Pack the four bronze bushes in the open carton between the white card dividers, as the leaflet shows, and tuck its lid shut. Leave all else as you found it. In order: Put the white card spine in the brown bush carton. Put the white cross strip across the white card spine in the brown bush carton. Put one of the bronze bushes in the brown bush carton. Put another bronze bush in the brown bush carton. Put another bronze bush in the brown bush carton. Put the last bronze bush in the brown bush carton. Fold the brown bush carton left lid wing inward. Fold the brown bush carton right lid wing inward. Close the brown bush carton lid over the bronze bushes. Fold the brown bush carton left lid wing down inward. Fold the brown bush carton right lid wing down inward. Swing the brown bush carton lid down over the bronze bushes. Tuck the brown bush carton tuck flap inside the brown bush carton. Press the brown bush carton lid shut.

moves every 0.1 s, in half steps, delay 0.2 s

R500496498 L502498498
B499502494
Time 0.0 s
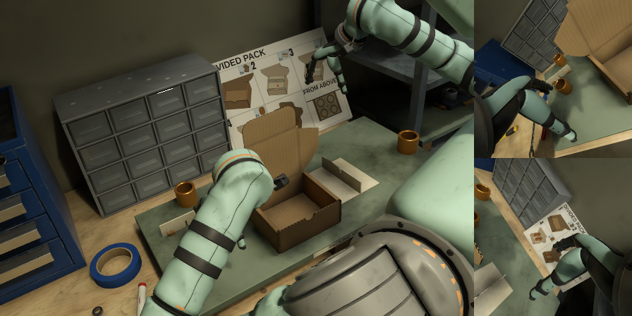C536 R539612466500600500433500574080t513490603i518589604m503590605e616609448 L476638384500600500567500426081t513510603i518411604m503410605e454627311

B496506480
R501496494 B492511463
B490515449
B489517442
B488516443
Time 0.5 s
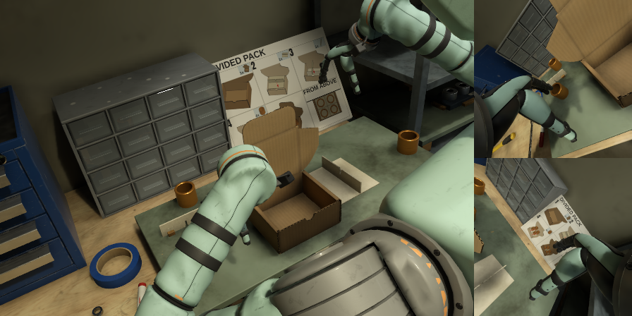C536 R548613465500600499439500579080t513490603i518589604m503590605e623609442 L479639388500600500561500421081t513510603i518411604m503410605e452627315

B490514451
B493510465
L498498504 B497505483
hold
hold
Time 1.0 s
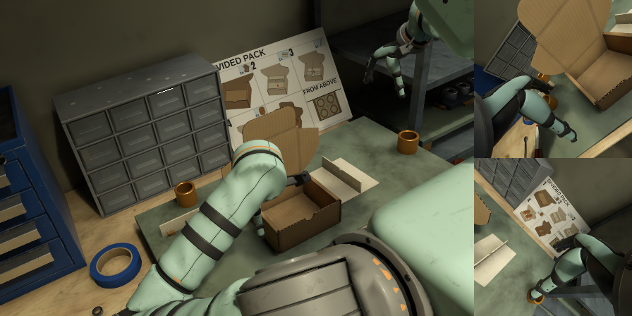C536 R569612455500600500454500589080t513490603i518589604m503590605e639609420 L487638392500600500546500411081t513510603i518411604m503410605e448628327

hold
hold
hold
hold
hold
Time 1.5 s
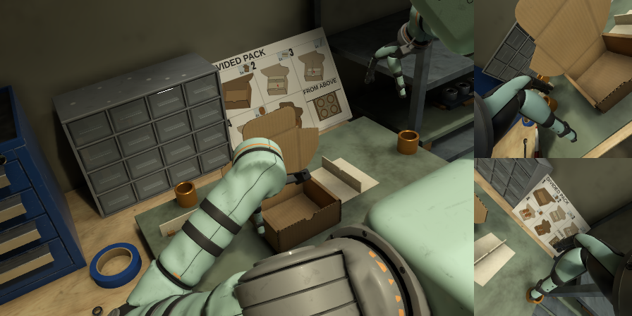C536 R569612456500600500454500589080t513490603i518589604m503590605e640609419 L488638393500600500546500411081t513510603i518411604m503410605e448627327

hold
hold
R495504494500488500500t500502501i500498501m500498500 L481502510498500502500t500498501i500502501m500502500
R491512487500472500500t500507501i500493501m500492500 L456508524497500506500t500493501i500507501m500508500
R482520483500458500500t500511501i500489501m500488500 L431516540497500508500t500489501i500511501m500512500
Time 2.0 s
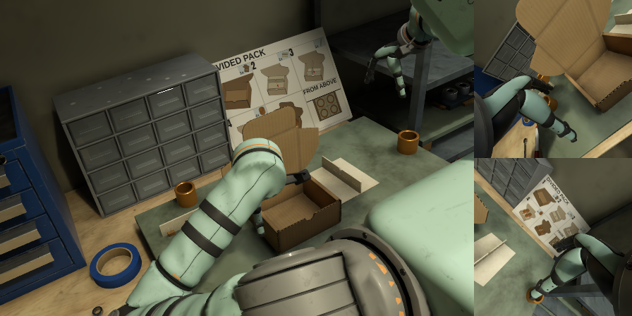C536 R569613456500600500453500588080t513490603i518589604m503590605e640609419 L487638393500600500546500411081t513510603i518411604m503410605e448627327

R478528482500446500500t500513500i500488500m500488500e478552484 L412522552497502510500t500487500i500512500m500512500
R476532480500440500500t500512500i500489500m500488500e474552482 L405524559495502512500t500488500i500511500m500512500
R476532480500440500500t500512500i500489500m500488500e475542484 L403524559495500514500t500488500i500511500m500512500
R478530480500442500500t500513500i500488500m500488500e475534488 L403522559497500514500t500487500i500512500m500512500
R478530480500440500500t500513500i500489500m500488500e473528492 L407522556497502512500t500487500i500511500m500512500
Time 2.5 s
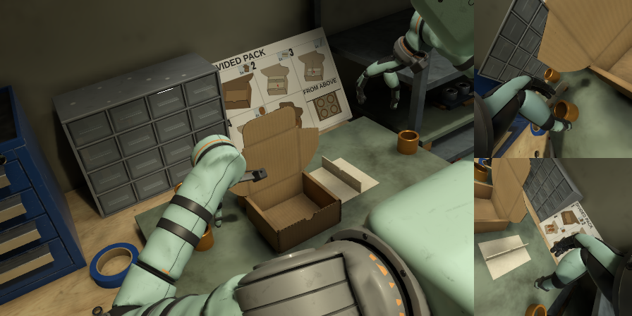C536 R563620452500600500418500557055t513505604i518573605m503573605e636620415 L465645406491599494546499411055t513495604i518427605m504427605e446626326

R476532480500440500500t500511500i500488500m500488500e469524495 L424516545497502510500t500489500i500512500m500512500
R474536480500440500500t500509500i500494500m500495500e467522495 L447510531499500508500t500491500i500506500m500505500
R468550479500440500500t500503500i500494500m500495500e459524494 L473504514t500497500i500506500m500505500
R462562479500440500500t500503500m500497500e453528492 L492498503t500497500m500503500
R458568480502442500500t501506498i500494498m500496499e447526491 Lt500494498i500506498m500504499
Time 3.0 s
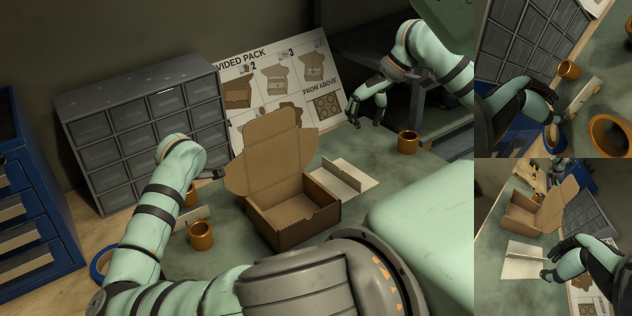C536 R556631447500600500400500504023t513522605i518558606m503558605e628627413 L445650419482598490545499411024t513478605i518442606m504442605e445620331

R458568480502444500500t500501500i500499500m500498500e445522493 L500498498t500499500i500501500m500502500
R464556483500452500500t500506498i500495499m500497499e451512494 Lt500494498i500505499m500503499
R475540488500466500500t501513496i500491497m500495498 Lt501487496i500509497m500505498
R487518493502482500500t500499500i500501500m500501500 Lt500501500i500499500m500499500
Rt500495502i500505501m500502501 Lt500505502m500498501
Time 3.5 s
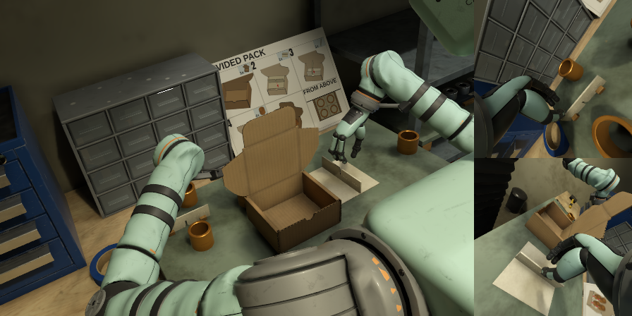C536 R546649443500600499411500455013t513527603i518552605m503554605e615634411 L444650419482598490545500411013t513473603i518448605m504447605e445620331

Li500493502
hold
hold
hold
hold
L502496498
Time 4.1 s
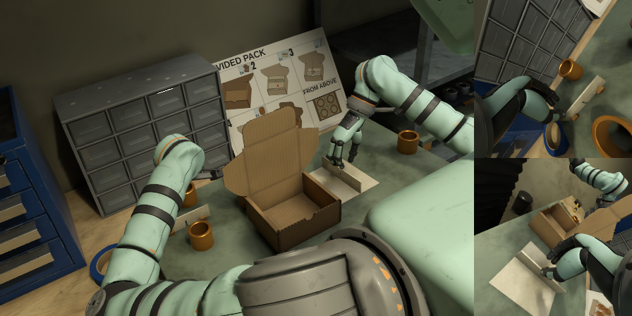C536 R545650442500600500413500451017t513524605i518554605m503554605e612634411 L444650419482598490545500411018t513476605i518445605m504446605e445620331

R504494496 L504494496
hold
hold
hold
R500510498
R500526498
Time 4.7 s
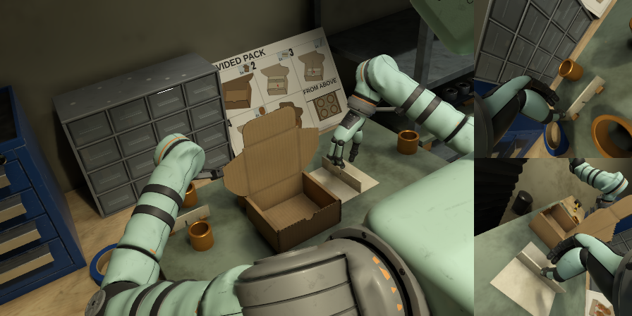C536 R545650442500600500413501451018t513524605i518554605m503554605e613634411 L445650419482598491545500411018t513476605i518445605m504446605e445620331

R502538498
R502542496
R502534496500500502500
R502522498t500504500i500498500m500497500
R502508498500500500500t500506500i500496500m500495500
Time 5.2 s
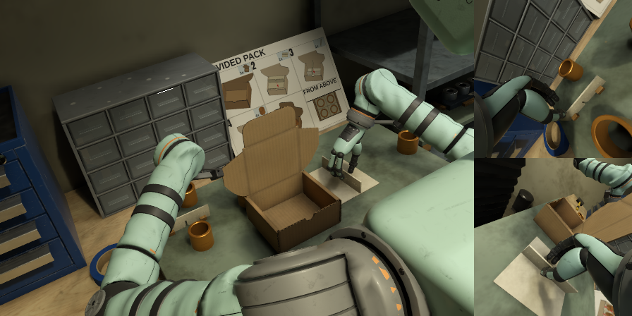C536 R545659442500600500413500451018t513524605i518554605m503554605e612637407 L445650419482598490545500411018t513476605i518445605m504446605e445620331

Rt500506500m500495500
Rt500506500i500496500m500495500
Rt500505500i500496500m500495500
Rt500505500i500496500m500495500
R500498498t500505500i500495500m500495500
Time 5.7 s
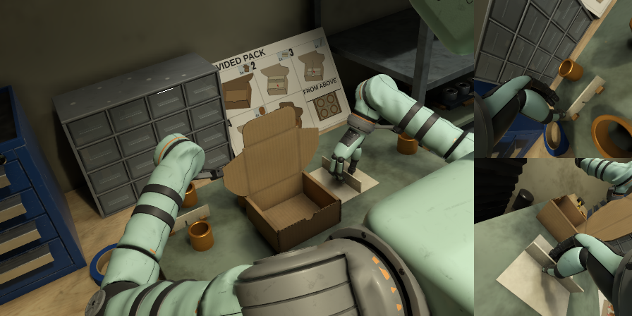C536 R545661442500600500413500451005t513531605i518550605m503548605e612639406 L445650419482598490545500411018t513476605i518445605m504446605e445620331

Rt500501499i500495500m500499499
Ri500495500m500500499
Rt500506498i500499499m500497499
Rt500511497i499497498m500496499
hold
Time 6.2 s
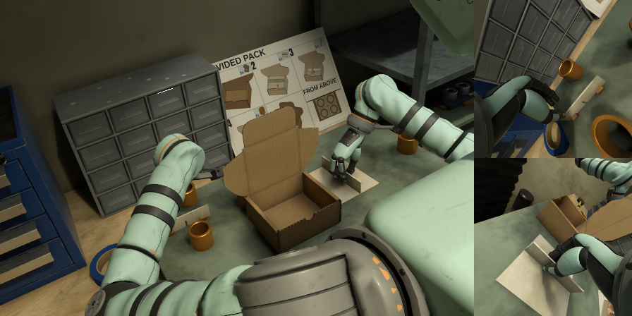C536 R545661442500600500413500451001t513532605i518545606m503546605e612639406 L445650419482598491545500411018t513476605i518445605m504446605e445620331

R502494498
R502484498t501509497i500496498m500496498e496498502
R502470496500504500500i500495498e499494506
R505454490500518500500e515494507 L500496498
R511442483500532500500e530498501
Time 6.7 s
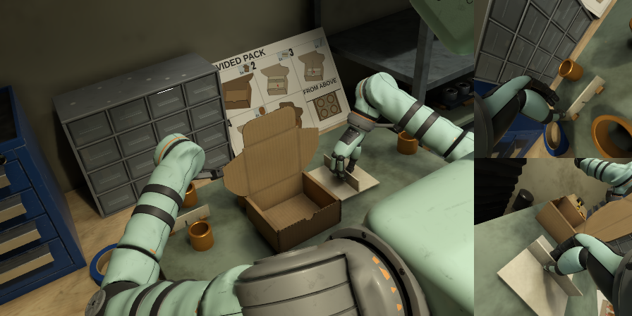C536 R545659442500600500413500451000t513535605i517546605m503545606e611638406 L445650419482598490545500411018t513476605i518445605m504446605e445620331

R516436475500546500500e538502495 L502496498
R517436470498554500500e539502492
R513442467498558502500e536500493
R505450461498558500500e526498494
R479466450498558500500e501504494
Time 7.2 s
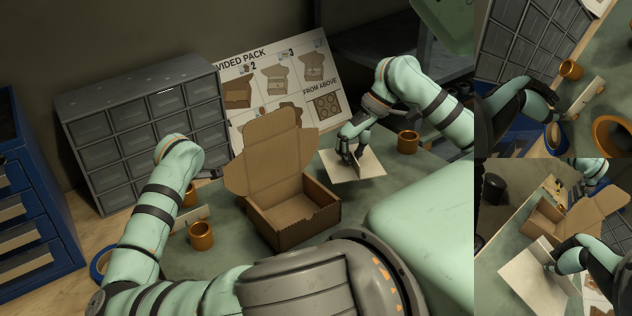C536 R548644436500600500401500488000t513535605i517546605m503545606e620638406 L445650419482598490545500411018t513476605i518445605m504446605e445620331

R454486436500560500500e475512492
R437498429500558500500e455516494
R431500428498558500500e435512496
R426500432498560502500e415510495
R421500445500558502500t500508498m501495498e396508487
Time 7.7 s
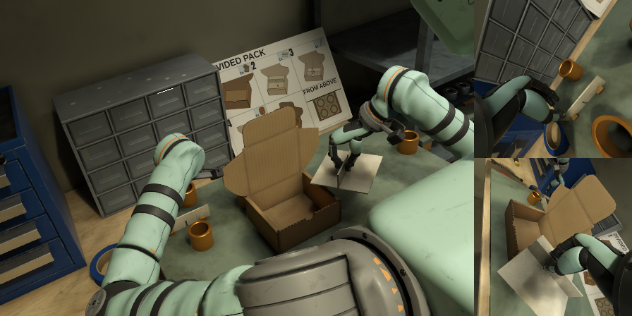C536 R538639421501600500409500543000t513535605i517546605m503545606e618640404 L445650419482598490545500411018t513476605i518445605m504446605e445620331

R409502468500558500500e382498484
R400504487500556500500e387476496
R413504498500546502500e412464508
R440500499500534502500e441466511
R472498500500518502500
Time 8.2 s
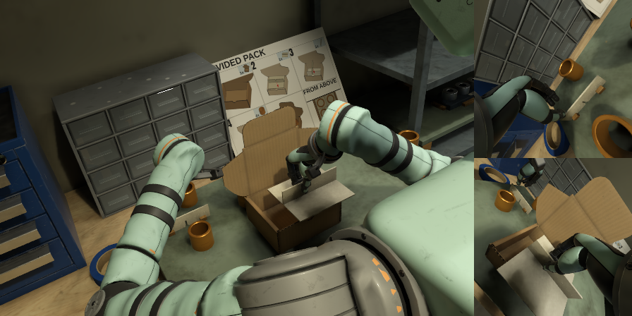C536 R514640411501600500444501583000t513534605i517546605m503545606e590639402 L444650419482598491545500411018t513476605i518445605m504446605e445620331

hold
R504498500
hold
hold
hold
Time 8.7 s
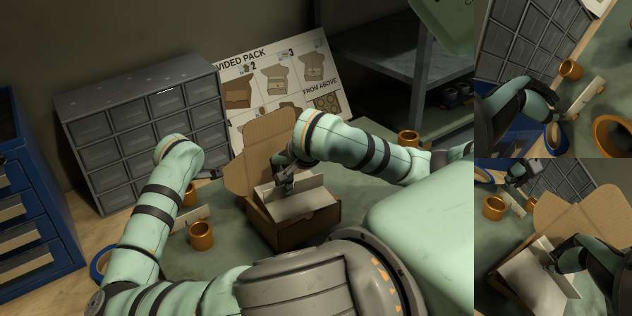C536 R507641412500600500454500589000t513534605i517546605m503545606e581635403 L445650419482598491545500411018t513476605i518445605m504446605e445620331

R500500500500494500500e505490516
R500502502500490498500e512480527
R501506506500484498500
R499510508500480498500
R499516506500484498500
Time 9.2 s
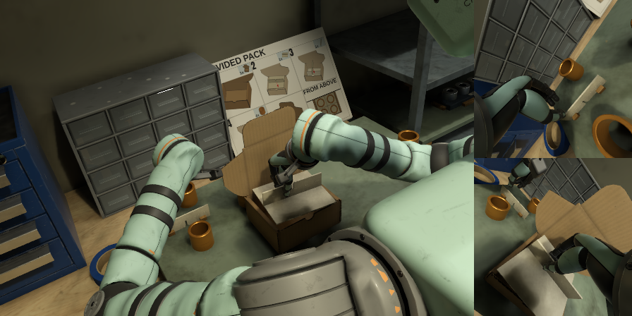C536 R507641412501600500449500586000t513534605i517546605m503545606e583633406 L444650419482598491545500411018t513476605i518445605m504446605e445620331

R500520502500492498500
R502530500
R502542498
R502548498
R504546500
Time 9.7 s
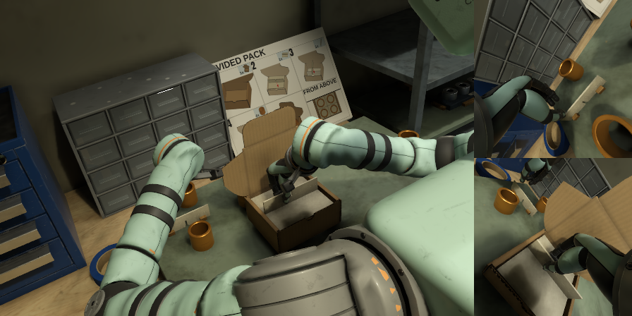C536 R506649413503600500441501581000t513534605i517546605m503544606e587631409 L444650419482598491545500411018t513476605i518445605m504446605e445620331

R504536500500498502500
R504526498500494500500
R504512498500490500500
R504504496500488500500
R504500496500488500500
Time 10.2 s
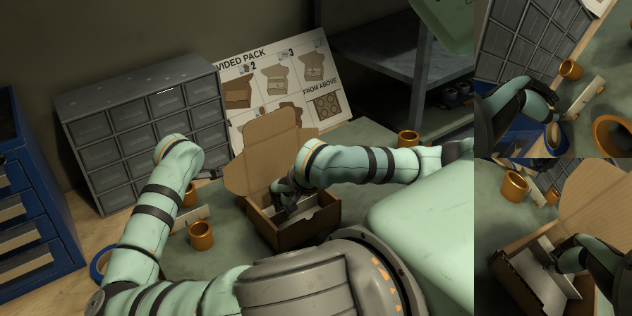C536 R506660413503600500439501579000t513534605i517546605m503544606e591634408 L444650419482598491545500411018t513476605i518445605m504446605e445620331

R504498498500492502500t499508497
R502496498500496502500
R502496498500498500500
hold
hold
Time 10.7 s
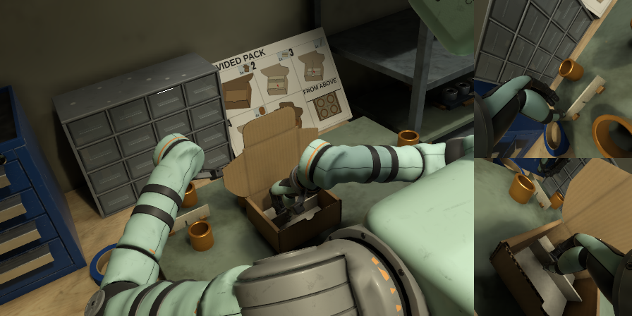C536 R506660413502600501433501574000t513534605i517547605m503544606e593633409 L444650419482598491545500411018t513476605i518445605m504446605e445620331

hold
Rt499504499i500498499m500498499 L504508498
Rt500501500i500500501m500500501 L504522496
Rt500499500i500501500m500501500 L504532496
Rt500499500i500501500m500502500 L504536498
Rt500498499i500502499m500502499 L504530498
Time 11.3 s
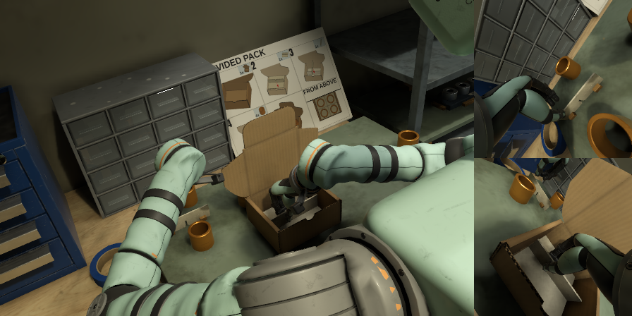C536 R506660413502600501433501574000t513533605i518548606m503545606e593633409 L445653418482598490545500411018t513476605i518445605m504446605e445621330

R502494500t500497500i500503500m500503500 L502520498500500502500t500496500i500502500m500503500
R502478500t500491500i500508500m500508500 L502508498t500494500i500504500m500505500
R506460499500498500500t499493500i500506500m500507500e495486512 Lt500494500i500504500m500505500
R519446506500492500500i500503500e508478523 Lt500494500i500505500m500505500
R536440517502482500500i500499500 Lt500494500i500505500m500505500
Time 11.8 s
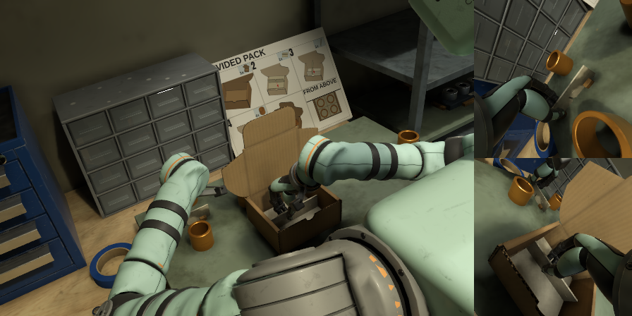C536 R506657413502600501433501574011t513528605i518553605m503550606e593633409 L445660418481598490545500411011t513472605i518448605m504449605e447624329

R567452530504464498500i500499500 Lt500495500i500505500m500505500
R594468544504448498500t500499500i500501500m500501500 L504496500t500495500i500505500m500505500
R607476551504442500500t500493500i500507500m500507500 Lt500499500i500505500m500501500
R609476553504440500500t500488500i500512500m500512500e635464506 Lt500495498i500502499m500502499
R609476551504440500500t500484500i500516500m500515500e626460493 Lt501491496i500503498m500503498
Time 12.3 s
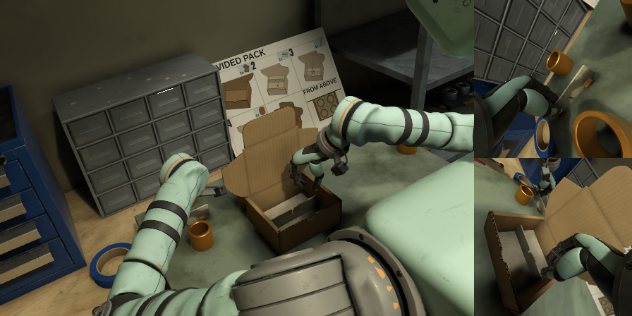C536 R522646421502600504413500550017t513524605i518554605m503554606e608626417 L445660418481598491545500411000t513467606i518454606m503454606e446624329

R607478553504442500500t500484500i500516500m500516500e613458484 Lt501490496
R603484557504454500500e597460479 Li499504498
R600492561504470502500t500493499e580470475 Lm500504498
R596502568504486502500e566482470 Lt500492498
R593510574504498502500
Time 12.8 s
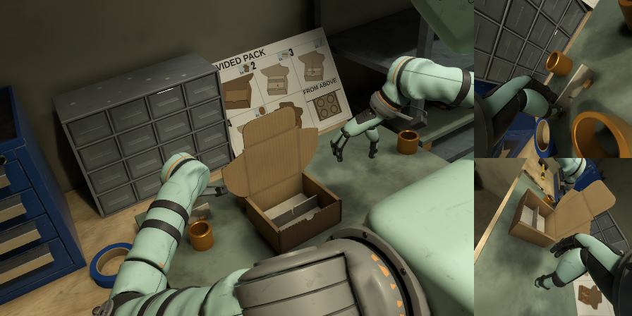C536 R551641436498600509400498503057t512505605i518575606m503574606e641615415 L445660418481598490545500411000t513466604i518454605m503454606e447624329

R591512576504504500500
R591512574504506500500
R591512574504506500500
R589512570506506501500e515502485 L500494498
R571508558e505506492 L500484498
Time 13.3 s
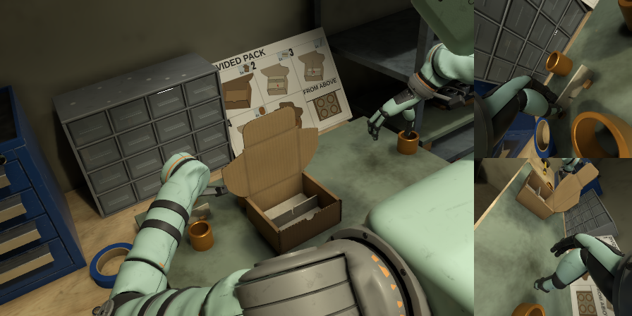C536 R577644457496599513400496502060t512503604i518576606m503575606e656611407 L445660418481598490545500411000t513466605i517454605m503454606e447624329

R552506540504504500500 L502470496
R526502520 L511456489500508500500
R507498505 L526448480500518500500
R500496498 L551450463500536500500
L574454449500552498500
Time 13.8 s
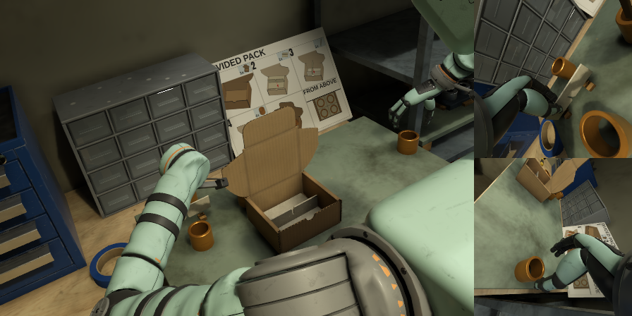C536 R591646469495599516400495504060t512503604i518576606m503575606e658611405 L447653417481598491541500409000t513466605i517454605m503455605e445623329

L585456442500558498500
L589458440498560498500
L589460442498560500500
L588462446498560498500
L585470466498560498500
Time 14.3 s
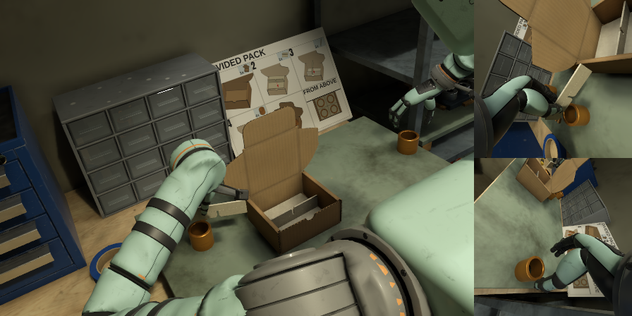C536 R591646468496599516400495504060t512503604i518576606m503575606e658611405 L468641404478598502493501400000t513466605i517454605m503455605e440620320

L584482493498560498500
L583498529498560498500
L583508557498562498500
L584514569500562498500e552516584
L580514569500558498500e557516581
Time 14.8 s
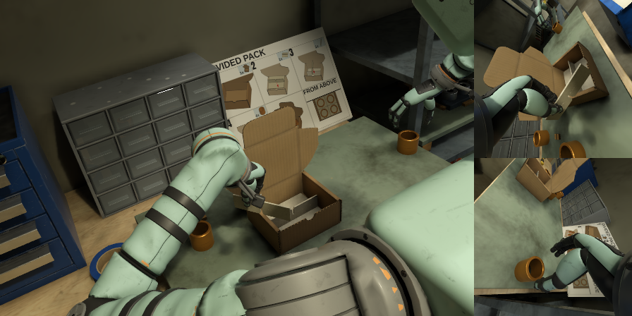C536 R591646468496599516400495505060t512503604i518576606m503575606e658611405 L491637403482598512441499419000t513466605i517454605m503455605e440618324

L565510556502548498500
L548506538502536500500
L526502518502518500500
hold
hold
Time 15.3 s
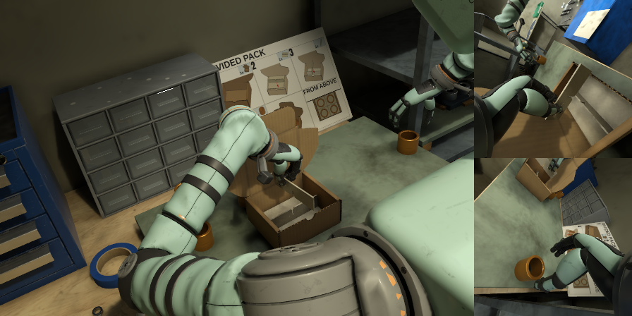C536 R591646469496599516400495505060t512503604i518576606m503575606e658611405 L509640419489598518412499452000t513466605i517454605m503455605e453619344

hold
hold
hold
hold
hold
R498496496 L498498496
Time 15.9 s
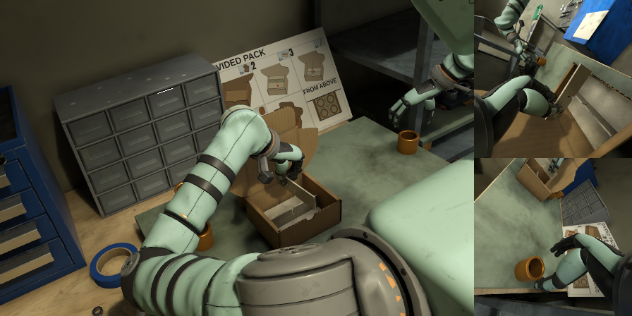C536 R591646469496599516400495505060t512503604i518576606m503575606e658611405 L509640419490598518412500453000t513466605i517454605m503455605e454619344

L496498496
R498496496
hold
hold
L498498498500504500500
L496502500500508502500
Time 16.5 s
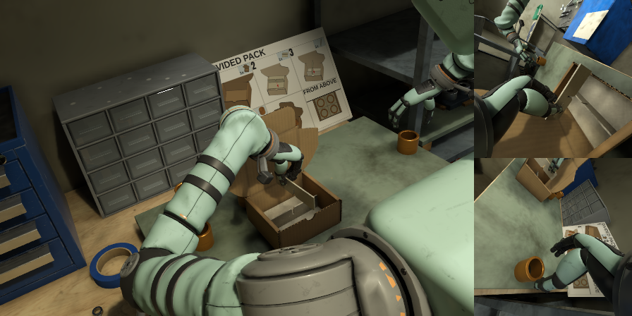C536 R591646469496599516400495505060t512503604i518576606m503575606e658611405 L509640419490598518412500453000t513466605i517454605m503455605e453620344

L492506505500510504500
L492512505498510504500
L494520503498508502500
L498528500
L500526498
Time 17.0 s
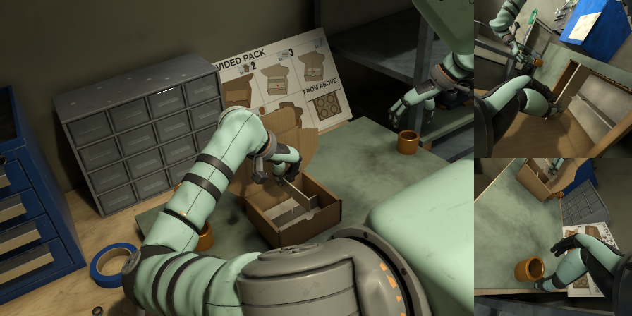C536 R591646469496599516400495505060t512503604i518576606m503575606e658611405 L507642420489598519409497459000t513466605i517454605m503455605e454619345

L498520496
L498510496
hold
hold
hold
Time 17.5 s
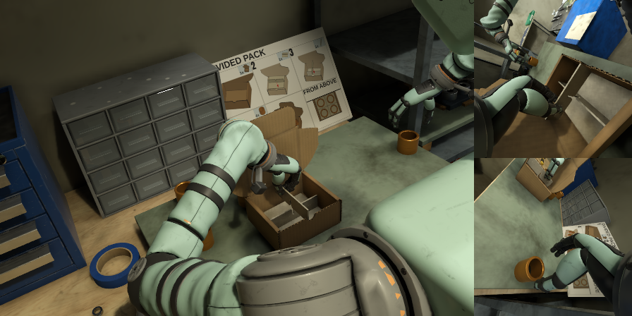C536 R591646469496599516400495505060t512503604i518576606m503575606e658611405 L507649421489598518408497460000t513466605i517454605m503455605e455622344

hold
L500498498
L500502500500502500500
L502506500498502500500
L502512500498502500500
L500518500
L500524498
L498524498
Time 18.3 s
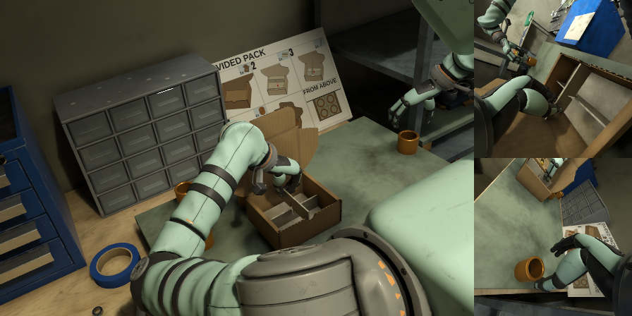C536 R591646469496599516400495505060t512503604i518576606m503575606e658611405 L507651421489598517408496461000t513466605i517454605m503455605e456623344

L498522498
L500518498
L500514498
hold
hold
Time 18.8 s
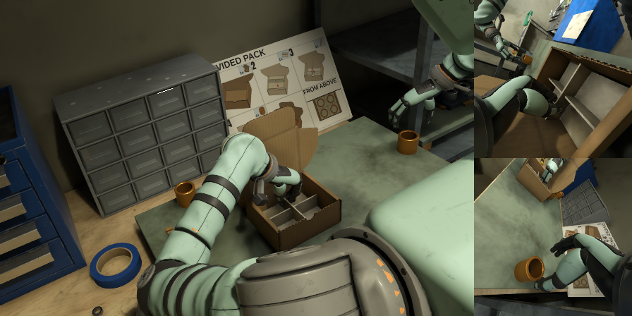C536 R591646469496599516400495505060t512503604i518576606m503575606e658611405 L507658421489598517408496462000t513466605i517454605m503455605e458626343

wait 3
L500496498
L500494498
L500496498
L500500498
hold
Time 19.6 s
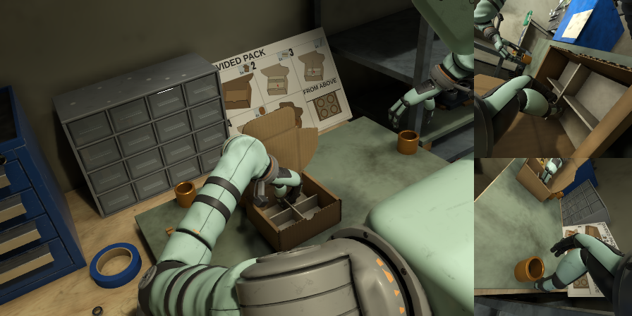C536 R591646469496599516400495505060t512503604i518576606m503575606e658611405 L507658422489598517408496462000t513466605i517454605m503455605e458626343

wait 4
L498496496
L498494496
hold
L500500498
hold
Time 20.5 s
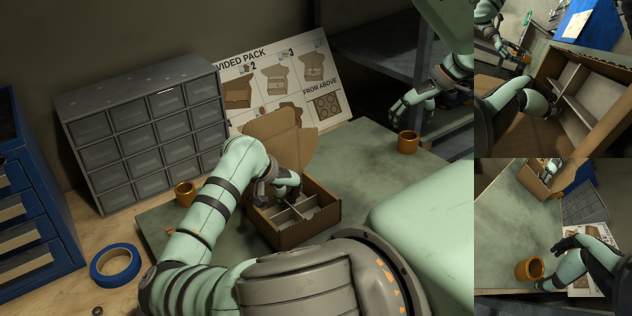C536 R591646469496599516400495505060t512503604i518576606m503575606e658611405 L507658422489598517408496462000t513466605i517454605m503455605e458626343

hold
hold
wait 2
L498496496t499491497m501503499
L498494496
hold
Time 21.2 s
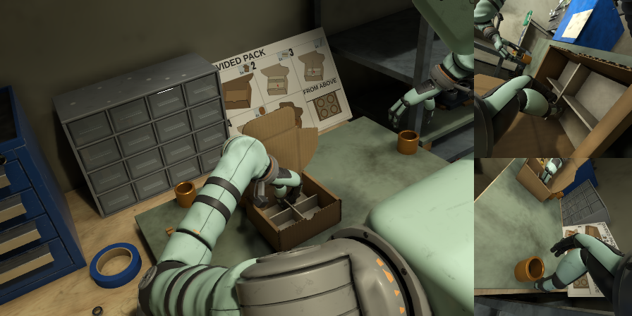C536 R591646469496599516400495505060t512503604i518576606m503575606e658611405 L507659422489598518408496462000t513466605i517454605m503455605e458626343

L500500498
hold
hold
hold
hold
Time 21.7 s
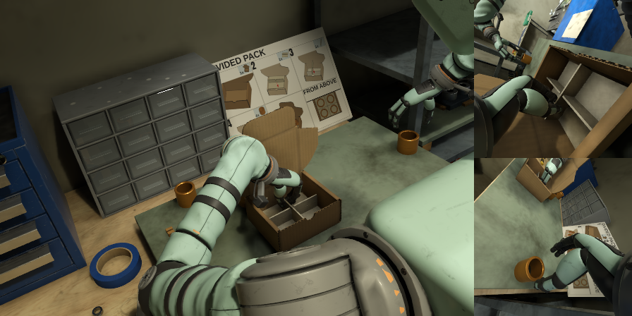C536 R591646469496599516400495505060t512503604i518576606m503575606e658611405 L507659422489598518408496462000t512465605i517454605m504454606e458626343

hold
L500496496
L500494496
L500496498
L498500498
Lt501492497
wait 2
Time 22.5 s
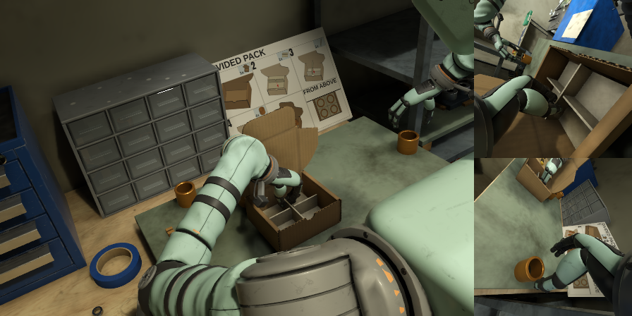C536 R591646469496599516400495505060t512503604i518576606m503575606e658611405 L507659422489598517408496462000t512465605i517454605m504454606e458626343

hold
hold
L500496498
L500494498
L500496496
L500500496
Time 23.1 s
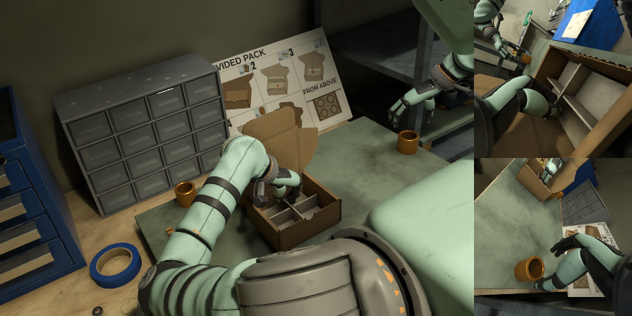C536 R591646469496599516400495505060t512503604i518576606m503575606e658611405 L507658422489598517408496462000t513466605i517454605m504455606e458626343

hold
L500498498
hold
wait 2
R500508498 Lt500496499i500502499m500502499
R500520498 Lt499500500i500501500m500501500
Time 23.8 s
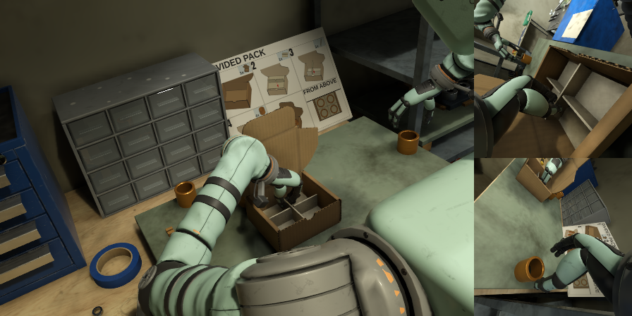C536 R591646469496599516400495505060t512503604i518576606m503575606e658611405 L507659422489598518408496462000t513466605i517454605m504455606e458626343

R498530498 Lt500501500i500499500m500499500
R498534496 Lt500501500i500498500m500498500
R500528496 Lt500502500i500497500m500497500
R500518496 Lt500503500i500497500m500497500
R498508496 Lt500508500i500493500m500493500
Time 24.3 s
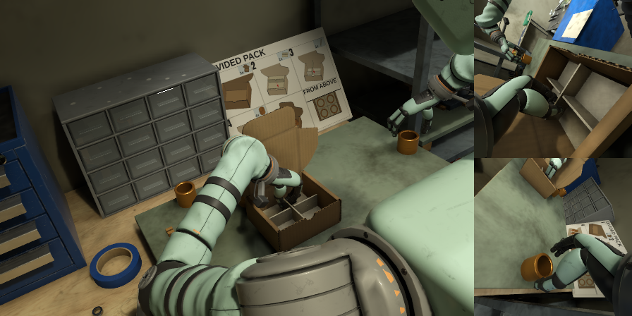C536 R591654469496599516400495504060t512503604i518576606m503575606e657615404 L507659422489598518408496462002t513468605i517452605m504453606e458626343

Li500495500
R500496498 Lt500505499i500497500
hold
hold
hold
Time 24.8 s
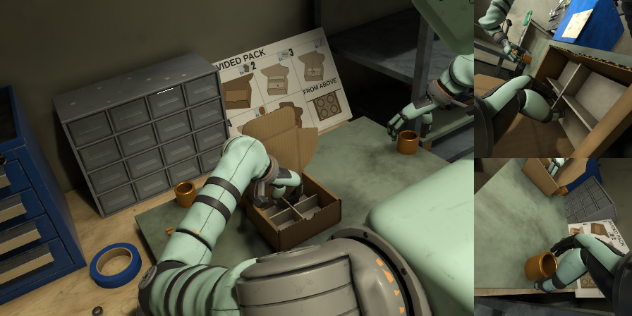C536 R591656469496599516400495505060t512503604i518576606m503575606e656616403 L507659422489598518408496462016t513475605i517446605m504446606e458626343

hold
L500494496t500498500i500502500m500504499
Lt500496500i500504500m500506499
Li500504500
L498500498t500496500i500505500m500505500e506506499
Lt500497500i500505500m500504500
Lt500497500i500505500m500504500
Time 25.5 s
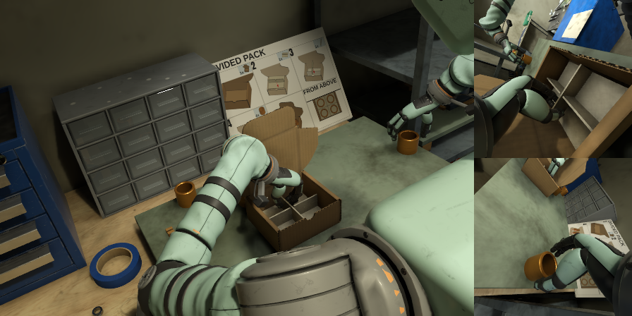C536 R591656469496599516400495505060t512503604i518576606m503575606e656616403 L508658422489598518408496462010t513472604i517449605m504451605e458626343

Lt500497500i500505500m500505500
Lt500496500i500505500
Lt500499500i500502500m500501500
Lt500496498i500503498m500500499
Lt501494498i500505498m500501499
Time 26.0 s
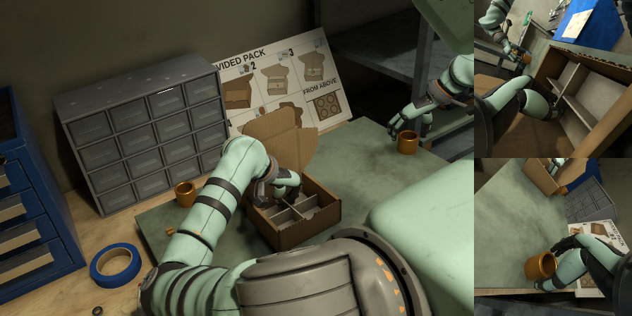C536 R591656469496599516400495505060t512503604i518576606m503575606e656616403 L507659422489598518408496462001t513469604i517455606m504457605e459627343

Lt501493497i500503498
Lt501491498i500503499m500503500
Lm500503499
hold
hold
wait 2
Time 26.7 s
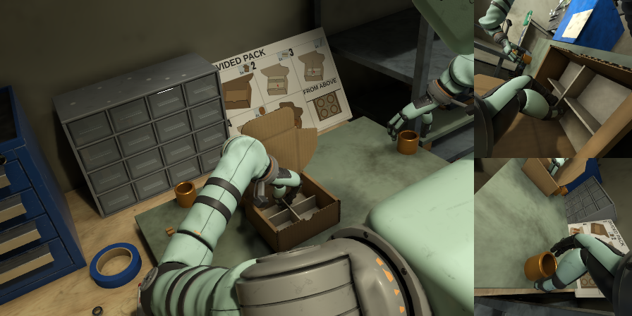C536 R591656469496599516400495505060t512503604i518576606m503575606e656616403 L507659422489598518408496462000t513469605i518458605m504457605e459627343

hold
L502496498
L502494498
L502496498
L502500498
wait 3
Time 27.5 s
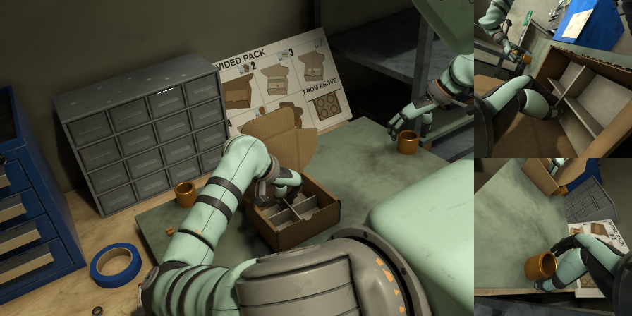C536 R591656469496599516400495505060t512503604i518576606m503575606e656616403 L508659422489598518408496462000t513469605i518458605m504457605e459627343

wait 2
Lt501496499i500501500m500501500
Lt500499500i500499500m500501500
Lt500501500m500499500
Lt500502500i500499501m500498500
Lt500502500i500498501m500497500
Lt500503500i500497501m500497500
Lt500507500i499488501m500491500
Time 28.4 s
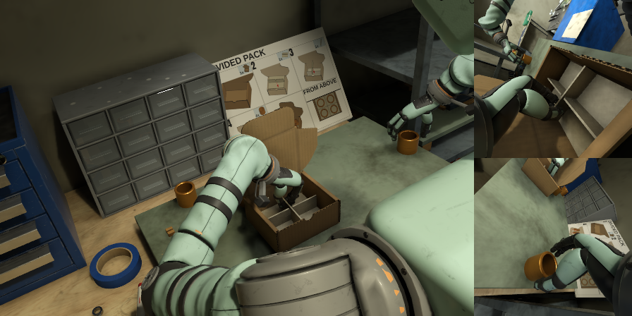C536 R591656469496599516400495505060t512503604i518576606m503575606e656616403 L508659422489598518408496462003t512471605i518455606m503456605e459627343

Lt500505499i500488500
Lt500502500i500494499
Lt500499500
hold
Li500500499
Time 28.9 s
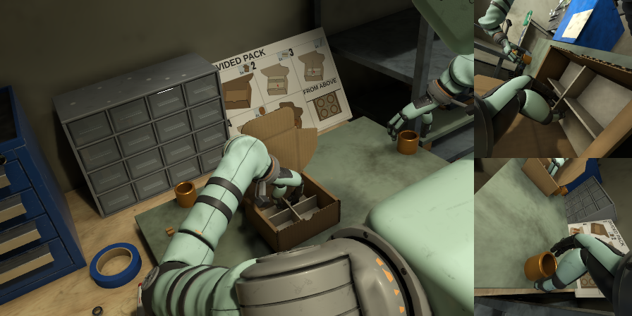C536 R591656469496599516400495505060t512503604i518576606m503575606e656616403 L508659422489598518408496462017t512476605i517446606m503447605e459627343

hold
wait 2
Rt500504500i500498500m500497500 L498478498
Rt500510500i500493500m500492500 L498458496
Rt500512500i500489500m500489500 L487444489498496498500
Rt500506500i500490500m500495500 L474436478496490496500
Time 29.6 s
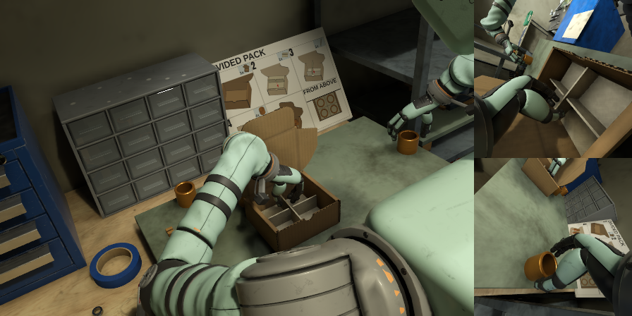C536 R591656469496599516400495505057t512504604i518575606m503574606e656616403 L508656422489598518408496462016t512475605i518446605m503446606e459626344

Rt500499500i500496500m500498500 L446446459496480496500
Rt501511499i500494499m500496499 L422462441493472495500t500502500i500498500m500498500e442484439
Rt502525495i500486497m500492497 L410470432491468493500t500508500i500492500m500492500e441486423
Rt503535490i499479495m501488496 L407472430491466491500t500513500i500487500m500487500e444480417
Rm501489497 L407472430491466491500t500517500i500483500m500485500e448474412
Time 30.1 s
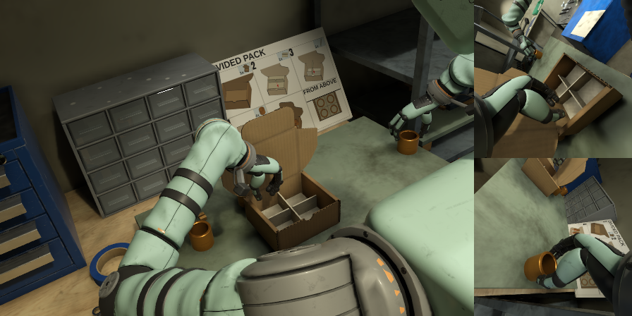C536 R591656469496599516400495505044t512511604i518567605m503567606e656616403 L495643412490599512416498447018t512476605i518445605m503445606e448620337

Rt503535490i499478495m501487497 L405472430491466491500t500516500i500485500m500485500e456470410
Rt503533490 L405472430491466491500e462468407
R500494496t503531492i499480496m500488498 L410474432493468491500
R498482496t503526494i499483497m500490498 L427478444495474490500
R493468495500498500500t502522495i499486497m500492498 L446482459495480494500
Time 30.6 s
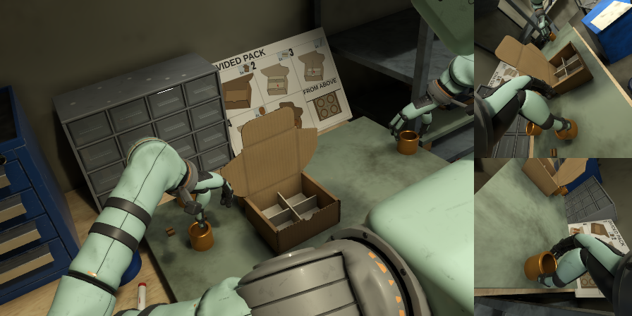C536 R591656469496599516400495505041t512512604i518567605m503566605e656616403 L470636394496600503437500423058t512496605i518425605m503426606e434613312

R472460478500490500500t502518497i500488499m501493499 L470490479
R448454460500484500500t501515498i500490499m501494499 L491496493498496500500
R429452446500478500500t501514498i500491499m501495499
R418456435500474500500t500514498
R414458431500472500500t501519496i499489498m500494498
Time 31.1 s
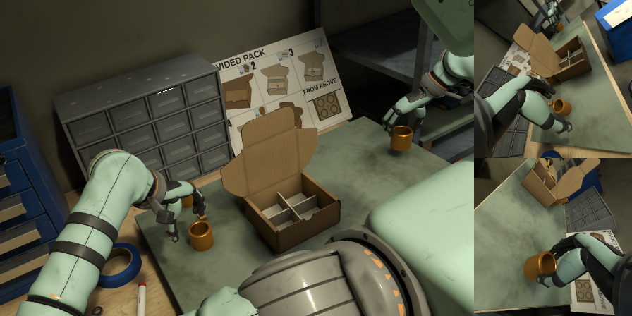C536 R582647463495599516400496496043t513511605i518567606m503566606e656613406 L460633387500600500447500415060t512498605i518425605m503425606e431607299

R411458430498472500500t501525495i499486497m500492498
R412460432498474500500t501527494i499484497m500491498 L500498496
R410464434500478502500t502529493i499482497m500490498e441506533
R406474438500492502500t502528493e434514530
R401484445498508502500t502527494i499483497e428514528
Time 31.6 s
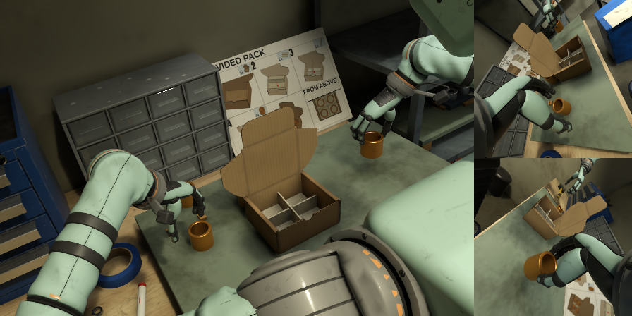C536 R558638445492599514404497472042t513512604i518566605m503566605e647611414 L460633387500600500447500415060t512498605i518425605m503425606e431607299

R395490449500520502500t502525494i499484497m501491498e422516525
R393494451500526502500t502523495i499485497m501492498
R393496451500528502500t501521496i500487498m501493498
R397496453500526502500t501520496i500488498
R418496461500522502500t501519496m500494498e416512503
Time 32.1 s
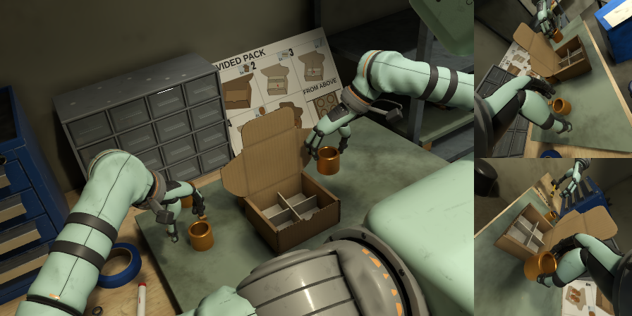C536 R530636431494599514401496484042t513512605i518567605m503566606e627615421 L460633387500600500447500415060t512498605i518425605m503425606e431607299

R441496471500516502500t501518497i499489498
R471496485502510502500
R493496495t501522496i499486498m501492499
R504496498500500502500t501524495i499485497m501492498
Rt501525494i499484497m501491498
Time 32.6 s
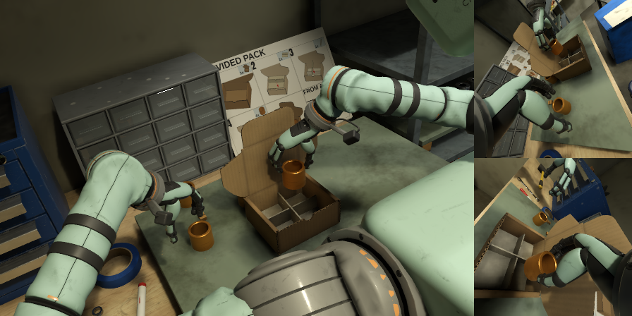C536 R513636424496599516400496500042t513511604i518567605m503566605e608616423 L459633386500600500447500415060t512498605i518425605m503425606e431607299

hold
Rt502524495i499485497
Rm500492498
hold
Rt501522495i499486498
Rt501521496i500487498
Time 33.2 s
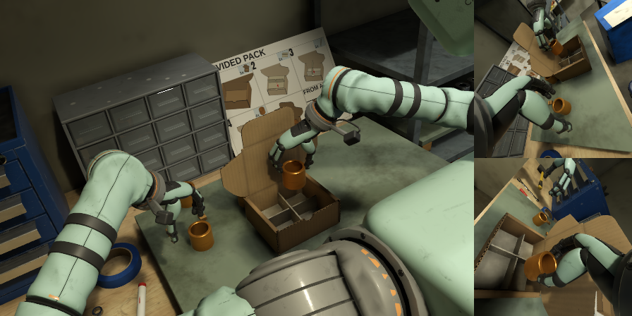C536 R513636424496599516400496499042t513512605i518567605m503566605e608617423 L460633386500600500447500415060t512498605i518425605m503425606e431607299

R506496499m501493498 L504496500
L506496499
hold
hold
hold
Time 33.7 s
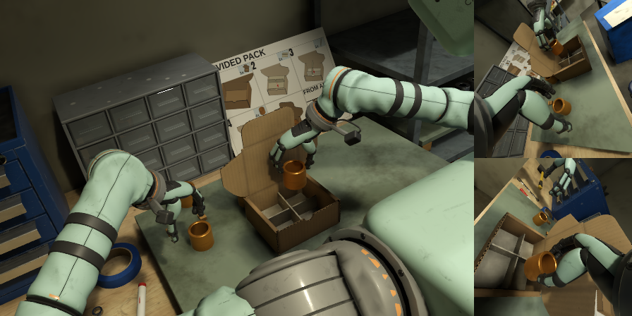C536 R514636424496599516400496499042t513512605i518567605m504566605e608617423 L460633387500600500447500415060t512498605i518425605m503425606e431607299

R504500502 L503510516504500502500
R502506504 L505524538507500505500
R502520504t502522496 L505540560511500511500
R502534504 L505550574515500515500
R502544502 L506542566513500513500e530552548
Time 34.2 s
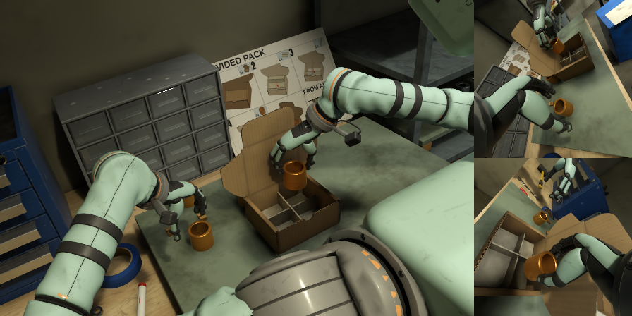C536 R514637425496599516400496499042t513512605i518567605m504566605e608617423 L460636391498600502447501415060t512498605i518425605m503425606e432610302

R502548500 L506530546511500509500
R504546498 L504514522
R504536496t501523495i499486497m500492498 L502502504
R502522496
R502512498t501518497i499489499m500494499
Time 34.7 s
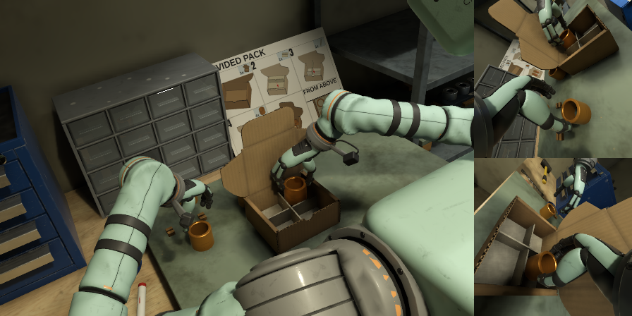C536 R513650426496599515400496499042t513512605i518567605m504566605e610624418 L461646406490599512446504416060t512498605i518425605m503425606e438620312

R502504498t500506500i500496500m500498500
Rt500499500i500501500m500501500
Rt500499500i500501500m500501500
Rt500499500i500502500m500502500
Rt500498500i500502500m500502500
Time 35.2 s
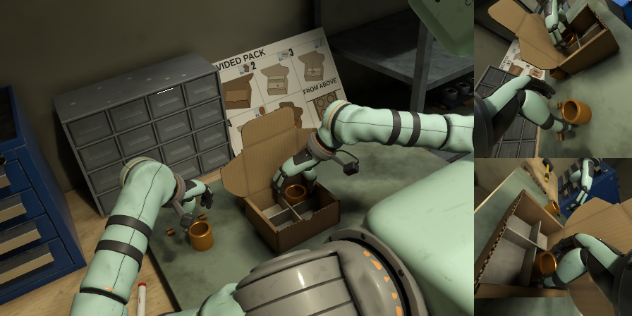C536 R513654425496599516400496499044t512510605i518568605m503567606e610626417 L461646406490599512446505416060t512498605i518425605m503425606e438620312

Rt500496500i500504500m500504500
Ri500503500
R502494500t501496500i500501500m500502500
R504482500t501496500
R504466500t500496499
R506458501t500502500i499499500m500499500
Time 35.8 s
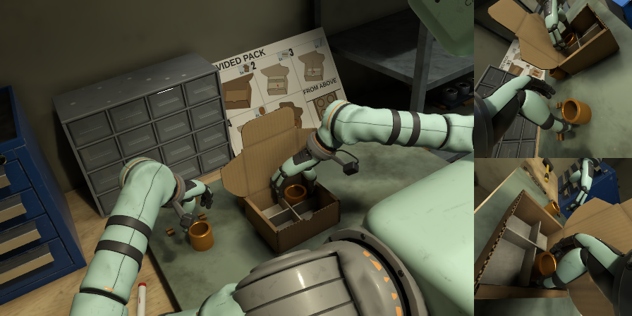C536 R513654425496599516400496499052t513507605i519572605m503572606e610626417 L461646406490599512446505416060t512498605i518425605m503425606e438620312

R510458501t500511499i499494499m500496499
R512476503t500520498i499489499m500494498
R512502505t499500500i500501500m500501500
R510516503
R506518501
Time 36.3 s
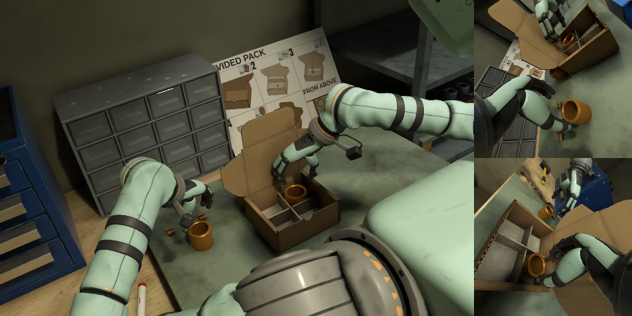C536 R515646426495599516400496499040t513514604i518566605m503568605e611622420 L461646406490599512446505416060t512498605i518425605m503425606e438620312

R502510500
R502504500t500495500e497510494
R504492502t500494500
R508482503t500501500i500497500m500497500
R529476509498492500500t500508500i500491500m500491500
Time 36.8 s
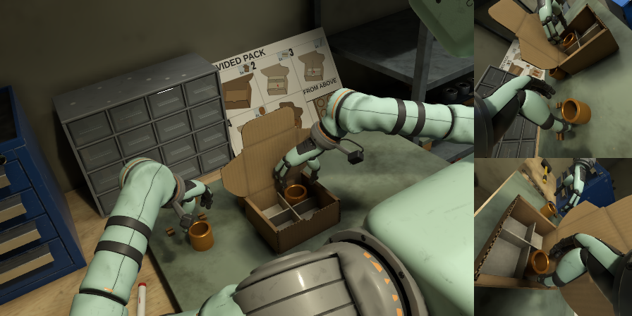C536 R516649426496599516400496499046t513512604i518571605m503571605e612624419 L461646405490599512446505416060t512498605i518425605m503425606e438620312

R554474517496484498500t500512500i500488500m500488500
R581480529496476498500t500511500i500488500m500488500
R602486537494470499500t500510500i500488500m500488500e582474497
R610488542492466497500t500505499i500496499m500497499e580474491
R604490545492466495500t501518494i499488496m500493497
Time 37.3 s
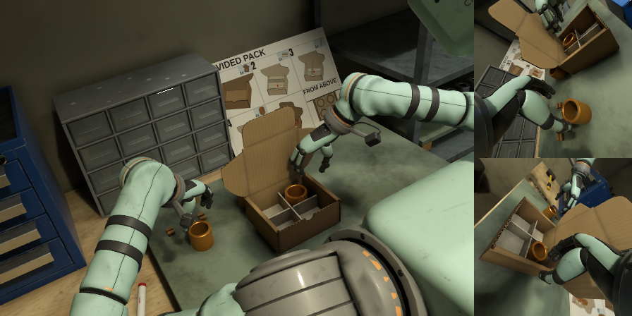C536 R526644431495599513401496488027t513520605i518560605m503560606e622618421 L461646406490599512446505416060t512498605i518425605m503425606e438620312

R567490552491468493500t500502500i500498500m500497500
R523490560489472491500t500499501
R487490553489478491500t500502500i500499500m500499500
R468492541493484493500t500498501i500501500m500500501
R476494522t500506498i500495499m500497499
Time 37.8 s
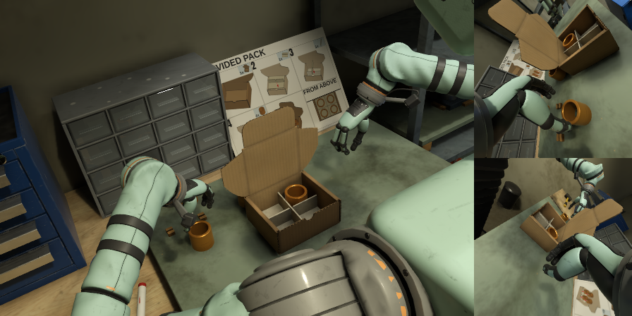C536 R547642444497600504408498460009t513529603i518551605m503552605e632611421 L461646406489599512446505416060t512498605i518425605m503425606e438620312

R494496505500498498500t499496501i500502501m500500501
hold
R504496496
Rt500498501m500501500
hold
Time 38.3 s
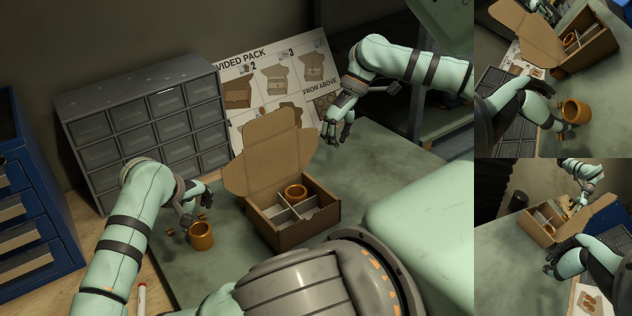C536 R543641450500600500412500453009t513529604i517550605m503551605e623608425 L461646406490599512446505416060t512498605i518425605m503425606e438620312

hold
R500496498
hold
R500496498 L500496498
hold
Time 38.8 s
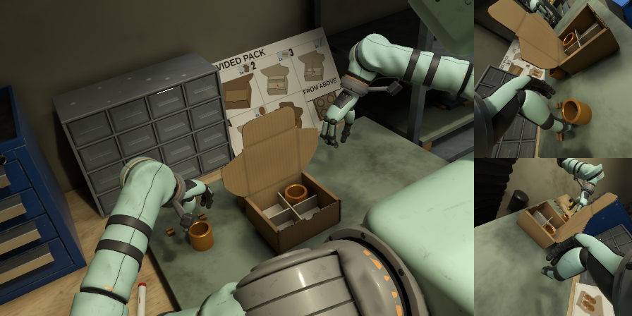C536 R543641450500600500412500453012t512527605i517551605m503552605e622608425 L461646406490599512446505416060t512498605i518425605m503425606e438620312

hold
L500498498
hold
L500500498
L500508498
L502520498
L500530498
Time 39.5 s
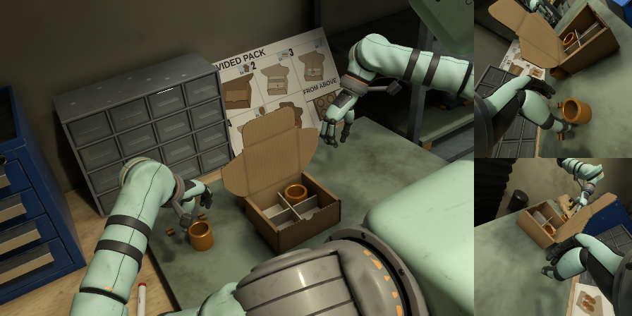C536 R542641450500600500412500453012t512527605i517551605m503552605e622608425 L460646406490599512446505416060t512498605i518425605m503425606e438620312

L500534500
L500528500
L502518498i500503500m500503500
Lt500494500i500508500m500508500
L502500498t500491500i500511500m500511500
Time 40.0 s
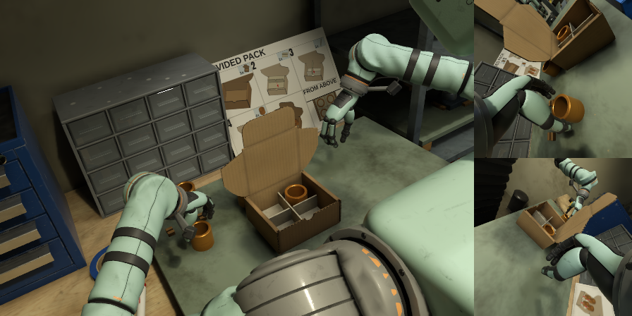C536 R542641450500600500412500453012t512527605i517551605m503552605e622608425 L460655406490599512446505416060t512498605i518425605m503425606e441624311

Lt500491500i500505500m500505500
Lt500492500i500499500m500505500
Lt501495499i500505499m500502499
Lt501482497i500515498m500507498
Lt502470493i499523495m500511497
L502494498t502470493m500511497
L502482498t502466491i499525494m501514497
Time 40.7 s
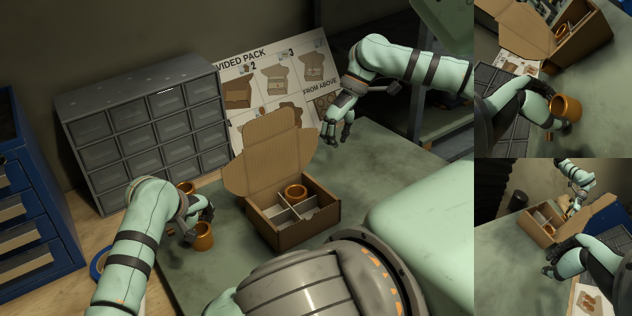C536 R542641450500600500412500453012t512527605i517551605m503552605e622608425 L460656406490599512446505416044t513490605i518433605m503434605e441625311

L507466493500502502500t503466490m501514496
L530446479500512502500t502467491i500523494m501513497
L557432467500522500500t502470492i499520495m500511497
L577430457500530500500t501475495i499517497m500510498
L589434460500532498500t501480496i499513497m500508498
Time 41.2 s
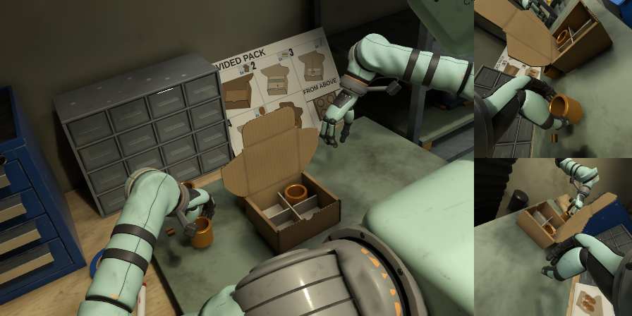C536 R542641450500600500412500453012t512527605i517551605m503552605e622608425 L463650404489599512443504418042t513490605i518435605m503436605e439622311

L590452494500516498500t501484498i499511498m501506499e506492546
L588470536500498498500t501487499i499509499m501505499e523506578
L586484569500484498500t501488499i499508499e537508601
R502498500 L584492583500478500500t501484498i499509498e548506606
L568494570500480500500t501478496i499513497m500507498
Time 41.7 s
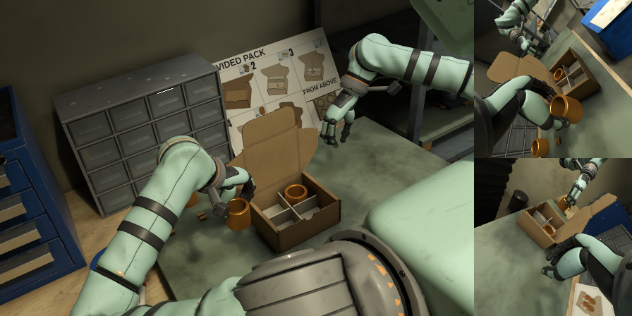C536 R542641450500600500412500453012t512527605i517551605m503552605e622608425 L485636401492599514431504428043t513492605i518435605m504436606e439617320

L550494548502484500500t501473494i499517496m500509497
L526494522502490500500t502471494i499518496m500510497
L508494503
Lt501473494
Lt501475495i500516497m501509498
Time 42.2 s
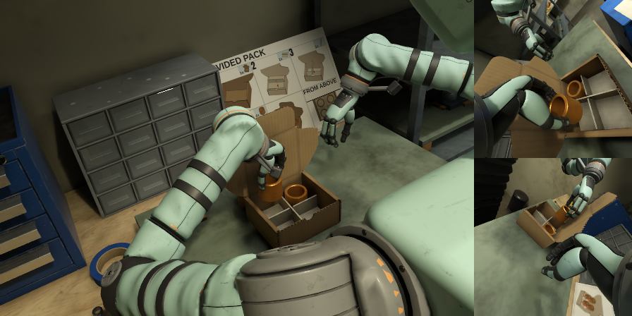C536 R543641451500600500412500453012t512527605i517551605m503552605e622608425 L501636418489599512443503418042t513491604i518435605m503436605e448618340

Lt501477496i500515497
Lt500478496i499514497m500508498
Lt500480497
Lt500481497i499513498m500507498
Lt501482497i500512498
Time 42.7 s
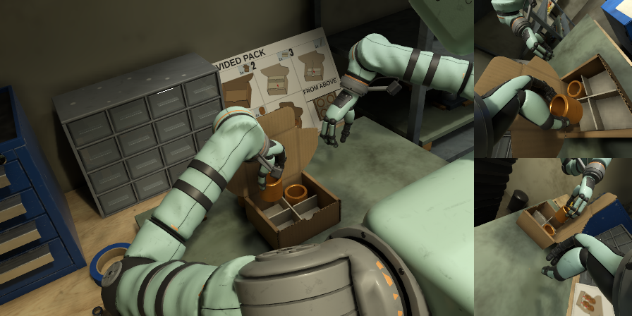C536 R542641450500600500412500453012t512527605i517551605m503552605e622608425 L501636418489599512443504418042t513491605i518435605m504436606e449618340

L500500500
L500508504t501480497i499513498
L501520506t501478496i499514497m500508498
L500534504t501476496i499515497
L500544500
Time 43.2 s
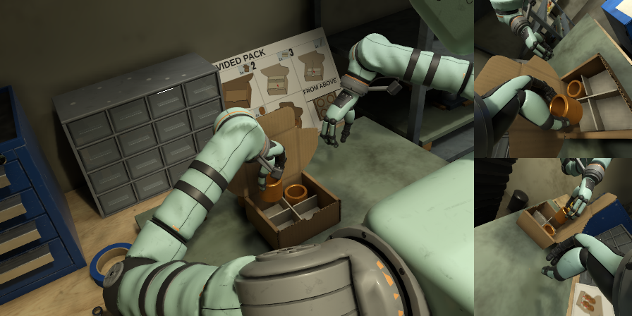C536 R543641450500600500412500453012t512527605i517551605m503552605e622608425 L501637418489599512443504418043t513491604i518435605m503436606e449619340

L500548498
L500544496502500500500
L500538496t501477496
L500524498
L502512498t500483498i499511498m501506498
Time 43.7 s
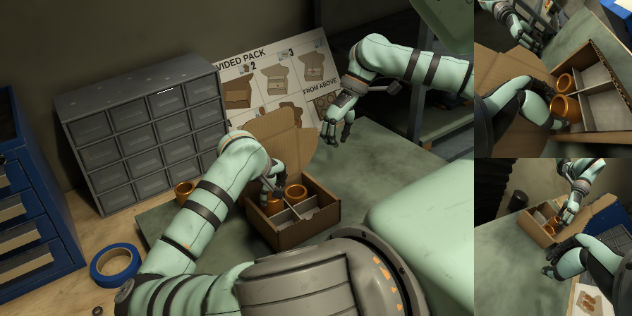C536 R543641450500600500412500453012t512527605i517551605m503552605e622608425 L501650419490599512443504418042t513491604i518435605m503436606e452625336

Lt500494500i500504500m500502500
Lt500501500i500499500m500499500
Lt500501500
L500498496t500501500i500498500m500498500
Lt500502500i500498500m500497500
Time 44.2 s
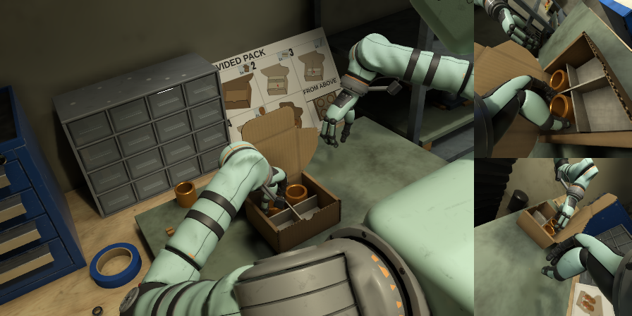C536 R543641450500600500412500453012t512527605i517551605m503552605e622608425 L501654419490599513443505418046t513493605i518434606m503435606e453628335

Lt500504500i500496500m500495500
Lt500503500
L500494498t500501500
L500478498t500499500
L496462496e495488508
L476454482500506500500
L453450466500514498500
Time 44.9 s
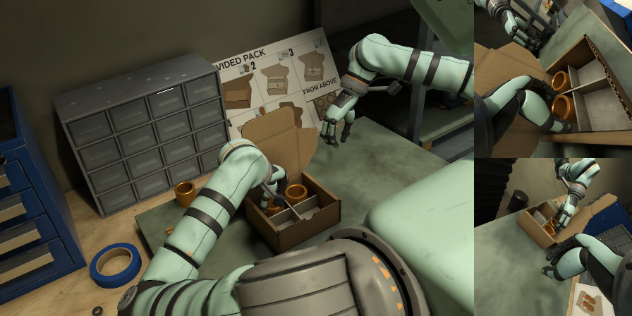C536 R543641450500600500412500453012t512527605i517551605m503552605e622608425 L501652419490599513443505418053t512496605i518430606m503430606e452627335

L429460450498520498500t500501500i500499500m500498500
L414470437498524498500t500503500i500496500m500496500
L406472432498528498500i500495500m500495500e453470424
L406474436498528498500
L412482460496528498500
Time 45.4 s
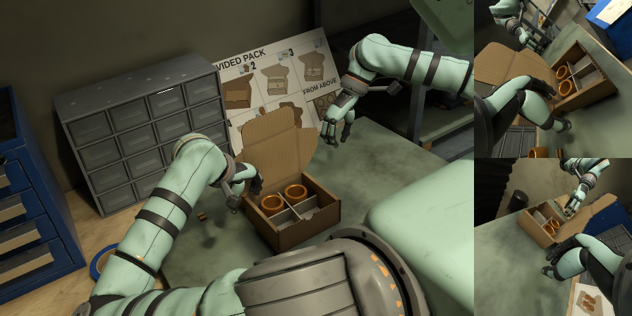C536 R543641450500600500412500453012t512527605i517551605m503552605e622608425 L484641408493599514430505428056t513496605i518427606m503427606e441619325

L417490489494530497500
L423498535492532495500
L436506574490530495500
L471510585490526497500
L513512579492522499500
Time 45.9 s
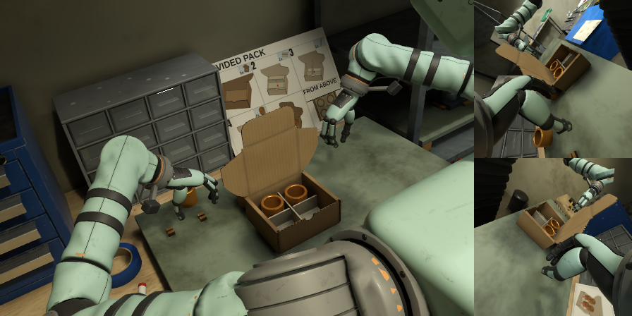C536 R542641450500600500412500453012t512527605i517551605m503552605e622608425 L461639406500600510413505451060t513497605i518425606m503424606e435612319

L556512569494516501500
L586512561498510500500
L597514558498508500500
L595514558498508502500
L579512549500506502500
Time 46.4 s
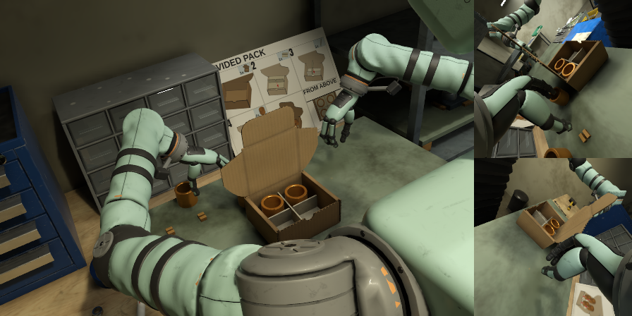C536 R543641450500600500412500453012t512527605i517551605m503552605e622608425 L471643426505600503406505466060t513497605i518425606m503424606e447608345

L555508533500504500500
L529502515
L510498503
L502498496
hold
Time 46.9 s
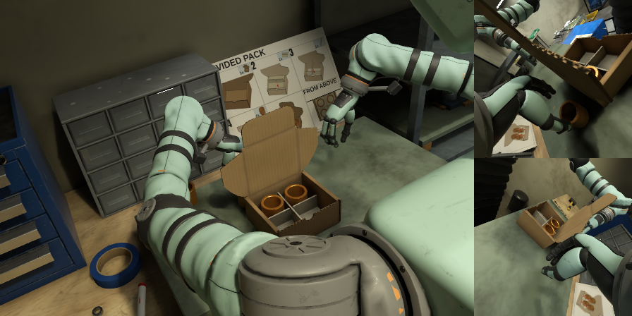C536 R543641451500600500412500453012t512527605i517551605m503552605e622608425 L487646436505600501405505470060t513497605i518425606m503424606e460607358

hold
hold
L500508498
L498520496
L498530496
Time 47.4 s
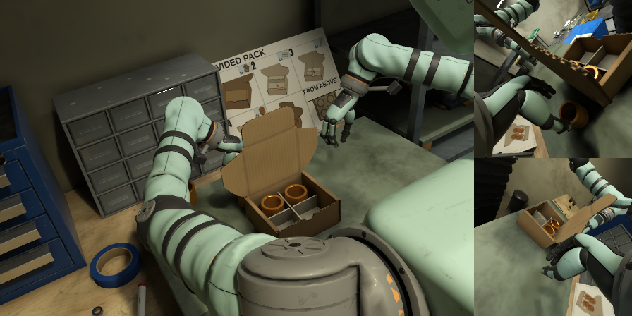C536 R543641450500600500412500453012t512527605i517551605m503552605e622608425 L487646436504600502405505470060t513497605i518425606m503424606e461607358

L498534496
L500528496
L502518496
L500508496
hold
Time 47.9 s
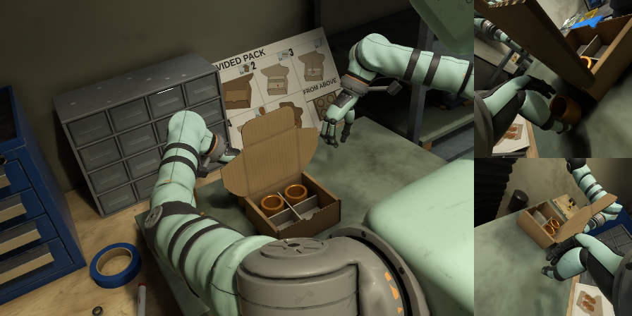C536 R543641450500600500412500453012t512527605i517551605m503552605e622608425 L486655436505600501405505470060t513497605i518425606m503424606e463610358

hold
Lt500498500i500502500m500502500
Lt500492500i500507500m500508500
Lt500489500i500511500m500512500
Lt500497500i500501500m500501499
Lt501487499i499507500m500503499
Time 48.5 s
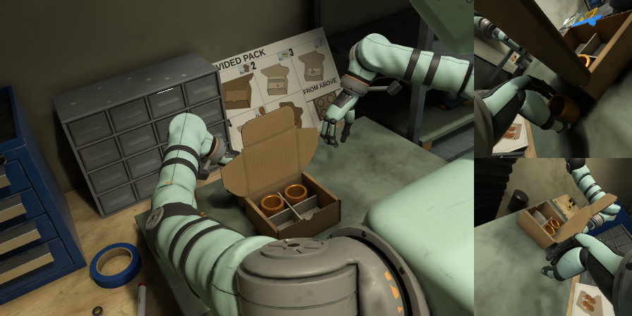C536 R543641450500600500412500453012t512527605i517551605m503552605e622608425 L486656436505600501405505470052t513493605i518429606m503429606e463611358

Lt502475495i499515498m501506498
L502494496t502467491i499521496m501511498
L500484496i499521495
L495470494500498500500t502467490i499525494m500514497
L478456480500488500500
L456446462500478500500t503470491i499522495m500513497
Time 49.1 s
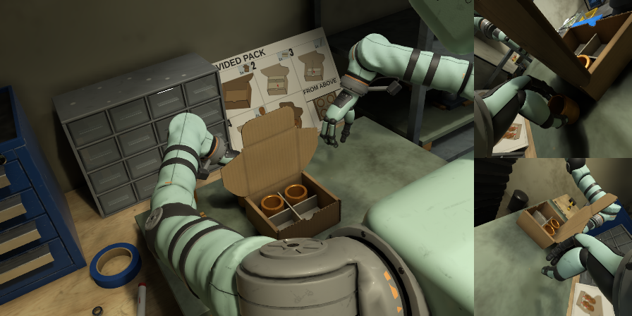C536 R543641450500600500412500453012t512527605i517551605m503552605e622608425 L486655436504600501405505470042t513486604i518432606m503432605e463611358

L435446446500470500500t502474493i499518496m501510498
L422452437500464500500t502478495i500515497m501508498
L418454433500462498500t501481496i500513498m501507499
L422454433500462498500t501483497i500511498m500506499
L448460430500466498500t501484497i499510498
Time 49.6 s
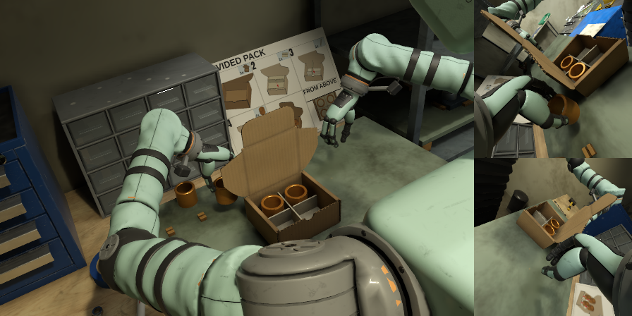C536 R543641450500600500412500453012t512527605i517551605m503552605e623608425 L473643426503600503414504450042t513488605i518433605m503433605e447610343

L479466424498470500500
L518474414498476500500t502480496i499513498m500507498
L551480413498480498500t502475494i499516497m501509498
L573488441500480498500t503471493i499519497m501510498
L588496476500478498500t502470492i499519496e504512500
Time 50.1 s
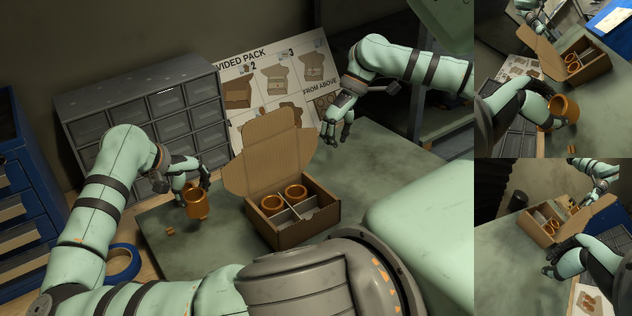C536 R542641450500600500412500453012t512527605i517551605m503552605e622608425 L463634406502600504433504426042t513488604i518433605m503433605e433607318

L601502505498478498500
L606504523498478498500t502472493
L609504526500478500500t502474494i499517497
L607502525502480500500t502476494i499515497m500509498e539524579
L588500518502482500500t502478495i500514497m500508498
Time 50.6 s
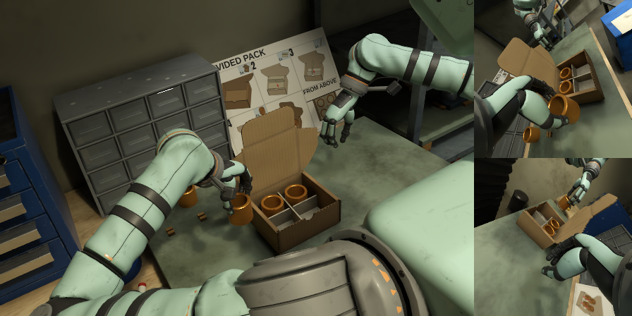C536 R542641450500600500412500453012t512527605i517551605m503552605e622608425 L486635401502600503450504414042t513488605i518434605m503433605e435609320

L563498510502488498500t502480496i500513498m500507498
L532498503500494498500t501481496i500512498
L508496499500498500500m501506499
L500496496t501481497
Lt501478496i499513498m501507499
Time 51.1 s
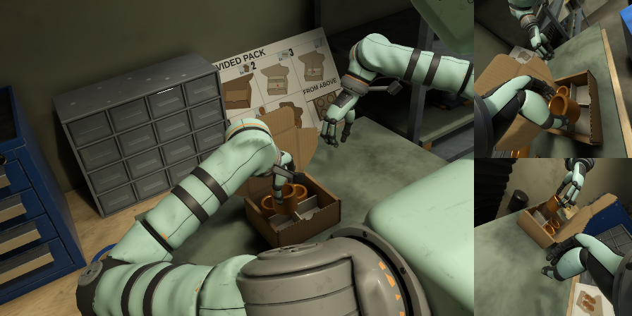C536 R543641450500600500412500453012t512527605i517551605m503552605e622608425 L506636406502600504462504407042t513488605i518433605m503433605e443613335

Lt501476495i499514498m500508498
Li499515498
hold
Li499515497
L500496498
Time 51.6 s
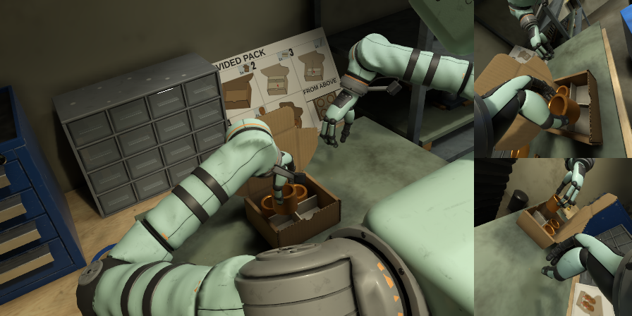C536 R542641450500600500412500453012t512527605i517551605m503552605e622608425 L506636406502600504462504407042t513488605i518433605m503433605e443613335

L500500498
L500508498
L500522496
L500534496
L502544496
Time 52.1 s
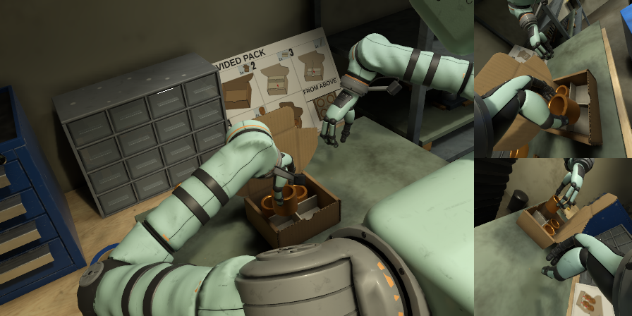C536 R543641450500600500412500453012t512527605i517551605m503552605e622608425 L506637406502600504462504407042t513488605i518434605m503433605e443614335

L500548498
L500546498
L500536496
L500522496
L502514498t502482497i499511499m500506499
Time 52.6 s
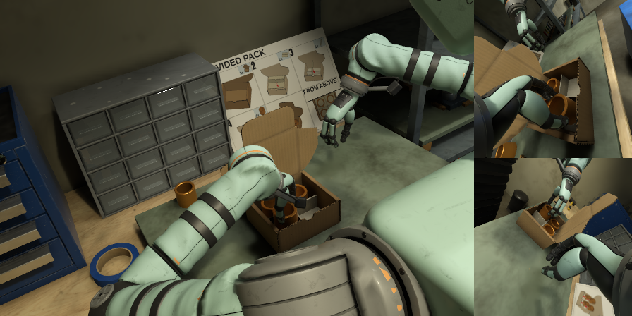C536 R543641450500600500412500453012t512527605i517551605m503552605e622608425 L506650406502600504462504407042t513488605i518434605m503433605e446621331

Lt500494500i500504500m500502500
Lt500501500i500499500m500499500
Lt500501500i500499500m500499500
Lt500501500i500498500m500498500
Lt500502500i500498500m500498500
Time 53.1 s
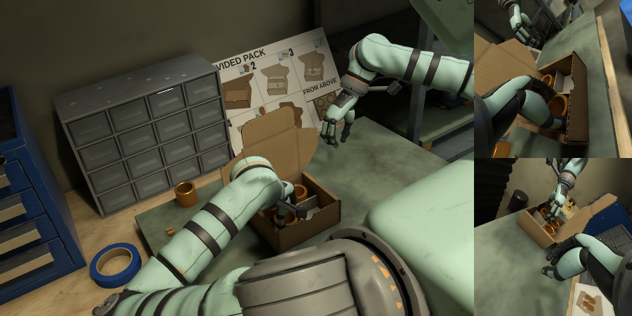C536 R543641450500600500412500453012t512527605i517551605m503552605e622608425 L506654406502600504462504407045t513490605i518432606m503432605e446624329

Lt500504500i500496500m500496500
Li500497500m500497500
L500494498t500502500i500499500m500499500
L500482498m501500500
L500468496t500499500
L497456494500500502500
L493456493
L487476491
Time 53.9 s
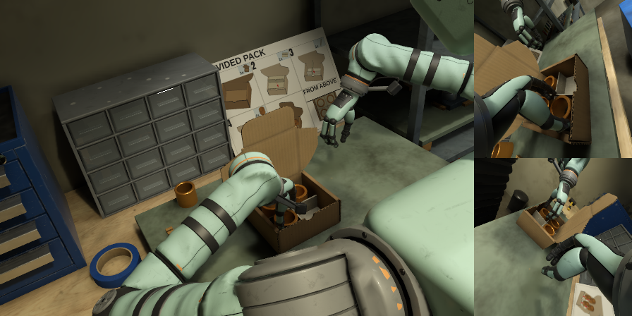C536 R543641450500600500412500453012t512527605i517551605m503552605e622608425 L506651406502600504462504407053t513494605i518428606m503428605e446622330

L485500489
L489514493
L496518496e507520487
L500512498e507516493
Lt500499500
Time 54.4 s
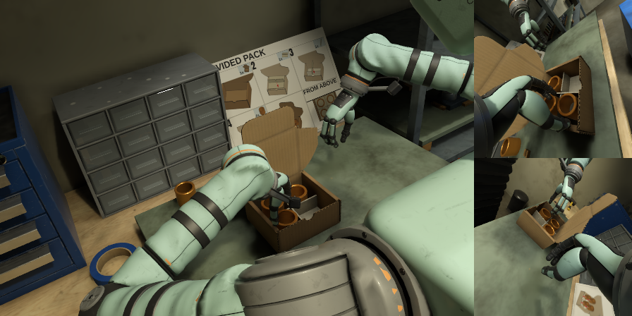C536 R543641450500600500412500453012t512527605i517551605m503552605e622608425 L503647404501600504462504407052t513493605i518429606m504428605e443619329

L500502498
L496492498t500503500i499497500m500497500
L479482494504504498500t500505500i499496500m500496500
L459474488502508498500
L430478480500512500500
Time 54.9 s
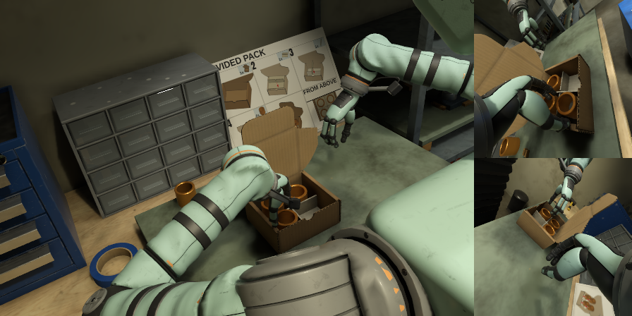C536 R543641450500600500412500453012t512527605i517551605m503552605e622608425 L503647404501600503462503407052t513493605i518428606m504428605e443620329

L403486474500518500500t500501500
L389492474500520500500
L390492480500518500500e477476440
L401494499500512500500e489486469
L416498526
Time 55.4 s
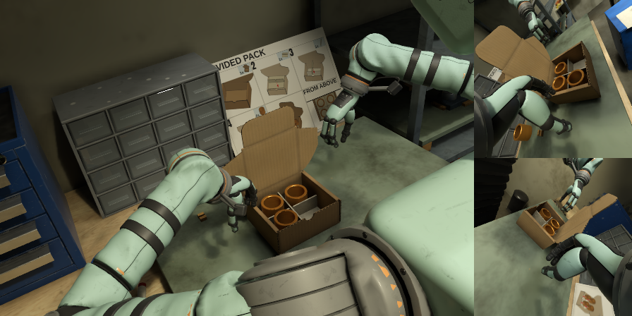C536 R543641450500600500412500453012t512527605i517551605m503552605e622608425 L482643399502600504450504413060t512497604i517425606m504425605e434610314

L437500562500490502500
L456504590500478502500
L463506604500474502500
L463504606500472502500
L463504606502472502500
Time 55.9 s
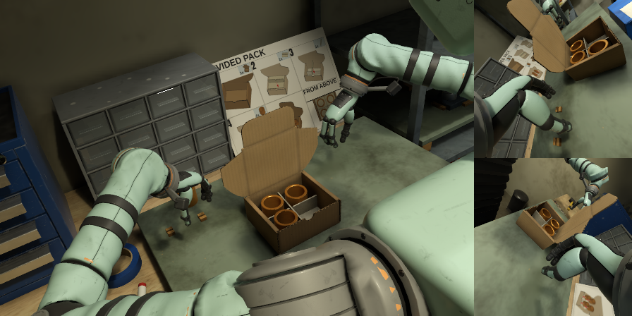C536 R542641450500600500412500453012t512527605i517551605m503552605e622608425 L460644411503600504452504412060t512497604i517425606m504425605e434609318

L465504602502472502500
L473504583502476504500
L481500558502484504500
L493498531502492504500
L501496508
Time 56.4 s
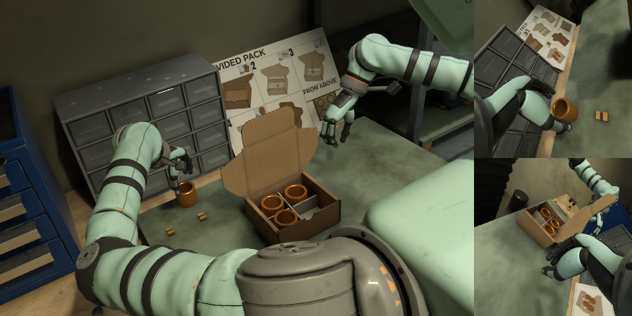C536 R542641450500600500412500453012t512527605i517551605m503552605e622608425 L450646438502600503475504403060t512497604i517425606m504425605e444607341

L502496498502498502500
hold
hold
hold
L502508498
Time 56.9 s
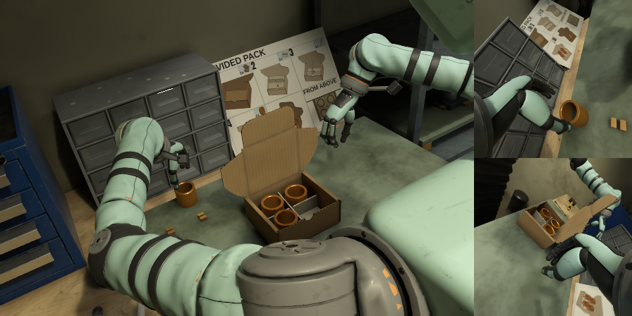C536 R543641450500600500412500453012t512527605i517551605m503552605e622608425 L449646442501600504478505402060t512497604i517425606m504425605e446607345

L502520498
L500530498
L500534496
L502528498
L502518498t500497500i500501500m500503500
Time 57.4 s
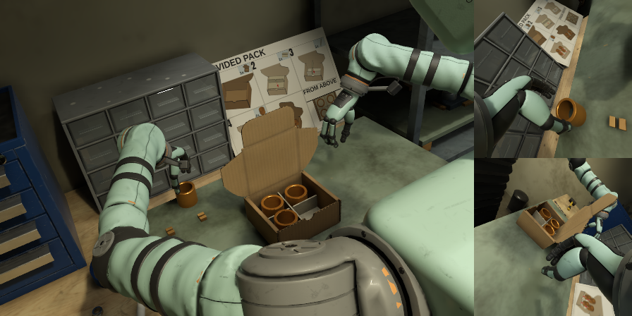C536 R543641450500600500412500453012t512527605i517551605m503552605e622608425 L449651442501600504478505402060t512497604i517425606m504425605e447609345

L502508498t500492500i500507500m500508500
Lt500488500i500510500m500511500
Li500510500m500505500
Lt500501500i500504500m500505500
Lt500495499i500503499m500503499
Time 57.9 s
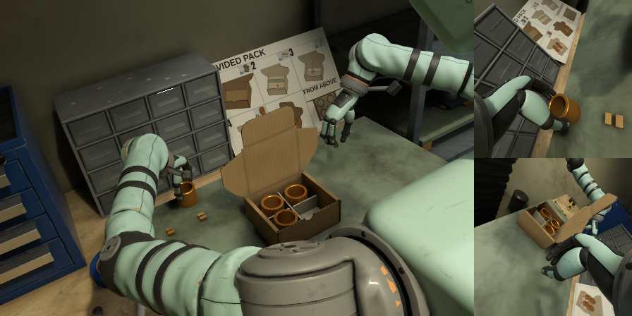C536 R543641450500600500412500453012t512527605i517551605m503552605e622608425 L449656442501600505478505402048t513491605i517430606m504431606e449611345

Lt501481497i500511498m500507498
Lt503468492i500519496m500510497
L502492496t503466490i500521495m500511497
L502482496t503465490i499523495m500513497
L503468490500502500500t503466490
L513454467500508500500t503469491i499521495m501512497
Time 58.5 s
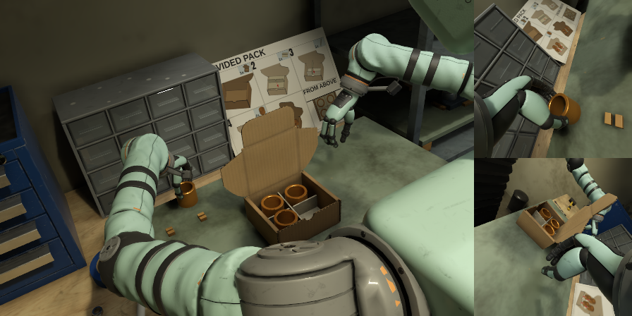C536 R542641450500600500412500453012t512527605i517551605m503552605e622608425 L449656442501600504478504402041t513488604i518434605m503435605e449611345

L525448438500516500500t502473494i500518497m501510498
L534448413500524500500t502479496i500514497m501507498
L541454398500528500500t501483497i500511498m500506498
L545458392498530498500t501487499i499509499m500505499
L545458394498530498500t501489499i499507499m500504499
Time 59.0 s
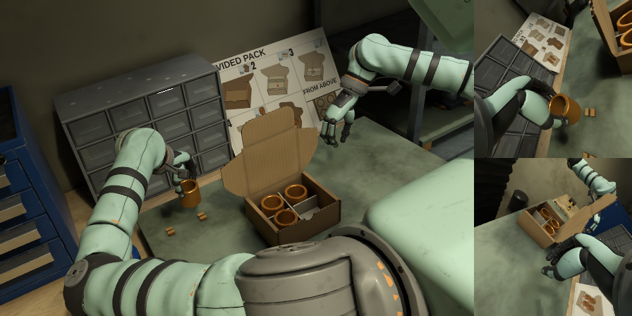C536 R543641450500600500412500453012t512527605i517551605m503552605e623608425 L455644428500600505465505406042t513489604i518434605m503435605e440609334

L545458396498530498500t501486498i499508499m501505499
L550460405498526498500t502479496i499512498m501507499
L567472438t502472494i500517497m501509498
L586484474t502470493i500519496m500510498
L603494507498492498500m500510497
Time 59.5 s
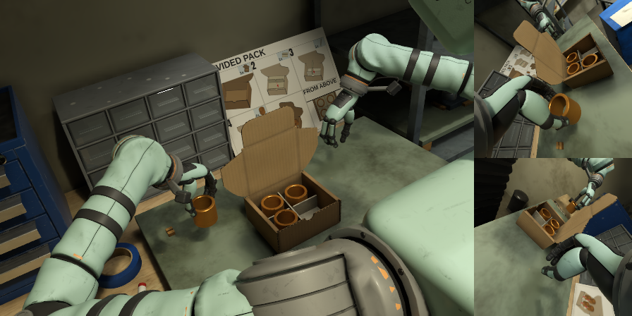C536 R542641450500600500412500453012t512527605i517551605m503552605e622608425 L467635401501600505444505417042t513489605i517434605m504435605e431604313

L613500528498484498500t502472493i499518496
L615500534500482498500t502475495i498516497m500509498e536526587
L615500534500480498500t502477495i498514497m500508498
L615500532500480498500t502479496i499513497m501507498
L611500530502482500500t502481497i500512498
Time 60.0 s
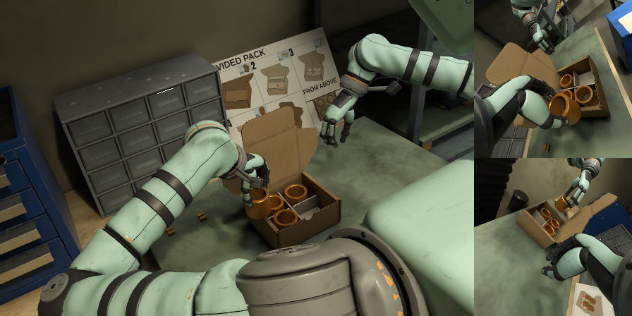C536 R542641450500600500412500453012t512527605i517551605m503552605e622608425 L496635406502600503453504412042t512489605i518434605m503435605e436607326

L592498524502484500500t502482497m501506499
L566496518502488500500t501482497i499511499
L533496509
L510496499t501481496i499513498m500507498
Lt501479496i500514497m500508498
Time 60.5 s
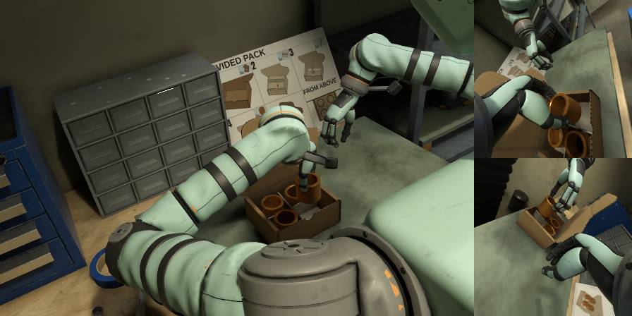C536 R543641450500600500412500453012t512527605i517551605m503552605e622608425 L520636413501600504467504406042t513489605i518433606m504435606e450609348

Lt501478496i500515497
Lt501476495i499516497m501509498
Lt501475495
hold
Lt502476495m500508498
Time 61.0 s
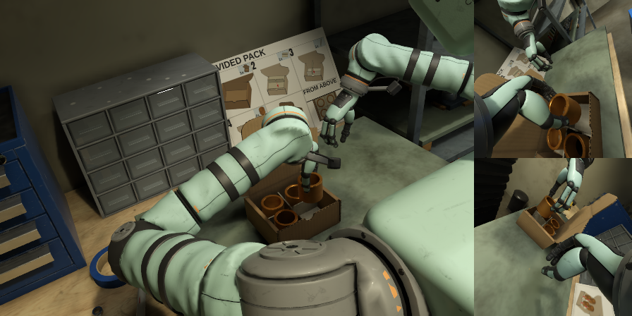C536 R543641450500600500412500453012t512527605i517551605m503552605e622608425 L520636413501600504467504406042t513489605i518434605m504435606e451610349

L500496498t502477495i500514497
L498500498
L498506498t502478496
L500520498
L500534498e509532487
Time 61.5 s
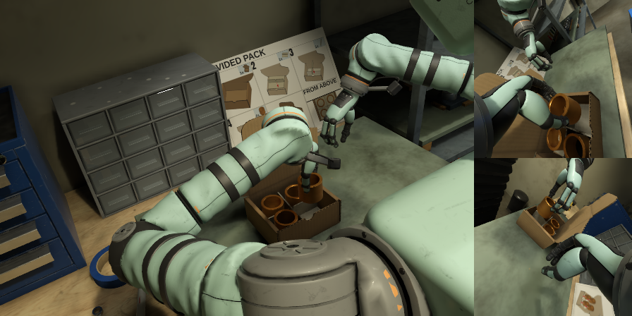C536 R543641450500600500412500453012t512527605i517551605m503552605e622608425 L520637413501600504467504406042t513489605i518434605m503435605e451610349

L500546498t501480496i499513498m501507498
L498550498
L498546496
L500536496t501479496
L502522496t501477496i499514498m500508498
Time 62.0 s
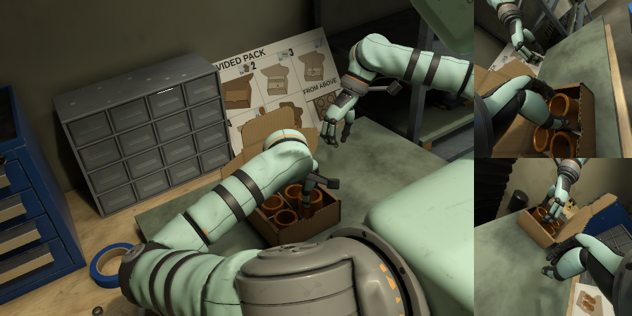C536 R543641450500600500412500453012t512527605i517551605m503552605e622608425 L520649414501600504466504406042t513489604i518434605m504435605e453618345

L500512496t501483497i499511498m500506498
L500504498t500494500i500504500m500502500
Lt500501500i500499500m500499500
Lt500501500m500499500
Lt500501500i500498500m500498500
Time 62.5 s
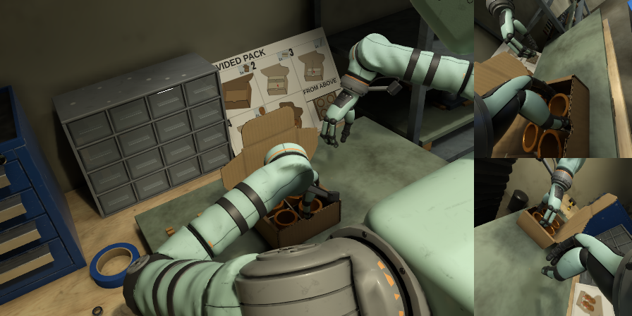C536 R543641450500600500412500453012t512527605i517551605m503552605e622608425 L520654413501600504467504406044t512491605i518433605m503434606e454622343

Lt500502500i500498500m500497500
Lt500504500i500496500m501496500
Li500497500
L500494496t500501500m500497500
L500478496t500499500
L495462494t500498500
L475454486500504500500
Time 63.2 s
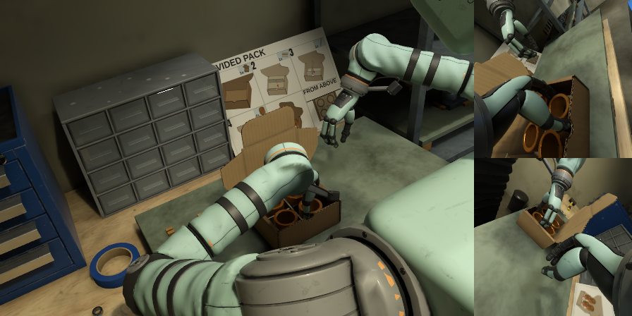C536 R543641450500600500412500453012t512527605i517551605m503552605e622608425 L520654413501600504467504406053t512495605i518429605m504429605e454622343

L448452475498510500500
L420460461498516500500
L399472451498520500500t500498500i500502500m500503500
L391478447498522500500t500492500i500508500m500509500
L391480447498522500500t500489500i500512500m500512500e447462404
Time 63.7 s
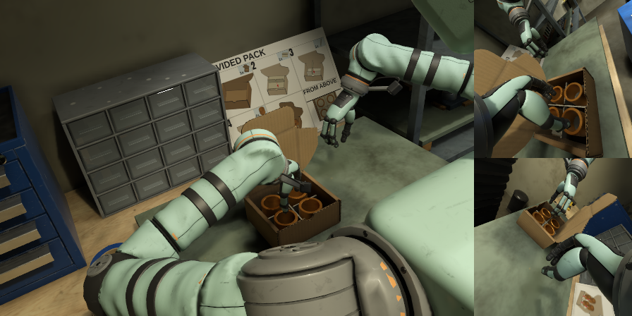C536 R543641450500600500412500453012t512527605i517551605m503552605e622608425 L506643407501600504458504409052t513493605i518429605m504428605e444613337

L393480449498522500500t500489500i500512500m500512500e457462405
L393480451498522500500t500489500i500513500m500512500e468460414
L398482461498524500500t500490500i500506500m500506500e480466434
L408488480498530502500t500496500i500506500m500505500e491478467
L432502528496542502500t500496500e505504536
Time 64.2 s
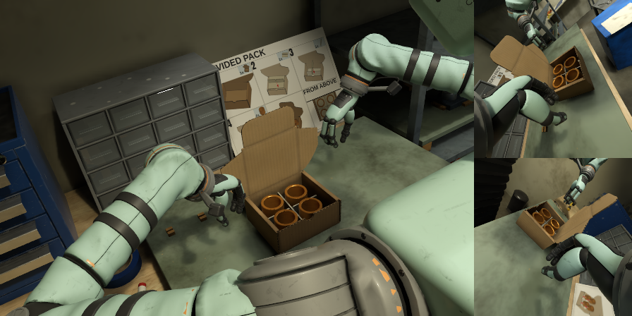C536 R542641450500600500412500453012t512527605i517551605m503552605e622608425 L477638394502600503440503420022t513480605i518445606m504445606e431602312

L460514570496550502500t500497499i500504499m500503499
L481518578498546502500t501489497i499508497m500505498
L492512563498534504500t500498500i500499500m500501500
L499506532500518504500i500498501
Lm500498501
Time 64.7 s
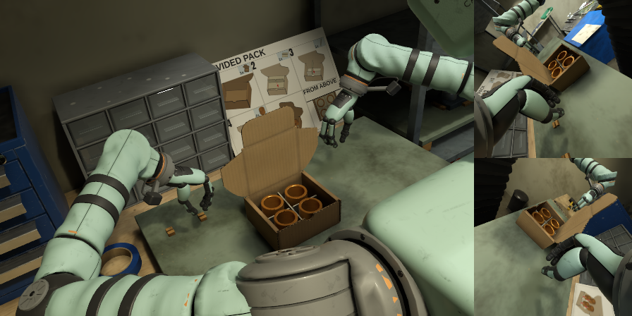C536 R542641450500600500412500453012t512527605i517551605m503552605e622608425 L463640406501600500414501449006t513470603i517452604m504450604e433603322

hold
hold
L500498498500500500500
hold
hold
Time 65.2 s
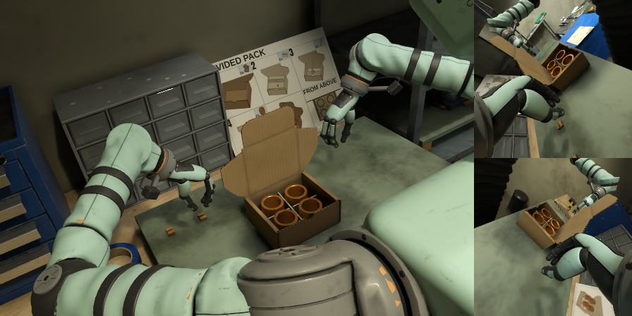C536 R543641450500600500412500453012t512527605i517551605m503552605e622608425 L463641408500600500412500453011t513473605i518449606m504449605e435603328

hold
R495496494 L506496501
R487496491 L510496505
R483498489 L517498509
R481498490 L519498510
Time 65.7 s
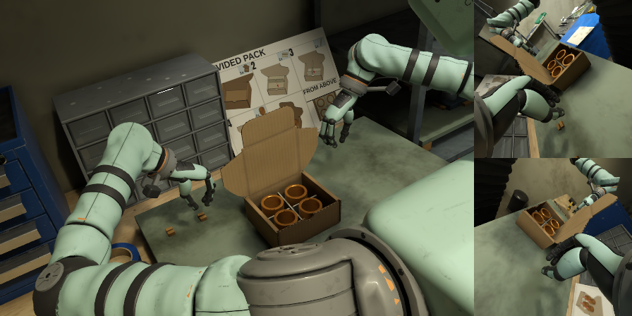C536 R542641450500600500412500453012t512527605i517551605m503552605e622608425 L464641409500600500412500453011t513473605i518449606m504448605e435603328

R485498489 L519498506
R493498487 L518498498
R500498482 L515498489
R506498477 L514498481
R510500473 L516500476
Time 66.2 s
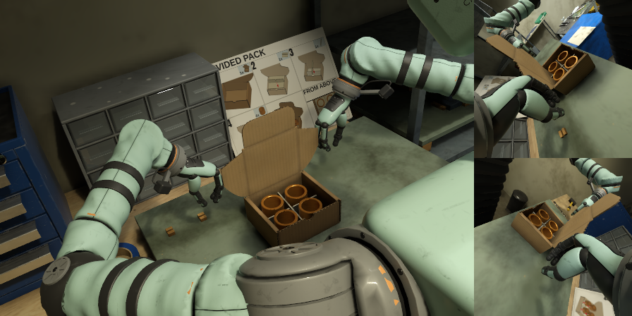C536 R538641447500600500412500453012t512527605i517551605m503552605e619609426 L468641411500600500412500453011t513473605i518449606m504449605e436604330

R509502471 L520500476
R507502469 L522502478
R503502468 L526502480
R499502466 L530502481m500499500
R493502463 L533502485
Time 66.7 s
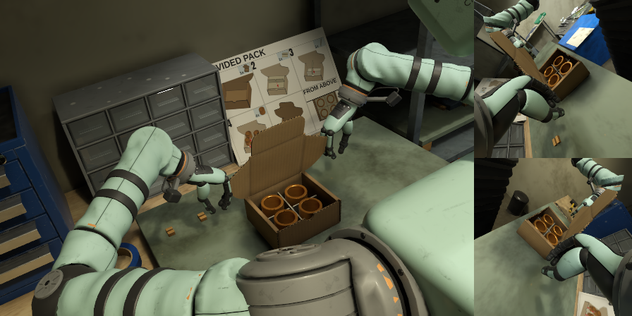C536 R539642440500600500412500453011t512527605i517551605m503551605e624610424 L473642405500600500412500453011t513473605i518449606m504449605e435605326

R485500465m501502500 L534502493m500498500
R480500474i501501500 L534500499
R476498480m500503500 L529500507m500497500
R477498486 L525500510
R483500491 L517500509
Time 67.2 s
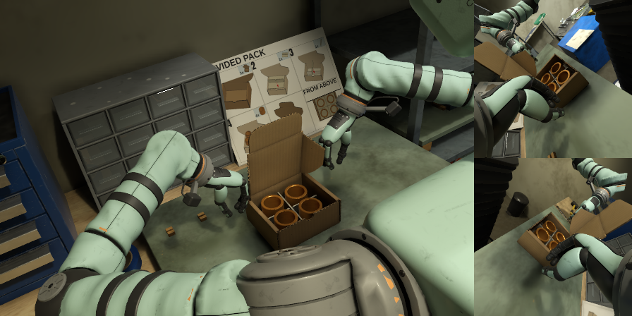C536 R536643432500600500412500453011t512527605i518552605m504550605e624612423 L481643403500600500412500453011t513473605i518449606m504450605e435606326

R489500493i499500500m500503501 L513498507
R493498495 Lm500498501
hold
hold
hold
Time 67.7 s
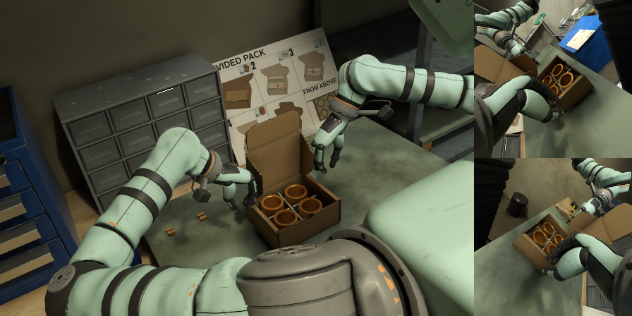C536 R532643431500600500412500453013t512527605i517552605m504552605e620613424 L485643406500600500412500453012t513473605i518449606m504448605e437607329

hold
R510492505500504500500t500494500i500505500m500508500
R521486512500510500500t500489500i500511500m500514500
R532480517500514500500t500484500i500516500m500521499
R538478523498518500500t500484500i500516500m500520498
R524478524490522501500m500519497
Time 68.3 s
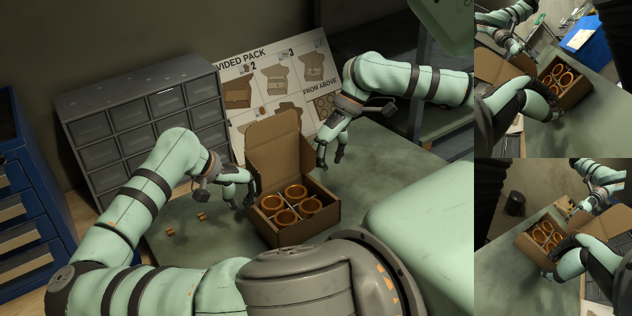C536 R535642433500600500409500458027t512520605i517559605m504561605e623612424 L484643406500600500412500453012t513473605i518449606m504448605e437607329

R502480520478526504500m500513498
R483482518470530507500m500499501e486508499 Lm499500500
R471484515465530509500m500492502
R469484513463530513500m500491502
R469486511465530517500m500495501
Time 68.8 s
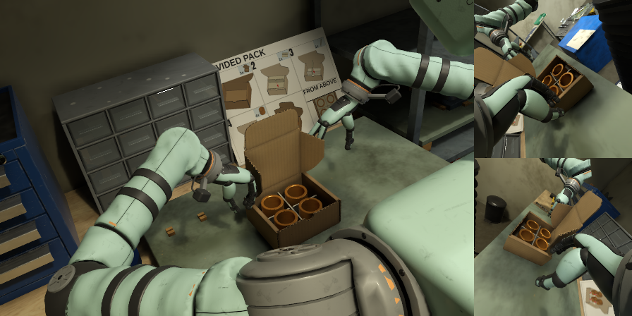C536 R536637438494598482402491481057t512507605i517572605m504580604e627610423 L485643406500600500412500453012t513473605i518449606m503448605e437607329

R469486511468528519500
R473488508472524519500
R472490498479516514500 Lm501499501
R473492488489510509500
R474496478494506505500
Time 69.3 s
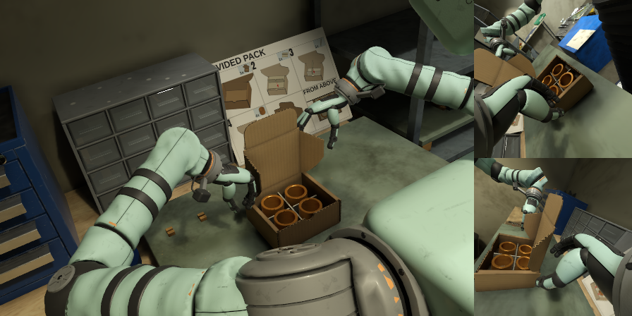C536 R527633441472586457404475511054t512506605i517572605m504573605e623615422 L485643406500600500412500453011t513473605i518449606m503449605e437607329

R476498474
R477498472 Lm500499500
R479498470
R483498467 L504498496m500499499
R487500467t501501500 L505500493
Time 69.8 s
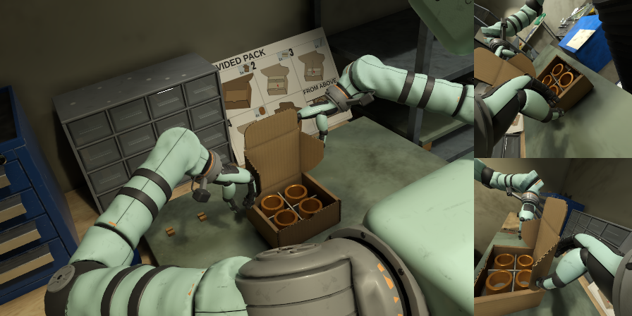C536 R519633435469583454405473515054t512506605i517572605m504573605e620618421 L485644406500600500412500453012t513473605i518449606m503448606e437607329

R497502468i501500500 L507502489
R505502467 L511506483
R511504469t502504500i501497500m500499500 L512508479
R513508471t502507500i501494500m500497500 L508504479m500498501
R516510473t502507500 L498490478
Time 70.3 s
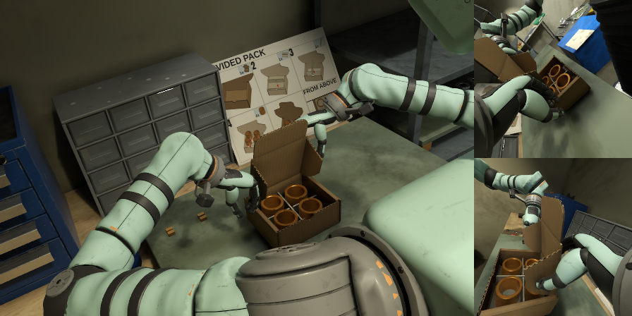C536 R518634428468583455405473516056t511504604i517573605m504573605e620620420 L486645403500600500412500453011t513473605i518449606m504449605e437607328

R516510475502498500500 L486472477m500498501
R514510479504494498500 L482454476
R513508483507490493500t501501500i501496500m500501500 L487440471m500500499
R507502485519480486500t500499500i500497500m500501500 L505424463m500501500
R501494488528468481500t499498500i500497500 L524412458m500501500
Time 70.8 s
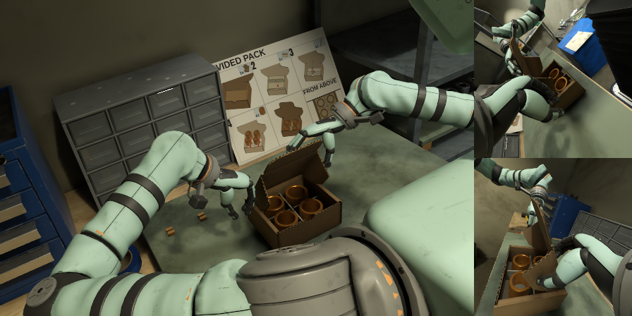C536 R521636423469584456405473514051t512509604i517575605m504571605e625621418 L484639398500600500412500453012t513473605i518449606m504447606e434604323

R497484492535464483500t499497500i500501500m500501500 L534408459
R495482490535462485500t501503500i502495501m500497500 L539414464
R497482488533466487500t501509500i503488501m500491500 L545440488
R501480486529468491500t501512500i502486501m500488500 L550470516
R505480486528470494500t500511500i502488500m500488500 L555492535
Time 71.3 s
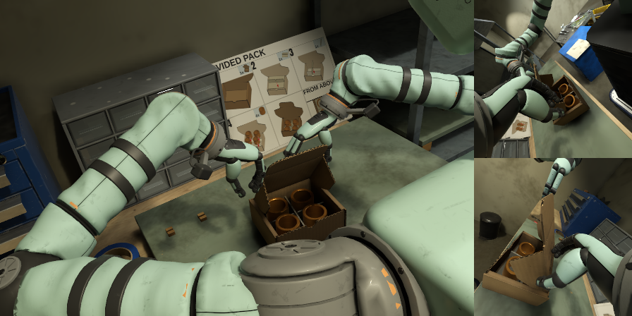C536 R522635421492597476403487480050t512509604i516574605m504570605e618612424 L491617389500600501412500453012t513473605i518449606m504448605e430590320

R507482487526472496500t500510500i501488500m500488500 L554504543
R505484490522476498500t500509500i501488500m500495500 L546506538
R505488492514482499500t500503500i501497501m500495500 L535508531m499489504
R506494495506490499500t500503500i501500501m500497500 L522508518m499485506
R504496498502496500500t500503499i501503501m500498499 L513508509498500502500m499482507
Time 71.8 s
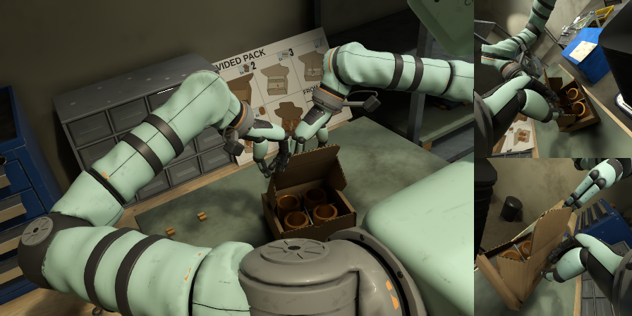C536 R522631419500600499410499456015t513524605i517549604m504555605e612605427 L503615397501600501412501453006t513473605i518449606m504460600e435589334

Rt501512496i501497499m500495498 L508508505m499479508
Rt502520493i500492497m500493497 Lm498476508
Lm498474508
Rt501510496i500498499 Lm498480504
Rt500492503i501509503m500505502
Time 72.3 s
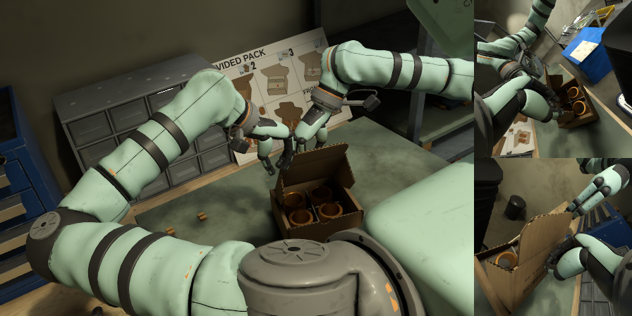C536 R522630419500600501412501453000t513535602i517542602m504547603e612604428 L504616398500600501412501453010t513473605i518449606m504451605e436589337

Rt500491503i501510504m500506503
Lm499489502
R506498501i501511504 L494506499498502502500
R510496505498502500500i501512504 L482508496498506502500m500491502
R515492513498506500500i501512503 L467512491500508500500m500495501
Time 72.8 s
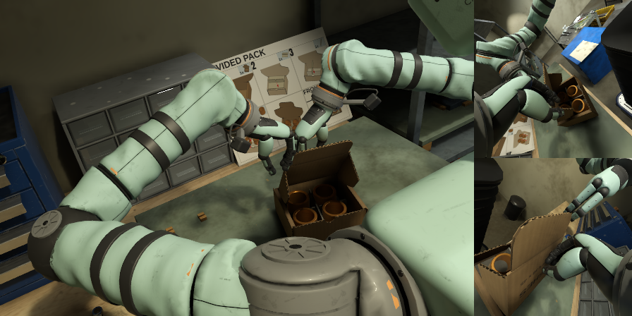C536 R522630420500600501412501453007t512528604i517544603m504551605e612604428 L504616399500600500412500453014t513473605i518449606m503443607e436589337

R518490519500508500500i501511502 L455510486500510500500m501504499e489518471
R513490515500506500500 L456508484500510502500m501511498
R509490509500504500500 L467506487500508502500m501511498
R507494505i500499500 L483502491m500508498
R504496502i500498500 L496498496
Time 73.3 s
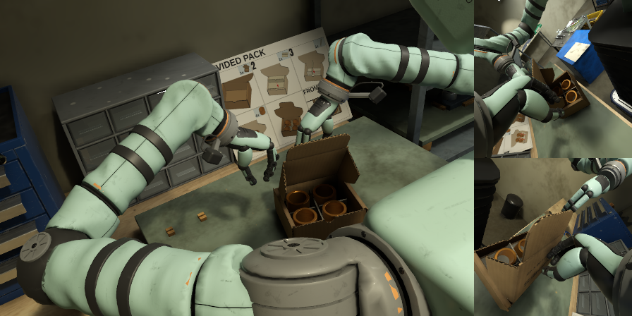C536 R525628424500600500409500457015t512527604i518558606m504551605e615603428 L494619396500600500408500461015t513473605i518449606m503443607e434592331

Ri500496500
Ri500496500
Ri500496499
Ri499497499 L502498498
Ri499497499
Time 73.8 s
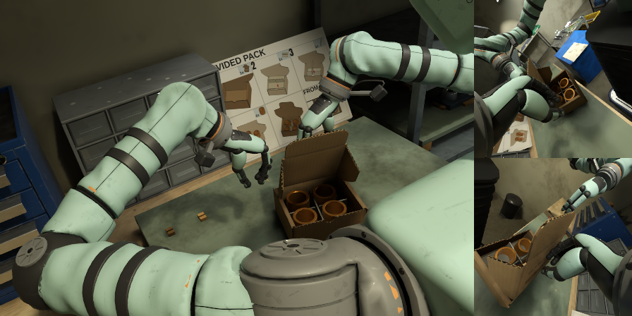C536 R526628425500600500409500458013t512527604i518554606m504551605e616602428 L493620396499600500408500461012t513473605i518449606m503448605e433593329

hold
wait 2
R502498498i501500500
L504498498
hold
hold
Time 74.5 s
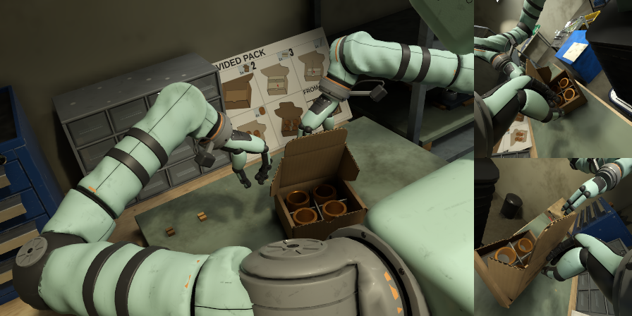C536 R526628424500600500409500458012t512527604i517551605m504551605e616602428 L493620396499600500408500461012t513473605i518449606m503448605e433593329

R505498508500502500500 L498500498
R504498522500504500500 L494504497500502500500
R503498536500508500500 L490506497500504500500
R504498546502510500500i500501500 L486510497500504500500
R508498549502510500500 L484512497500506500500
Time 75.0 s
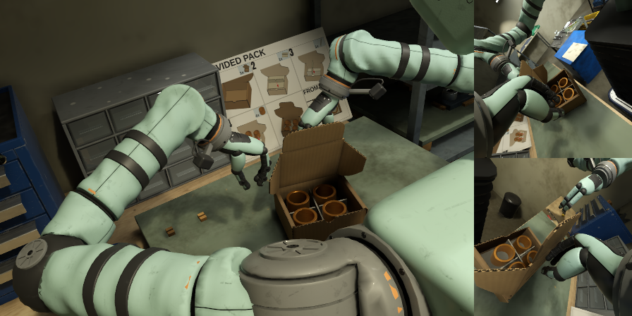C536 R526628428500600499408500460012t512527604i518551605m504551605e616602428 L492621396500600500407500462012t513473605i518449606m503448605e433593329

R516498547500510500500e506504499 L484512497500506500500
R544498538500508500500 L488516497500506500500
R575500529502508502500 L490522499500506500500
R594500524502508502500 L494532505500506500500
R602502519500508500500 L501542508500506500500
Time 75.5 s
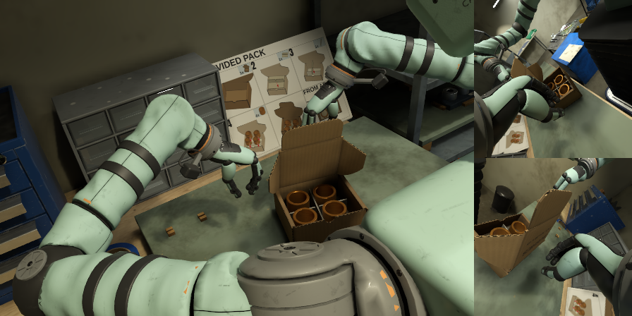C536 R533628440500600500405500468012t512527604i518552605m504552605e619602428 L487626396500600500405500467012t513473605i518449606m503448605e433596327

R602502519500508498500 L501548510500506500500
R598504515500508498500 L499548510500508502500
R578512493498506498500 L497548510500508502500
R555522465498506500500 L497548510500508500500
R535532439500504500500 L495548510502508500500
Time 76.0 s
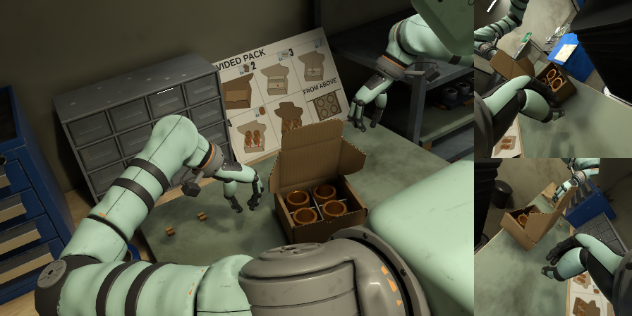C536 R560630446500600501403500476012t512527604i518552605m504552605e643600421 L487638399500600499403500474012t513473605i518449606m503448605e435603329

R521538422500504498500e541518464 L497546508502506502500
R513542417 L499536506500506502500
R509542419498502500500 L498526504500504500500
R500546432 L500512500
R489548449 L500502498
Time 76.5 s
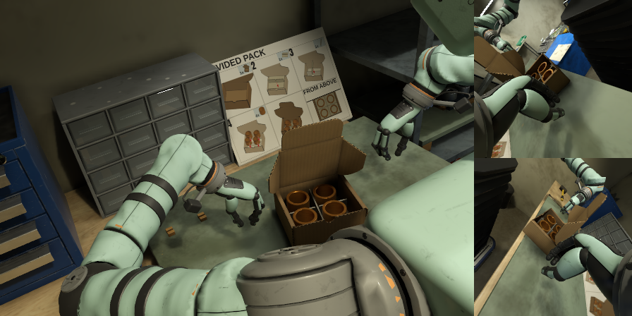C536 R567640428500600500402500480012t512527604i518552605m504552605e656602410 L486650402500600499402500480012t513473605i518449606m503448605e439610331

R485540467500500500500
R486530479
R491514489
R497502494 L500496498
hold
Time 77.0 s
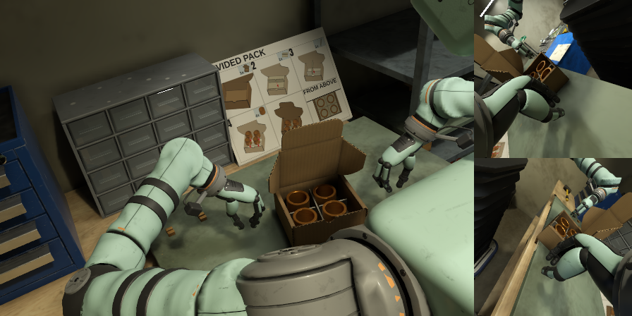C536 R564652417500600500402500480012t512527604i518552605m504552605e657610406 L486652402500600500402500480012t513473605i518449606m503448605e440611331

hold
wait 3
L498498498
hold
hold
hold
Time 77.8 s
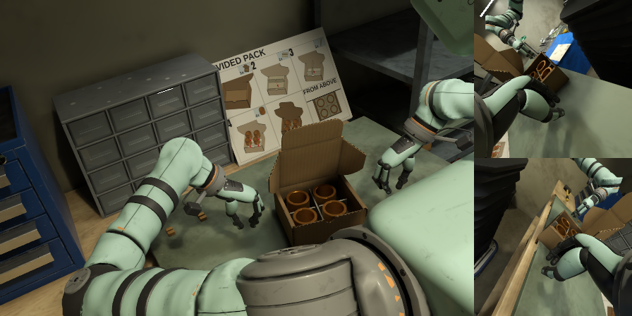C536 R564652417500600500402500480012t512527604i518552605m504552605e657610406 L486652402500600500402500480012t513473605i518449606m503448605e440611331

R492506497 L506504499
R486516495 L514516501
R478526496 L522528502
R473532494 L526534504
R473530492 L526530504
R477524492 L522524502
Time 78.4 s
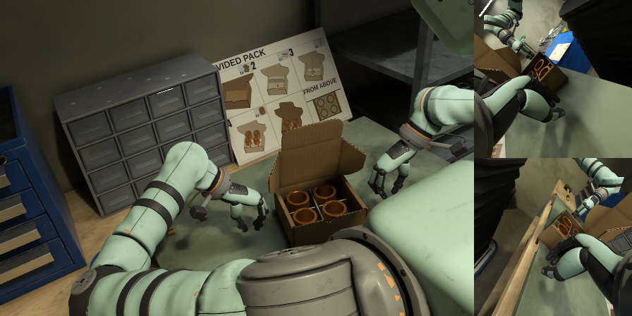C536 R561656417500600500402500480012t512527604i518552605m504552605e654614407 L488656402500600500402500480012t513473605i518449606m503448605e442614332

R481514494 L518514500
R486504495 L514504499
R490498495 L512498499
R492498495 L510496499
R494498497 L506498499
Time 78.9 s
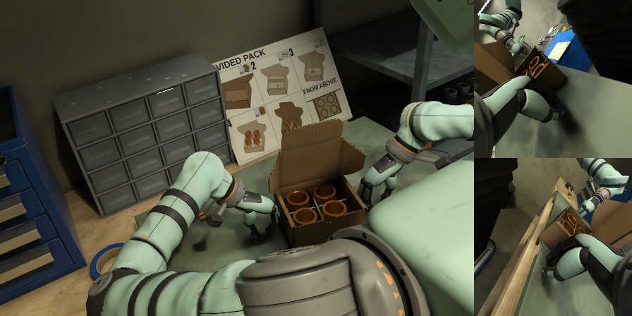C536 R555662416500600500402500480012t512527604i518552605m504552605e649620407 L494662404500600500402500480012t513473605i518449606m503448605e445618334

R496498496 L504498500
R496498496m500503500
R496498496500500498500 Lm500497501
Rm499505501
Rm499506502
Rm499507502 Lm500496501
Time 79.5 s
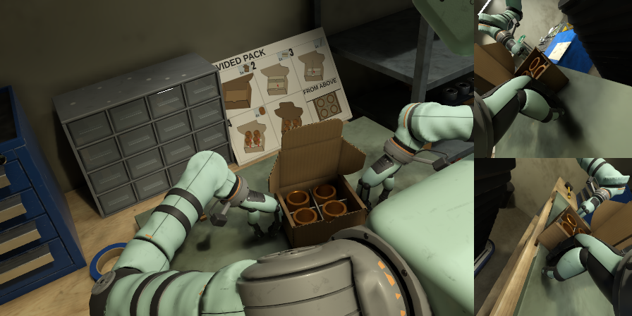C536 R554662416499600500402499481010t512527604i518552605m504548604e648621408 L495662404500600500402500480011t513473605i518449606m503450605e445618335

Rm499507502 Lm500496500
Rm500508501
Lm500495501
Rm500508501 Lm500494501
Rm499509502
R494498497 Lm500494501
R490498499500498498500m499509502
R488498501500496498500m499510502 L500496496500498502500
R482498504500494498500 L495496494500494500500m500493502
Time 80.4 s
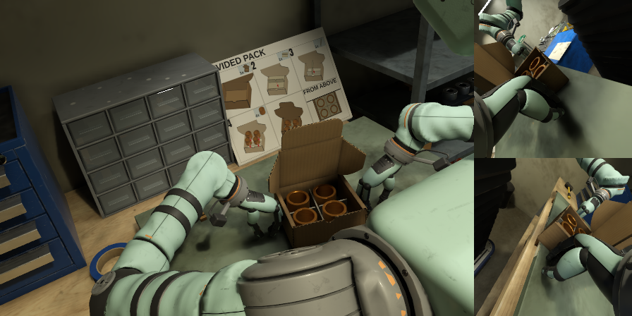C536 R555662416499600500402499480011t512527604i518552605m504550605e648621408 L495662404500600500402500480011t513473605i518449606m504450605e445618335

R478496506500492498500 L493498495500494500500
R477496510500490498500 L491496493500492500500m500492502
R473498512502488498500m500511501 L489496491500490502500
R469496513502488498500 L487496491500488502500
R467496515500486496500 L487496491500488500500
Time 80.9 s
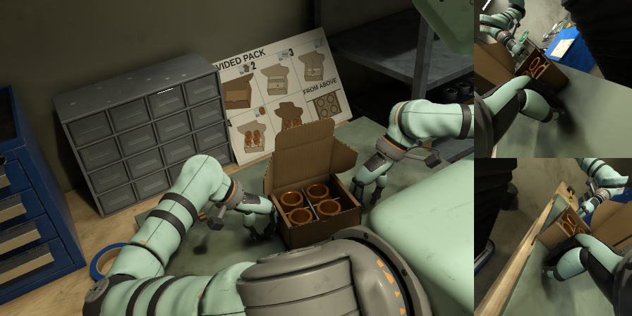C536 R551662419499600500404499474012t512527604i518552605m503551605e644621410 L493662403500600500404500473011t513473605i518449606m504450605e444618332

R467496515500486496500 L487496491500486500500m499492501
R467496515500486498500m499511502 L489496493500486500500m499491501
R467496515502486498500 L489496493500488502500
R467496513502486498500 L491496493500490502500
R471496509500488498500m499511502 L491496493500490500500
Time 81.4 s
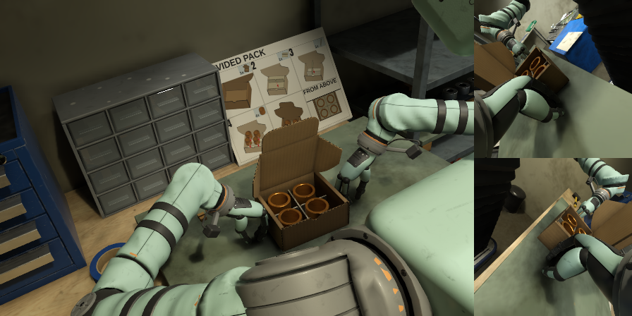C536 R544662424499600499407499462012t512527604i518552605m504551605e635621415 L488662401500600500408500461011t513473605i518449606m503450605e441618326

R474496506500490498500 L495496494500492500500m500490502
R480496504 L498496496498494502500
R486496501502496500500 Lm500489502
R490496497 Lm500490501
L504496500500500500500
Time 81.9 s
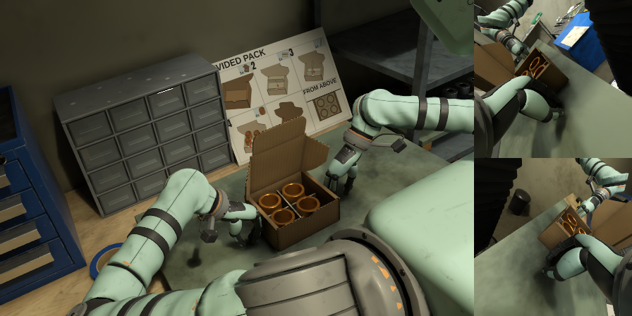C536 R539662427500600500411499455012t512527604i518552605m503552605e628621418 L485662399500600500411500454011t513473605i518449606m503449605e439618322

Lm500490501
hold
hold
L502494498
Rm499510501 L497492494
L493488489
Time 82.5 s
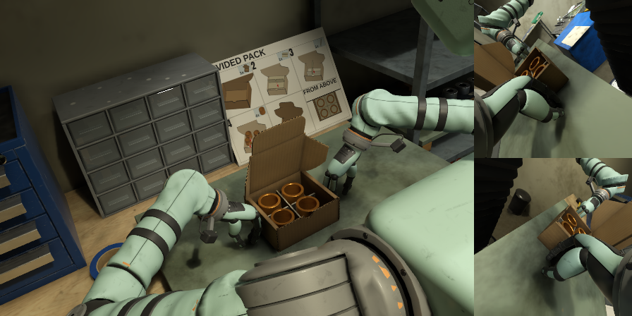C536 R539662428499600500411499454012t512527604i518552605m503552605e627621418 L485662399500600500412500453012t513473605i518449606m504448605e439618322

Rm500508501 L489482485t500503500i500497500m500490501
Rm500506501 L490468483500496500500t500508500i500491500m500486500
Rm500504501 L496456482500490500500t500511500i500489500m500485499
Rm500502500 L506450479500484500500m500488499
Rm500501500 L514448477500478500500m500499500
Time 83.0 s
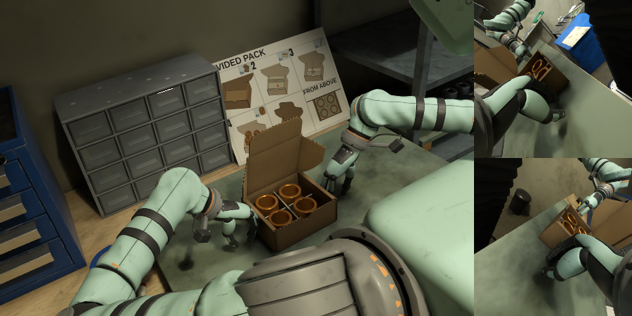C536 R538662428500600500411500454015t512527604i518552605m503557606e627621418 L482657396500600500413500451025t513477605i518444606m503435606e437615319

Rm501499500 L528450473500468500500m500507500
Rm501499500 L540454470500460500500m500509500e491484485
R500496496m501498500 L544460472500456500500m500507500
L540466480500452500500
Rm500498499 L532482503500450498500
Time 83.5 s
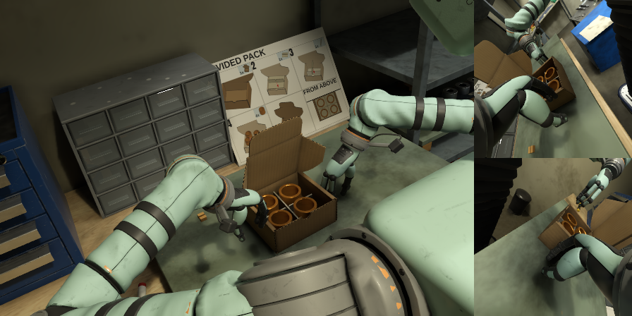C536 R538662427500600500411500454014t512527604i518552605m504555606e626621418 L489644390499600500431500428035t513484605i518437606m503435605e433608314

L526498526500446498500
Rm500499499 L522508540500444498500
Rm500499500 L516512547500444500500
L516514549500444500500e538532563
L516514549500444500500e544530564
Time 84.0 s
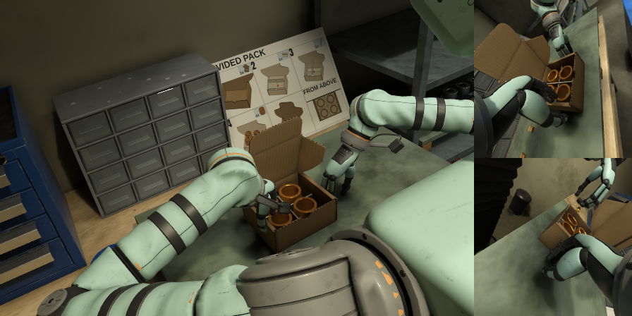C536 R538662427500600500411500454013t512527604i518552605m504552605e626621418 L497643395500600500474500404034t513484605i518437606m503437605e435609322

L516514547500444502500e548524566
L516512545502446502500
L515510537502454502500
L510508525500468500500
L505504512500484500500
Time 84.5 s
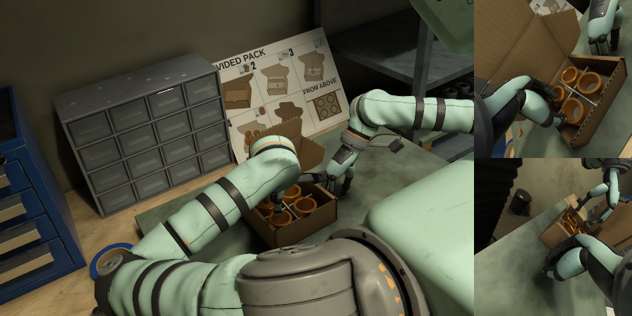C536 R538662427500600500411500454012t512527604i518552605m504552605e626621418 L501647409500600500525500403034t513484605i518437606m503437605e447616339

L500500502
hold
hold
hold
hold
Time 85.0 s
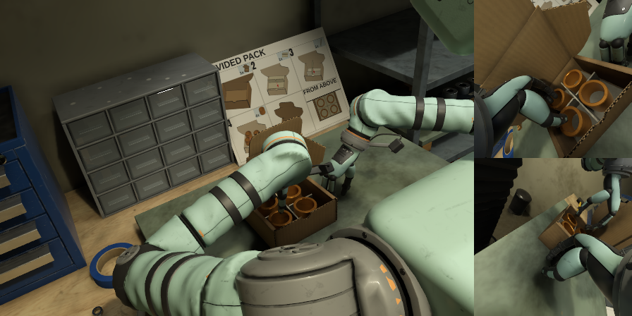C536 R538662427500600500411500454012t512527604i518552605m504552605e626621418 L502648411500600500535500406034t513484605i518437606m503437605e452617344

L498502498
L496508500
L494510503
L492512503500498500500
L494514503
L496514502
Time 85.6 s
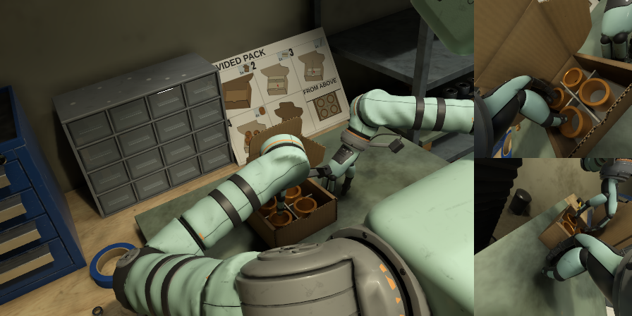C536 R538662427500600500411500454012t512527604i518552605m504552605e626621418 L501650412500600500535500406034t513484605i518437606m503437605e451618343

L498516502
L500518500
L500516498
L500514498
L500508498
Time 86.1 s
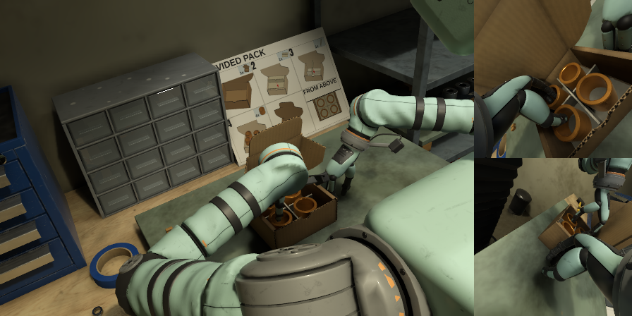C536 R538662427500600500411500454012t512527604i518552605m504552605e626621418 L500656413500600500536500407034t513484605i518437606m503437605e452620342

L500500498
hold
Lt500497500i500504500m500503500
Lt500495500i500506500m500505500
Lt500495500i500506500m500505500
Lt500495500i500506500m500505500
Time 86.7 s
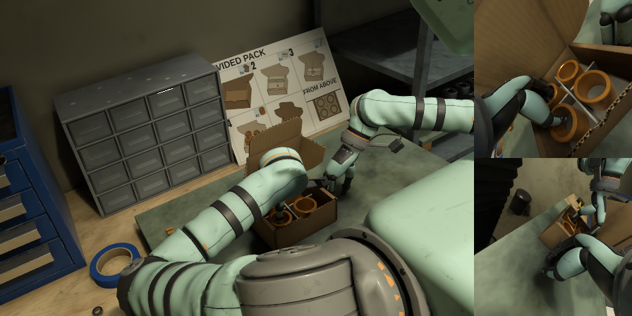C536 R538662427500600500411500454012t512527604i518552605m504552605e626621418 L500657413500600500536500407031t513483605i518439606m503439605e452621342

Lt500495500i500506500m500505500
Lt500495500i500506500m500505500
Lt500500499i500501500
Lt500493498i500505498m500502499
Lt501484495i500510496m500503498
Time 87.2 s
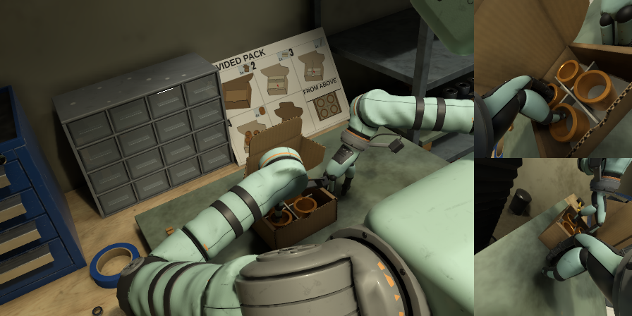C536 R538662427500600500411500454012t512527604i518552605m504552605e626621418 L500657413500600500536500407018t513478605i518447606m504446606e452621342

Lt502475491i499515494m500506497
Lt503476490i499514494m500507497
Lt503477490i499514494m500508497
Lt502478491i500515494
hold
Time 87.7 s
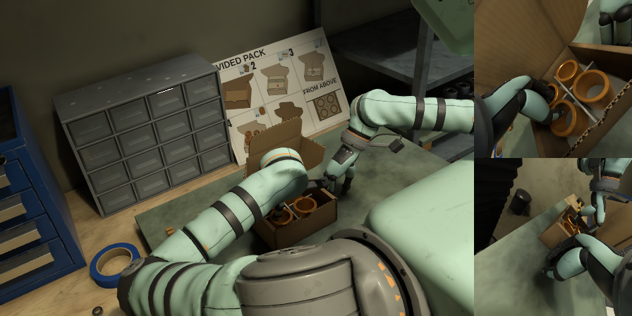C536 R538662427500600500411500454012t512527604i518552605m504552605e626621418 L500658413500600500536500407010t513472603i517451604m503448604e453621342

Li499514494
Lt502477490
hold
hold
hold
hold
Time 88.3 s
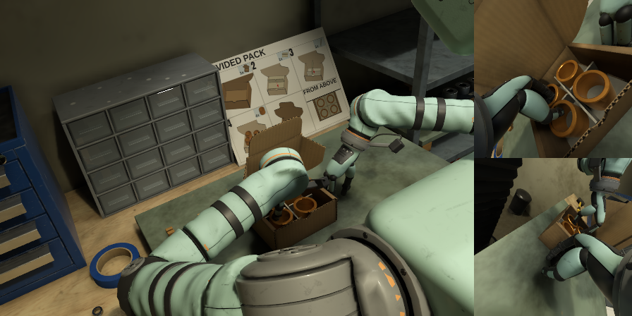C536 R538662427500600500411500454012t512527604i518552605m504552605e626621418 L500657413500600500535500407009t513472604i517452604m504449604e452621342

hold
Lt502477490
hold
hold
Lm501508496
Lt501477490
hold
Lm500507497
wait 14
Lm500508496
hold
hold
Li500513495
hold
hold
hold
hold
hold
hold
hold
Lt501478490
hold
hold
hold
hold
hold
hold
hold
Lt500478491
hold
hold
L500496498
hold
R498498496 L500496500
hold
R500496498 Lt501477491
hold
hold
hold
hold
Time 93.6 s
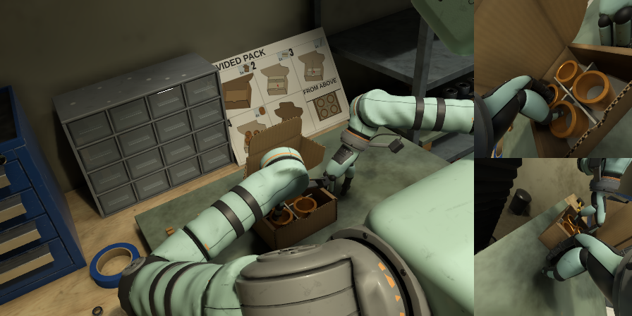C536 R538662427500600500411500454012t512527604i518552605m504552605e626621418 L500657413500600500536500407009t512473604i516452605m504450604e453621342

hold
hold
R498498498
R498498496 Lt502477490
R498498496 L502496500
R496498496
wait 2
Rm499503501
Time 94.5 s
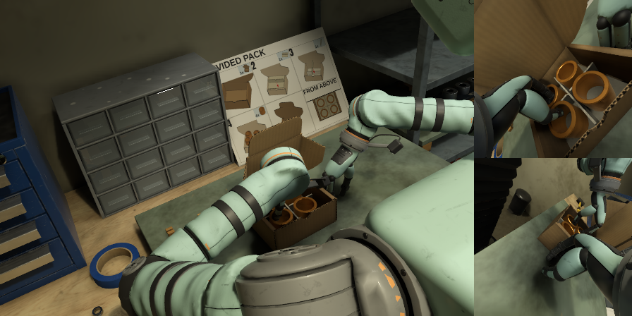C536 R537662427499600500411500454011t512527604i518552605m504550605e626621418 L501657413500600500536500407009t512473604i516452605m504450604e453621342

hold
hold
Rm500503501
hold
Rm500504500
hold
hold
R498496496
R498496496m500504501
Rm500505501
hold
hold
Rm499505501 Lt503477490
hold
Rm499504502
hold
Rm500504501 Li501513494
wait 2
Li499511495
hold
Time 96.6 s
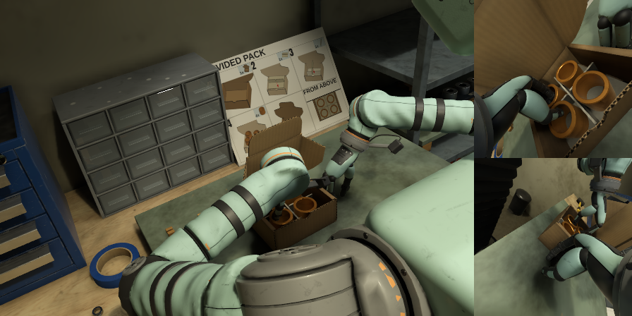C536 R537662427500600500411500454012t512527604i518552605m503552606e626621418 L500657414500600500536500407009t512473604i518452604m504450604e453621342

Li499511496
Li499511495
hold
Lt503477490i499512495
Li500512495
Rm500503500 L502496500
hold
hold
hold
hold
hold
Rm500504501
hold
hold
Rm500504501
hold
Lt504477490
Rm500504501
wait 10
L504496500
hold
L504496502
hold
L504496500
hold
Rm500504500
hold
hold
Rm500505501
hold
hold
hold
Rm500506501
Lt504476490
Rm500506502
hold
Li500511496
Lt505476490
hold
hold
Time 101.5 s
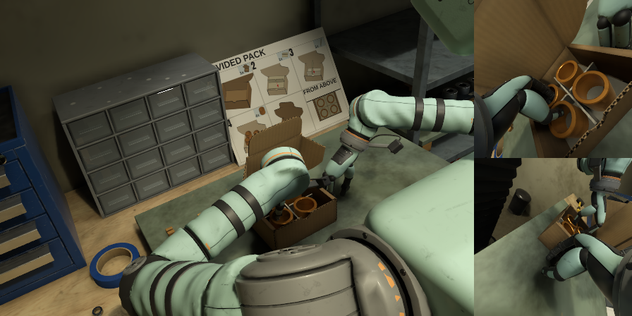C536 R537662427500600500411500454013t512527604i518552605m504553606e626621418 L501657414500600500536500407009t512473604i518452605m504450604e453621342

Rm500504500
hold
Rm499504500
hold
Rm499504501
hold
Rm500504501
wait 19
Rm500504501
hold
hold
hold
Rm500504500
hold
hold
Lt505476490
hold
Rm500505501
hold
Rm500506501
hold
Rm500506502
hold
hold
hold
hold
hold
Rm500504500
hold
Rm500504500
Rm500504501
hold
hold
hold
hold
hold
hold
hold
hold
hold
Rm499504500
hold
hold
hold
hold
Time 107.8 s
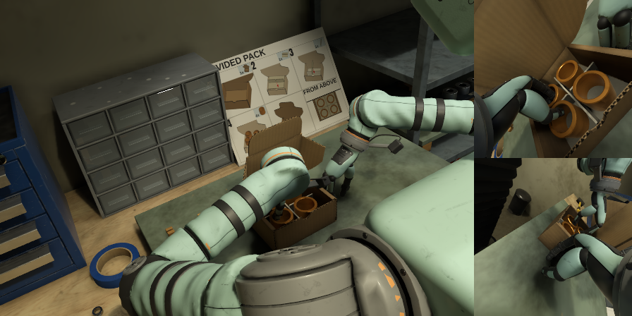C536 R537662427499600500411500454012t512527604i518552605m503551605e626621418 L501657414500600500536500407009t513473604i519452605m504450604e453621342

hold
Rm500505502
hold
hold
hold
hold
hold
Rm500504500
hold
hold
Li499511495m500507497
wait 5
Rm500505501
hold
Lt504477491
R498496496 Lt504482493i499507497m499505498
R500496498 Lt503486495i499505498m499503498
R502496498 Lt503489496i499503499m500502499
R502496498m500504501e496504498 L502496498t503491497i500503499m500501499
R506494499e498504498 L500496498t503492498i500502499m500501500
R510494503m500502501 Lt502493499
R512492505m500500501 Lt501497499i500501500m500501500
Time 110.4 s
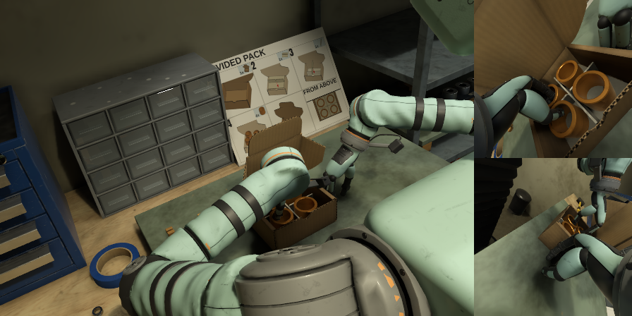C536 R538662427500600500411500454013t512527604i518552605m503554606e626621418 L501657414500600500536500407010t513473604i518451605m503449604e453621342

R514488505m500497499 Lt499500500i499500500m500500499
R514478501500504500500m500496499 L500498498t500501499i500499500m500499499
R514470495500506500500 Lt500501500i500498500m500498500
R513464493500508498500 Lt500502499i500497500m500497500
R511462493500508498500 Lt500503500i500496500m500496501
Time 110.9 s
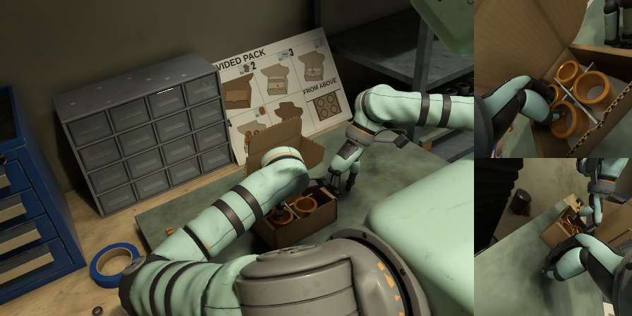C536 R541659428500600500411500455013t512527604i518552605m503553606e629620418 L501657414500600500536500407013t513475604i517450605m503448604e453621342

R509466493500506500500 Lt500508500i500490500m500492501
R508470495500506500500
R506480495 Lm500493501
R502490498 Lt500502501m500494501
Li500499501
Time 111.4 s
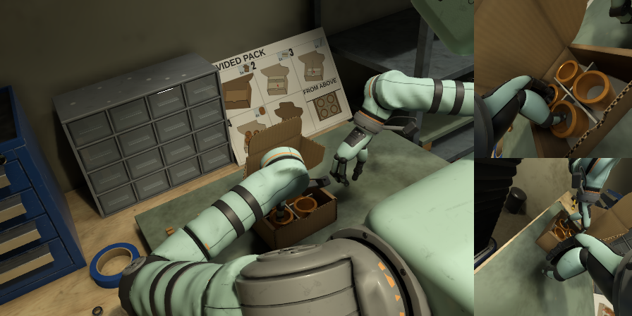C536 R544651427500600500408500461012t512527604i518552605m503552606e634614419 L501657414500600500536500407027t513482604i518441605m503442604e453621342

Lm500496501
Li500499500
hold
hold
Lm500499500
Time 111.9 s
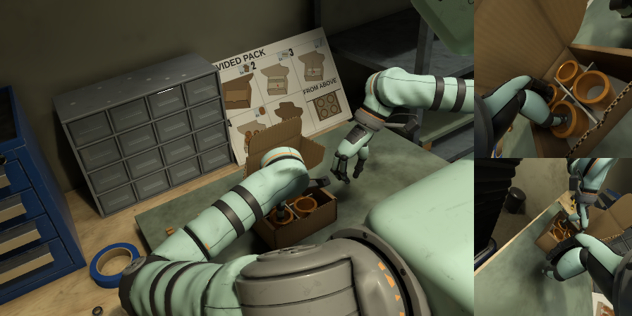C536 R544650427500600500408501461012t512527604i518552605m503552606e634614419 L501657414500600500536500407034t513484605i518438606m503436606e453621342

Lt500498500i500501500m500501500
R498506498500498500500 Lt500494499i500504500m500505499
R492518499500496500500 Lm500506499
R488526501500494500500 Lt500495500i500504500m500506500
R486532501500492500500 Lt500497500i500504500m500505500
R486534501500492500500 Lt500497500i500504500m500505500
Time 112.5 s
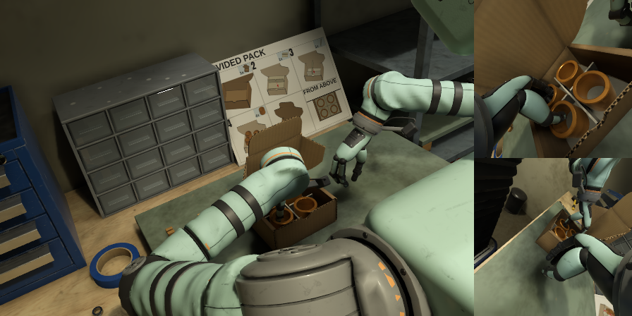C536 R543653428500600500409500459012t512527604i518552605m503552606e633615419 L501657414500600500536500407025t513479604i518441605m503441605e453621342

R486530499500492502500 Lt500496500i500504500m500505500
R488520497 Li500504500m500505500
R489510493502498500500 Lt500499500i500499500m500505500
R491504493 Lt500497499i500502499m500501499
R491502493 Lt501488496i500507497m500502498
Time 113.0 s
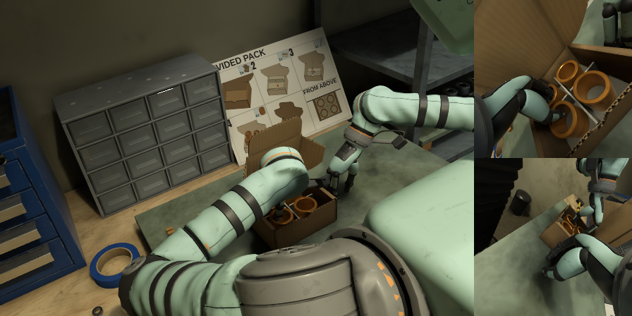C536 R540661428500600500411500454012t512527604i518552605m503552606e628620418 L500657414500600500536500407016t513475605i518446605m503447606e453621342

Lt502479492i499514495m500505497
R498498496 Lt502476490i499515495m500507497
hold
R498496498 Lt502477490m501507497
R498496496 Li500513495
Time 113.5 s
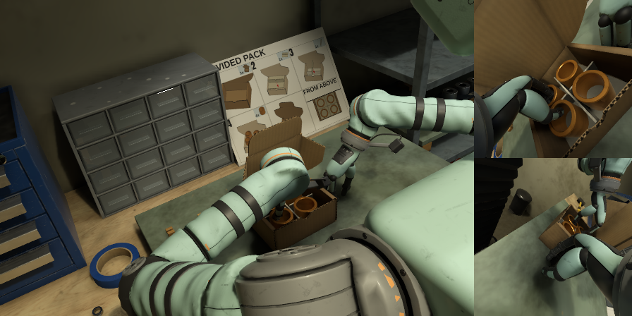C536 R538662427500600500411500454012t512527604i518552605m503552606e626621418 L501658413500600500536500407010t514472603i517449604m503450604e453621342

R498498496
Lm500506498
R498498498 L502496500
L504496502
R498496496
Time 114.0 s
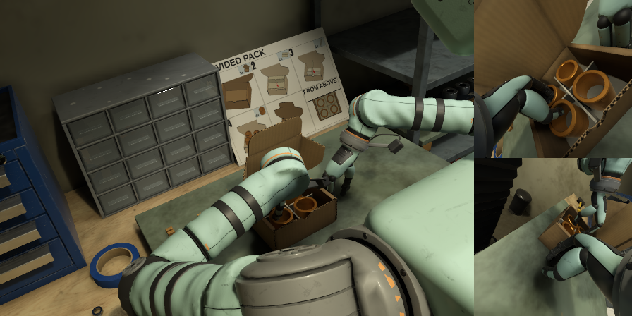C536 R538662427500600500411500454012t512527604i518552605m503551605e626621418 L500658413500600500536500407009t514472604i517449604m504450604e453621342

Rm500501500 L504496500
Rm500502500
Rm500503500 L504496502m500506497
hold
Rm500504501 L504496500
Rm500505501
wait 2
Rm499505501
hold
Rm499506502
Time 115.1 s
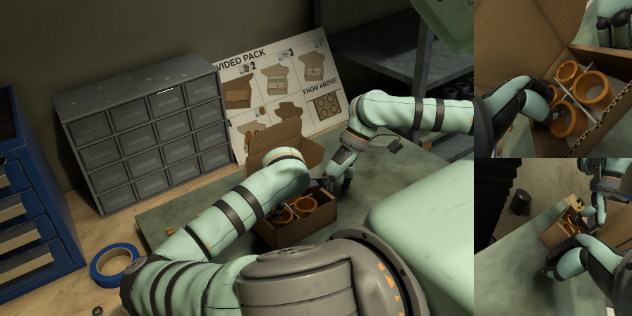C536 R537662427500600500411500454012t512527604i518552605m503550605e626621418 L501658414500600500536500407009t513472604i517449604m504451604e453621342

hold
hold
Rm500505501
hold
hold
hold
hold
hold
Rm500504500
hold
hold
hold
Rm500505501
hold
hold
Rm500506501
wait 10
Rm499505502
hold
hold
hold
Rm500504500
Rm500503500
hold
hold
Lt503477490
hold
Rm500504500
hold
Rm500504500
hold
hold
hold
hold
Rm500505502
hold
hold
hold
hold
hold
hold
Rm499504500
Lm500506497
hold
hold
hold
R498496498m500505501 Lt503480492i500511496m500505497
R500496500 L502496498t502484494i500508497m500504498
R502496500 Lt502488496i500506498m500503499
R504496500 L500496498t501490497i500505499m500502499
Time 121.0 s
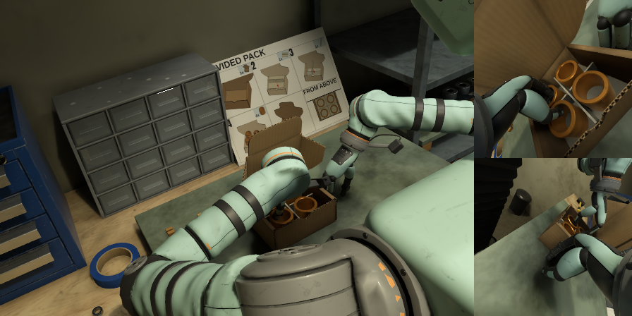C536 R538662427500600500411500454012t512527604i518552605m503552605e626621418 L501658414500600500536500407010t513472604i517449604m504450604e453621342

R506494501 Lt501492498i500504499m500502499
R510494503m500501500 Lt500494498i500503499m500501499
R510494503m500498500 Lt500498500i500501500m500501500
R508494503m500496499 Lt500500499i500499500m500499500
Lt500501500i500499500m500499500
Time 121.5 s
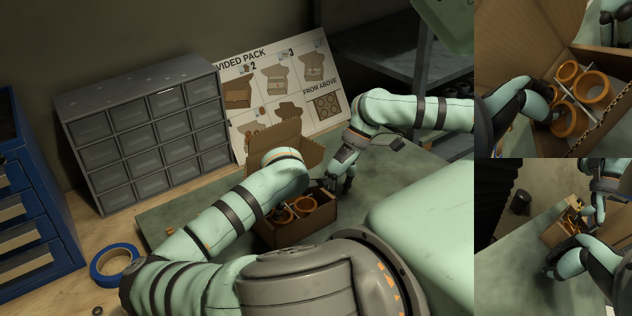C536 R539661428500600500411500454014t512527604i518552605m503556606e627621418 L501657414500600500536500407011t513473604i518449605m503450604e453621342

Lt500501500i500498500m500498500
Rm500499500 Lt500502500i500498500m500497500
Lt500506500i500494500m500494500
Lt500507500i500493500m500492500
hold
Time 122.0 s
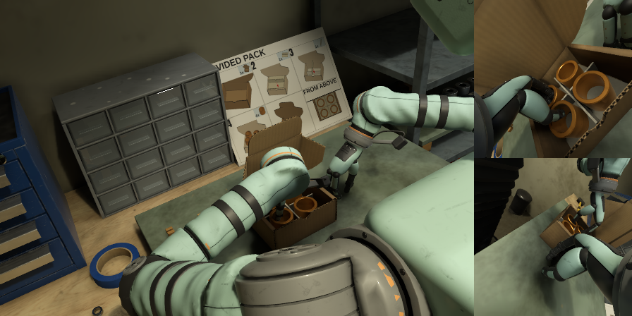C536 R540661429500600500411500454012t512527604i518552605m503552605e628620418 L501657414500600500536500407016t513475604i518446605m503447604e453621342

Lm500496501
hold
Lm500498501
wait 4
R500498496 Lt500496500i500504500m500505500
R495498494
R493500495 Lt500496500m500505500
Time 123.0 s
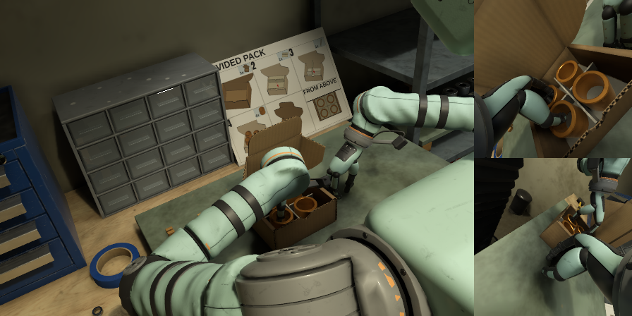C536 R540661429500600500411500454012t512527604i518552605m503552605e628620418 L501657414500600500536500407030t513482604i518439605m503439605e453621342

R493500495 Lt500497500i500504500m500505500
R493500493 Lt500497500m500505500
R493498493 Lt500497500i500504500m500505500
Lt500497500i500504500m500505500
R498498498 Lt500497500i500504500m500505500
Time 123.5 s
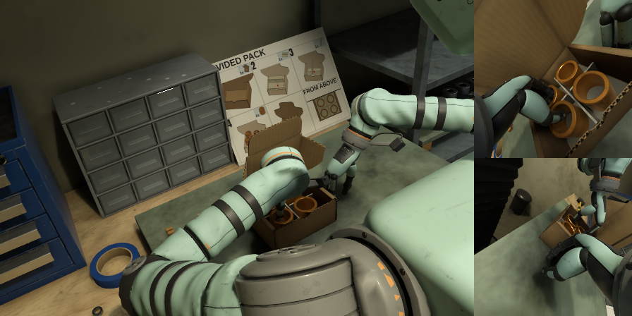C536 R538662428500600500411500454012t512527604i518552605m503552605e627621418 L501657414500600500536500407019t513477604i518445605m503447605e453621342

Lt499497500i500504500m500501499
R500496496 Lt499500500i501500500m500501499
R500496496 Lt500494498i500504498m500503498
Lt502485495i499509497m500507498
Lt503476491i499516494m500510496
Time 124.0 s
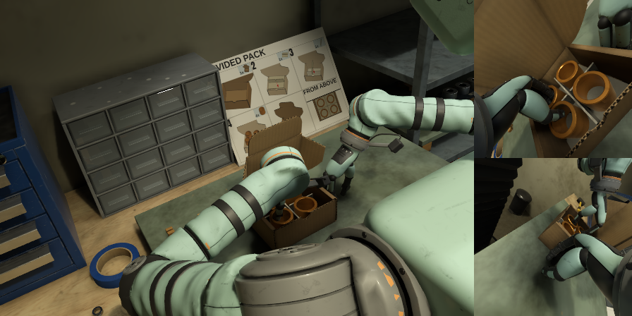C536 R538662427500600500411500454012t512527604i518552605m503552605e626621418 L501657414500600500536500407014t513475604i518448605m503450605e453621342

R498496496 L502496498t503476490i499516494
Lt502476490i499516493m501510496
L504496500
R498498496 Lm501509496
L504496500
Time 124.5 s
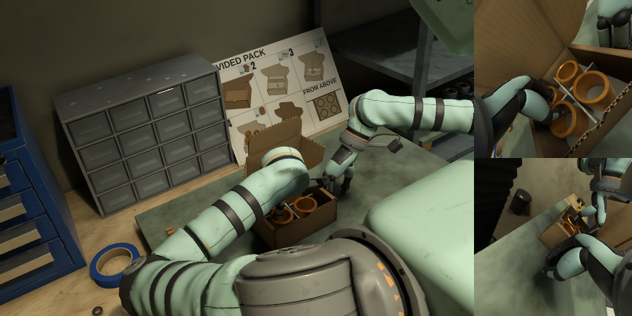C536 R537662427500600500411500454012t512527604i518552605m503551605e626621418 L501657414500600500536500407008t513472604i516450605m503453605e453621342

Rm500502501
hold
Rm500503501
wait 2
Rm500503500
hold
Rm501504500
hold
Rm500505501
hold
L504496500
Lt502476490i502516494
Rm500505502 Lm500508496
hold
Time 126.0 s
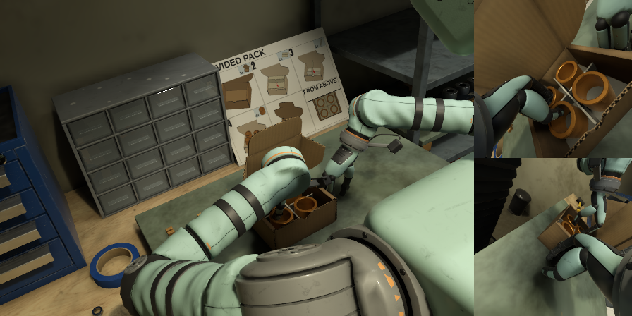C536 R537662427500600500411500454012t512527604i518552605m504551605e626621418 L501657414500600500536500407008t512473604i515450604m504453605e453621343

Lt502476489i501516493
hold
Rm500503500
hold
Lm501507496
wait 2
R500496496 Lt502478491i502514494m501506497
R502496498 L502496498t501483494i502511496m501505498
Lt500486496i501509497m500504499
R504496500 L502498496t500488496i500506498
R508494501m500502500 Lt500490497i500505498m500504498
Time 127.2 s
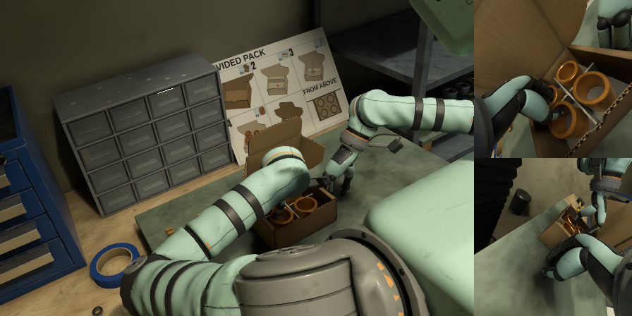C536 R538662427500600500411500454013t512527604i518552605m504553606e626621418 L501657414500600500536500407010t513473604i518450605m504452605e453621343

R510494501 Lt500493498i500504499m500503499
R510494503m500498499 Lt500498500i500502500m500501500
R510494503m500497500 Lt500501500i500501500m499500500
Rm500497500 L502498498t500501500i500499500m500499500
Lt500502500m500498500
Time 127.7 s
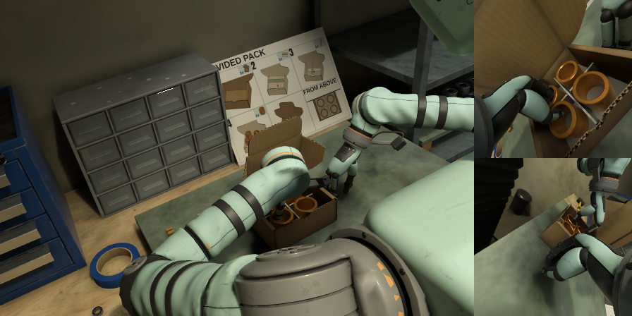C536 R540661428500600500411500454013t512527604i518552605m504554605e627620418 L501657414500600500536500407012t513474604i518449606m503451606e453621342

Lt500502500i500498500m501498500
Lt500505500i500495499m500493499
Lt500507500i500490499m500489499
Li500490499m500491499
L500496498t500503500i500495500
hold
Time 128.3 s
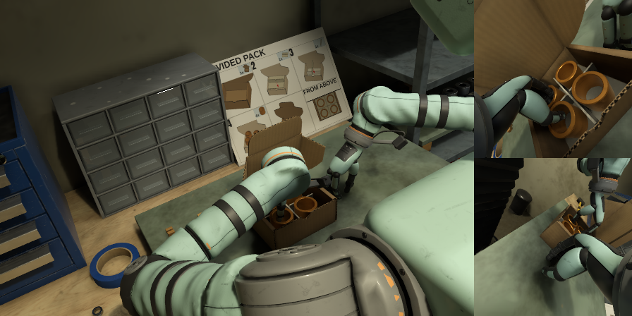C536 R540661428500600500411500454012t512527604i518552605m504552606e628620418 L501657414500600500536500407023t512480604i518443605m503444605e453621342

Li500501501
hold
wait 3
R505482493500504500500t500494500i500506500m500506500 L500490498
R511462487500508500500t500491500i500509500m500509500 L500484498
R517444482500512500500e526478504 L502476496
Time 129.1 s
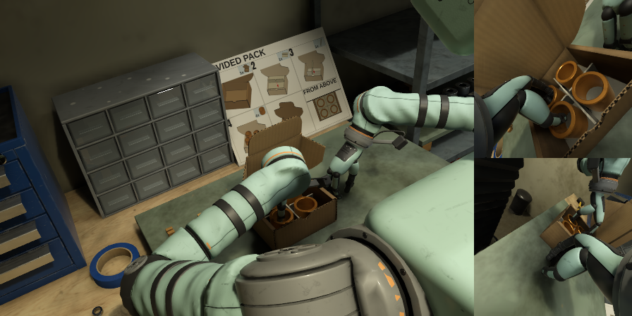C536 R540661429500600500411500454012t512527604i518552605m504552606e628620418 L501657414500600500536500407031t512483604i518439606m504439605e453621342

R518432478500518500500m500505500e528472503 L501468494500502500500
R504444478500522500500 L501466490500504500500
R484462479500526500500 L503466486500510500500
R466480479498530500500 L500472480500526500500
R456490478498534500500 L498480476500544500500
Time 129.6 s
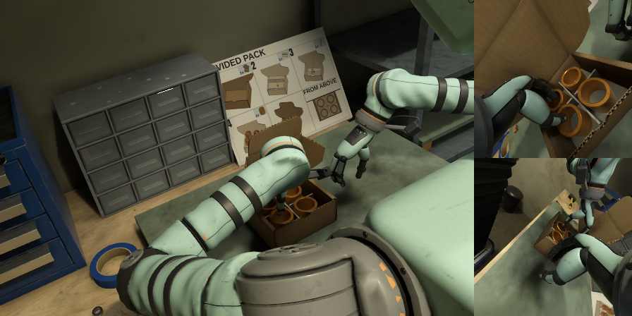C536 R543648424500600501406500467030t512518604i518561605m503561606e634614419 L501651413500600500534500406031t512483604i518439606m504439605e452619343

R452494478500534500500 L496486472500556500500
R452494476502534500500 L495488470500560500500
R454494478502534500500 L498488472500560498500
R458494480500532502500 L498490474500558498500
R469498485500524502500 L498494480500544500500
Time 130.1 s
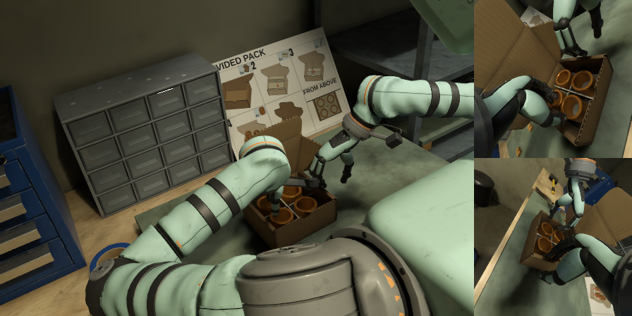C536 R532645419501600500400501497030t512518604i518561605m503561606e627614421 L501646407499600500494500400031t512483604i518439606m504439605e444614336

R481504490500516502500 L499500488500526500500
R493512495 L499510494498512498500
R502520498 L502518498
R502520500 L502518498500500500500
R502512498 L502512498
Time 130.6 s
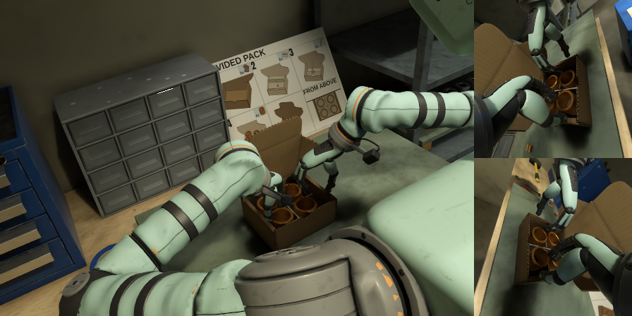C536 R524646416500600500401500517030t512518604i518561605m503561606e619617422 L500646403500600500460500408031t512483604i518439606m504439605e440612330

R502512498
R500508500t501498501
R500498502500500500500 L498496502t502502501
R502486502500498500500t501501501i500497500m500497500 L496486500500502500500t502499501i500504500m500502500
R514478503500492500500t501504500i500495500m500494500 L489476491502508500500t501493500i500506499m500508500
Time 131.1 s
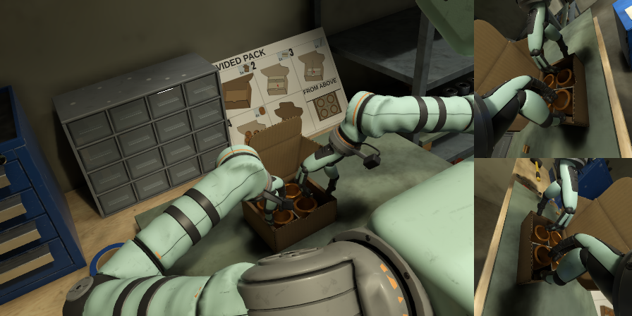C536 R524648416500600500401500517029t512519604i518561605m503561606e619618421 L501648403500600500460500408030t511481604i518439606m504439605e440613329

R531474505500484502500t500506500 L480474478502516500500t500495500i500506500m500505500
R549480512500472502500t500506500i500495500m500494500e548488496 L465480465500528500500t500495500i500505500m500505500
R562488517500462500500t500505500i500495500m500495500e558486493 L452488456500536500500t500496500i500504500m500504500
R566494520500460500500t500501500i500499500m500499500 L446494455500540500500t500496500
R564496524500460500500t501509497i499494498m500496498 L444496459500540500500t500493498i500506498m500502499
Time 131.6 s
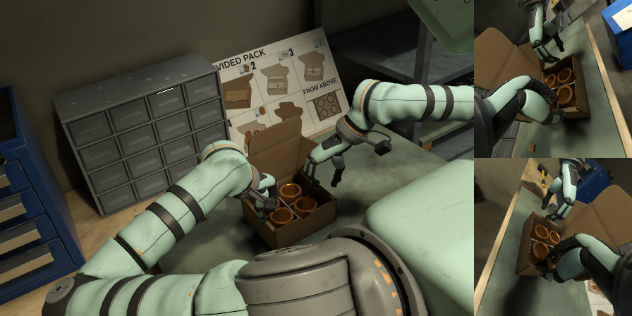C536 R530644418500600500400500504019t513523605i518556605m504555606e626614422 L495644399500600500449500414020t513477605i518445605m504444605e436608324

R553496531500462498500t500502500i500498500m500499500 L445496473498538500500t500499500i500501500m500501500
R538498539500464498500t500507498i500495499m500497499 L449498490498536500500t500493498i500504499m500502499
R512500549498468498500t501512496i500492498m500495499 L453500518498532500500t501486495i500508497m500505498
R491500557498474500500t499498501i500501501m500501501 L457502540498526500500t500502500i500498500m500499500
R485502552500480500500m500502501 L466502541500520500500t500506502i500496502m500499501
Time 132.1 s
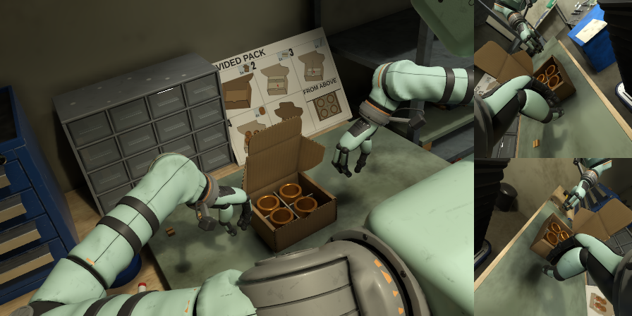C536 R545643426500600501405500468009t513529604i518550605m504551605e637609420 L481643391500600500421500438010t513471604i518450605m504448605e431603312

R487500537502486500500 L477500530500514500500
R493498517502492500500t500496501i500502500 L489498513i500498501
hold
hold
hold
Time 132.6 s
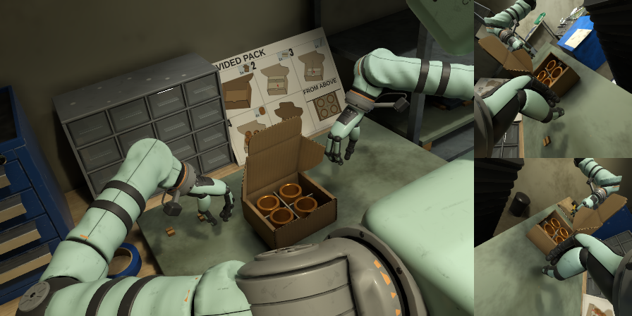C536 R542644438500600500412500452010t512528605i518551606m503551605e628609423 L473644400500600499412500452011t513472604i518449606m504449605e433604321

hold
hold
hold
hold
R502488502500506500500t500495500i500505500m500505500 L506496499
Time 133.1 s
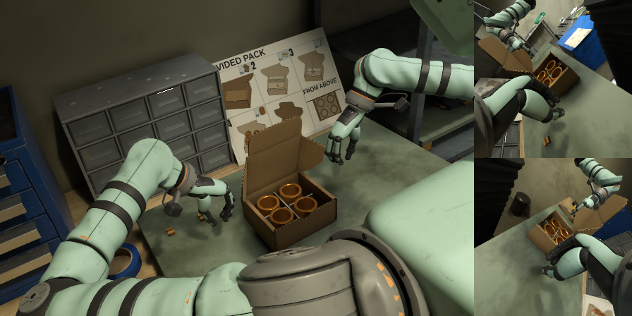C536 R543644437500600500412500452011t513527605i518551605m503552605e628609423 L473644399500600500412500452012t513473605i518449605m504449605e433604321

R503478508500510500500t500489500i500511500m500511500 L512496503
R503468516500514500500t500485500i500516500m500514500 L517496507
R502464520498520500500t500483500i500517500m500515500 L521498510502502500500
R489466517488524501500m500512500 L521496512
R479472512476528504500 L519496508500500500500
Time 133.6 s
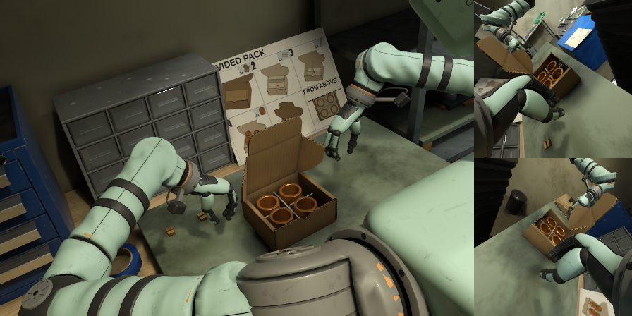C536 R543640440500600500409500458030t513518605i518561605m503561606e629606424 L475644400500600499412500452012t513473605i518449605m504449605e433604322

R470476507469530509500 L519496506
R466480503467530511500 L519494506m500499500
R466482503465528513500 L517494507
R466482501465528515500 L515496507m500499501
R466484499467526517500 L515496509
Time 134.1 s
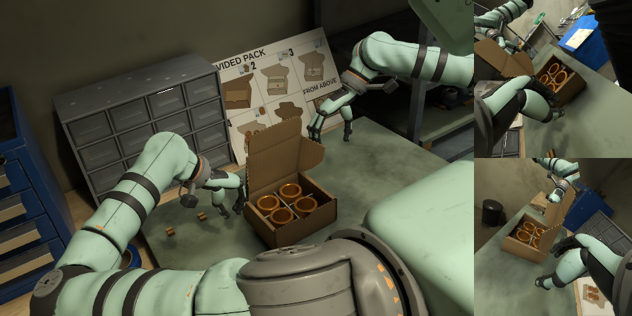C536 R536634442493597478402489485053t512506605i518572605m503573606e626605425 L480644403500600500412500453011t513473605i518449605m504449605e435604326

R468486499472524519500 L513496509m500499501
R469488493479518516500 L511496507
R471494487489510509500 L508498505m499498500
R472496480494504505500
R472496476498502502500
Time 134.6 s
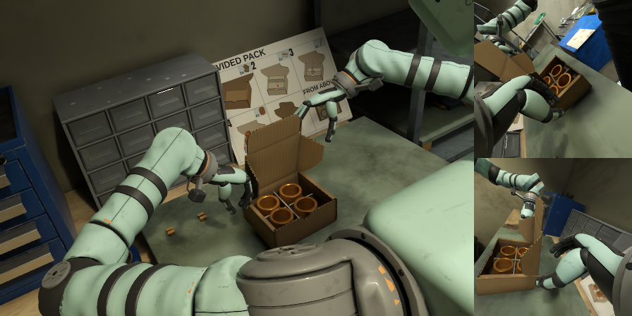C536 R526630442472585456404474512054t512506605i518572605m503573606e623610424 L483643406500600500412500453011t513473605i518449605m504449606e436605329

R474498476 Lm500498500
R480498476
R482498476
R482498476
R484498479
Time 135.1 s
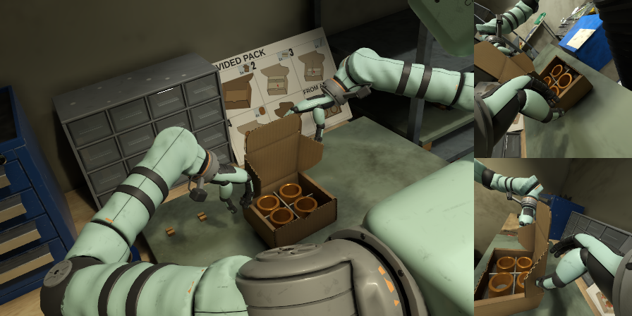C536 R518629436469583454405473514054t512506605i518572605m503573606e619612424 L483644406500600500412500453012t513473605i518449605m503448605e436605330

R489498485
hold
Rt501503500
hold
Rt502504500
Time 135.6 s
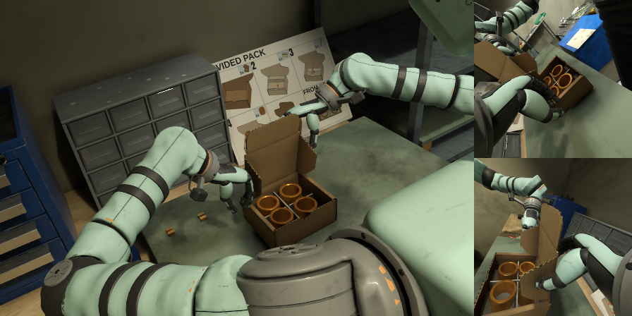C536 R514630432469583454405473514056t512504605i518572605m503573606e617612424 L483644406500600500412500453012t513473605i518449605m503448605e436605330

hold
Rt502504500
Rt502504500
Rt502504500 Lm501498501
R500496496t502505500
L504496498
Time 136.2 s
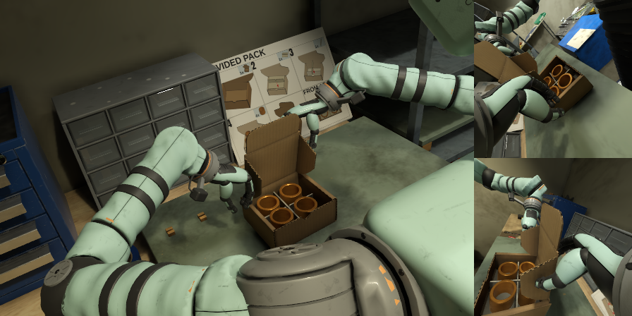C536 R514630432469583454405473514055t512505604i518572605m503573606e617613424 L483644406500600500412500452012t513473605i518449605m503448605e436605330

R499496494 Lm500499500
R499496494
R499498492 L504498496
R501500488 L505498493m500499500
R505502484 L505500492
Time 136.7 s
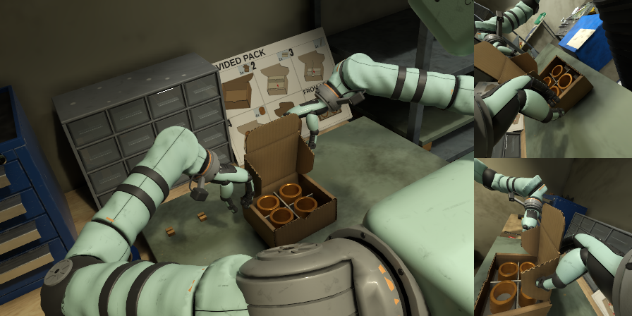C536 R514630432469583454405473514054t512506604i518572605m503573606e617613424 L483644406500600500412500452012t513473605i518449605m504448605e436605330

R508504481t503504500 L507502489
R512506479 L507504487
R512508479 L507504487m499499500
R510508481t504502500 L507504487
R509508483t504502501 L507504489
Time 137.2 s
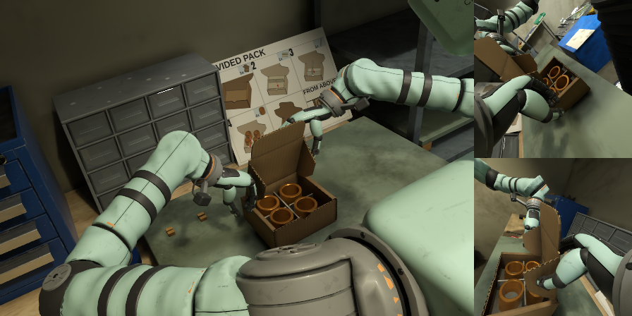C536 R516631428469583454405472514053t512508604i518573605m503573606e620614423 L485645404500600500412500453012t513473605i518449605m504448605e436605328

R507506487t504501501 L505502492m500499500
R503504492 L503500494
Rt503501500i500498500
hold
Rt502501500
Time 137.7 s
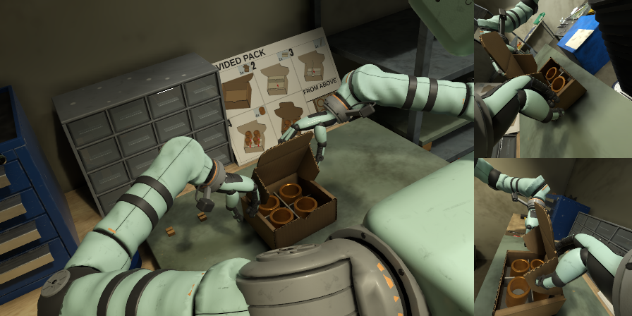C536 R517633425469583454405472514053t513507605i518574605m503573606e622615422 L486646402500600500412500452012t513473605i518449605m503449605e436606327

Ri500498501
hold
Ri500497501
Rt501501500
hold
R503502494t501501500i500498500 L502498496
R507506489 L503502494
R509510485t500504500i500500499m500499500 L505504492m500498501
R511514483t500507500i500498500m500497500 L505504490
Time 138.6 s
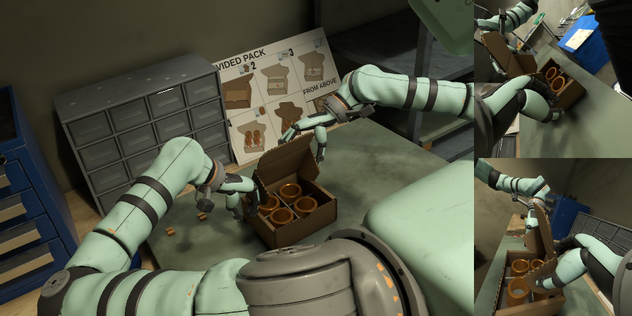C536 R517634425469583454405472514054t513506605i518573606m503573606e622616422 L486647402500600500412500453012t513473605i518449605m503449605e436606327

R511516483t501507500 L499492486
R511516485i499495501m500497500 L488478481
R511518487t503505500i499495500 L480464478
R511518489t503503500i499497500 L480450476m500501500
R509514491t503501500i500499500m500498500 L496432472
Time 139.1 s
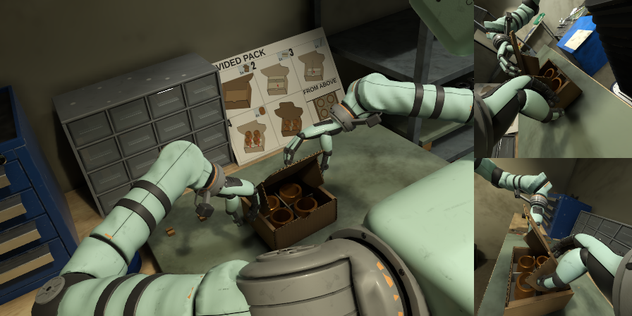C536 R520637422469583454405472515051t511509605i518574606m503572606e625618420 L485646399500600500412500452012t513473605i518449605m503447606e434606324

R507510493t502500500m500498500 L515420467
R506506495t501500500i500501500m500498500 L527412461
R504502498 L529410461
Rt501500500m500498500 L525426470
L520448478
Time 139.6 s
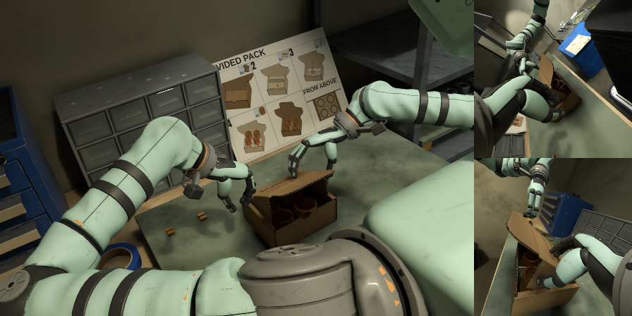C536 R522641420469583454405472514051t512509605i518573606m504573606e627620418 L485627391500600501412500452012t513473605i518449605m503448606e430594319

Ri500501500 L511472487
Rt500499500
hold
hold
hold
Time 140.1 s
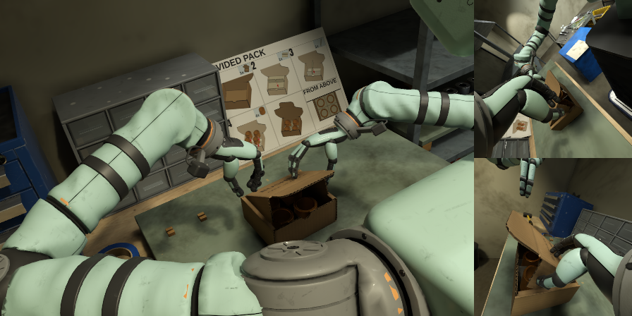C536 R522641420469583454405472514053t512508605i518574606m504574606e627620418 L489616386500600500412500452012t513473605i518449605m503448606e429586318

Rt501501500i500499500 L502496498
R502498498502498500500t501502500
R500494500508494495500t501500500m499498500
R498490500513488491500t500497500i500501500m499501500
R496484500519480486500t500495500i500502500m500502500
R494478501525472486500t500495500 L502498500
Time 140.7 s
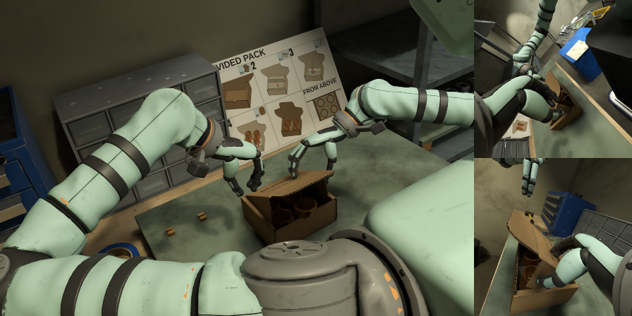C536 R522640420472586456404474510052t513508605i518574606m504573606e627619419 L489616386500600500412500453012t513473605i518449605m503448606e429586318

R494476501529470485500 L509498507
R496476498531470487500t500503500i500498500m500497500 L520498516
R498476496531470491500t500509500i500492500m500491500 L533498527
R499476494530470493500t500512500i500489500m500488500 L541500534e519514555
R499476494528470494500t500511500i500489500m500488500 L546500538e523514558
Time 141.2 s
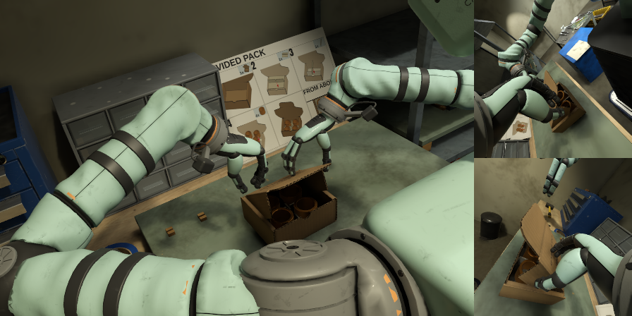C536 R521636421493597475403487480056t513505605i517575606m504573606e618609426 L492616389500600500412500453012t513473605i518449605m503448606e430587321

R501476492526472496500t500510500i500489500m500487500 L544498538e523508554
R501480492522478498500t500510500i500487500m500488500 L537498531e520506544
R499486492516484499500t500510500i500489500m500493499 L526498520
R499490494508492499500t500504500m500496499 L513498509
Rt500504500
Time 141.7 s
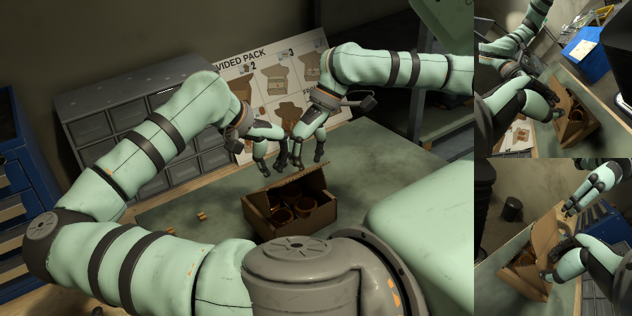C536 R521631421500600498411499455022t513521605i517557606m504554606e612601429 L502617399500600499412500453012t513473605i518449605m503448606e435589335

Rt500502499i500496499m500498500
Rt501509497i500493498m500496499 L502496498
Rt500502500i501500500m500499500
Rm500501500
Ri500504501
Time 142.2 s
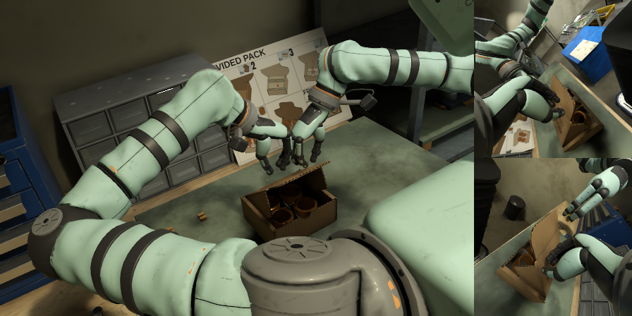C536 R520630420500600500412500453007t513529603i517548604m504550605e611600429 L503617400500600500412500453012t513473605i518449605m503448606e436589337

hold
L502498496
L503504492
L507512487
L510524481
L514536475
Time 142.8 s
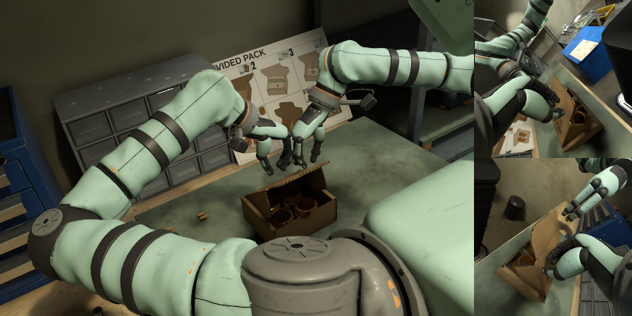C536 R521630420500600500412500453012t513527605i517552605m504552605e611600429 L504617399500600500412500453012t513473605i518449605m503448606e436589337

L517546468
L519556464
L519564464
L517566468
L514566477
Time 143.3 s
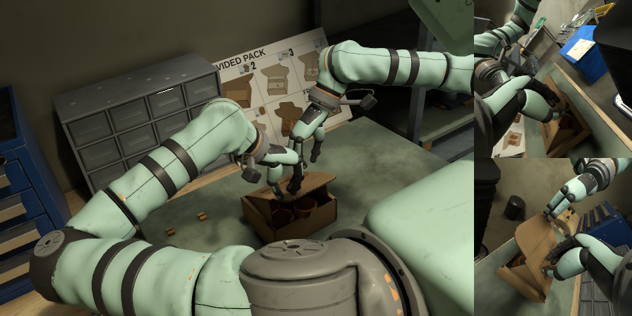C536 R521630420500600500412500453012t513527605i517552605m504552605e611600429 L507629393500600500412500452012t513473605i518449605m503448606e435597333

L509564485m500499500
L500554496
L495538508m500497501
L492516519
L488500523
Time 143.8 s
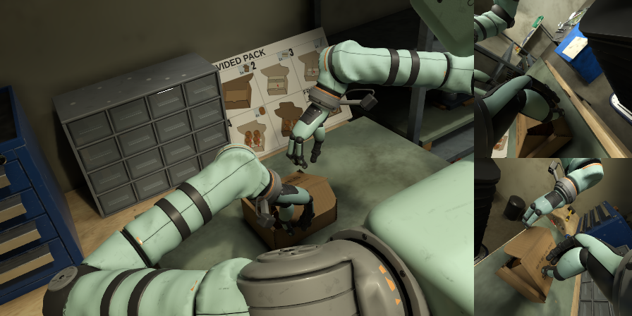C536 R521630420500600500412500453012t513527605i517552605m504552605e611600429 L510646388500600500412500453011t513473605i518449605m503450604e437608328

L486492525m500497501
L488490523e505500510
L492492519m500497501
L495496512
L497498506
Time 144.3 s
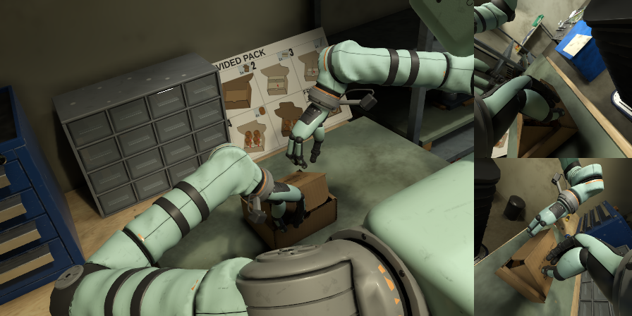C536 R520630420500600500412500453012t513527605i517552605m504552605e611600429 L506647394500600500412500453012t513473605i518449605m504449605e438609330

Lm499498502
hold
hold
hold
R504502496500498500500 Lm500499500
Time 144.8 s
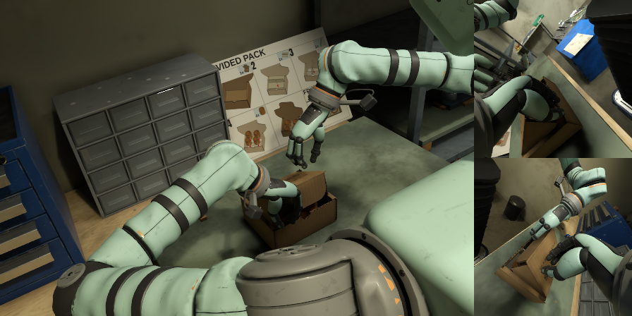C536 R520630420500600500412500453012t513527605i517552605m504552605e611600429 L505647396500600500412500453012t513473605i518449605m503448606e438609331

R507506491
R509510485
R511516483 Lm500499500
R511520485
R509518485 L502496498m500499500
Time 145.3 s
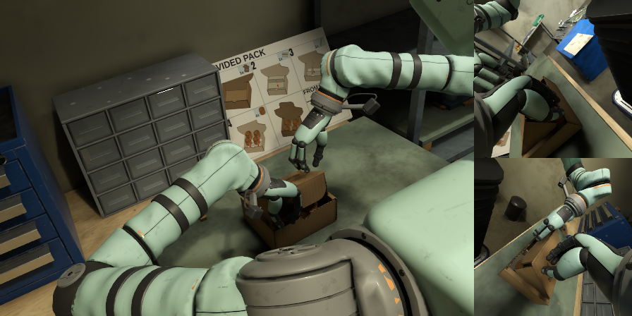C536 R522633418500600500412500453012t513527605i517552605m504552605e612601429 L506647396500600500412500453012t513473605i518449605m503448606e438609331

R507514487 L502492496
R505510492i501500500 L504484496m500500499
R504506496 L505466493m499501499
R504506496496500498500t500504500i501498500m500498500 L503450494496500498500t500497500i500503500m500504499
R504504498485498491500t500506500i501496500m500495500 L498444504487500493500t500495500i500505500m500505500
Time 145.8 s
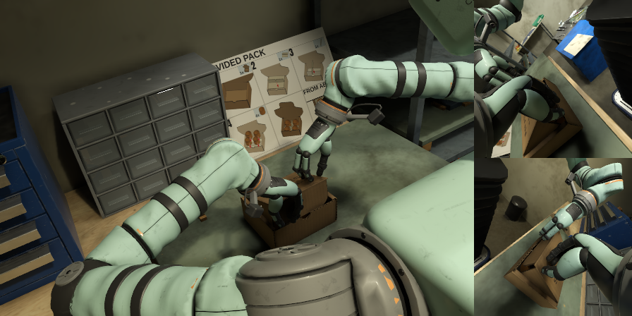C536 R523636416500600500412500453011t513527605i517551605m504552605e614604428 L506645395500600500412500453013t513473605i518449605m504447606e438608331

R504504498477498486500 L493446517479500488500t500495500i500505500m500505500
R504502498470500483500t500505500i500496500m500495500 L487464529471500485500t500495500i500506500m500505500
R504502500466500481500t500505500i500496501m500495500 L483486536466500481500t500495500i500506500m500505500
R504502500470500483500i500497501m500495500 L485504533468500483500t500495500m500505500
R504502498477498486500i500496500m500498500 L488512525475500486500t500496499i500504499m500501500
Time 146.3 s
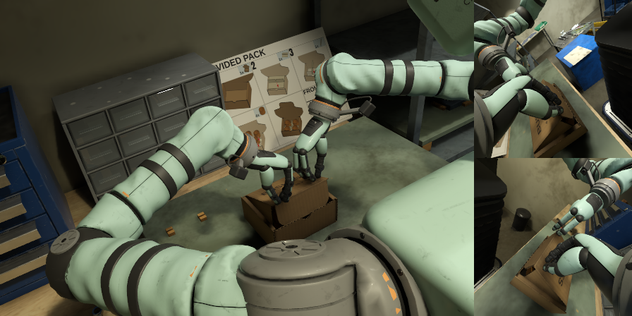C536 R523636416510598480412500453000t513534605i517547605m504546605e611603428 L504634399510598481412500453001t513467605i518455606m503454605e438599337

R505504493485498491500t501510496i500493497m500497498 L495514510485500493500t501485494i499511495m500505497
R505508493t501517493i499488495m500495497 L500516498t502483493i499512495m500505497
R505514492t503528485i499482490m500491495 L503516494500500500500t501491497i499507497m500503499
R507518491t505531482i498478488m501490495 L505518492
R507522493t506530482i499479488 L505522490t503481491i497513494m501505498
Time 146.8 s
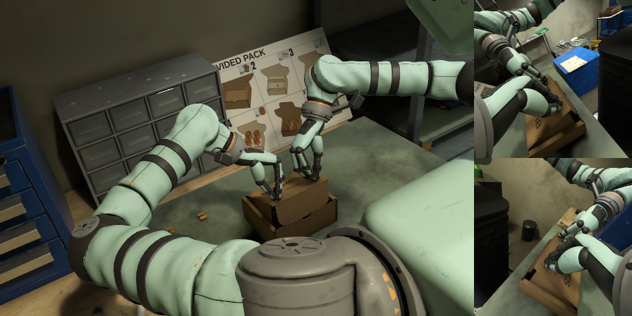C536 R523637415518592465412499452000t512538604i517544605m503542604e606602429 L501637404519592466412500453000t512462604i519459605m503458604e442600343

R510522497t506526484i498481489 L503522492t505471483i497520489m501510495
Rt505521487i498485491m502493496 L503522494i497521488
R506506499t506522486i498484491 Lm500509495
Rt506524485i498484491m502492497
Rt505521487i498486492m502494497
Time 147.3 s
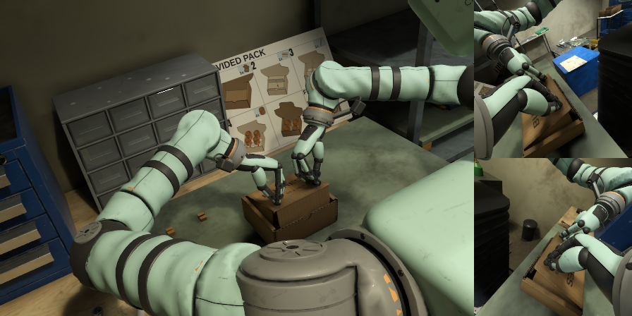C536 R524640414518592466412500452000t511544602i518539604m502540603e606604428 L502639403518592466412500453000t512460603i518461604m506459604e443602342

Rt503514492i499490495m502496498
Rt501506497i500495499m500498500
Rt500498499i502500501m500501501
Rt500496500i503502502m500501502 Lt503480488i498514493m498506497
Lt502487493i499508496m497503499
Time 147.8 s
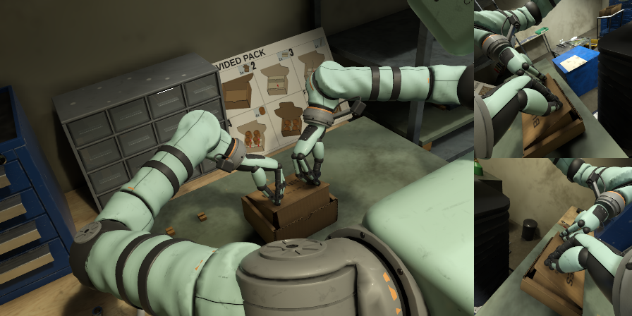C536 R524640415518592466412500452000t511544602i518540604m503540604e606604428 L502640403518592466412500453000t512460603i518461604m506459604e443602342

R505504493504500502500t498497500i501503501 L505506493504500504500t501496497i500503499m497499500
R507510491512502505500i501503501m499503502 L503510492513500507500t500502500i501499501m499497502
R509516487521502510500i502503501 L505516488519500512500i500497501
R511518483525500514500t497497500 L509520485525500516500
R513520485525500514500i502504501e527526490 L509520485525500514500t500500499m499498502
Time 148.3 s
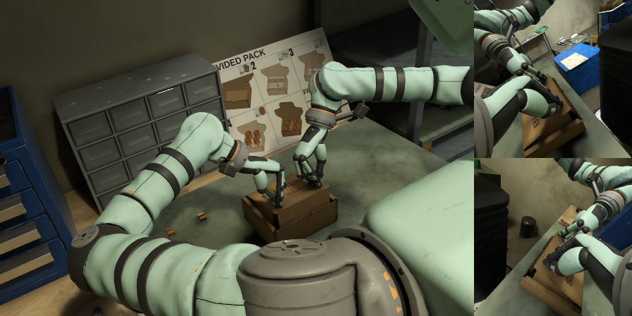C536 R524641414515595472412500453000t512541601i519540605m503539604e608605428 L502641402515595472412500453000t511461602i520460605m503459604e442603341

R511522487519500510500t497497499 L509520485521500510500t501491496i499504498m500501500
R509524489513500507500i502505501 L507524487513502507500t503479489i498512494m500505497
R507524491510498503500 L505522492508502505500t505471484i497517490m501507496
R509526491506498501500t496498500i503506502 L501526492
R507524493504500500500t496498500i504507502 L497526494504500504500
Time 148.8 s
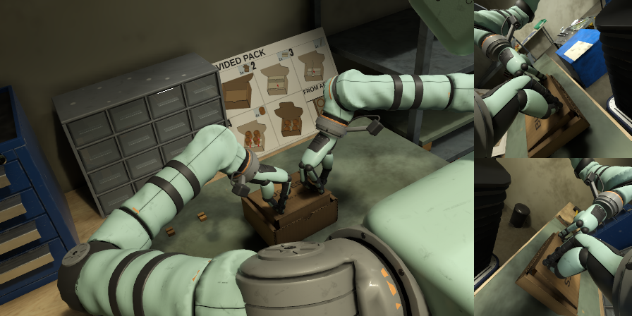C536 R525644412505599490412499453000t512540600i519538604m503539604e614609426 L504644400506599490412500453000t510460601i517463604m502459604e440605336

R508526495 L497526494i499515491m502508496
R508526495 L497526494t507475486
R508526495502498498500 L495526494500500502500
R508526495
L497526494t507476485
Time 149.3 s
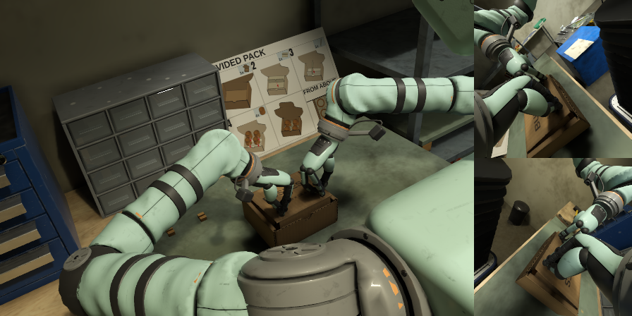C536 R525645412503600492412499453000t511540600i519537604m503539603e615610426 L504645400505600493412501453000t510457602i517464603m502459603e440606335

R508526495 L497526494502500504500t506477486
R508526495502500500500t496498500
Rm499505503
hold
L495524494
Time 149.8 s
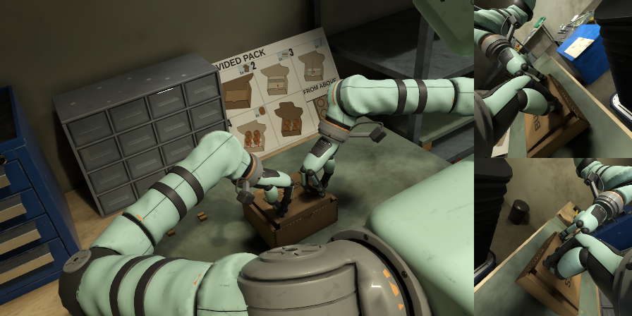C536 R525645412502600494412499453000t511539600i519537604m503538603e615610425 L504645400504600494412501453000t510456602i517464603m502459603e440606335

R508524497
hold
Lt507477485
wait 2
Rm498505503 L495522494
R508522495i504508502 Lt506478486
R508524495502500498500 L495522494500500502500
Rt496498500 L495522494
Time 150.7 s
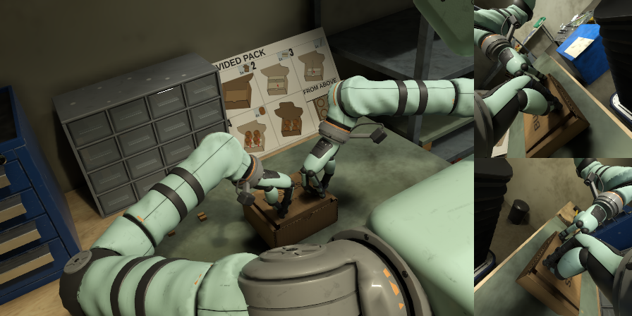C536 R525646412502600494412499453000t511539599i520537604m503538603e615611425 L504646400504600494412501453000t510455601i517465603m502459603e440607335

R506524497502498498500 L495522494502500502500
R506524497 L495522494
L495522494t506480487i498514492
R506524497 Lt504487494i500508495m502505499
L495522494t503494499i500503497m502503500
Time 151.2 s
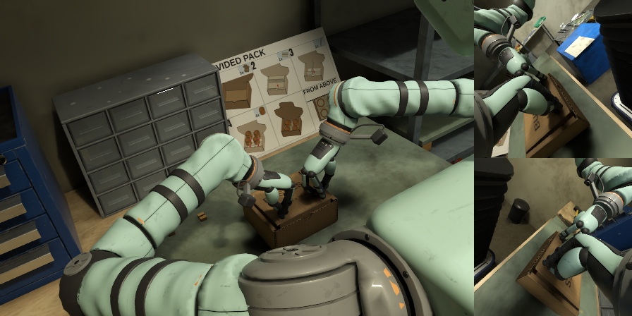C536 R525646412502600495412499453000t511539599i520537604m502538603e615611425 L504646400503600496412501453000t511455601i517465603m502459603e440607334

R506524497502500498500 L495522494500502502500t502502503i501498499m501500501
Lt502504503i501497500
Lt503493496i499506497m501505499
L499522494498500502500t502497498i499506498m501504500
Lt502495497i498506498m501505499
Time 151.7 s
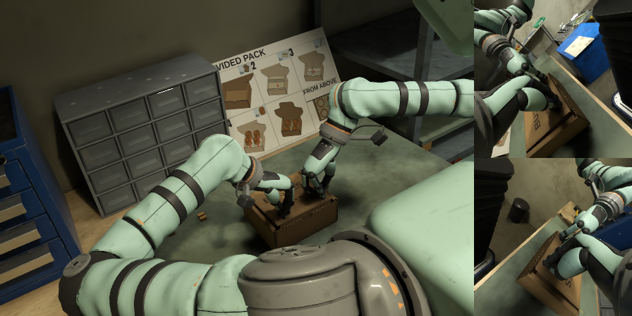C536 R525646412502600496412499453000t511539599i520537604m502538603e615611425 L504647400503600496412501453000t511453602i519461603m503458603e440607334

L499522494500500502500t504480486i496513493m501510496
R506524497502500500500
Lt505480486i497514493
Li498514493
L495520494
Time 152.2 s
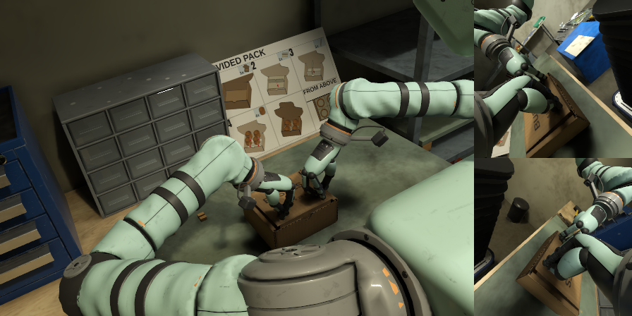C536 R525647412501600496412499453000t511539599i520537604m502538603e616611425 L504647400503600497412501453000t512452600i517465602m504460602e440608334

L495520494500500502500i498513492
Lt504483489i498511493m500506497
Lt504484490i498511494
R506522497502500498500 L495520494t505481488i498512493m501505498
Lt505484490
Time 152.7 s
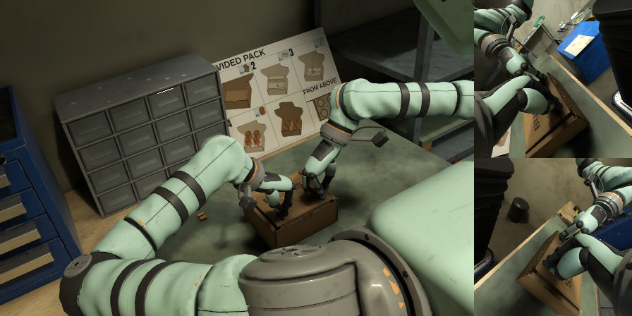C536 R525647412501600496412499453000t511539599i520537604m502538603e616612425 L504647400502600497412501453000t511452600i517466602m503463602e440608334

R506522497 L495520494t503500501i499500500m500498502
L495520494500500502500t503488494i499508495m500501500
R506522497 Lt502495499i500503497m499497502
L496520496502500502500t502503503i501498499m499493503
R506522497502498498500 Lt502507504i501495501m499493504
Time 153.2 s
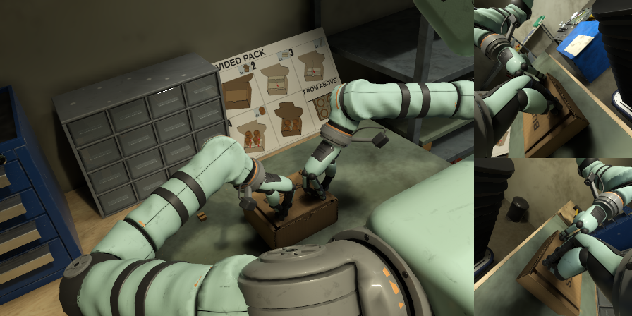C536 R525647412501600497412499453000t511539599i520537604m502538603e616612425 L504647400502600497412500453000t510452600i517466602m504466600e440608334

Lt502499500i499501500m500498502
Rm498506503 Lt501508503i500498502m500497503
R508522499500500500500 Lt501510504i500497503m500496503
L502520496t501514504i500494503m500494503
R506524499502500498500 L500520496500500502500t501513504i500494504m500494504
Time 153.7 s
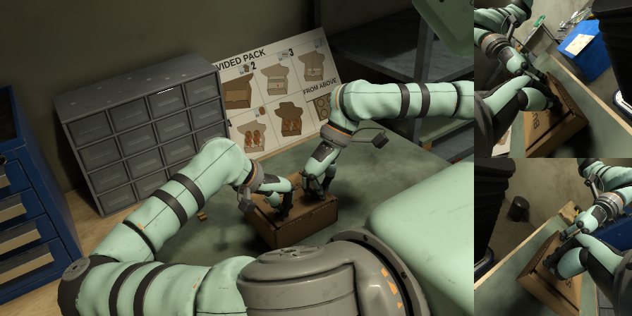C536 R525647411501600498412499453000t511539599i520537604m502538603e616612425 L504648400502600498412501453000t512450600i518464601m504464602e439608333

hold
L500520498500500502500t504485491i498511495m500502500
Lm500501500
Lt504488493i499507496m500499501
L498520498500500502500t502511505i501492504m500492505
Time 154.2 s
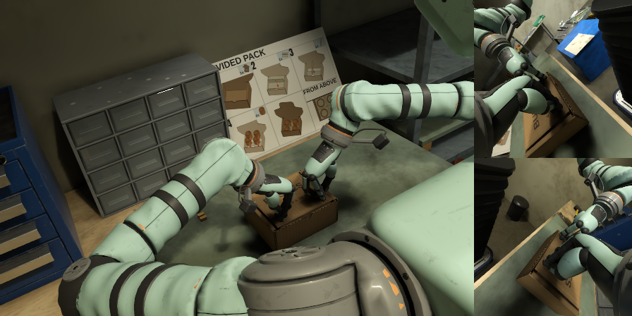C536 R525647411500600499412499453000t511539599i520537604m502538603e616612425 L504648400501600499412501453000t511452600i517466602m504466601e439608333

R506524499502500500500
L496518498502500502500t504490495i499505497m500499501
L498520498t502510504i501492503m499492505
hold
L500520498t503494497i499503499m500497502
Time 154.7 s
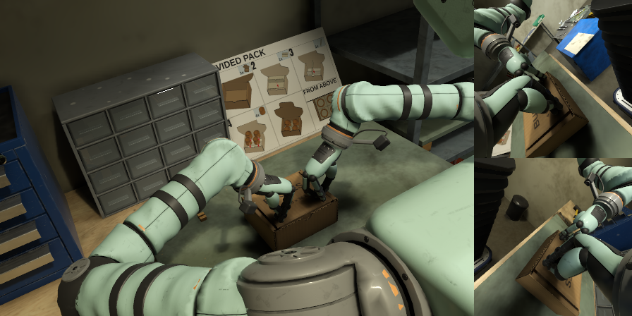C536 R525648411499600499412499453000t511539599i520537604m502539603e617612424 L504648400501600500412500453000t511452601i517466602m504466601e439608333

hold
Lt503495497
R506522499 Lt503497499i500501500m500496503
Lt503496498i500502499
Lt503494497m500496502
Lt503501501i500498501m500494504
Lt503497499i500501499m500496503
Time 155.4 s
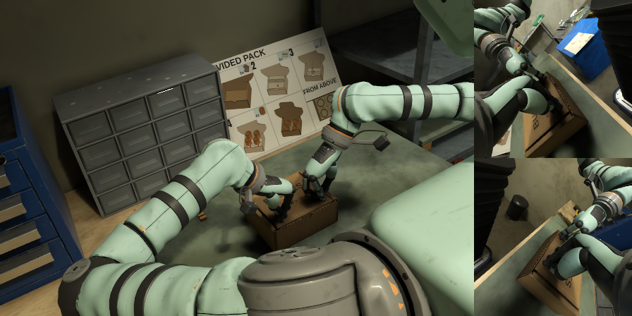C536 R525648411499600499412499453000t511539599i520537604m502539603e617612424 L504648400500600499412500453000t511453600i517466602m504467600e439608333

R506512499 L500508500t503495498i500502499
R506498499 L498496498t503498500i499500500m500495503
R508478501 L496474496t505484490i498510494m500500501
R512456503502502500500t497499500i503507502 L493454493502498500500t502501501i500499500m499494504
R529448509502508500500t497495501i501507501m499505501 L474448480502492500500t502508503i501494502m499489505
R548450520500514500500t499483503i500516503m499514502 L455452468500486500500t502524505i501480504m499476506
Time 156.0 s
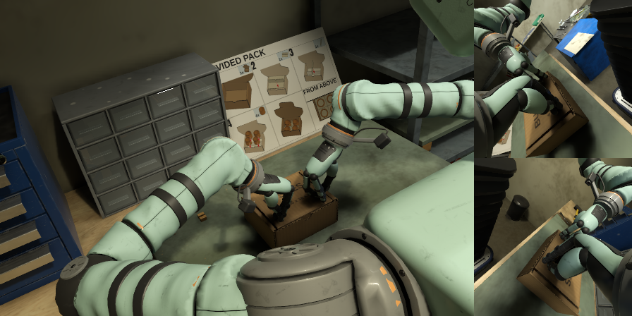C536 R526646412500600499412500453000t510539599i522542606m501543606e617611425 L503646400500600499412500453000t511453600i517464603m504467600e439607333

R559454527500518500500t501470504i500526502m501525501 L445454465500482500500t501537505i502470503m499467506
R563458533500518500500t502472503i499524501m502522500 L439458465500482502500i501468502m499465506e473468440
R565460534500518500500t502482501i498516499m502514498 L437458465500482500500t501536507i501473504
R565460534500518500500t502493500i498507498m502506498 L439460465500482500500t500536507i502476505
R555466529500516498500i497505497 L447466471498484500500t500524501i499486501m500484502
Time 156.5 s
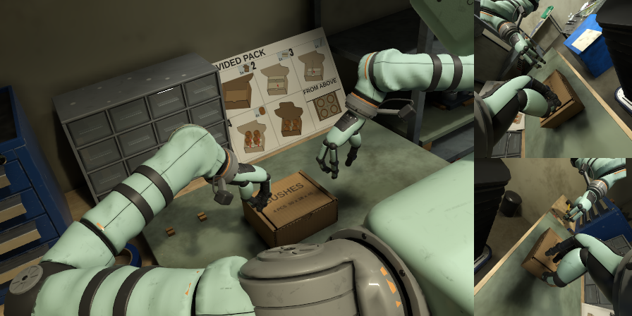C536 R538633418500600500406500465037t509514603i522564609m501565608e631601425 L491634393500600501419500442000t512453598i518458602m504461597e431597320

R540474521498512498500 L462474477498488500500t500510499
R521484510500506500500t501500501 L479484488t500505500i498496499
R508494503500502500500 Li499499499
Rt501500501
Ri500499500
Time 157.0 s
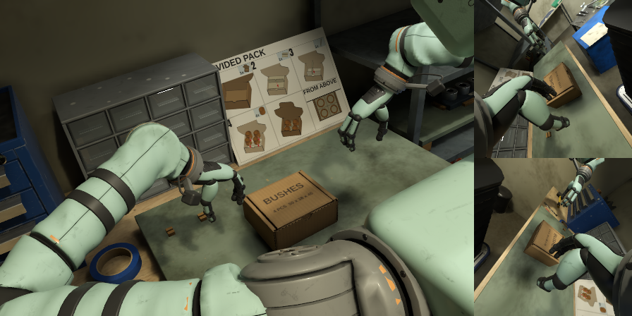C536 R551626425499600500403500477051t511507603i519571606m503571606e644593421 L478626386500600500427500432049t512491604i518430606m503429605e427589307

Rt501501500i499499499 L500498498
Rt501501500
Ri499500500m501500500
hold
hold
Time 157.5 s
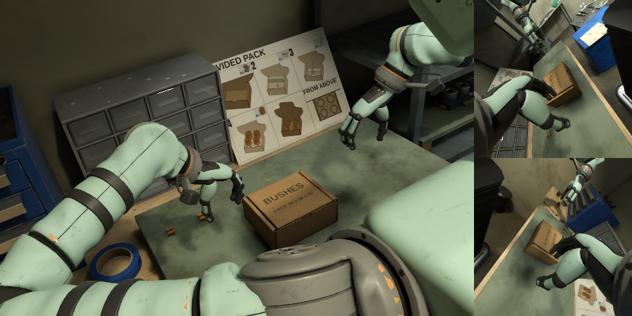C536 R551626425500600500403500477050t512508604i518570605m503571606e644592421 L478626386500600500426500432050t512492605i518430605m503429605e427589307

hold
hold
L502498498
hold
L502498498
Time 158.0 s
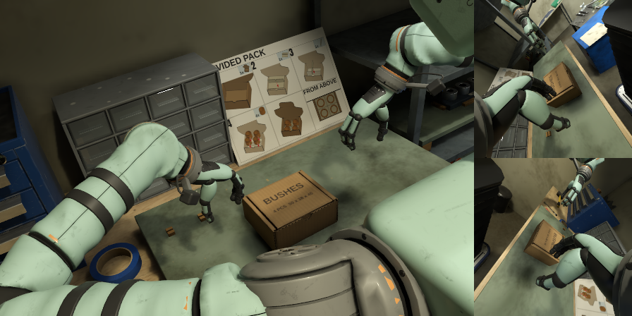C536 R551626425500600500403500477050t512508604i517571606m504571606e644592421 L478626386500600500426500432050t512492605i518430605m503429605e427589307

hold
hold
hold
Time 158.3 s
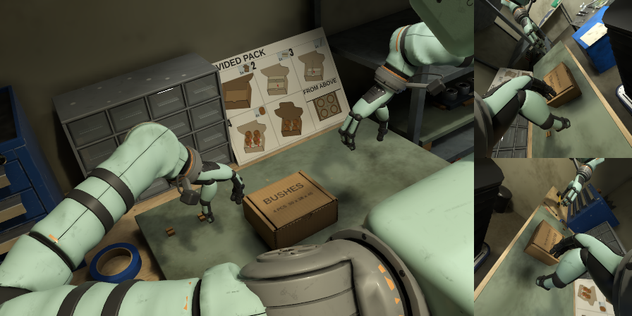C536 R551626425500600500403500477050t512508604i517571606m504571606e644592421 L478626386500600500426500432050t512492605i518430605m503429605e427589307

hold
L502498498
done
